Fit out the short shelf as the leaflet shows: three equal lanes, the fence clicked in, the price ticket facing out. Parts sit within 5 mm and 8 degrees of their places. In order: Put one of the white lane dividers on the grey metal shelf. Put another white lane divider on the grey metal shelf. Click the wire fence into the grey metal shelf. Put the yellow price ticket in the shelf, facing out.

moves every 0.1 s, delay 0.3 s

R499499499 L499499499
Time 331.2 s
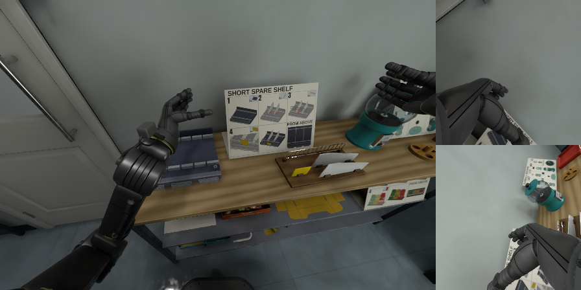C545 R590531335442487580571540558081t513490603i518589604m503590605r489590602l476588586e624584244 L489549337582487556557507418081t513510603i518411604m503411605r489410602l476412586e428617272

hold
Ri501500500r500491501l500498501
Rm501500500r500464495l502480506
Ri502500500m502500500r502447472l505455497
Rr502458456l506449473
Rr502482464l503470461
Rl501491472
Rl500500487
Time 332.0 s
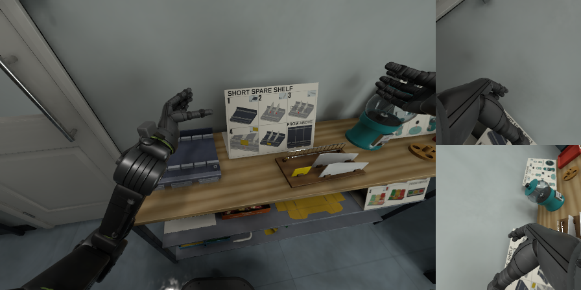C545 R590531335442487580571540558081t513490603i519589604m504590605r490551595l479564591e624584244 L489549337582488556557507418081t513510603i518411604m503411605r489410602l476412586e428617272

Ri500499500r500501496l501500495
R501503500499498498500t500506501i500491501m500494500
R504510503498496495500t500511501i500486501m500488500
R508518506497492492500t500512501i500487500m500488500
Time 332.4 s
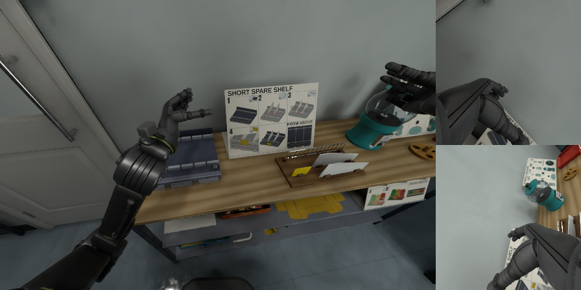C545 R590531335442487580571540558081t513489603i520589604m505590605r492533559l482532553e624584244 L489549337582488556557507418081t513510603i518411604m503411605r489410602l476412586e428617272

R512526509495489488500t500512500i500488500m500488500
R515531512494486486500t500512500i500488500m500488500
R517535514493484484500t500512500i500489500m500488500
R518537515493483482500t500511500i500495500m500489500
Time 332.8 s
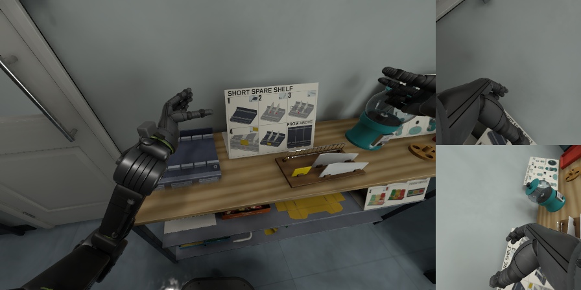C545 R591534336438491578570538560065t513500605i520575605m505579605r492534556l482533550e623585243 L489549337582488556557507418081t513510603i518411604m503411605r489410602l476412586e428617272

R519538515493483482500t500504500i500497500m500495500
R518539514493483481500t500503500m500497500
R518539514493483481500t500503499i500497499m500497499
R518539512494483481500t501516496i499491498m500491497r500500498l500500498
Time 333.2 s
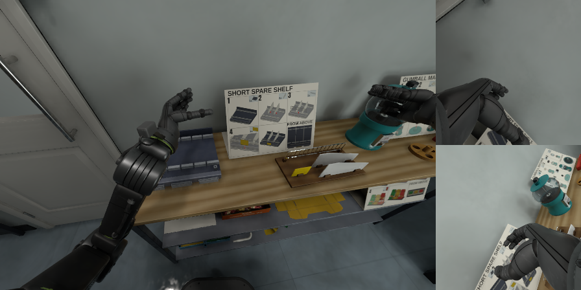C545 R596545340426507567565532569037t513514605i520562605m505564605r492534556l482533550e623587241 L489549337582488556557507418081t513510603i518411604m503411605r489410602l476412586e428617272

R518539511495482481500t500504500i500498500m500498500r500500499l500501500
R518539509496482481500t500497501i500503501m500503501r500500501l500500501
R517539507498482481500r500500501l500500501
R517539505499481482500
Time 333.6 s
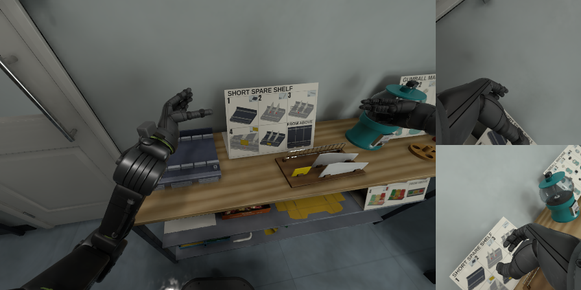C545 R601558344418527551557525578025t513521603i520558604m505558604r492534555l482533550e624584241 L489549337582488556557507418081t513510603i518411604m503411605r489410602l476412586e427617272

R516539503501481482500
R515538500502480482500e501495510
R515537498503480483500
R514536496504480483500
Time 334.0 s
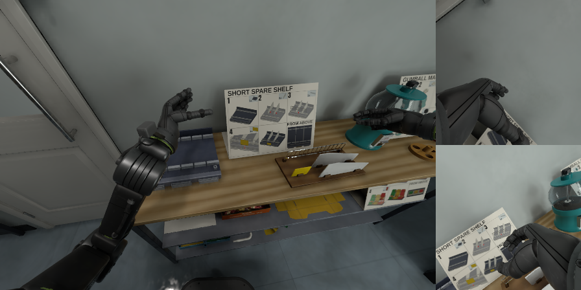C545 R607571347417545533545518588030t513518604i520561605m505561605r492534556l482533550e625581244 L489549337582488556557507418081t513510603i518411604m503411605r489410602l476412586e427617272

R514535494506480484500
R513535493506480484500e498501509
R512535493507480484500e501495508
R513535493506480484500e502490507
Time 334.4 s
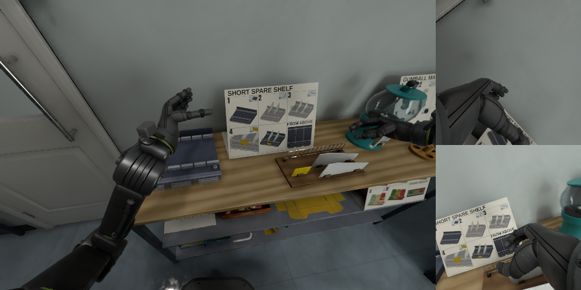C545 R612583346421559517527509596030t513518604i520561605m505561605r492534556l482533550e625580247 L489549337582488556557507418081t513510603i518411604m503411605r489410602l476412586e427617272

R515535494506480485500e501491511
R518535496505482486500e500491515
R520534498503485487500e498493519
R520529501502488489500e497492520
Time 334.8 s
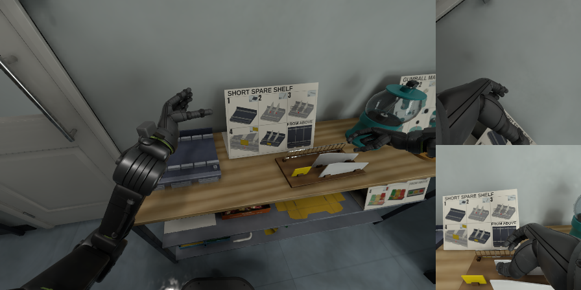C545 R617595344429571505506499600030t513518604i520561605m505561605r492534556l482533550e625580249 L489549337582488556557507418081t513510603i518411604m503411605r489410602l476412586e427617272

R517523501501492491500e497495518
R513515501501495494500e498495514
R507508500
hold
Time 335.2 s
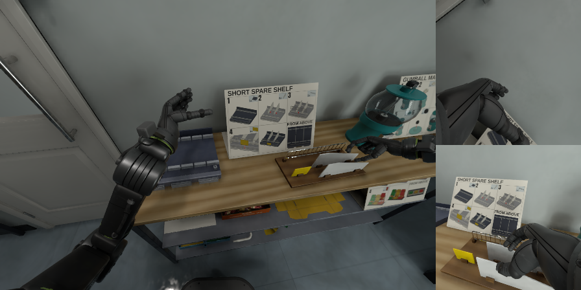C545 R623607343439579496488496599030t513518604i520561605m505561605r492534556l482533550e625577254 L489549337582488556557507418081t513510603i518411604m503411605r489410602l476412586e427617272

hold
R499499499500500499500
hold
hold
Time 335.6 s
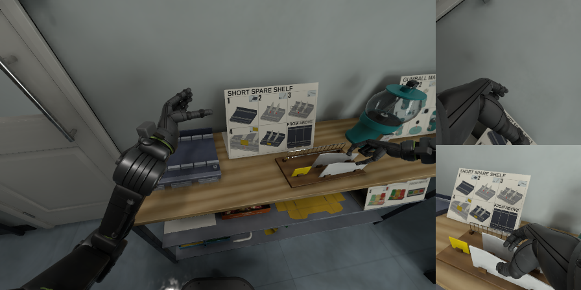C545 R627611344444582494483495598030t513518604i520561605m505561605r492534556l482533550e624576258 L489549337582488556557507418081t513510603i518411604m503411605r489410602l476412586e427617272

hold
hold
hold
R498498497
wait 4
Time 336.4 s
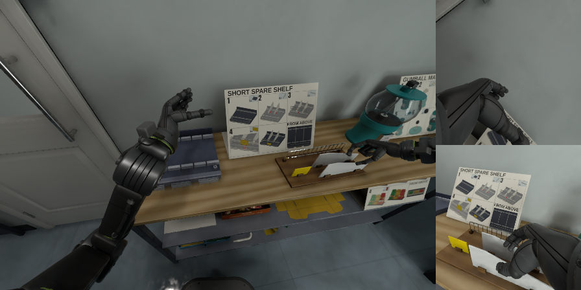C545 R627611344444583494483496598030t513518604i520561605m505561605r492534556l482533550e624576257 L489549337582488556557507418081t513510603i518411604m503411605r489410602l476412586e427617272

R498507500t500504500i500497500m500497500
R498514500t500506500i500495500m500495500
R497522501i500495500
R496524501t500505500i500495500m500495500
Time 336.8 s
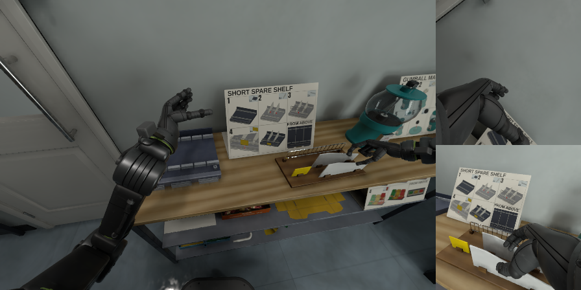C545 R626611344444583494483496598030t513518604i520561605m505561605r492534556l482533550e624576257 L489549337582488556557507418081t513510603i518411604m503411605r489410602l476412586e427617272

R495523500t500504500i500495500m500495500
R496519499t500504500i500495500m500495500
Rt500504500i500495500m500495500
Rt500504500i500495500m500495500
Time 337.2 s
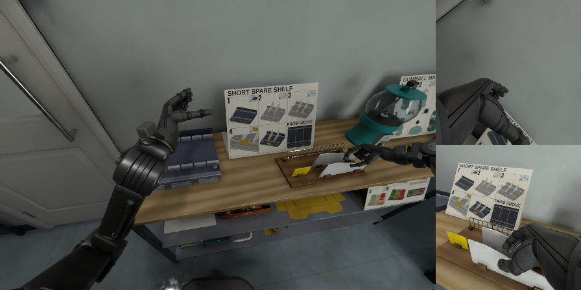C545 R626617344444583494483496598017t513525604i520554605m505555605r492534556l482533550e623578258 L489549337582488556557507418081t513510603i518411604m503411605r489410602l476412586e427617272

R499501499t499504500i500494500m500495500
Rt499504500i500494500m500495500
Rt500505500i500494500m500495500
Rt500505500m500495500
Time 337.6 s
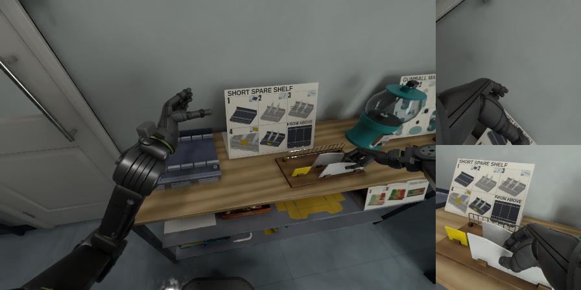C545 R625621344444583494483496598006t513530605i520548606m505548605r492534556l482533550e622581258 L489549337582488556557507418081t513510603i518411604m503411605r489410602l476412586e427617272

Rt502520491i498490495m499492495r500500499l500500499
Rt506537476i495481489m498483488r500500497l500500498
Rt510546460i492475483m498477481l501500498
Rt509544462r500500498l501501498
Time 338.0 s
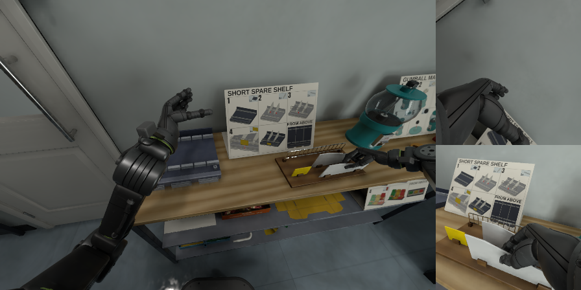C545 R625621344444583494483496598000t512532605i520544606m505544606r492534556l482533550e622581259 L489549337582488556557507418081t513510603i518411604m503411605r489410602l476412586e427617272

Rt509544462i492473483r500500498l501501498
R499495498t509544463m498476482r500500498l500500498e500497500 L498496498e500497500
R499490498r500500498l500500498e500491500 L499491498e500491499
R499482498e500483500 L499483498e500483499
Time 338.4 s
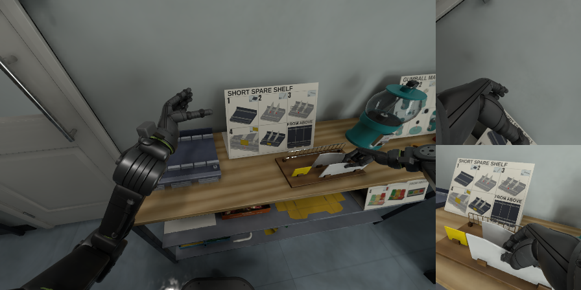C545 R625621344444583494483496598000t513535604i520543605m505544605r492534553l482533547e622581258 L489549337582488556557507418081t513510603i518411604m503411605r489410602l476412586e427617272

R499474498r500500498l500500498e500476501 L499475498e501476501
R499467498e501471500 L499468498e502471504
R499464499e501469500 L498465499e502469506
R498465499r500501498l500501499e500470501 L499466499e502469505
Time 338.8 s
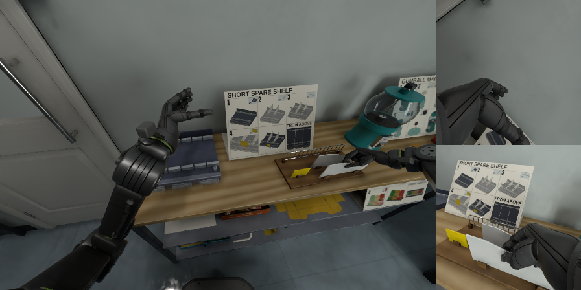C545 R625621344444583494483496598000t513535604i520543605m505543605r492534550l482534545e622581258 L489549337582488556557507418081t513510603i518411604m503411605r489410602l476412586e427618272

R498467499e500471501 L499469499e501470502
R498469499e499472501 L499470499e500470501
R499470499e499472501 L498470499e500471500
R499470499e499472501 L498470499e500471500
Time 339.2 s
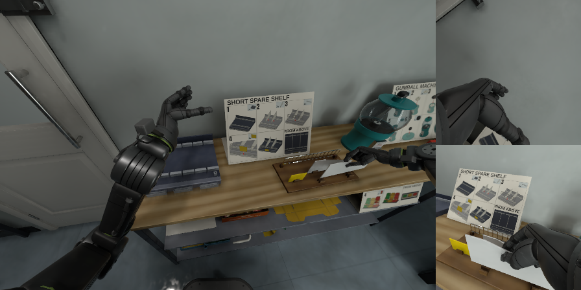C545 R625620344444583494483496598000t513535604i520543605m505544605r492534548l482534544e623581258 L489547337582488556557507418081t513510603i518411604m503411605r489410602l476412586e428618273

R499470499e499472501 L498470499e500471500
R499470499e499472501 L499471498e500471499
R499470499e499471501 L499471498e500471499
R499469498e500471501 L499470498e500471500
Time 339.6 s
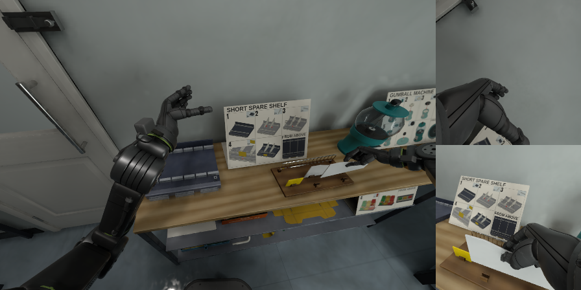C545 R625620344444583494483496598000t513535604i520543605m505544605r492535548l482534543e623581258 L489547337582488555557507418081t513510603i518411604m503411605r489410602l476412586e428618273

R499470498e500471501 L499471499e500471500
R499470498e500472501 L499471499e500471500
R498474499e499473502 L499474499e499473497
R498479499e498477502 L498480498e499477493
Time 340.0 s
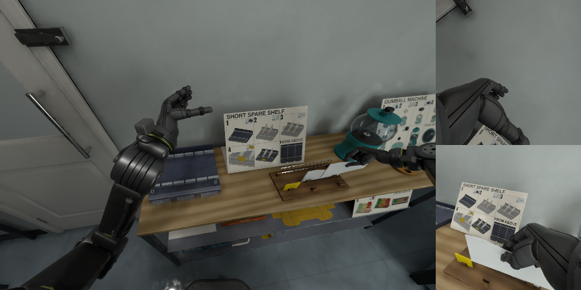C545 R625620344444583494483496598000t513535604i520543605m505544605r492535548l482534543e623581258 L489547337582488556557507418081t513510603i518411604m503411605r489410602l476412586e428618273

R498487499 L498488498e499485494
hold
hold
L499498499
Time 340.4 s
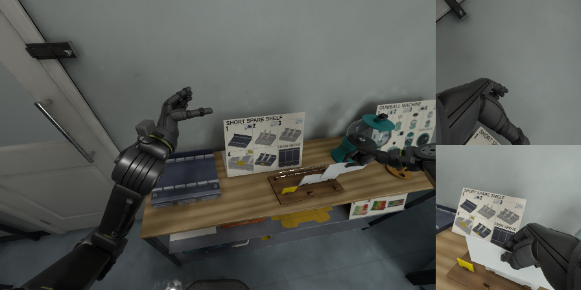C545 R625621344444583494483496598000t513535604i520543605m505544605r492535548l482534543e622581258 L489549337582488556557507418081t513510603i518411604m503411605r489410602l476412586e427618272

hold
hold
R499498498
hold
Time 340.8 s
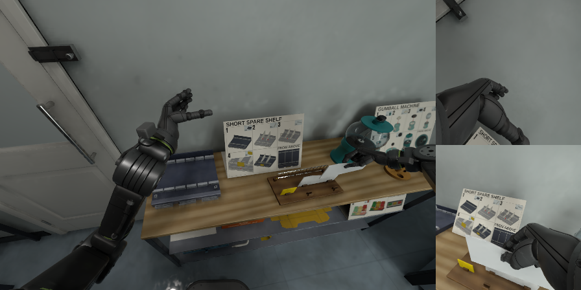C545 R625622344444583494483496598000t513535604i520543605m505544605r492535548l482534543e622581258 L489549337582488556557507418081t513510603i518411604m503411605r489410602l476412586e427617271

B499505502
B498514507
B496525512
B494535517
B491545522
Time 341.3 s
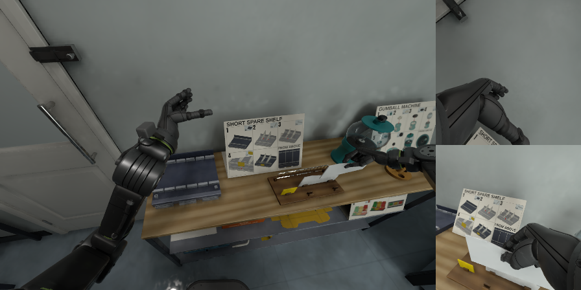C545 R625622344444583494483496598000t513535604i520543605m505544605r492535548l482534543e622580258 L489549337582488556557507418081t513510603i518411604m503411605r489410602l476412586e427617271

B490554526
B488560529
B488564531
B487567533
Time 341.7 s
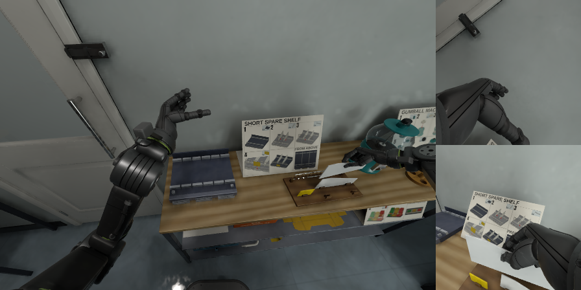C545 R624622344444583494483496598000t513535604i520543605m505544605r492535548l482534543e625580257 L488549337582488556557507418081t513510603i518411604m503411605r489410602l476412586e429617272

Ri491472482m498477483r500501499l500501499 B487569533
B486568533
B487565532
B489560530
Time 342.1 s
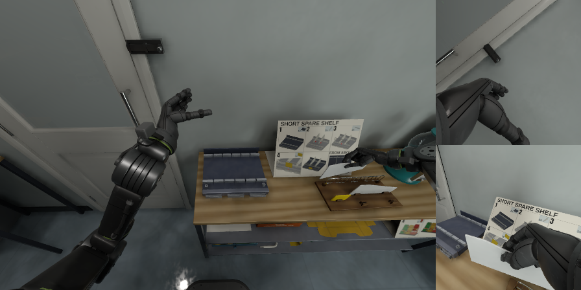C545 R625622344444583494483496598000t513535604i520543605m505544605r492535548l482534543e626580257 L489549337582488556557507418081t513510603i518411604m503411605r489410602l476412586e431617273

B490553526
B491546522
B493537518
B496527513
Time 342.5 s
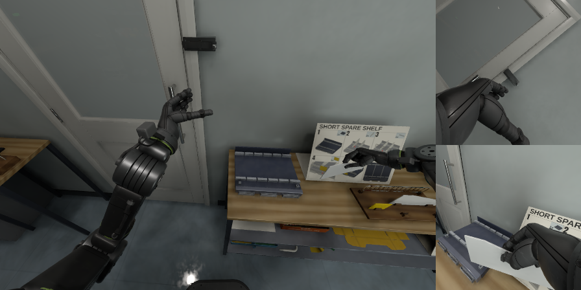C545 R626621344444583494483496598000t513535604i520543606m505544605r492536547l482535542e627580258 L489549337582487555557507418081t513510603i518411604m503411605r489410602l476412586e432617273

B498515508
hold
hold
hold
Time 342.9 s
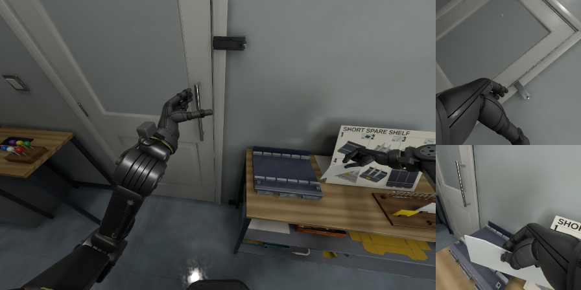C545 R626621344445583494483496598000t513535604i520543606m505544605r492536547l482535542e625580259 L489549337582487555556507418081t513510603i518411604m503411605r489410602l476412586e430617272

hold
hold
hold
hold
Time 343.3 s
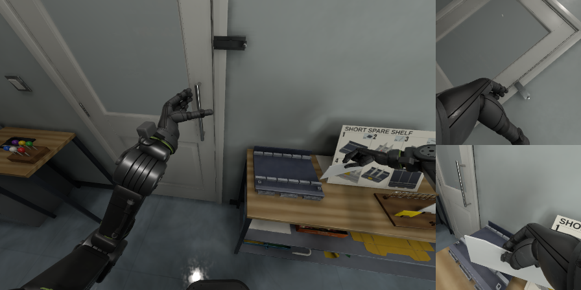C545 R625622344444583494483496598000t513535604i520543606m505544605r492536547l482535542e621580258 L489549337582488556557507418081t513510603i518411604m503411605r489410602l476412586e426617271

hold
hold
R493505507500506500500
R485512516500512500500
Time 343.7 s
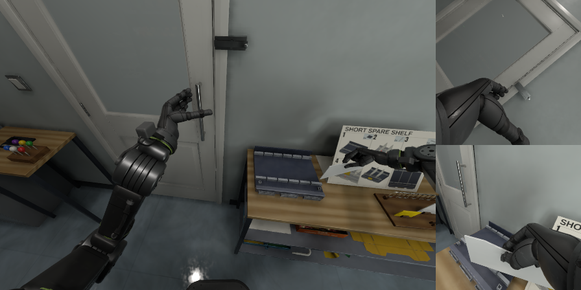C545 R625621344444583494483496598000t513535604i520543606m505544605r492536547l482535542e623580258 L489549337582487556557507418081t513510603i518411604m503411605r489410602l476412586e428617271

R475520527500520500500
R469527535501525500500
R464531541501531500500
R462533543501535500500
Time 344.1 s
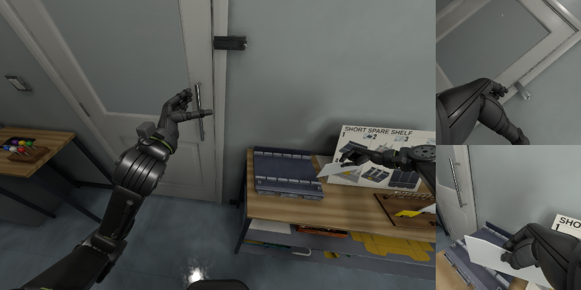C545 R623624347444583498490496599000t513535604i520543606m505544605r492536547l482535542e622581258 L489549337582488556557507418081t513510603i518411604m503411605r489410602l476412586e427617271

R460531541501538500500
R459527537502539500500
R458522533503538500500
R459517529504538500500t509543464i491472481
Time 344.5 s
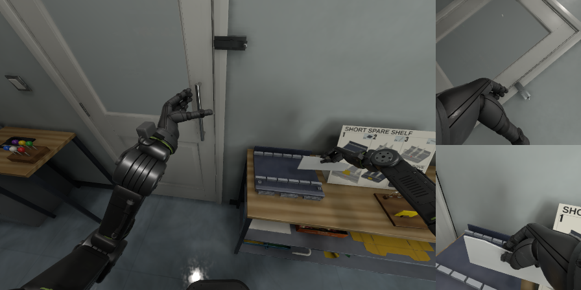C545 R613634360446583515522497597000t512535604i520543606m505544605r492536547l482535542e620586258 L489549337582488556557507418081t513510603i518411604m503411605r489410602l476412586e427617271

R463513524504539499500
R468510519504540499500
R472506514503541499500
R473503509503541499500
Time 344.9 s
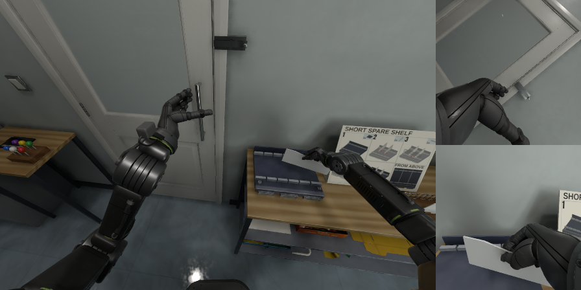C545 R601642371456583534559497581000t512535604i520543606m505544605r492536547l482535542e614593262 L489549337582488556557507418081t513510603i518411604m503411605r489410602l476412586e427617271

R474502506502541499500
R473501505502541499500
R473501505501540499500
R473502506501539499500
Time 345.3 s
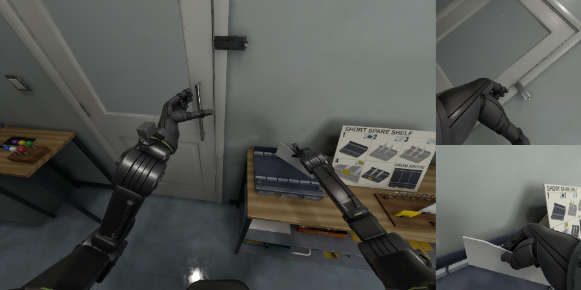C545 R593645377475582551586495550000t512535604i520543606m505544605r492536547l482535542e599608266 L489549337582488556557507418081t513510603i518411604m503411605r489410602l476412586e428617271

R473506508501535499500e436501537
R474510509501530499500e440493537
R476512510500523499500e450488534
R480512509500517500500
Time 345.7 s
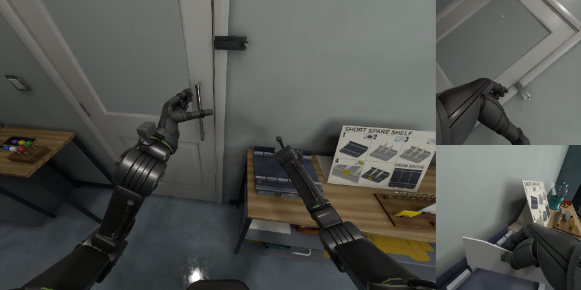C545 R587646379498582558599495510000t512535603i520543606m505544605r492536547l482535542e581614275 L489549337582488556557507418081t513510603i518411604m503411605r489410602l476412586e428617271

R487508506500511500500
R493504502
hold
hold
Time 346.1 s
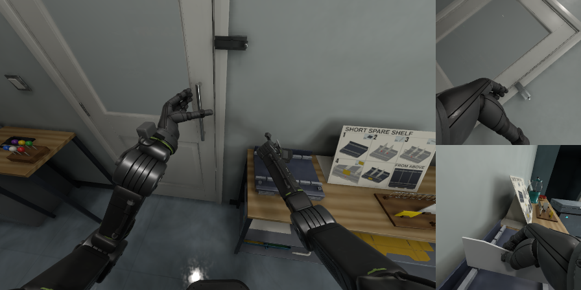C545 R581649382513581557599495486000t512535603i520543606m505544605r492536547l482535542e565612285 L489549337582488556557507418081t513510603i518411604m503411605r489410602l476412586e428617271

hold
Rt509543465i491472480m497476481
hold
hold
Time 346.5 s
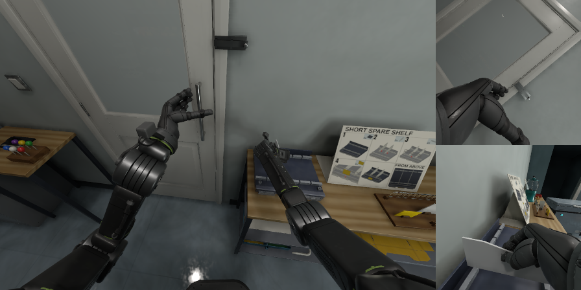C545 R579650383515581556598495482000t512535603i520543606m505544605r492536547l482535542e562610288 L489549337582487556557507418081t513510603i518411604m503411605r489410602l476412586e428617271

R500499499500501499500
R499500500500503498500
R499501501499505498500
R499501501499506498500
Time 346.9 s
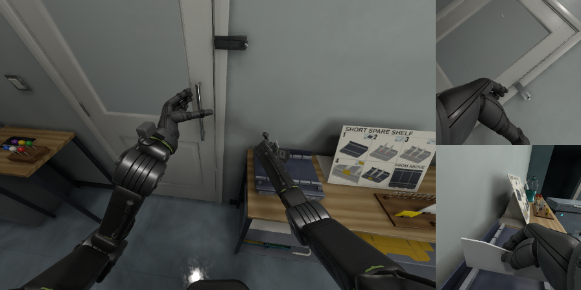C545 R579650383515582556598495482000t512535603i520542605m506544605r492536547l482535542e562610288 L489549337582487556557507418081t513510603i518411604m503411605r489410602l476412586e428617271

R499502501499507498500
R498501500499507497500
R499501500
R499500499499504498500
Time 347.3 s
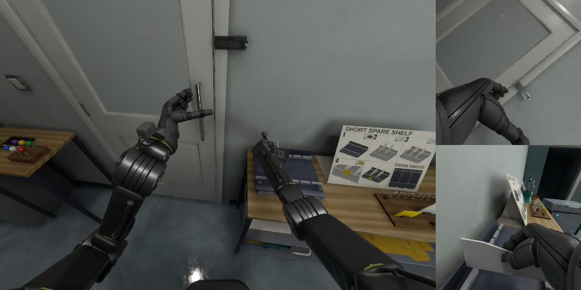C545 R579651383519582555597493477000t512535603i520542605m506544605r492536547l482535542e560608290 L489549337582487556557507418081t513510603i518411604m503411605r489410602l476412586e428617271

hold
hold
R500499499500501500500
hold
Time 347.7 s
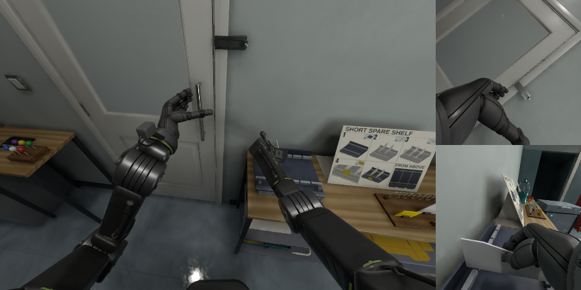C545 R579652384524582552595490472000t512535603i520542605m506544605r492536547l482535542e557605293 L489549337582487556557507418081t513510603i518411604m503411605r489410602l476412586e428617271

hold
R500498498t511543465m497475481
hold
hold
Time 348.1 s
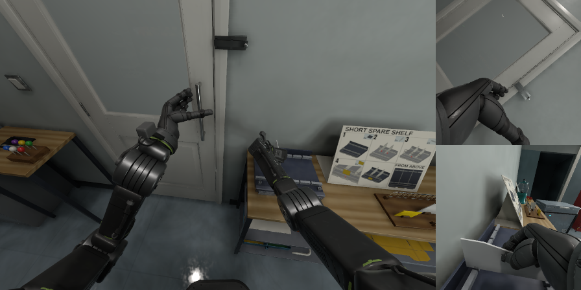C545 R579652384525582552595490471000t512535603i520542605m506544605r492536547l482535542e556604294 L489549337582487556557507418081t513510603i518411604m503411605r489410602l476412586e428617271

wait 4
R501499499
hold
hold
R500499498
R500499498
hold
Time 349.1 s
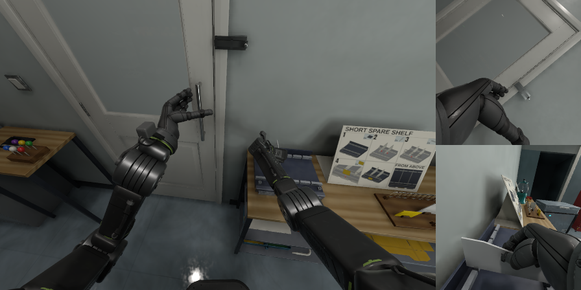C545 R579652384525582552595490471000t512535604i520542605m505544605r492536547l482535542e556604294 L489549337582487556557507418081t513510603i518411604m503411605r489410602l476412586e428617271

hold
R500500498
R499501498500501500500
R499502498
R499504498
R499505498500501500500m497475479
R499506499
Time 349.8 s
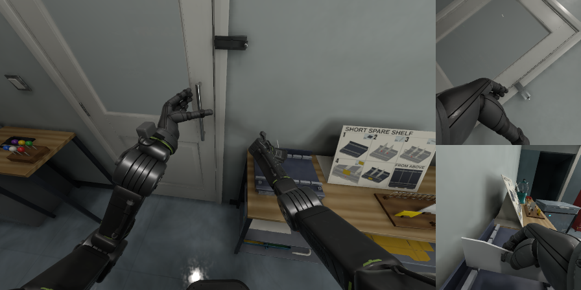C545 R579652384525582552595490470000t512535604i520542605m505544605r492536547l482535542e556604294 L489549337582487556557507418081t513510603i518411604m503411605r489410602l476412586e428617271

R500506499
R500506499
R500506498
R500506498
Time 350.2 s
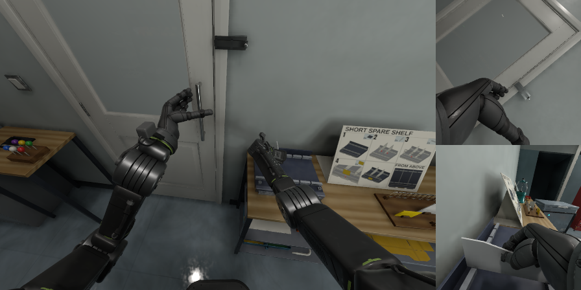C545 R579654384526582552595489469000t512535604i520542605m505544605r492536547l482535542e555603295 L489549337582487556557507418081t513510603i518411604m503411605r489410602l476412586e428617271

R500504498
hold
hold
hold
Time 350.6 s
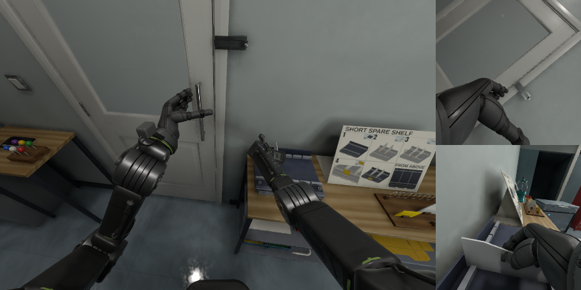C545 R579657384526582552595490469000t512535604i520542605m505544605r492536547l482535542e554601297 L489549337582487556557507418081t513510603i518411604m503411605r489410602l476412586e428617271

hold
R500500498t505526487i495484492m498486491
Rt499500500i500499500m500499500
Rt500499500i500501500m500501500
R500499498t500499500i499501500m499501500
Rt500499499i499502499m499502499
R501497498t500498499i500502499m500502499
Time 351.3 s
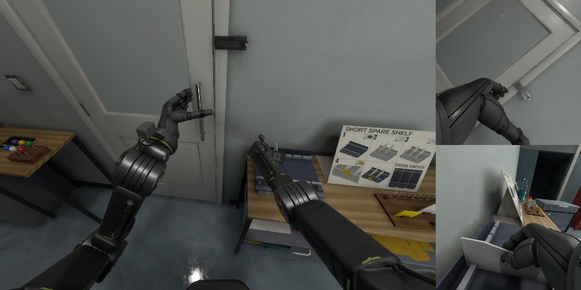C545 R579657384526582552595490469000t512534604i521543606m506545605r492536547l482535542e554600297 L489549337582487556557507418081t513510603i518411604m503411605r489410602l476412586e428617271

R501492498t500492499i501510499m500508499r500500502l500499503
R500485498t500487500i500514500m500513500r500499503l500499502
R499476497t500488501i500513501m500512501r500498506l501498504e501510491
R500469495l500499502e492515486
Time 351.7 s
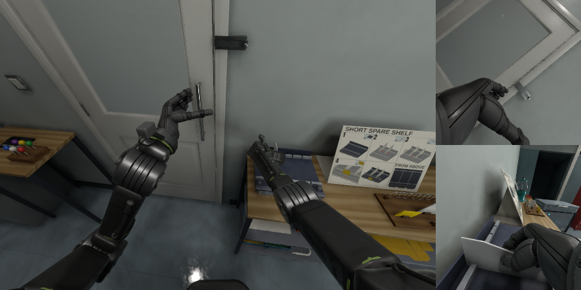C545 R579657384526582552595490469003t512531604i520545605m505547605r492536547l482535542e554601297 L489549337582488556557507418081t513510603i518411604m503411605r489410602l476412586e428617271

R506469485i500503500l501498503e484525475
R515473471r500500502l501499502e481533465
R524482457r500500502l501499502e485537456
R529490449e492536453
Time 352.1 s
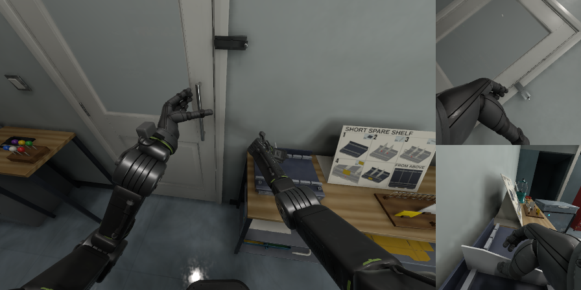C545 R578651384525582552595490470029t512518604i520560606m505560605r492534552l482533546e554604294 L489549337582487556557507418081t513510603i518411604m503411605r489410602l476412586e428617271

R529495449r500500501l500500501e497530455
R526498454
R520499462
R515500470l500501501
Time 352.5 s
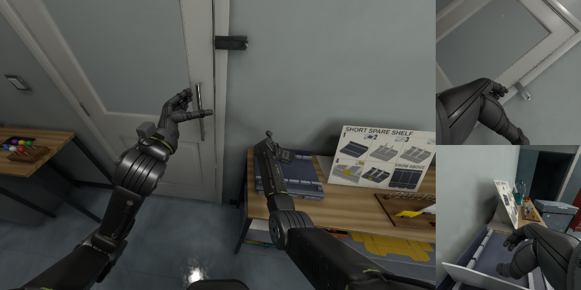C545 R584645374524582552595491470031t512517604i520561605m505561606r492533555l483532549e550615282 L489549337582487555556507418081t513510603i518411604m503411605r489410602l476412586e428617271

R510500481
R505500489
hold
hold
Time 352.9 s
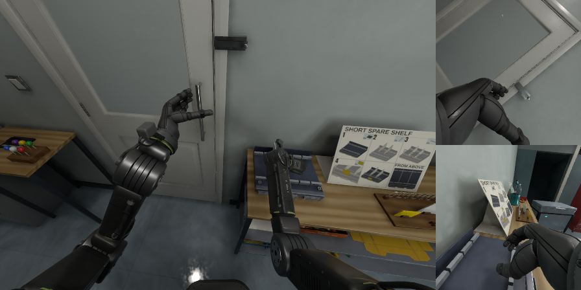C545 R590644362525582552595490470031t512517604i520561605m505561606r492533555l482532549e550622271 L489549337582487555556507418081t513510603i518411604m503411605r489410602l476412586e428617271

hold
hold
B500496500
B499488500
B499479500
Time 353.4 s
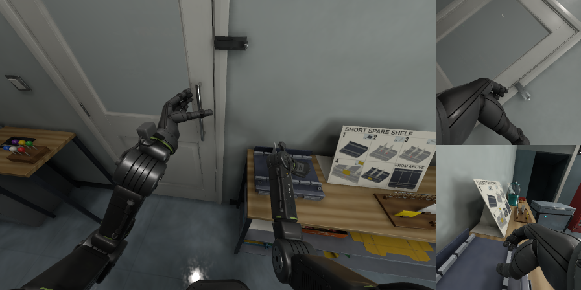C545 R592645359526582552595490469031t512517604i520561605m505561606r492533555l482533550e550623268 L489549337582487556557507418081t513510603i518411604m503411605r489410602l476412586e428617271

B498471499
B498464499
B497456499
B497450499
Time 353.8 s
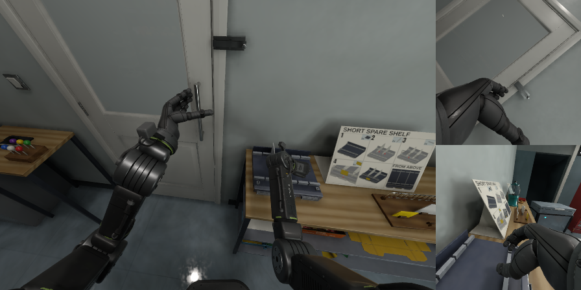C545 R593644359526582552595489469031t512517604i520561605m505561606r492533555l482533550e552623268 L490549337582487555557506418081t513510603i518411604m503411605r489410602l476412586e430617271

B496444499
B496440499
B496436499
B496433499
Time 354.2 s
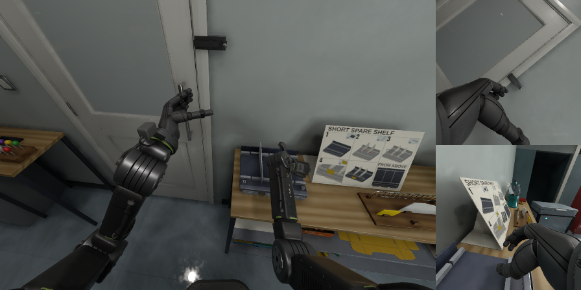C545 R592644359526582552595489469031t512517604i520561605m505561606r492533555l482533550e551623268 L490549337582487555557507418081t513510603i518411604m503411605r489410602l476412586e429617271

B496432499
B496432499
B496433499
B496434499
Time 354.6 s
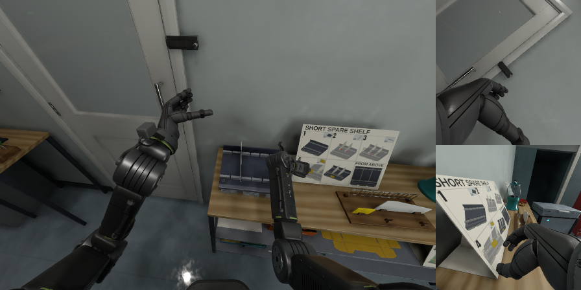C545 R592644359526582552595489469031t512517604i520561605m505561606r492533555l482533550e551623268 L489549337582487555557507418081t513510603i518411604m503411605r489410602l476412586e428617271

B496438499
B496442499
B496447499
B497453499
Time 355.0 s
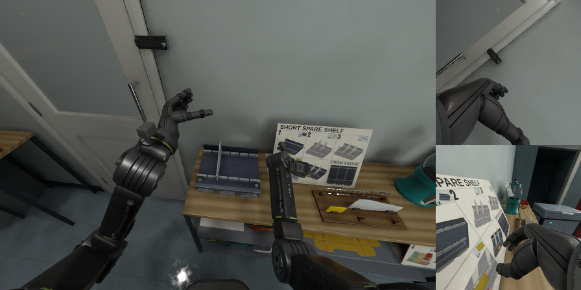C545 R592645359526582552595490469031t512517604i520561605m505561606r492533555l482533550e550623268 L489549337582488556557507418081t513510603i518411604m503411605r489410602l476412586e428617271

B498461499
B498468499
B498476500
B499485500
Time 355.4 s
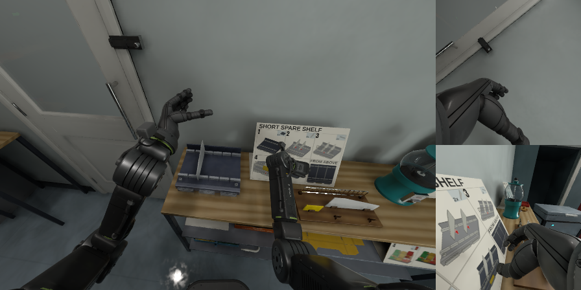C545 R591645359525582552595490469031t512517604i520561605m505561606r492533555l482533550e549623269 L489549337582488556557507418081t513510603i518411604m503411605r489410602l476412586e427617271

B500493500
hold
hold
hold
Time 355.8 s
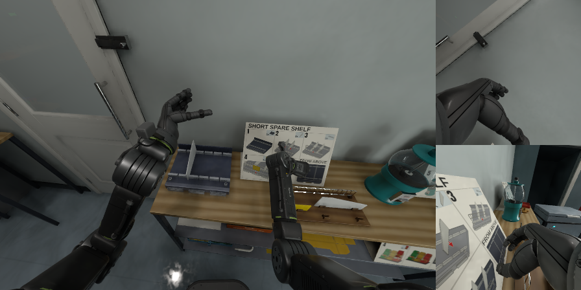C545 R591645359525582552595490469031t512517604i520561605m505561606r492533555l482533550e549623268 L489549337582488556557507418081t513510603i518411604m503411605r489410602l476412586e426617271

hold
hold
hold
hold
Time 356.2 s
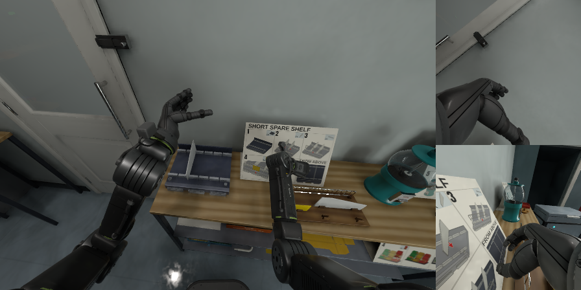C545 R592644359526582552595489469031t512517604i520561605m505561606r492533555l482533550e551623268 L489549337582487556557507418081t513510603i518411604m503411605r489410602l476412586e428617271

hold
R504499497499496501500e510502495
R509499494499491502500e520505489
R515500491498485503500e527508482
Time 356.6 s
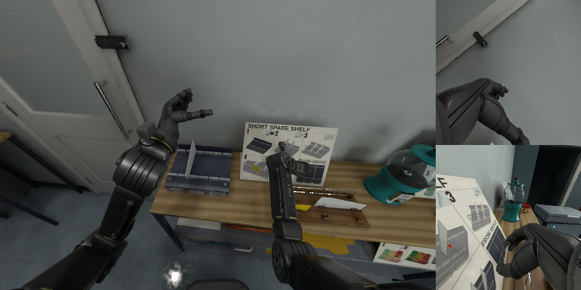C545 R592645359526582552595490469031t512517604i520561605m505561606r492533555l482533550e550623268 L489549337582488556557507418081t513510603i518411604m503411605r489410602l476412586e428617271

R519500489497481504500
R522500488496477504500
R524499488496475505500
R524499488496474505500
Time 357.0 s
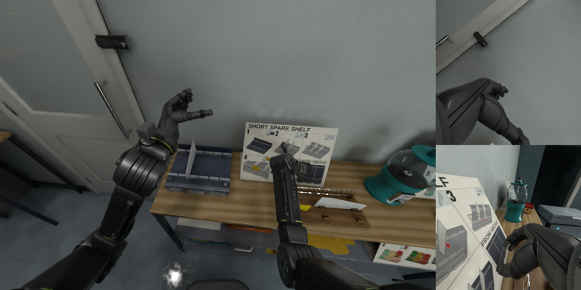C545 R594645358521583552597491476031t512517604i520561605m505561606r492533555l482533550e555624265 L489549337582487555557507418081t513510603i518411604m503411605r489410602l476412586e428617271

R525499487496474505500
R524499487497474505500e544496475
R524499487497473505500e546493476
R524499486497473504500e547489476
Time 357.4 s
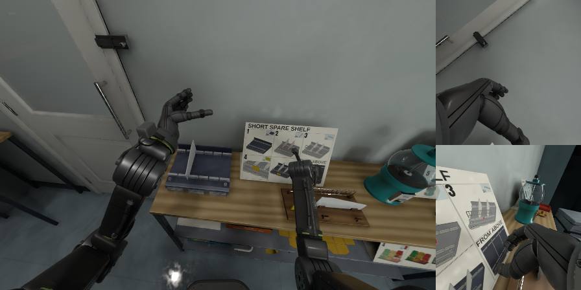C545 R600645355503586551600495502031t512517604i520561605m505561606r492533555l482533550e565626258 L489549337582487555556507418081t513510603i518411604m503411605r489410602l476412586e428617271

R524499486498473504500
R524499485498473504500
R524499484499473503500
R523500483500473503500
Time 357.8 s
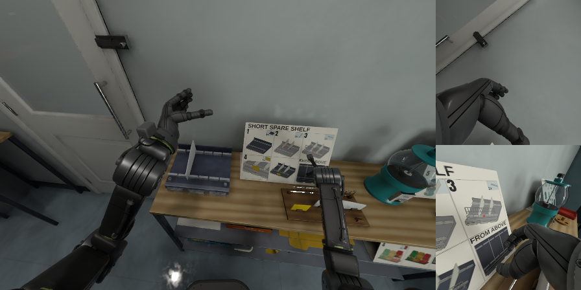C545 R607645351485587546595501530031t512517604i520561605m505561606r492533555l482533550e578625250 L489549337582488555556507418081t513510603i518411604m503411605r489410602l476412586e428617271

R523500482501473503500
R522500481502473502500
R522499481503473502500
R521499480504473501500
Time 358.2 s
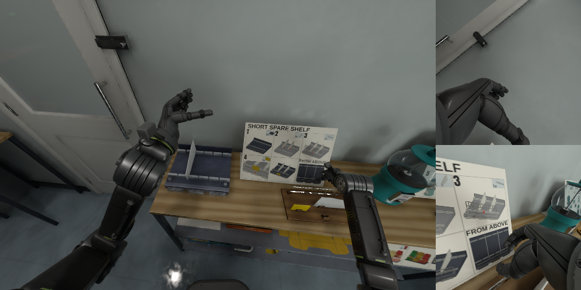C545 R614646346469587538583504556031t512517604i520561605m505561606r492533555l482533550e592620243 L489549337582488555556507418081t513510603i518411604m503411605r489410602l476412586e428618271

R521499480505474501500
R520500479505474501500
R520500479505474501500
R519499480505474501500
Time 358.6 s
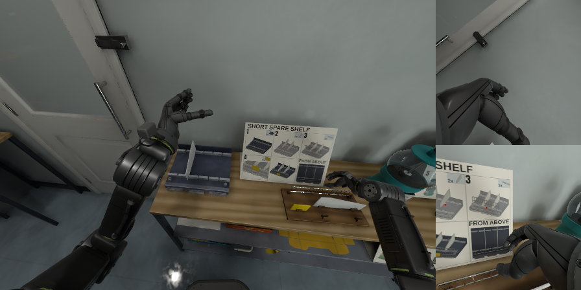C545 R620646341458586529562504578031t512517604i520561605m505561606r492533555l482533550e603612237 L489549337582488555556507418081t513510603i518411604m503411605r489410602l476412586e427618271

R518499481506475501500
R517503481505477501500
R517508482505480501500
R514512484503485500500
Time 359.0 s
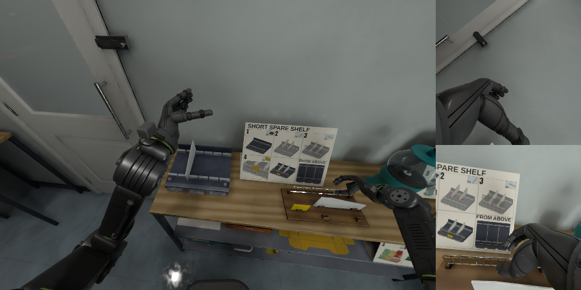C545 R626647334450584520538501592031t512517604i520561605m505561606r492533555l482533550e609607236 L489549337582488555556507418081t513510603i518411604m503411605r489410602l476412586e427618271

R512513487502489500500
R507510491
hold
hold
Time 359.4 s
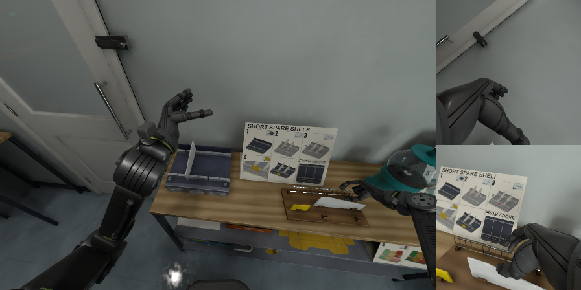C545 R632649328445583512516496599031t512517604i520561605m505561606r492533555l482533550e611604240 L489549337582488556557507418081t513510603i518411604m503411605r489410602l476412586e427618271

hold
hold
hold
hold
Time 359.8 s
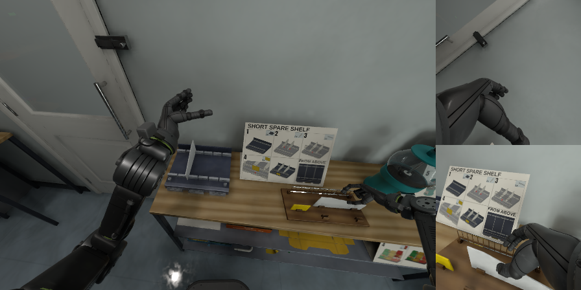C545 R634651326445583510511496599031t512517604i520561605m505561606r492533555l482533550e611604243 L489549337582488556557507418081t513510603i518411604m503411605r489410602l476412586e427618271

hold
hold
hold
R498499499
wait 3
R498507500t501503500i500497500m500496500
R497514500t501505500i500495500m500494500
R496521500i500495500m500494500
R495524500t500504500i500495500m500494500
R495522500t500504500i500495500m500494500
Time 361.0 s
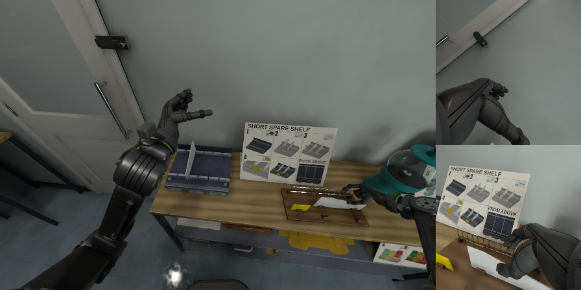C545 R634652327445583510511496599030t512518604i520560605m505560606r492533555l482533550e611604243 L489549337582488556557507418081t513510603i518411604m503411605r489410602l476412586e427618271

R495519499t500504500i500495500m500494499
Rt500504500i500495500m500494499
Rt500504500i500495500m500494500
R498502499t500504500i500495500
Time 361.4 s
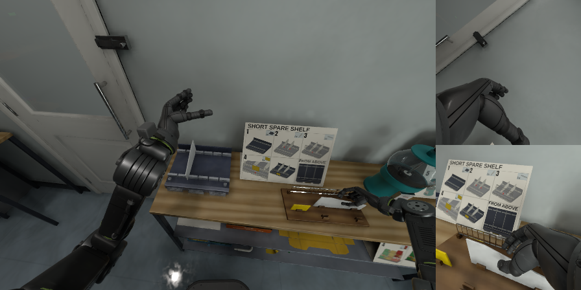C545 R632659327444583510511496599017t513523604i520554605m505552606r492533555l482533550e609606246 L489549337582488556557507418081t513510603i518411604m503411605r489410602l476412586e427618271

Rt500504500i500494500m500495500
Rt500504500i500494500
R499499499t500505500
Rt501510496i498495497m499495497
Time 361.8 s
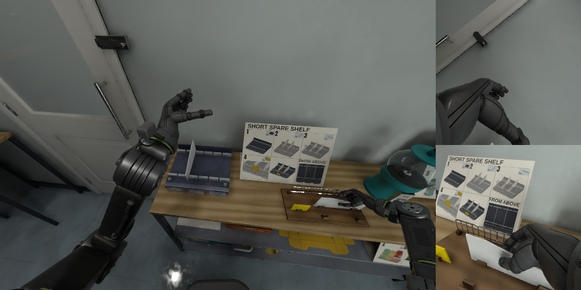C545 R632662327445583510511496599006t513528604i520547606m505545606r492533555l482533550e608607247 L489549337582488556557507418081t513510603i518411604m503411605r489410602l476412586e427618271

Rt503529484i495486492m498485490r500501498l500500498
Rt507542468i493478486m497478483r500500497
Rt509544464i493477485m497476481
R499497499i492476485r500500498l501500498
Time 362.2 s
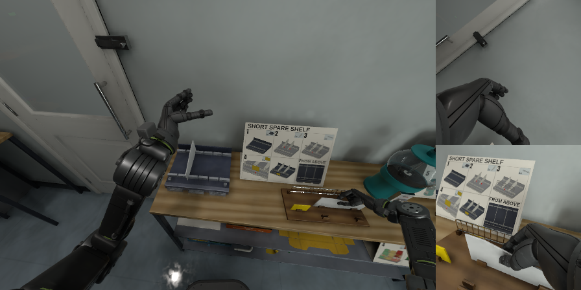C545 R632662327445583510511496599000t513531605i520543606m505543606r492533555l482533550e608607247 L489549337582488556557507418081t513510603i518411604m503411605r489410602l476412586e427618271

R499491499t508542465r500500498
R499482498t508542466i493475484m497475481r500500498l501500498
R499470498r500500498l500500498
R499460498
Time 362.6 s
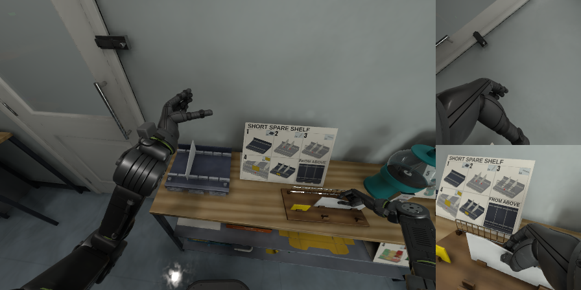C545 R632662327445583510511496599000t513534603i520542605m505542605r492534552l482533548e608607247 L489549337582488556557507418081t513510603i518411604m503411605r489410602l476412586e427618271

R499452499r500500498l500500498
R499449499
R499452499
R499460499r499501499l500501499
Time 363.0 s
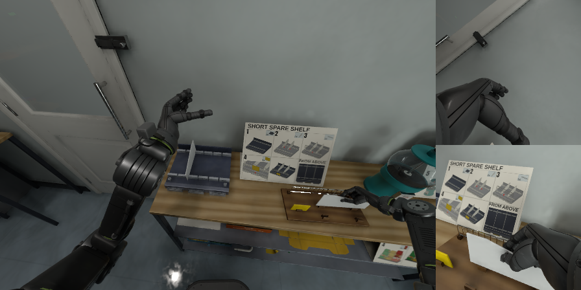C545 R632655327445583510511496599000t513534603i520542605m505542605r492534550l483533545e610606243 L489549337582488556557507418081t513510603i518411604m503411605r489410602l476412586e427618271

R498473499
hold
hold
R499497499
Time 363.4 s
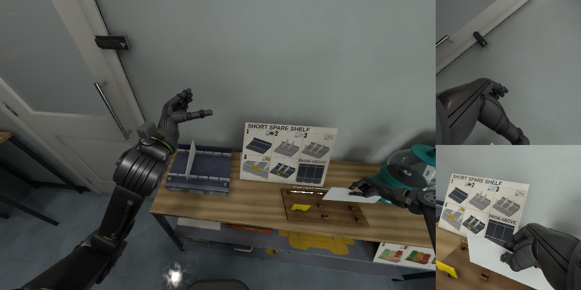C545 R632641327445583510511496599000t513534603i520542605m505542605r492534548l482533544e613602239 L489549337582488556557507418081t513510603i518411604m503411605r489410602l476412586e427618271

Rr500501499l500501499
hold
hold
B500506500
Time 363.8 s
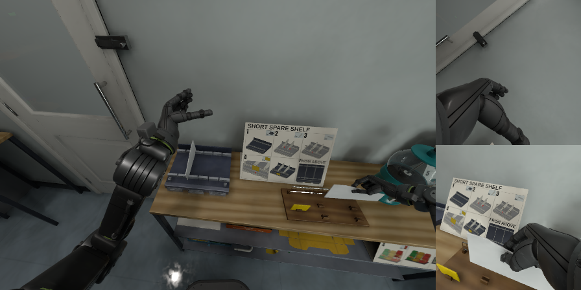C545 R632637327445583510511496599000t513534603i520542605m505542605r491535548l482534543e614601238 L489549337582488556557507418081t513510603i518411604m503411605r489410602l476412586e427618271

B501516500
B502528500
B503538500
B503548500
B504556500
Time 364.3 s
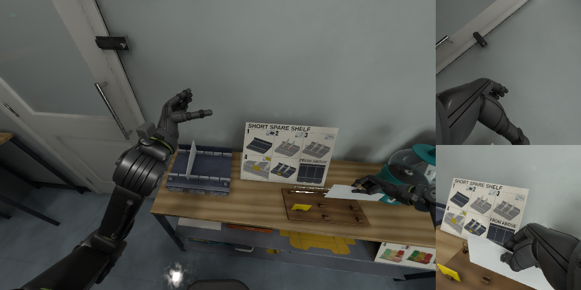C545 R631638327444582510511496599000t513534603i520542605m505542605r492535547l482535543e612601238 L488549337582488556557507418081t513510603i518411604m503411605r489410602l476412586e425618271

B504562500
B505566500
B505569500
B505569500
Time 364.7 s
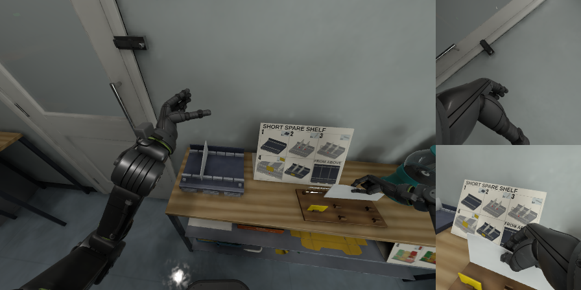C545 R631637327445583510511496599000t513534603i520542605m505542605r492535547l482535543e613601238 L488549337582487556557507418081t513510603i518411604m503411605r489410602l476412586e426618271

B504567500
B504562500
B504556500
B503548500
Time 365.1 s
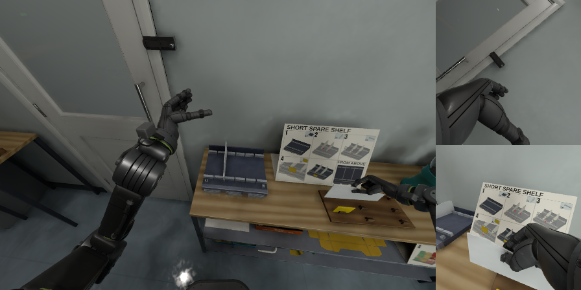C545 R632637327445583510511496599000t513534603i520542605m505542605r492535547l482535543e614601238 L489549337582488556557507418081t513510603i518411604m503411605r489410602l476412586e427618271

B502538500
B502528500
Rt507542467i493476485r500501500 B502516500
hold
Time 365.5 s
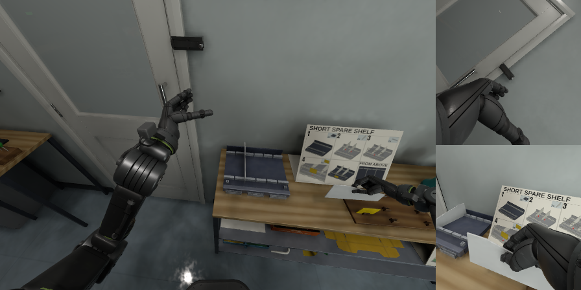C545 R633637327445583510511496599000t513534603i520542605m505542605r492535547l482535543e615601238 L489549337582487555556507418081t513510603i518411604m503411605r489410602l476412586e429618271

hold
hold
hold
hold
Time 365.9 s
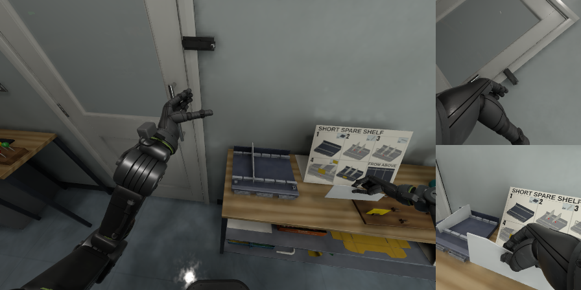C545 R633637327445583510511496599000t513534603i520542605m505542605r492536547l482535542e616601238 L489549337582487555556506418081t513510603i518411604m503411605r489410602l476412586e429618271

hold
hold
hold
hold
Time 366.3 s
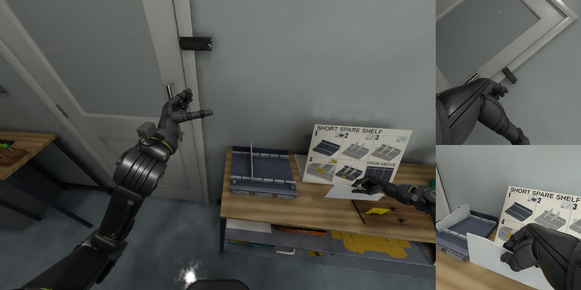C545 R632637327445583510511496599000t513534603i520542605m505542605r492536547l482535542e613601238 L489549337582488556557507418081t513510603i518411604m503411605r489410602l476412586e427618271

hold
hold
hold
R490501507500504500500
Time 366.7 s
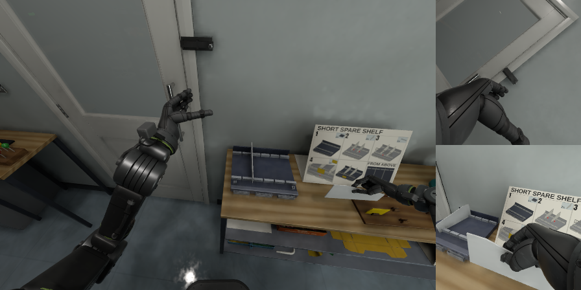C545 R632637327445583510511496599000t513534603i520542605m505542605r492536547l482535542e614601238 L489549337582488556557507418081t513510603i518411604m503411605r489410602l476412586e427618271

R480503516501508500500
R469507527501513499500
R460509535501517499500
R453510542501520499500
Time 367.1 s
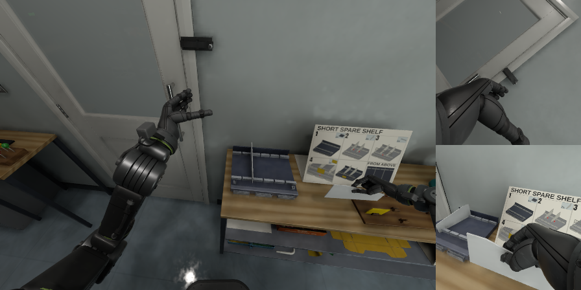C545 R632637327445583510512496599000t513534603i520542605m505542605r492536547l482535542e614601238 L489549337582488556557507418081t513510603i518411604m503411605r489410602l476412586e427618271

R447510546502522499500
R445510548502524499500
R445509548503526498500e459532524
R448508545503527498500e448536529
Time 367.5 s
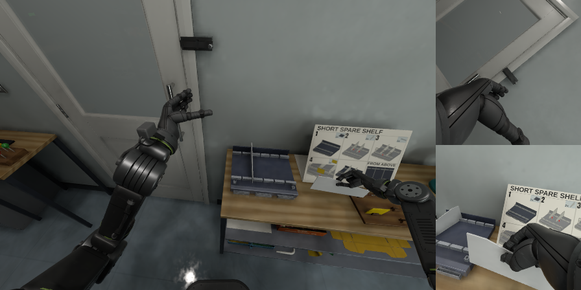C545 R621640337448583519527496596000t513534603i520543605m505542605r492536547l482535542e610606238 L489549337582488556557507418081t513510603i518411604m503411605r489410602l476412586e427618271

R452506542503528498500
R456504538503528498500
R460503534503528498500
R465502529502528498500
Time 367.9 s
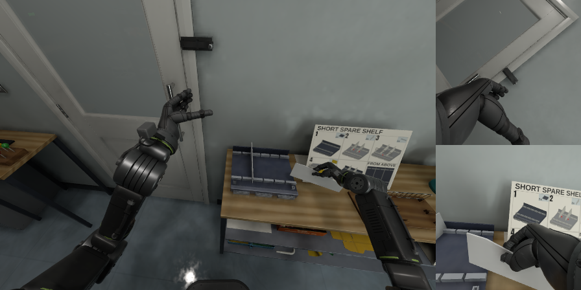C545 R605645353456584532551494586000t513534603i520543605m505542605r492536547l482535542e599615244 L489549337582488556557507418081t513510603i518411604m503411605r489410602l476412586e427618271

R469501524502528498500e439512530
R473500520501528498500t506541468m497475480e452505526
R476499516501528498500e466500524
R480498514502528498500e476497524
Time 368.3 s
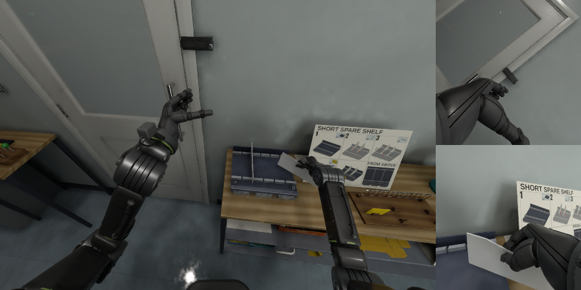C545 R594646364468583546574491567000t513534603i520543605m505542605r492536547l482535542e579624254 L489549337582488556557507418081t513510603i518411604m503411605r489410602l476412586e428618271

R482497512502527498500e483494525
R484497512502527498500e483491528
R484498512501527498500e477489531
R483501513501527498500e471486534
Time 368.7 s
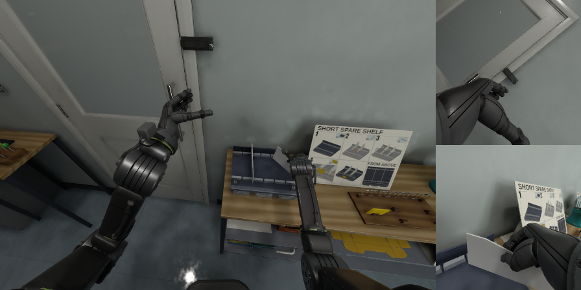C545 R587646370484583553590490543000t513534603i520543605m505542605r492536547l482535542e567625262 L489549337582487556557507418081t513510603i518411604m503411605r489410602l476412586e428618271

R480504514501526498500
R479508515501523498500
R479510514501520499500
R482510512501515499500
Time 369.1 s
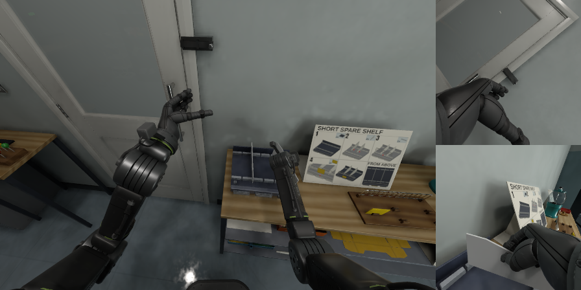C545 R582646375502582557598488515000t512534603i520542605m505542605r492536547l482535542e560622270 L489549337582488556557507418081t513510603i518411604m503411605r489410602l476412586e428618271

R486508509501511499500e489481525
R491505505501507499500
hold
hold
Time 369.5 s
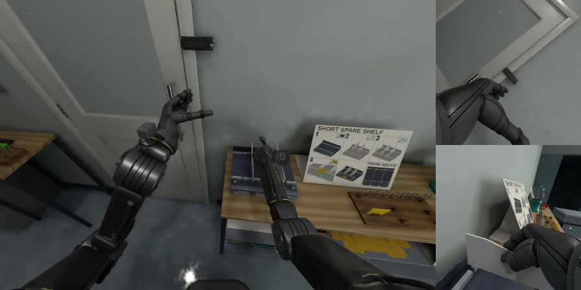C545 R577650379516582555599486492000t512534603i520542605m505542605r492536547l482535542e552616281 L489549337582487556557507418081t513510603i518411604m503411605r489410602l476412586e428618271

hold
hold
hold
hold
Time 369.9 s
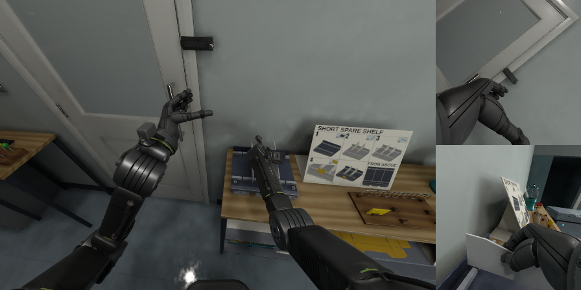C545 R575651381520581555598485485000t512534603i520542605m505542605r492536547l482535542e550613285 L489549337582487556557507418081t513510603i518411604m503411605r489410602l476412586e428618271

hold
Rm497475479
R501499498
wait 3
R500500499500501499500
R500501500500502498500
R499502501500503497500
R499502501499503496500
R499502501499503497500
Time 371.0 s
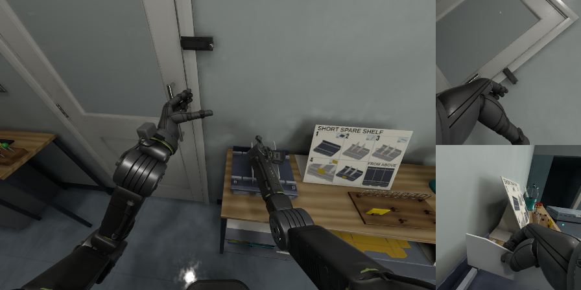C545 R575651381520581555598485485000t512534603i520542605m505542605r492536547l482535542e550613285 L489549337582487556557507418081t513510603i518411604m503411605r489410602l476412586e428618271

R500501500500502497500
hold
R500500499500501499500
hold
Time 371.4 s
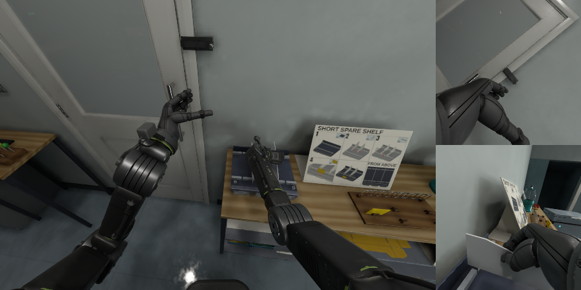C545 R575652382525581554597482482000t512534603i520542605m505542605r492536547l482535542e549611287 L489549337582487556557507418081t513510603i518411604m503411605r489410602l476412586e428618271

hold
hold
Rt506541469m497474478
hold
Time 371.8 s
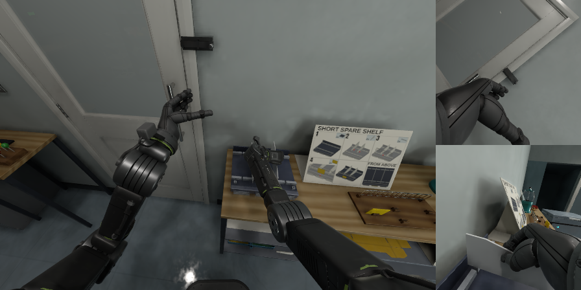C545 R575653382527580553596480481000t512534603i520542605m505542605r492536547l482535542e549610289 L489549337582487556557507418081t513510603i518411604m503411605r489410602l476412586e428618271

hold
R500500498
R500501498
R500503498
R500504499
R500505499
R500506499
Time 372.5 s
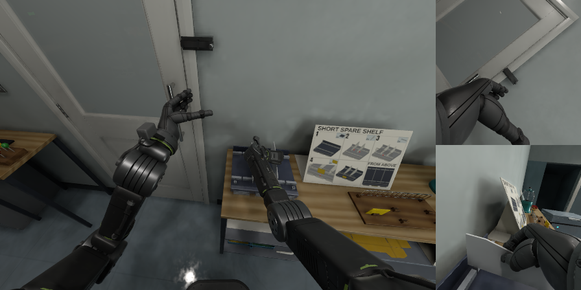C545 R575653382527580553596480481000t512534603i520542605m505542605r492536547l482535542e549609289 L489549337582487556557507418081t513510603i518411604m503411605r489410602l476412586e428618271

R500506498
R500506498e504496505
R500506498e505496505
R501506499
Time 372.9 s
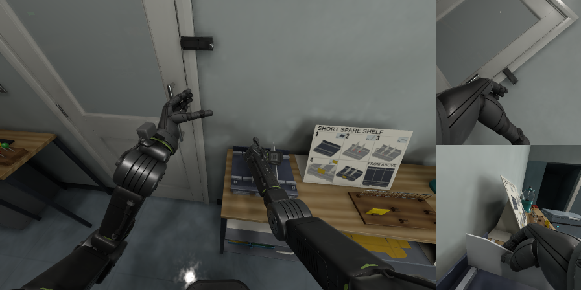C545 R575655382527580553596480481000t512534603i520542605m505542605r492536547l482535542e549609289 L489549337582487556557507418081t513510603i518411604m503411605r489410602l476412586e428618271

R500505498
hold
R500501498
hold
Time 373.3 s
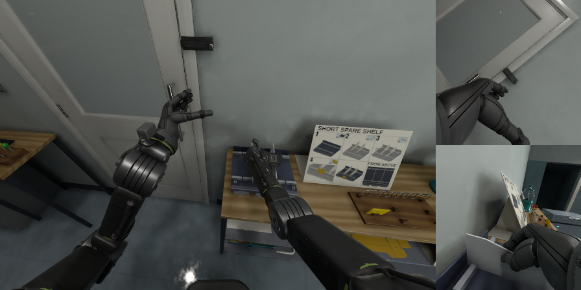C545 R575657382527580553596480481000t512534603i520542605m505542605r492536547l482535542e550608290 L489549337582487556557507418081t513510603i518411604m503411605r489410602l476412586e428618271

hold
hold
Rt504534479i495482489m498479484
R500500499t501513495i498493497m499492495
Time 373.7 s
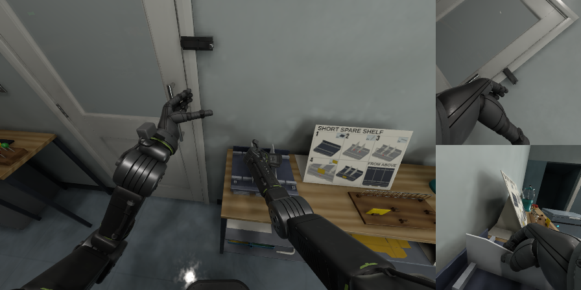C545 R575658382527580553596480481000t512534603i520542605m505542605r492536547l482535542e550608291 L489549337582487556557507418081t513510603i518411604m503411605r489410602l476412586e428618271

Rt500499500i500501500m500501500
R500499499t500499500i500501500
Rt500499500i500501500m501501500
R500497499t500499500i500502500m500502500
R500491498t500495500i500506500m500507500r500499501l500499501
R501483498t500488500i500512499m500513499l501498502
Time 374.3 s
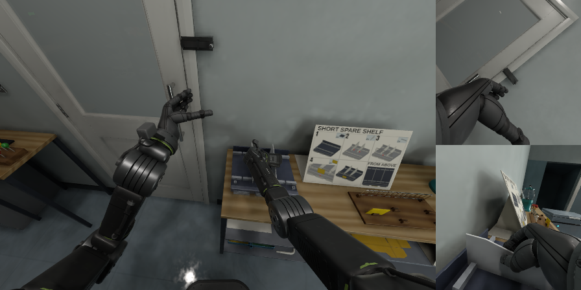C545 R575658382527580553596480481000t512531604i520545605m505544605r492536547l482535542e550608291 L489549337582487556557507418081t513510603i518411604m503411605r489410602l476412586e428618271

R502473496t500487501i500514500m500514500r500499505l500499503
R505466492t500492501r500499504l500499503
R513469480l500499505e507521475
R522475466r500499503e506529463
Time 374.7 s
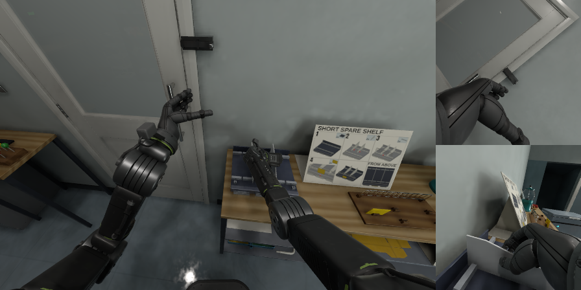C545 R574656382527580553596480481012t512526604i520551605m505551605r492535548l482534543e550608290 L489549337582487556557507418081t513510603i518411604m503411605r489410602l476412586e428618271

R532485453e502533452
R538492445e500532446
R541496441r500500502l500500501e501529445
R541499441e502524447
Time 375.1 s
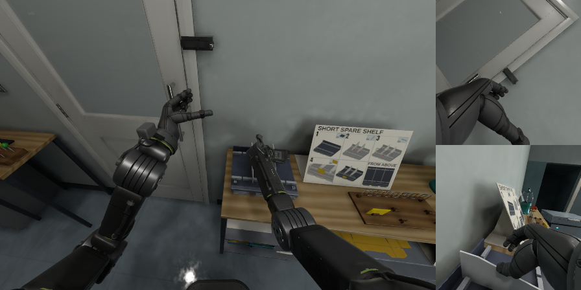C545 R577647378526580553596481481030t512518605i520561605m505561605r492534552l482532549e552614283 L489549337582487555556507418081t513510603i518411604m503411605r489410602l476412586e428618271

R538499445
R534500451
R528500459
R522500468
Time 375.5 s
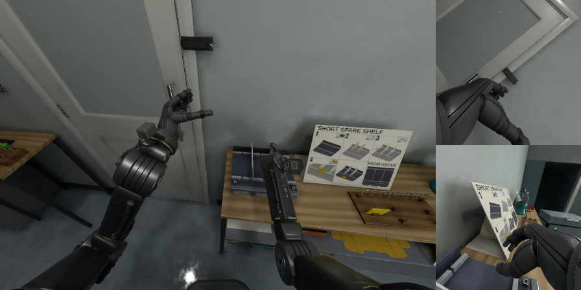C545 R589645361526580553596481482030t512518605i520561605m505561605r492533555l482532550e553624266 L489549337582487555556507418081t513510603i518411604m503411605r489410602l476412586e428618271

R514499479
hold
R503499495
hold
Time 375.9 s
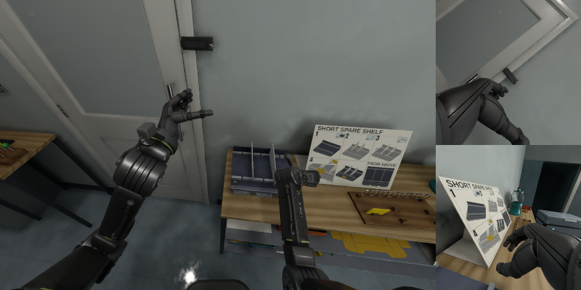C545 R598645348527580553596481481030t512518605i520561605m505561605r492533555l482532550e555628254 L489549337582487555556507418081t513510603i518411604m503411605r489410602l476412586e428618271

hold
hold
hold
B501496499
B502490496
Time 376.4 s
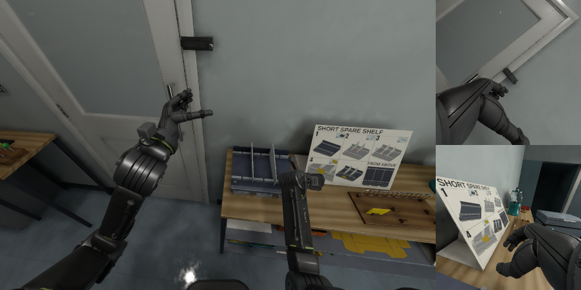C545 R600645345527580553596480481030t512518605i520561605m505561605r492533555l482532550e556629252 L489549337582487556557507418081t513510603i518411604m503411605r489410602l476412586e428618271

B503482493
B503474491
B504467489
B506460486
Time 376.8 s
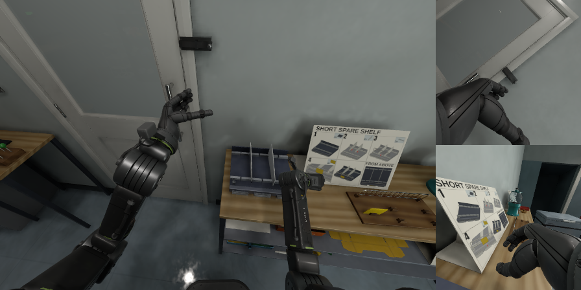C545 R601644345528580553596480481030t512518605i520561605m505561605r492533555l482532550e556629252 L489549337582487555557506418081t513510603i518411604m503411605r489410602l476412586e428618271

B507454483
B507449481
B507444480
B508439478
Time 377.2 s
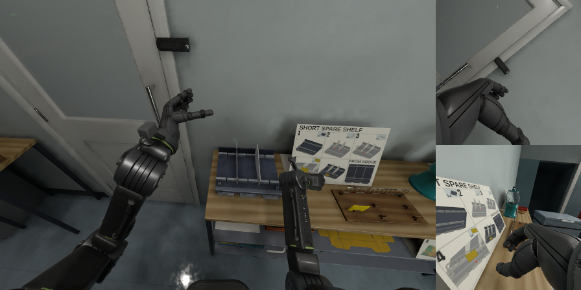C545 R601645345527580553596480481030t512518605i520561605m505561605r492533555l482532550e554629252 L490549337582487555556507418081t513510603i518411604m503411605r489410602l476412586e426618271

B509436477
B509434476
B509432475
B509430475
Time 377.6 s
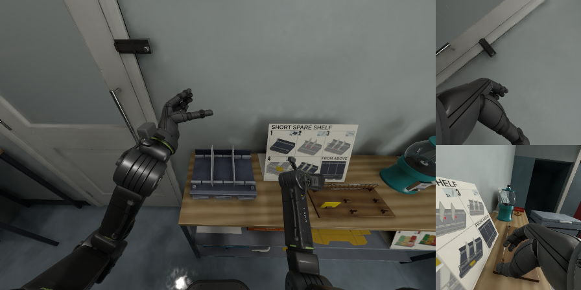C545 R601645345527580553596480481030t512518605i520561605m505561605r492533555l482532550e553629251 L489549337582487556557507418081t513510603i518411604m503411605r489410602l476412586e425618270

B509430475
B508431476
B508434476
B509436477
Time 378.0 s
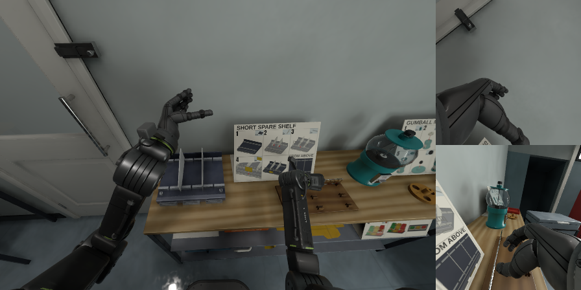C545 R600645345527580553596480481030t512518605i520561605m505561605r492533555l482532550e552629251 L489549337582487556557507418081t513510603i518411604m503411605r489410602l476412586e424618270

B509439478
B508443480
B507449481
B506455483
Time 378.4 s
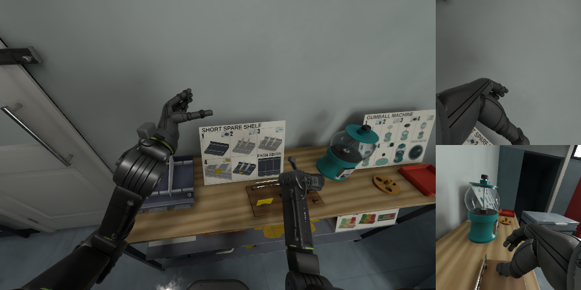C545 R600645345527580553596480481030t512518605i520561605m505561605r492533555l482532550e552629251 L489549337582488556557507418081t513510603i518411604m503411605r489410602l476412586e424618270

B505461486
B504467489
B504474491
B503482493
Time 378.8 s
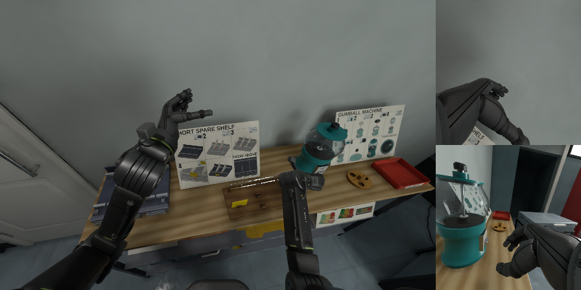C545 R600645345527580553596480481030t512518605i520561605m505561605r492533555l482532550e552629251 L489549337582488556557507418081t513510603i518411604m503411605r489410602l476412586e424618270

B502489496
hold
hold
hold
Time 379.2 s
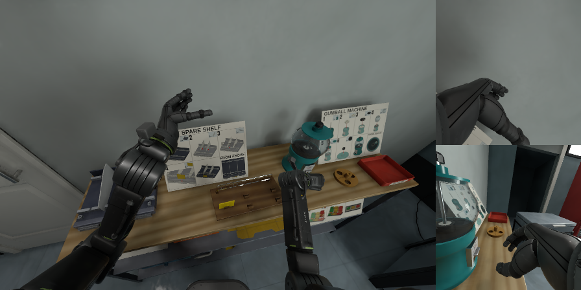C545 R600645345527580553596480481030t512518605i520561605m505561605r492533555l482532550e554629251 L489549337582488556557507418081t513510603i518411604m503411605r489410602l476412586e426618271

hold
hold
hold
hold
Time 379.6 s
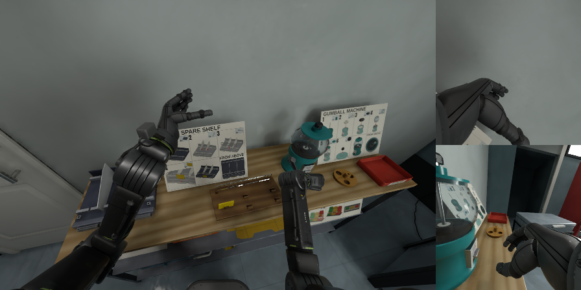C545 R600645345527580553596480481030t512518605i520561605m505561605r492533555l482532550e556629252 L489549337582487556557507418081t513510603i518411604m503411605r489410602l476412586e428618271

hold
hold
hold
Lr500504501
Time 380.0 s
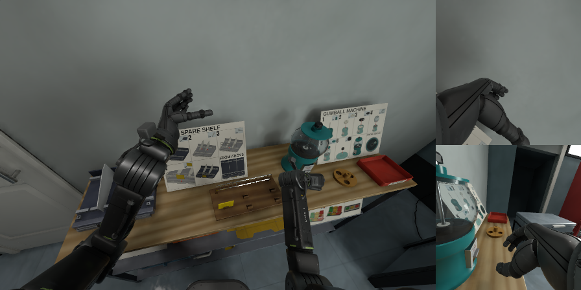C545 R600645345527580553596480481030t512518605i520561605m505561605r492533555l482532550e556629252 L489549337582488556557507418081t513510603i518411604m503411605r489410602l476412586e428618271

Li501500500m501500500r500524499l501513505
Li502500500r501550481l504539502
Lm502500500r502549460l506552481
Lr502527457l504538461
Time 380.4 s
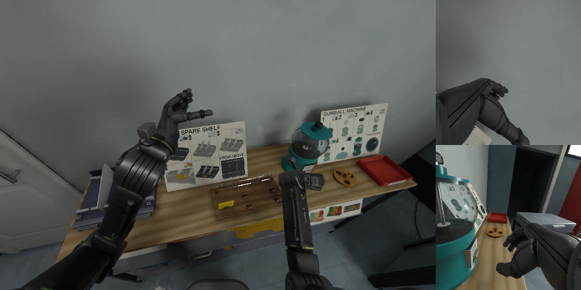C545 R600645345527580553596480481030t512518605i520561605m505561605r492533555l482532550e556629252 L489549337582487556557507418081t513510603i518411604m503411605r489413603l476413586e428618271

Ll502515465
Ll500500483
Ll500499495
L502503501500500501500t500496501i500507501m500504500r500500499
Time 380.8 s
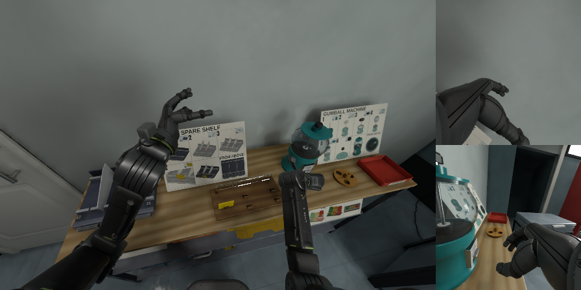C545 R600645345527580553596480481030t512518605i520561605m505561605r492533555l482532550e556629252 L489549337582487556557507418081t513510603i520411604m505411605r491467561l482468560e428618271

L506510508500501503500t500490501i500513501m500510500l501500499
L512520516499501505500t500489501i500514500m500512500
L518531524499502508500t500487500i500511500m500512500
L523541529498502510500t500488500i500512500m500512500e501501499
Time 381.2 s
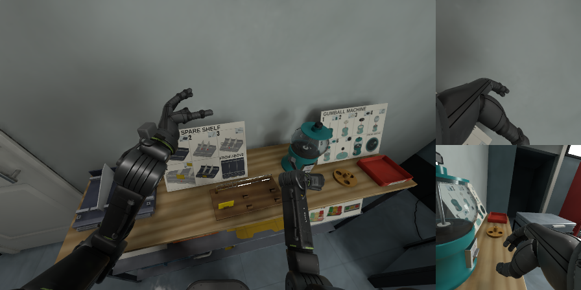C545 R600645345527580553596480481030t512518605i520561605m505561605r492533555l482532550e556629252 L490550337582488556557507418081t513508604i520416605m505413605r491466556l482467551e428618271

L527549530497503513500t500488500i500512500m500512500e501499502
L529554530496503515500t500488500i500505500m500512500e501498504
L530558527494503517500t500496500i500504500m500505500e503497506
L530561523493503519500t500497500m500504500e504496508
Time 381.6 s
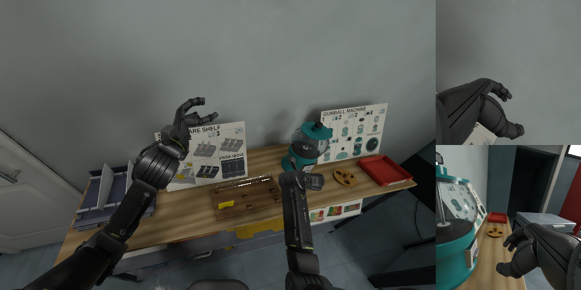C545 R600645345527580553596480481030t512518605i520561605m505561605r492533555l482532550e556629252 L495560345584495554554510417049t513492605i520433605m505429605r491466556l482467551e428618271

L529563518491504520500e504496510
L529565514490504521500t501485497i500507499m500508498r500500498l500500498e505496511
L528565509489504522500t500498500i500501500m500501500r501500500l500500499e507495512
L527565505488504523500i500499500e509494512
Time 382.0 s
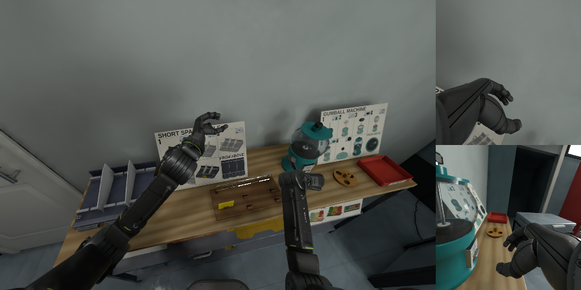C545 R600645345527580553596480481030t512518605i520561605m505561605r492533555l482532550e556629251 L505578354585514551549515414034t513485605i520438605m505438605r491466556l482467551e429618272

L526564501488504524500r500500501l500500501e511494512
L525563498487504524500e514495513
L525563496487504524500e517495513
L524562495487504524500e521495514
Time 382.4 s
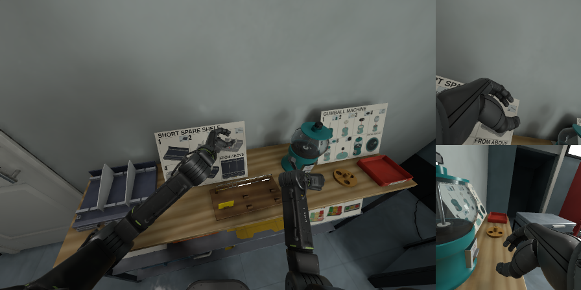C545 R600645345527580553596480481030t512518605i520561605m505561605r492533555l482532550e556629251 L514600357581538544542515411029t513481604i520440605m505440605r492467555l482467550e431617275

L525562495487504524500e526495513
L524562495487504524500e530495513
L524561495487503523500e534494513
L523558495488503521500
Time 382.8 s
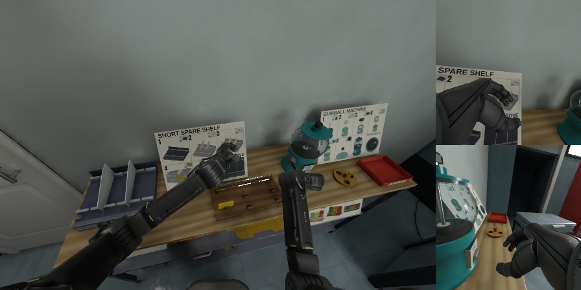C545 R600645345527580553596480481030t512518605i520561605m505561605r492533555l482532550e556629251 L521621356570563534535512407031t513482605i520439605m505439605r492467556l482467550e436615278

L520553495490503518500
L516545494493502514500
L510535494495501509500
L506525494497501505500
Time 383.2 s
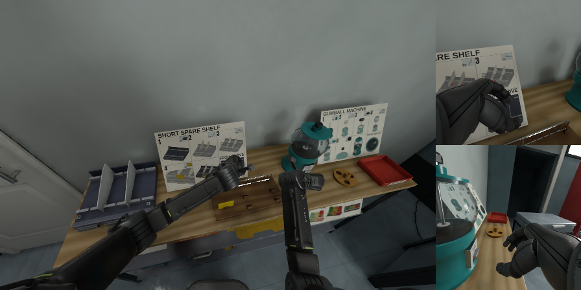C545 R600645345527580553596480481030t512518605i520561605m505561605r492533555l482532550e556629251 L528640354553582522529507405031t513482605i520439605m505439605r492467556l482467550e446614282

L503514496
hold
hold
hold
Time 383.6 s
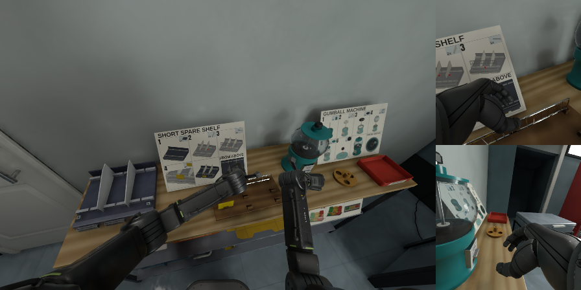C545 R600645345527580553596480481030t512518605i520561605m505561605r492533555l482532550e555629251 L532652353545588517527504404031t513482605i520439605m505439605r492467556l482467550e453614282

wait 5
L498499498
L498498498
hold
hold
hold
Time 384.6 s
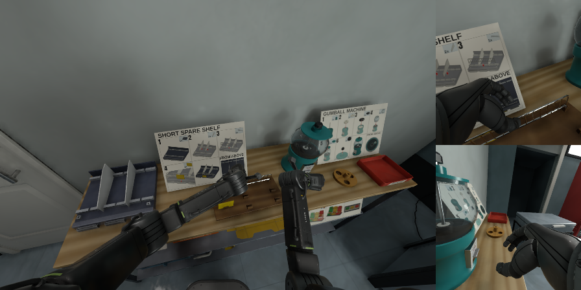C545 R600645345527580553596480481030t512518605i520561605m505561605r492533555l482532550e556629251 L532653353545588516526504404031t513482605i520439605m505439605r492467556l482467550e454614282

L500507499t500497500i500501500m500502500
L501515499t500494500i500504500m500505500
L502523499t500494500i500504500m500505500
L502525499t500495500i500505500m500505500e508500499
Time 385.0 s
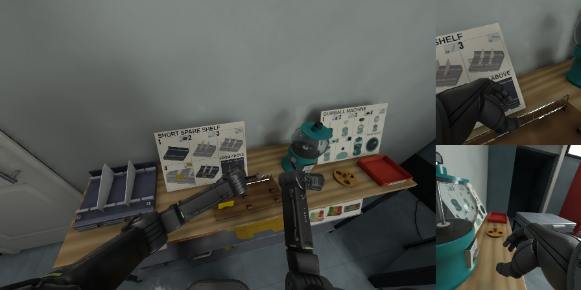C545 R600645345527580553596480481030t512518605i520561605m505561605r492533555l482532550e556629251 L532653352545588516526504404031t513482605i520439605m505439605r492467556l482467550e454614282

L502523499t500495500i500505500m500505500e506498501
L501519499t500495500i500505500m500505500e505497503
L500512499t500495500i500505500m500505500e503497503
Lt500495500i500505500m500505500e502498502
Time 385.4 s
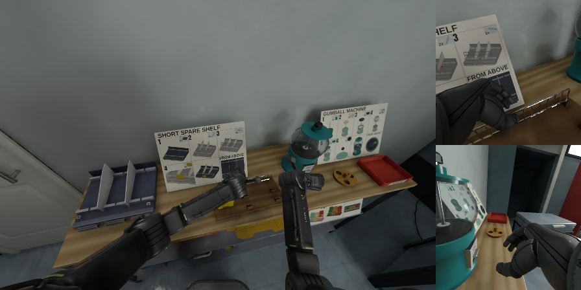C545 R600645345527580553596480481030t512518605i520561605m505561605r492533555l482532550e556629251 L533660353545588516526504404018t513476605i520445605m505446605r492467556l482467550e456614281

Lt500495500i500505500m500505500
Lt500495500i500505500m500506500
Lt500495500i500505500m500506500
Lt500498499i500505500m500502499
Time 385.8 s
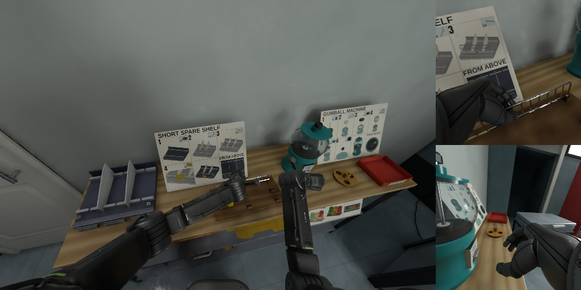C545 R600645345527580553596480481030t512518605i520561605m505561605r492533555l482532550e556629251 L533664353545588516527504404006t513470605i520451605m505452606r492467556l482467550e457614281

Lt502478490i498509496m499510494r500500499l500500499
Lt506461475i495518490m498519487r500500497l501500498
Lt509453460i494524484m497524482
Lt509455461m497524481r500500497l501500498
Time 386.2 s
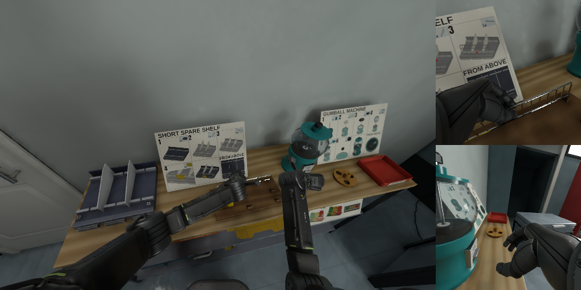C545 R600645345527580553596480481030t512518605i520561605m505561605r492533555l482532550e556629251 L533664353545588516526504404001t513468605i520455606m506455606r492467556l482467550e457614281

L499498499t509455462i493525484m497525481l501500498
L499492499r500500498
L499485499r500500498l500500498
L496475498
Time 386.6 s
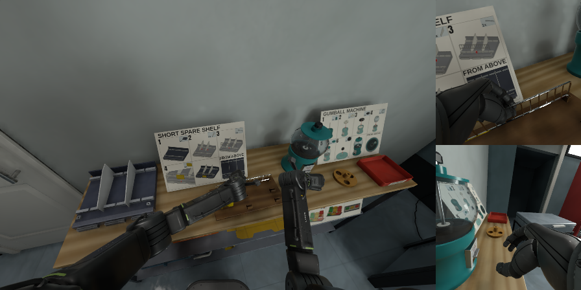C545 R600645345527580553596480481030t512518605i520561605m505561605r492533555l482532550e556629251 L533664353544588516526504404000t513465604i520455605m505455605r492467552l483467548e457614281

L490469495r500500498l500500498
L473472490
L456481485501500500500e452505494
L441490481r500499499l500499499
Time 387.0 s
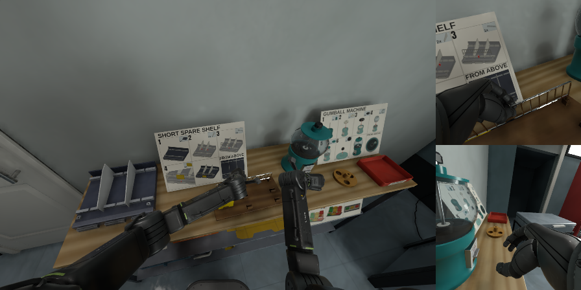C545 R600645345527580553596480481030t512518605i520561605m505561605r492533555l482532550e555629251 L532659352545588516526504404000t513465604i520455605m506455605r492467550l482467545e456614282

L433496478
L429498477501500501500
L428499476e432496475
L428498476r499499499l500499499e432490474
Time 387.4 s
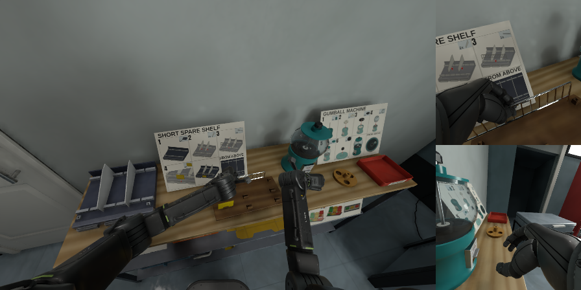C545 R600645345527580553596480481030t512518605i520561605m505561605r492533555l482532550e556629251 L520653348544588517527505404000t513465604i520455605m506455605r492466549l482466544e443615280

L428499476e433485472
L428499476e436480469
L429498477501500500500e438475467
L428498477i493526483r500499499e441470466
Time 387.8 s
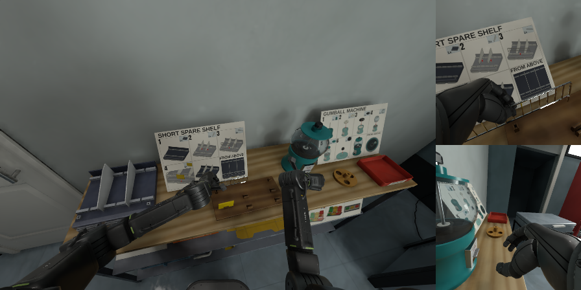C545 R600645345527580553596480481030t512518605i520561605m505561605r492533555l482532550e556629251 L498652342544588518527506404000t513465604i520455605m506455605r492465548l482466543e422615273

L428498478e444465466
L428497479e447460467
L429497480
L429496481
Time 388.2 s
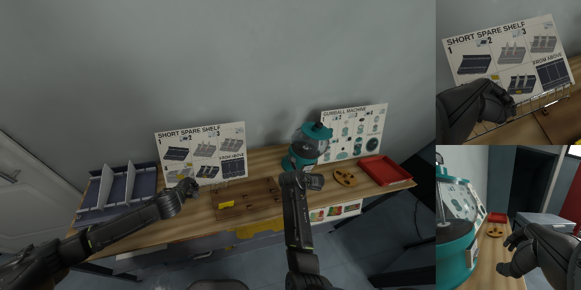C545 R600645345527580553596480481030t512518605i520561605m505561605r492533555l482532550e556629252 L476652335544588519527507404000t513465604i520455605m506455605r491465547l482465543e403608262

L429495482501501500500
L428495482
L428494483
L428494484
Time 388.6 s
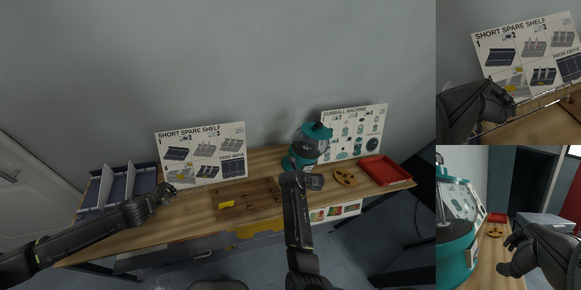C545 R600645345527580553596480481030t512518605i520561605m505561605r492533555l482532550e556629252 L453651329544588519527507404000t513465604i520455605m506455605r491464547l482465543e387595252

L428494485500500501500
L428494485
L431493486501500501500
L447495489
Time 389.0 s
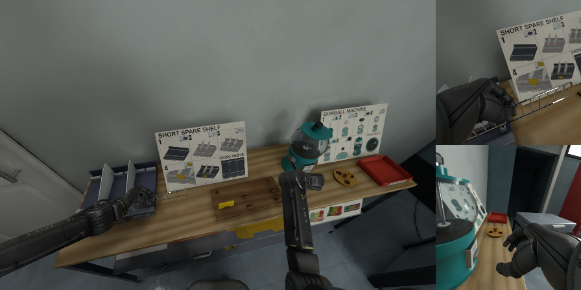C545 R600645345527580553596480481030t512518605i520561605m505561605r492533555l482532550e556629252 L431650324544588520526508404000t513465604i520455605m506455605r491464547l482465543e377579243

L465497491
L479499494
L484499495
L487499496
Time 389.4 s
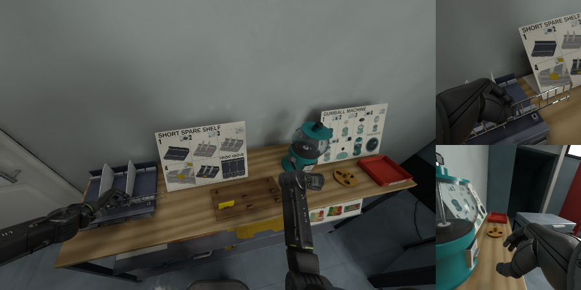C545 R600645345527580553596480481030t512518605i520561605m505561605r492533555l482532550e556629252 L411648321544588521526509404000t513465604i520455605m506455605r491464547l482465543e373565238

L487499496
L487499496t508456463r500499500
L489499497
L490500497e499498499
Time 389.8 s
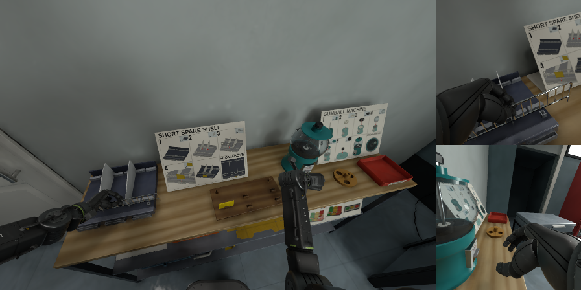C545 R600645345527580553596480481030t512518605i520561605m505561605r492533555l482532550e556629252 L405648320543588520526509404000t513465604i520455605m506455605r491464547l482465543e373562238

L487500497e500503494
L478504495
L469509495e506536466
L467512494e508539467
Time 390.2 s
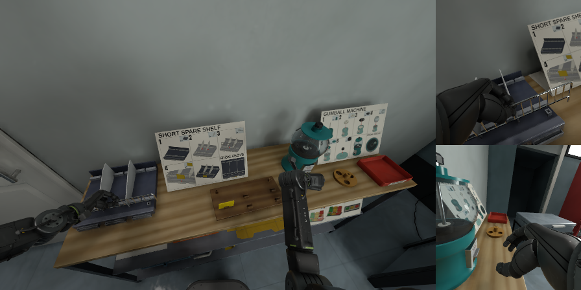C545 R600645345527580553596480481030t512518605i520561605m505561605r492533555l482532550e556629252 L401649319543588520526509404000t513465604i520455605m506455605r491464547l482465543e373560238

L473511496e508532478
L485507498
hold
hold
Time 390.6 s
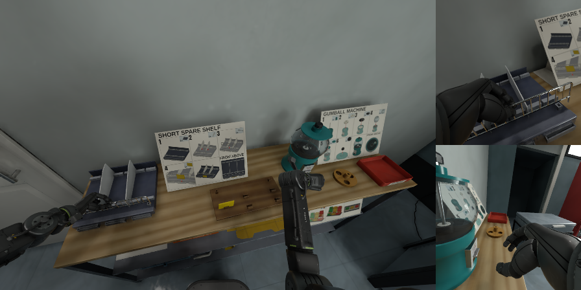C545 R600645345527580553596480481030t512518605i520561605m505561605r492533555l482532550e556628252 L393652318543588520526509404000t513465604i520455605m506455605r491464547l482465543e374568230

L500500499
hold
hold
hold
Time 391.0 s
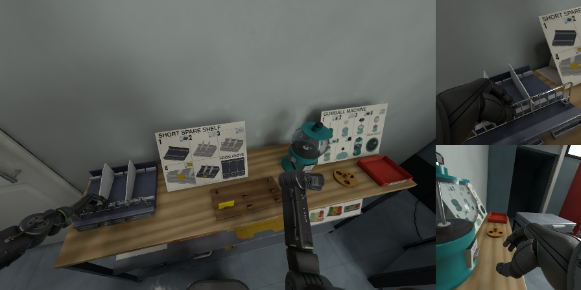C545 R600645345527580553596480481030t512518605i520561605m505561605r492533555l482532550e556629252 L390653318543588520526509404000t513465604i520455605m506455605r491464547l482465543e376573227

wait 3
L502498499
L503498499
hold
hold
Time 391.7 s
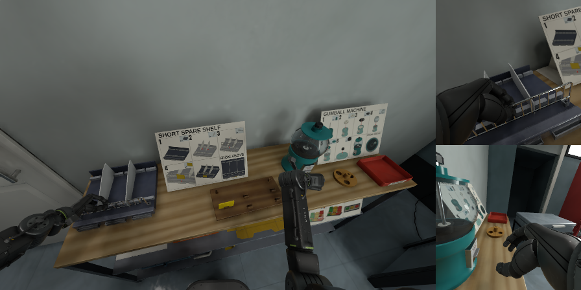C545 R600645345527580553596480481030t512518605i520561605m505561605r492533555l482532550e556629252 L390654318543588520526509404000t513465604i520455605m506455605r491464547l482465543e376574227

Lt508456464i493526482
hold
hold
L501500501
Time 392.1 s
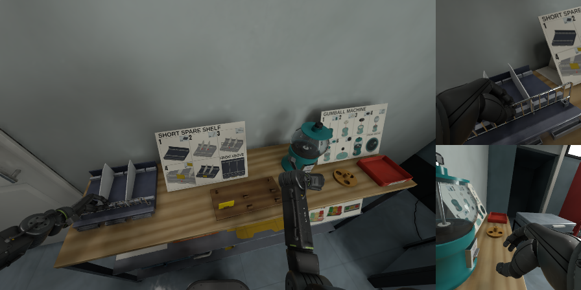C545 R600645345527580553596480481030t512518605i520561605m505561605r492533555l482532550e556629252 L390653318543588520526509404000t513465604i520455605m506455605r491464547l482465543e376573227

L501502503501500500500
L501503505
L501503505
L500502503501500500500
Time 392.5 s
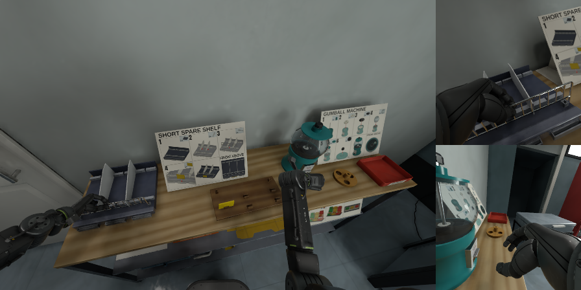C545 R600645345527580553596480481030t512518605i520561605m505561605r492533555l482532550e556629252 L391654318543588520526509404000t513465604i520455605m506455605r491464547l482465543e376573227

hold
hold
hold
hold
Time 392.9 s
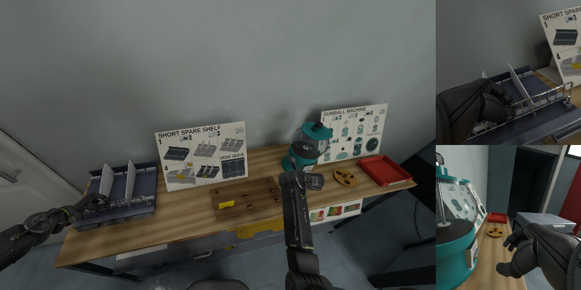C545 R600645345527580553596480481030t512518605i520561605m505561605r492533555l482532550e556629252 L390655320544587521526510404000t513465604i520455605m506455605r491464547l482465543e376576228

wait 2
L501499500
L501500500501500501500e500500502
L501502500e500501503
L501504499e501503502
L500505499e501504502
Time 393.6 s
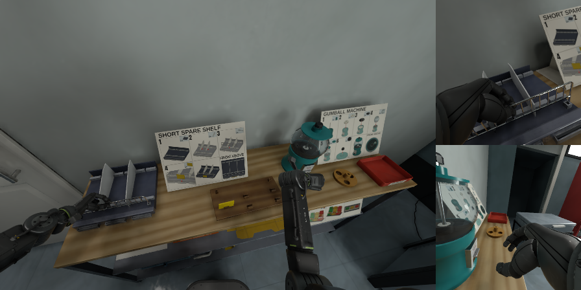C545 R600645345527580553596480481030t512518605i520561605m505561605r492533555l482532550e556629252 L390655320544587521526510404000t513465604i520455605m506455605r491464547l482465543e376576228

L500505498
L500505499
L501505499
L502505499
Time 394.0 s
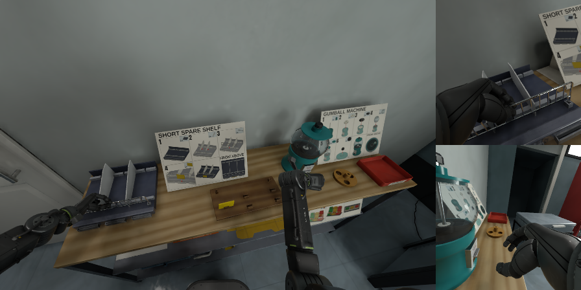C545 R600645345527580553596480481030t512518605i520561605m505561605r492533555l482532550e556629252 L390656320543588522526511404000t513465604i520455605m506455605r491464547l482465543e377577229

L501505499
L501504499
hold
hold
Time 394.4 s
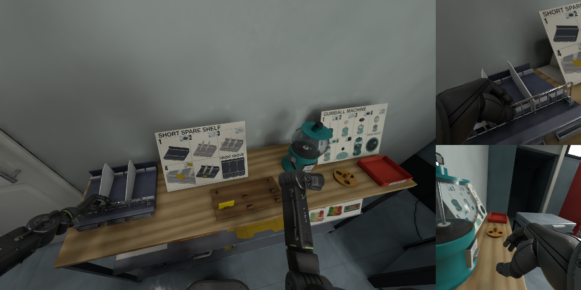C545 R600645345527580553596480481030t512518605i520561605m505561605r492533555l482532550e556629252 L390658320543588522526511404000t513465604i520455605m506455605r491464547l482465543e377579229

hold
L501502499
L501504499
L501507499
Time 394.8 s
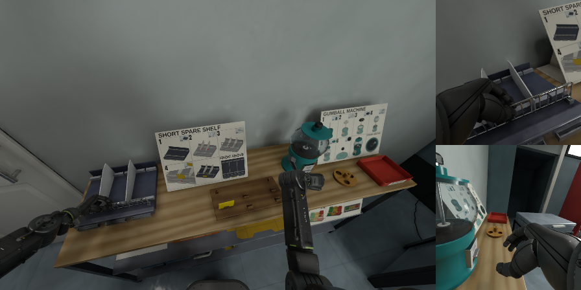C545 R600645345527580553596480481030t512518605i520561605m505561605r492533555l482532550e556629252 L390659321543588522526511404000t513465604i520455605m506455605r491464547l482465543e377580229

L501509499
L501511499
L501512499
Lt509455462i494525485m497525482
L501511499
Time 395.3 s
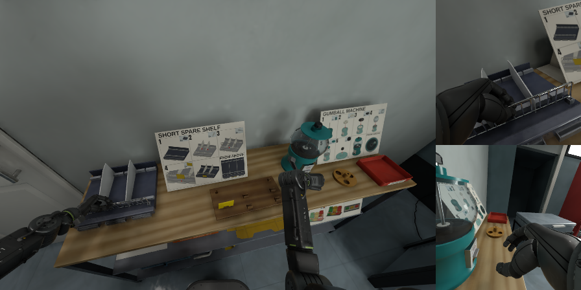C545 R600645346527580553596480481030t512518605i520561605m505561605r492533555l482532550e556629253 L389659321543588523526512404000t513465604i520456605m506456605r491464547l482465543e377581229

hold
hold
L501506499
L501502499
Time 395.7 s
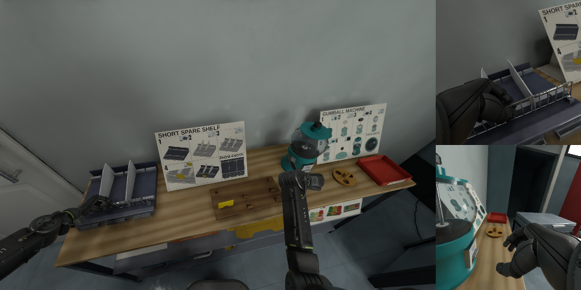C545 R600645346527580553596480481030t512518605i520561605m505561605r492533555l482532550e555629253 L389660321543588523526512404000t514465604i520455605m506455605r491464547l482465543e377582230

L501498499
L501495499
L501495499
hold
hold
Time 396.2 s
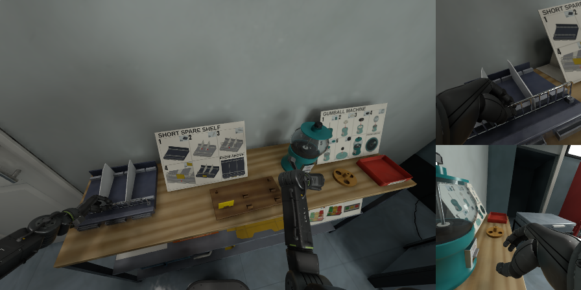C545 R600645345527580553596480481030t512518605i520561605m505561605r492533555l482532550e556629252 L390659320543588522526512404000t514465604i520455605m505455605r491464547l482465543e378581229

hold
L501496499
hold
Lt506463475i496520489m498520487
L501497499t502485494i499507497m499508496
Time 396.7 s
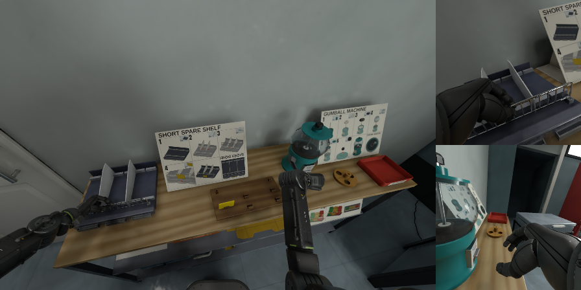C545 R601645345527580553596480481030t512518605i520561605m505561605r492533555l482532550e557629252 L390659320543588522526511404000t513465604i519455605m505455606r491464547l482465543e378579228

Lt500501500i500499500m500499500
L501498499i500499500
Lt501501500i500498500m500498500
Lt501501500i500498500m500498500
L501499498t501505499i500495499m500495499r500501501l500500501
L500492498t500511499i500490499m500490499r500500503l501502502
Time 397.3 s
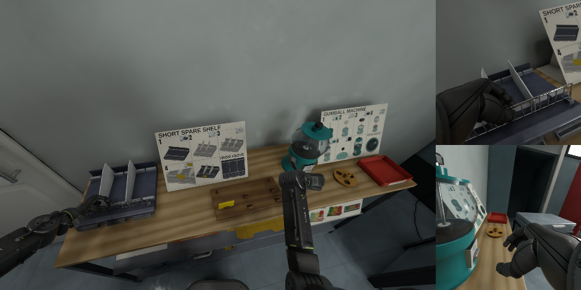C545 R601645345527580553596480481030t512518605i520561605m505561605r492533555l482532550e557629252 L390659320543588522526511404002t512468604i520453606m505453606r491464547l482465543e377579229

L501484498t500513500i500487500m500488499r500501504l500502504
L504472498501502500500i500491501m500491500r500503504l500501503
L512465497501505501500r500502503
L529467495503512502500r500501504l500500501
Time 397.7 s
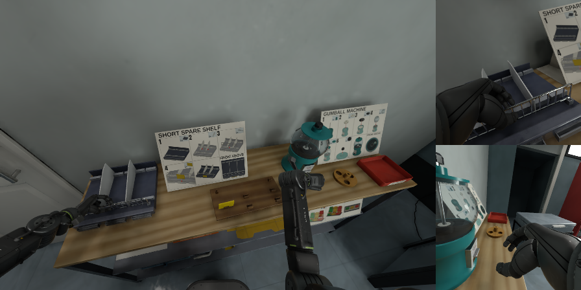C545 R600645345527580553596480481030t512518605i520561605m505561605r492533555l482532550e556629252 L390658320543588522526511404017t513475604i520446605m505446605r492464549l482466544e377579228

L547476492504519504500r500499503l500500501
L562488490506526505500r500500502l501500501
L569497488506530505500r500500501l501500501e503513501
L573502488507532506500l500500501e504519505
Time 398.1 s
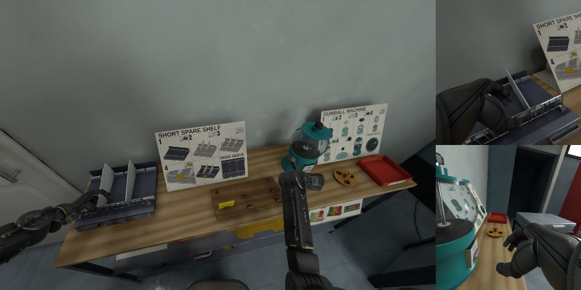C545 R600645345527580553596480481030t512518605i520561605m505561605r492533555l482532550e556629252 L394648319543588521520513403031t513482604i520439606m505439605r492467554l482467547e375570228

L574505487508534506500l500500501e505522510
L575506487508534506500l500500502e506524515
L575506487508535506500e508527518
L576506488508535506500e511533519
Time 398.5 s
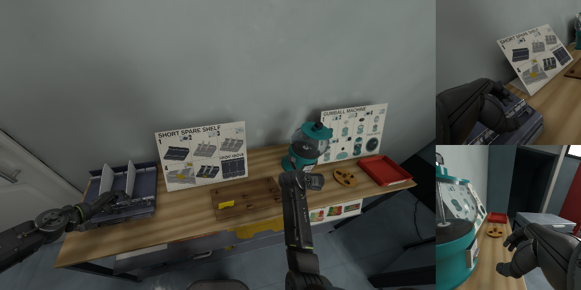C545 R600645345527580553596480481030t512518605i520561605m505561605r492533555l482532550e556629252 L415647316542590513488520403031t513482604i520439606m505439605r492466555l482467548e375571229

L576506488508536506500
L576505489509536506500
L575504490510536506500
L572503492512536505500
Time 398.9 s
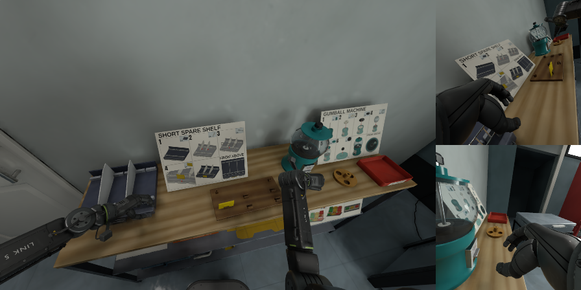C545 R600645345527580553596480481030t512518605i520561605m505561605r492533555l482532550e556629252 L437650312540592506453526416031t513482604i520439606m505439605r492466555l482467550e377578234

L569503494513536504500
L565501496514536503500
L561500498515536502500
L556498500516535501500
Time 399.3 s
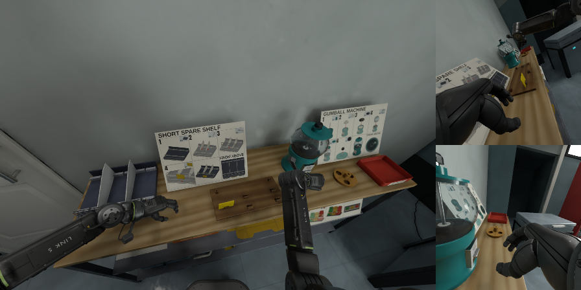C545 R600645345527580553596480481030t512518605i520561605m505561605r492533555l482532550e556629252 L460652309535594501424530443031t513482604i520439606m505439605r492466555l482467550e383591240

L551498502517534500500
L545496504517534499500
L540496506518533498500
L535494508518533497500
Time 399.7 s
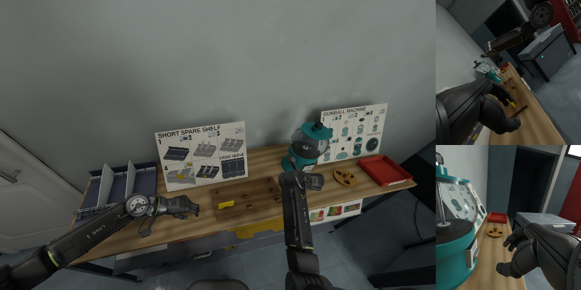C545 R600645345527580553596480481030t512518605i520561605m505561605r492533555l482532550e556629252 L478652308534594503408534480031t513482604i520439606m505439605r492466555l482467550e392603249

L531494510519532495500
L528493511519532495500
L526493511519532494500
L525492512519532494500
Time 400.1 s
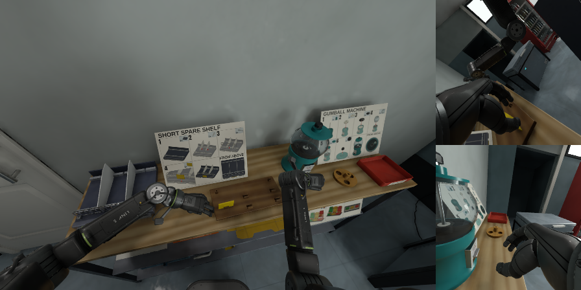C545 R600645345527580553596480481030t512518605i520561605m505561605r492533555l482532550e556629252 L490651311538592508409536521031t513482604i520439606m505439605r492466555l482467550e402609260

L525493513519532494500e531496537
L525496514519532495500e530488542
L525500516519532496500e531481546
L523506518518532498500e534476548
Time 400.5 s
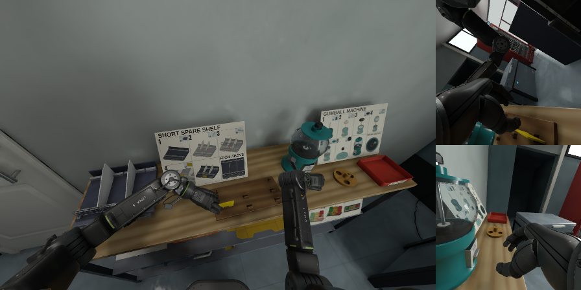C545 R600645345527580553596480481030t512518605i520561605m505561605r492533555l482532550e556629252 L499649315547587512425533557031t513482604i520439606m505439605r492466555l482467550e412611269

L521511519517531500500e537474546
L518515519516527501500e538475541
L515516518514523502500e538478533
L511515515511518503500e533482525
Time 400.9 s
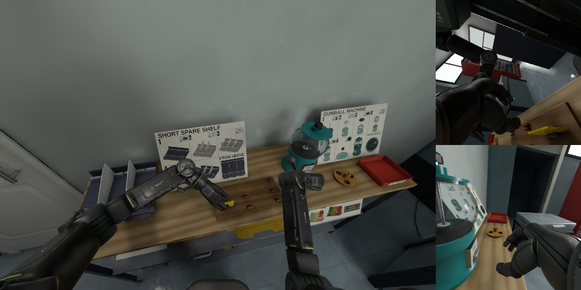C545 R600645345527580553596480481030t512518605i520561605m505561605r492533555l482532550e556629251 L507650320555583511451522585031t513482604i520439606m505439605r492466555l482467550e421607283

L508512512509513503500e527486518
L504507507506508502500
L501504503503504501500
L500501500
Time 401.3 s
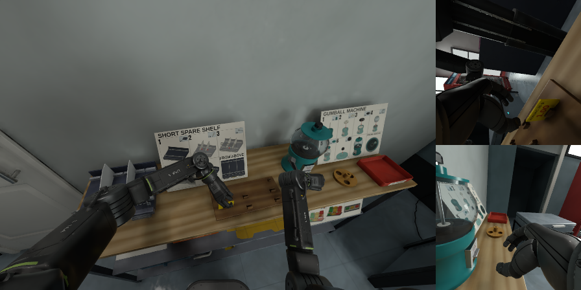C545 R600645345527580553596480481030t512518605i520561605m505561605r492533555l482532550e556629251 L511655325556582508474508596031t513482604i520439606m505439605r492466555l482467550e433600294

hold
hold
hold
hold
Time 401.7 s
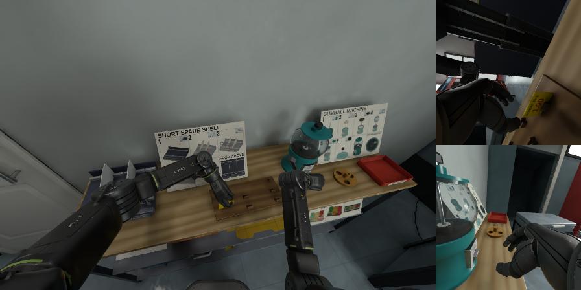C545 R600645345527580553596480481030t512518605i520561605m505561605r492533555l482532550e556629251 L512656327556583508479505598031t513482604i520439606m505439605r492466555l482467550e437597296

hold
hold
L498500499
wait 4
L500507498t500496500i500506500m500505500e505499502
L501515498e509498503
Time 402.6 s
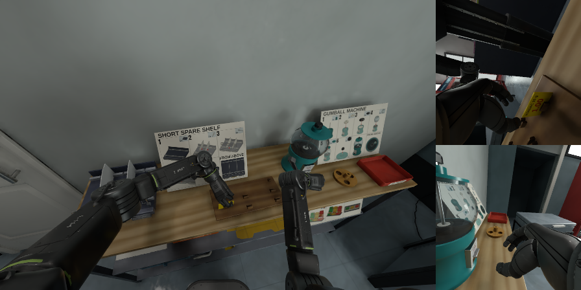C545 R600645345527580553596480481030t512518605i520561605m505561605r492533555l482532550e556629251 L512656327555583508479504598031t513482604i520439606m505439605r492466555l482467550e437597296

L502522499t500496500i500506499m500505500e514498504
L503524499t500497500i500507499m500505500e517499503
L503522499t500497500i500505500m500505500e518502502
L502519499t499497500i500504500m500505500e516503500
L501512499t499497500i500504500m500505500e511503499
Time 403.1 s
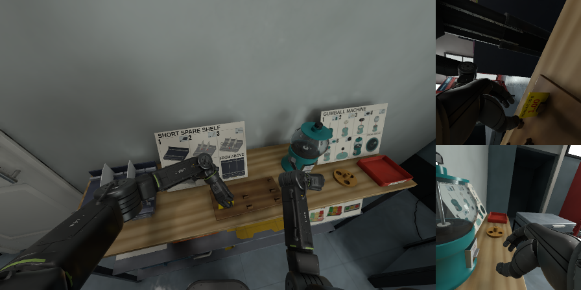C545 R600645345527580553596480481030t512518605i520561605m505561605r492533555l482532550e556629251 L512660327556583508479505598022t513479604i520445605m505444605r492466555l482467550e438597297

L500506499t500496500i500505500m500505500
Lt500496500i500505500m500505500
Lt500496500i500505500m500505500
Lt500496500i500504500m500505500
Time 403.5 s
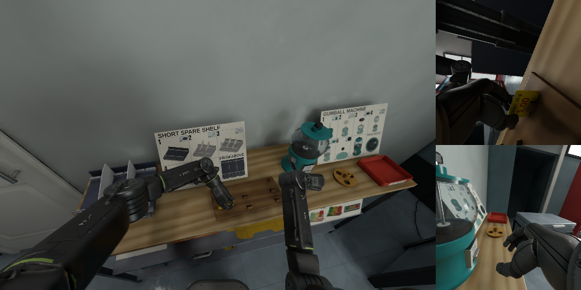C545 R600645345527580553596480481030t512518605i520561605m505561605r492533555l482532550e556629251 L513667327556583508479505598013t512475604i520451605m505450605r492466555l482467550e443598297

Lt500496500i500503500
hold
Lt502481492i497510495m499509494r500500499l500500499
Lt506464478i494519489m498518487r500500497l500500498
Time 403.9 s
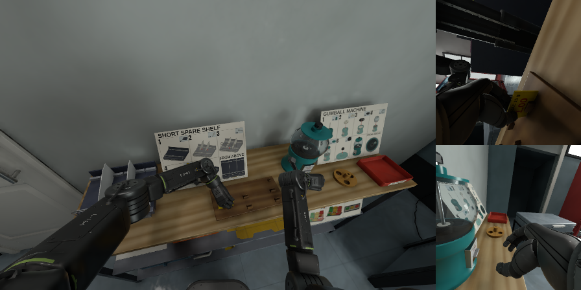C545 R600645345527580553596480481030t512518605i520561605m505561605r492533555l482532550e556629251 L513667327555583508479505598002t513471604i520456606m505456606r492466555l482467550e443598297

Lt509455463i492525483m497524481l501500498
Lt508457465m497523482l501499498
L500499499t508457465i491526484m497524482r500500498l501499498e502492506
Li491526483r500500498l500500498e503485511
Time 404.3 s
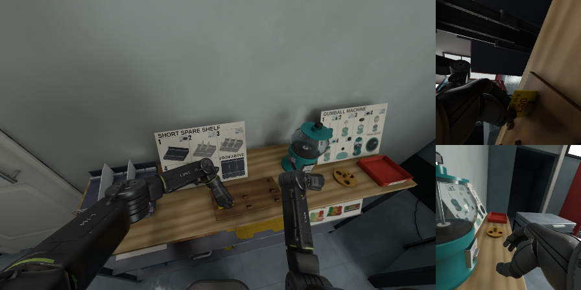C545 R600645345527580553596480481030t512518605i520561605m505561605r492533555l482532550e556629251 L513667327555583508479504598000t513468604i520458605m505458605r492466554l482467549e443598297

Lr500500498l500500498e504478515
Le506476516
Lm497524481r500500498l500500498e508475516
Le511475515
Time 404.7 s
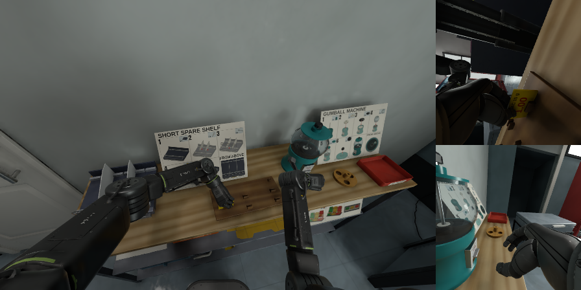C545 R600645345527580553596480481030t512518605i520561605m505561605r492533555l482532550e556629251 L514667327556583508479505598000t513467603i520458605m505458605r492466551l482466546e443596298

Le513476513
L499496500r500499499l500499499
L498490500
L497480499500499500500
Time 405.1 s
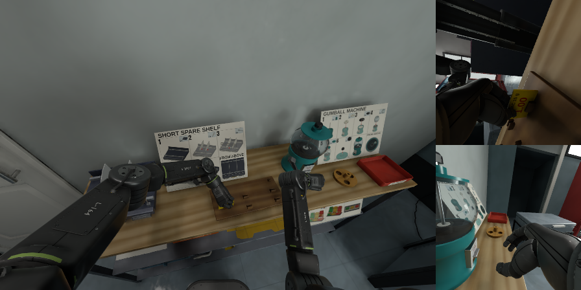C545 R600645345527580553596480481030t512518605i520561605m505561605r492533555l482532550e556629251 L514667327556583508479505598000t513467603i520458605m505458605r492466549l482466544e445588303

L494470498500497500500r500499499l500499499
L485468498500491500500
L472475496500481499500
L461485494500472499500
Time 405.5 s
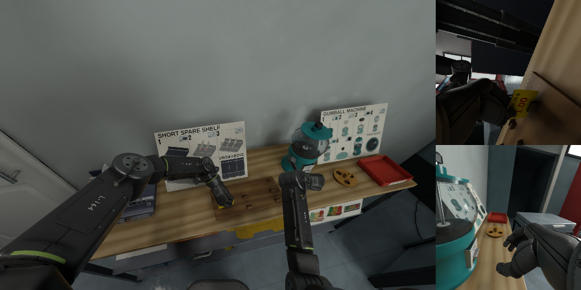C545 R600645345527580553596480481030t512518605i520561605m505561605r492533555l482532550e556629251 L513665327555583508478505598000t513467603i520458605m505458605r492466548l482465544e445582306

L455491493500466498500r499499499
L453494492500464498500
L453495493500463498500
L454496493500463498500
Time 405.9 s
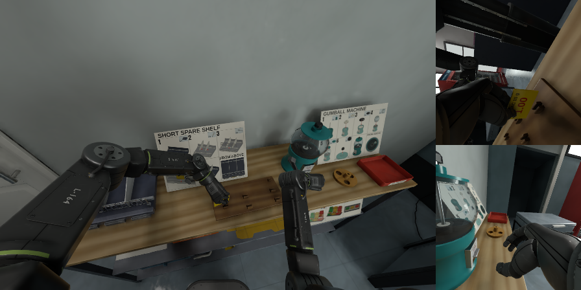C545 R600645345527580553596480481030t512518605i520561605m505561605r492533555l482532550e555629251 L507657327553583518463504593000t513467603i520458605m505458605r492465547l482465543e431574306

L456496493500462498500
L457496493500462498500
L457497494500462499500
L458497494501462499500
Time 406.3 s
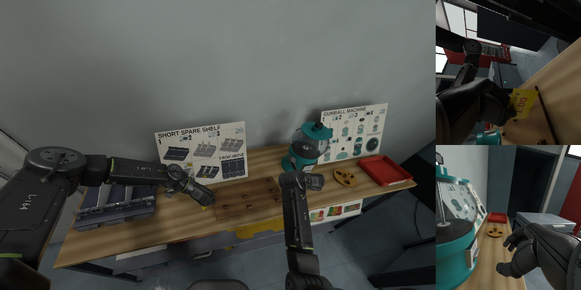C545 R600645345527580553596480481030t512518605i520561605m505561605r492533555l482532550e556629251 L492656326544582538430505571000t513467603i520458605m505458605r491464547l481465543e411571299

L458497495501462499500
L458497495501462499500
L457496495501462499500
L455497495501462499500
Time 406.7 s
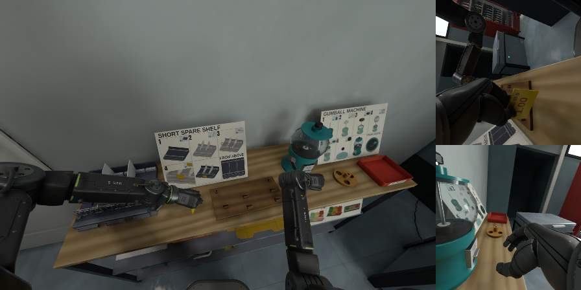C545 R600645345527580553596480481030t512518605i520561605m505561605r492533555l482532550e556629251 L478655325526581552407506537000t513467603i520458605m505458605r491464547l481465543e396571287

L452497494501462499500
L449498493501462499500
L446498491501462499500
L443499489501462499500
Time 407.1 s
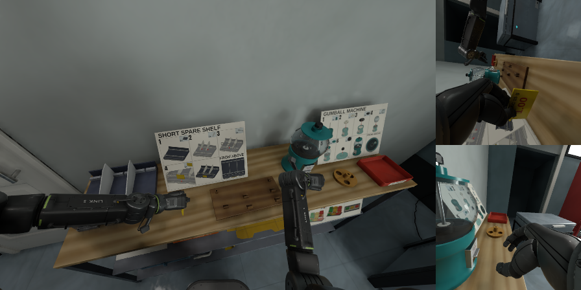C545 R600645345527580553596480481030t512518605i520561605m505561605r492533555l482532550e556629252 L464654324504581559400507497000t513467603i520458605m505458605r491464547l481465543e386573274

L441499487501462499500
L439500485501462499500
L437501484501462499500
L435502483501462499500
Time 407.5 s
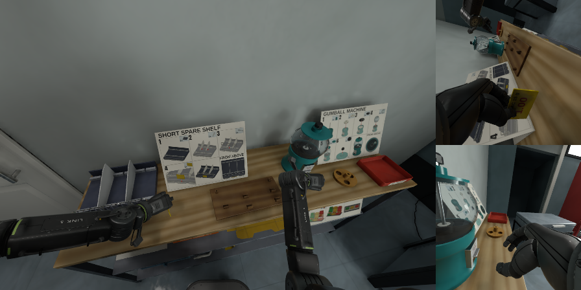C545 R600645345527580553596480481030t512518605i520561605m505561605r492533555l482532550e556629252 L447653321481581556410508457000t513467603i520458605m505458605r491464547l481465543e380575261

L434502482501462499500
L433503481501462499500
L432503481501462499500
L434505481500462499500
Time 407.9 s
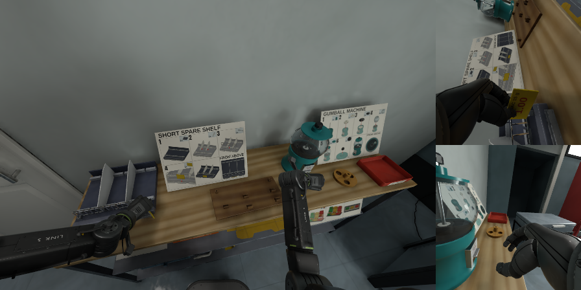C545 R600645345527580553596480481030t512518605i520561605m505561605r492533555l482532550e556629252 L427654317462581544435510425000t513467603i520458605m505458605r491464547l481465543e377572252

L438507483500463499500
L450510488500465500500t508458466i491527482
L464514493500469500500
L479516498500475500500e506514517
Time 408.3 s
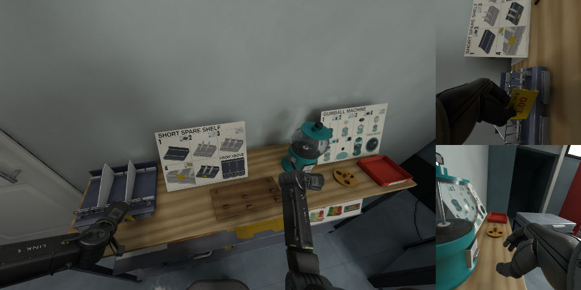C545 R600645345527580553596480481030t512518605i520561605m505561605r492533555l482532550e556629252 L405655310449582526470511405000t513467603i520458605m505458605r491464547l481465543e375569246

L490516501500481500500
L497513502500487500500
hold
hold
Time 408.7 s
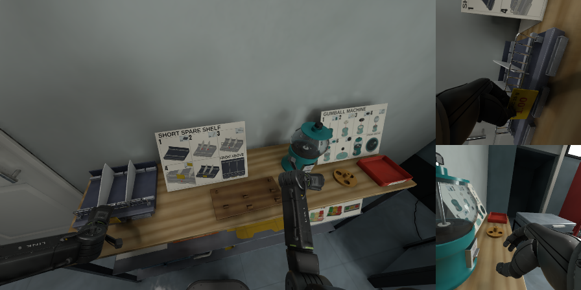C545 R600645345527580553596480481030t512518605i520561605m505561605r492533555l482532550e556629252 L391659307443582507504512401000t513467603i520458605m505458605r491464547l481465543e375571247

hold
hold
hold
hold
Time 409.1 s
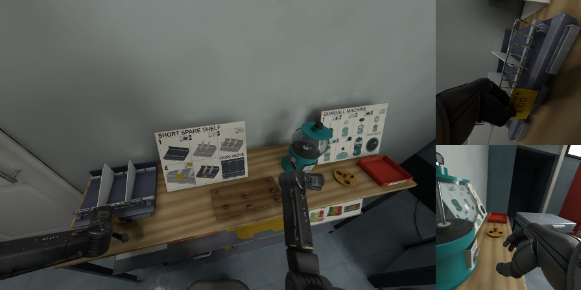C545 R600645345527580553596480481030t512518605i520561605m505561605r492533555l482532550e556629252 L390662307443582501515512402000t513467603i520458605m505458605r491464547l481465543e377574251

hold
hold
hold
L502499500
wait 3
L501500501501500500500
L501501502502501500500
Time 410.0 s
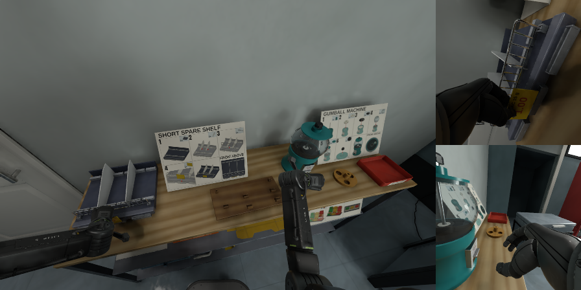C545 R600645345527580553596480481030t512518605i520561605m505561605r492533555l482532550e556629252 L390662307443582501515511402000t513467603i520458605m505458605r491464547l481465543e377574251

L501502503503502499500
L501502503503503499500t507458467
L501502503503503499500
L501502502503503500500
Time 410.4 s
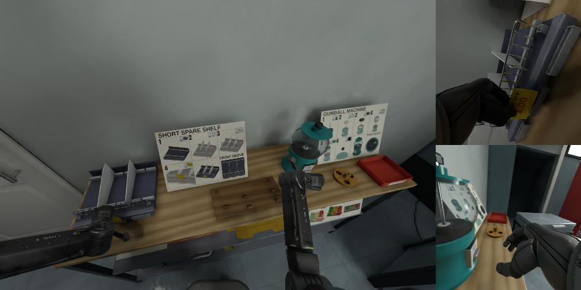C545 R600645345527580553596480481030t512518605i520561605m505561605r492533555l482532550e556629252 L390662308443582502515512402000t513467603i520458605m505458605r491464547l481465543e377574251

hold
L501500500
hold
hold
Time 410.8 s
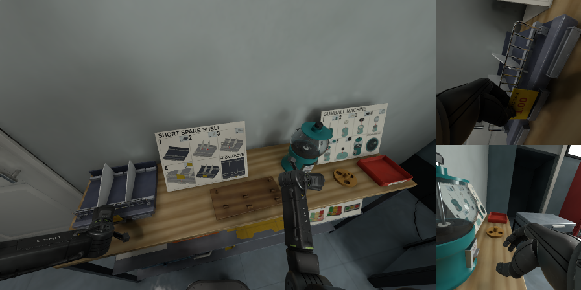C545 R600645345527580553596480481030t512518605i520561605m505561605r492533555l482532550e556629252 L390663309444582506512515402000t512467603i520458605m505458605r491464547l481465543e377575251

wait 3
L501500500
L501501500
L501502500501499500500
L500504499
L500505499
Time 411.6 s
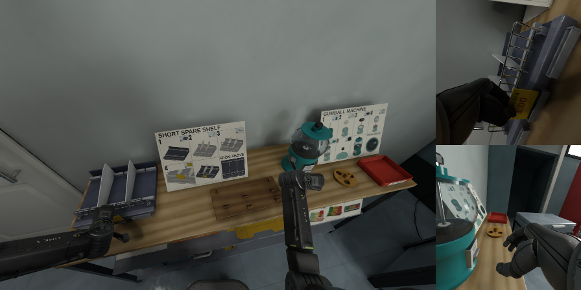C545 R600645345527580553596480481030t512518605i520561605m505561605r492533555l482532550e556629252 L390664310444582507511516402000t512467603i520458605m505458605r491464547l481465543e377575251

L500506499
L501506499
L501505499
L501505499
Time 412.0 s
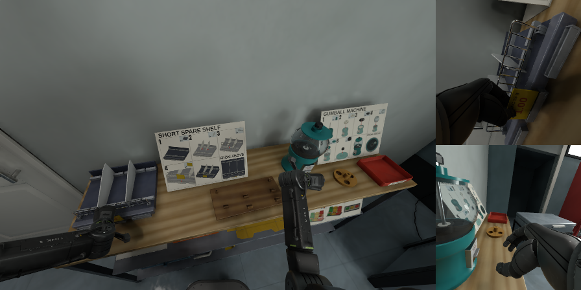C545 R600645345527580553596480481030t512518605i520561605m505561605r492533555l482532550e556629252 L390665310444582507512517402000t512467603i520458605m505458605r491464547l481465543e378576252

L501505499
L501505499
hold
hold
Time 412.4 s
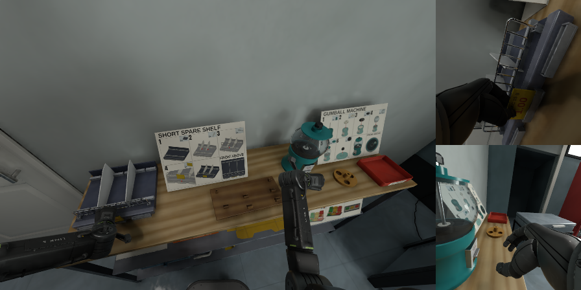C545 R600645345527580553596480481030t512518605i520561605m505561605r492533555l482532550e556629252 L390667310444582507512517402000t512467603i520458605m505458605r491464547l481465543e378577252

hold
hold
L501500498t505465478i493522487m498520486
L501499498t501487495i498508497m499507496
L501499497t500501500i500499500m500499500
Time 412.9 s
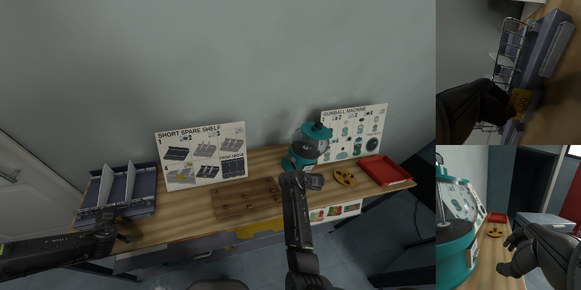C545 R600645345527580553596480481030t512518605i520561605m505561605r492533555l482532550e556629252 L390668310444582507512517402000t512467603i520458605m505458605r491464547l481465543e379578253

L501498496i500499500
L501493496t500501500i500498500m501498500
L502485495t500501499i500498499m500498499
L504475493t500504500i500493500m500493500r500501501l500501501
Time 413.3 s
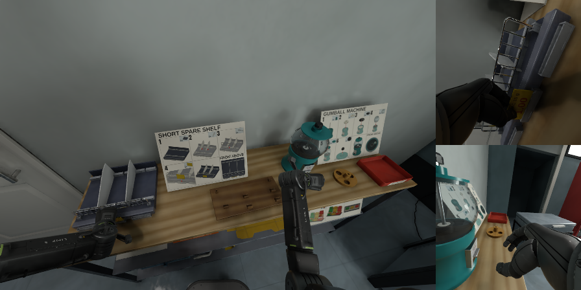C545 R600645345527580553596480481030t512518605i520561605m505561605r492533555l482532550e556629252 L390668310444582507512517402000t512469604i520457606m505457605r491464547l481465543e379578253

L508467488t500511500i500486499m500488500l501502504
L516464478t500515501i500483500m500484501r500501505l500501503
L525465469t500517501i500483500m500483500r500501504l501501504
L527474470500500499500t500513500i500487500m500486500l500501503e496495481
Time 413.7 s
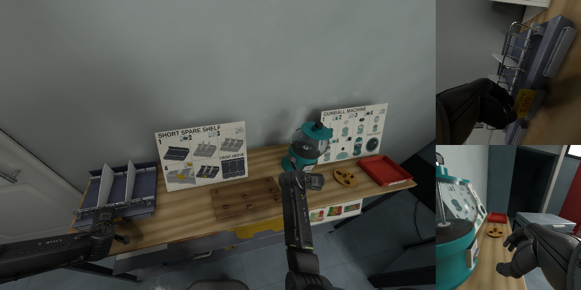C545 R600645345527580553596480481030t512518605i520561605m505561605r492533555l482532550e556629252 L391663308444582507512517402008t512472604i520452605m505452605r491465547l481465543e378576251

L522482476t500507500r500501503l501501503e498504476
L517488483500501500500t500502500e501513471
L513491486e502516467
L510491487r500500502l500500501e504518463
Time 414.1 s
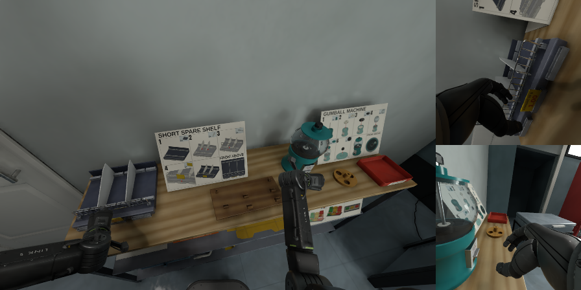C545 R600645345527580553596480481030t512518605i520561605m505561605r492533555l482532550e556629252 L397654300444583507512517402046t512490604i520432605m505432605r491466552l482467548e375571246

L509492487e506519461
L508491486500499501500e508519459
L510489483e511520457
L510488482e513519457
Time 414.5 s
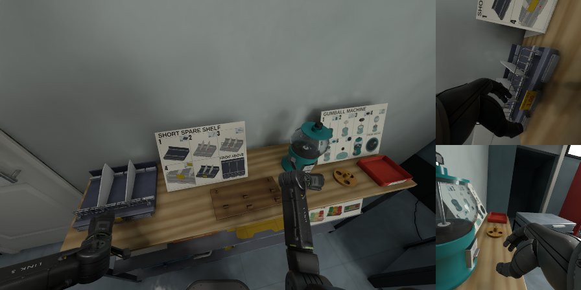C545 R600645345527580553596480481030t512518605i520561605m505561605r492533555l482532550e556628252 L402651296445583508511517402049t512491605i520430605m505430605r491467555l482467550e376575237

L508491485e511514467
hold
hold
hold
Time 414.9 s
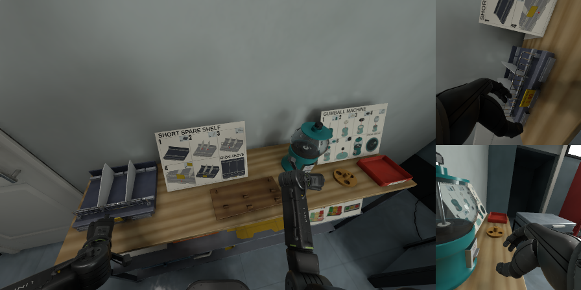C545 R600645345527580553596480481030t512518605i520561605m505561605r492533555l482532550e556629252 L405648292445583507512516402049t512491605i520430605m505430605r491467555l482467550e378581224

hold
hold
hold
hold
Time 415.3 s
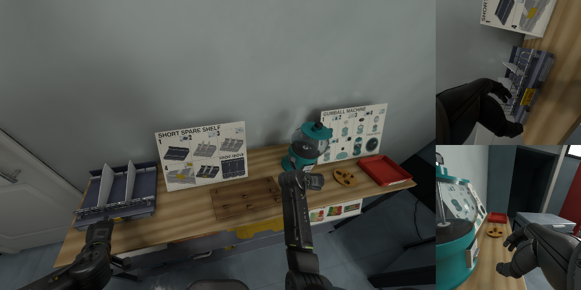C545 R600645345527580553596480481030t512518605i520561605m505561605r492533555l482532550e556629252 L406647290444583507512516402049t512491605i520430605m505430605r491467555l482467550e380583219

hold
hold
hold
hold
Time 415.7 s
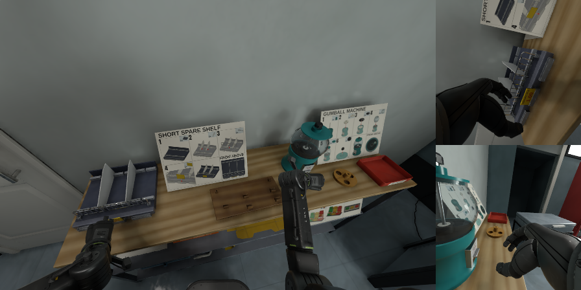C545 R600645345527580553596480481030t512518605i520561605m505561605r492533555l482532550e556629252 L406647290444583507512516402049t512491605i520430605m505430605r491467555l482467550e380583219

hold
hold
hold
hold
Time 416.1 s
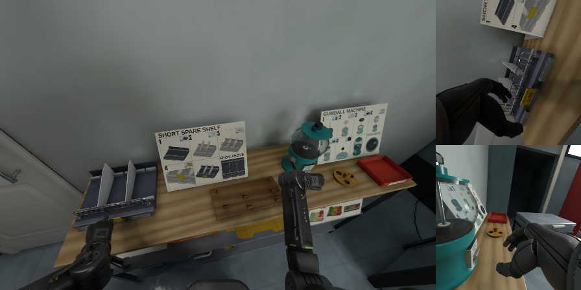C545 R600645345527580553596480481030t512518605i520561605m505561605r492533555l482532550e556629252 L406647290444583507512516402049t512491605i520430605m505430605r491467555l482467550e380583219

done
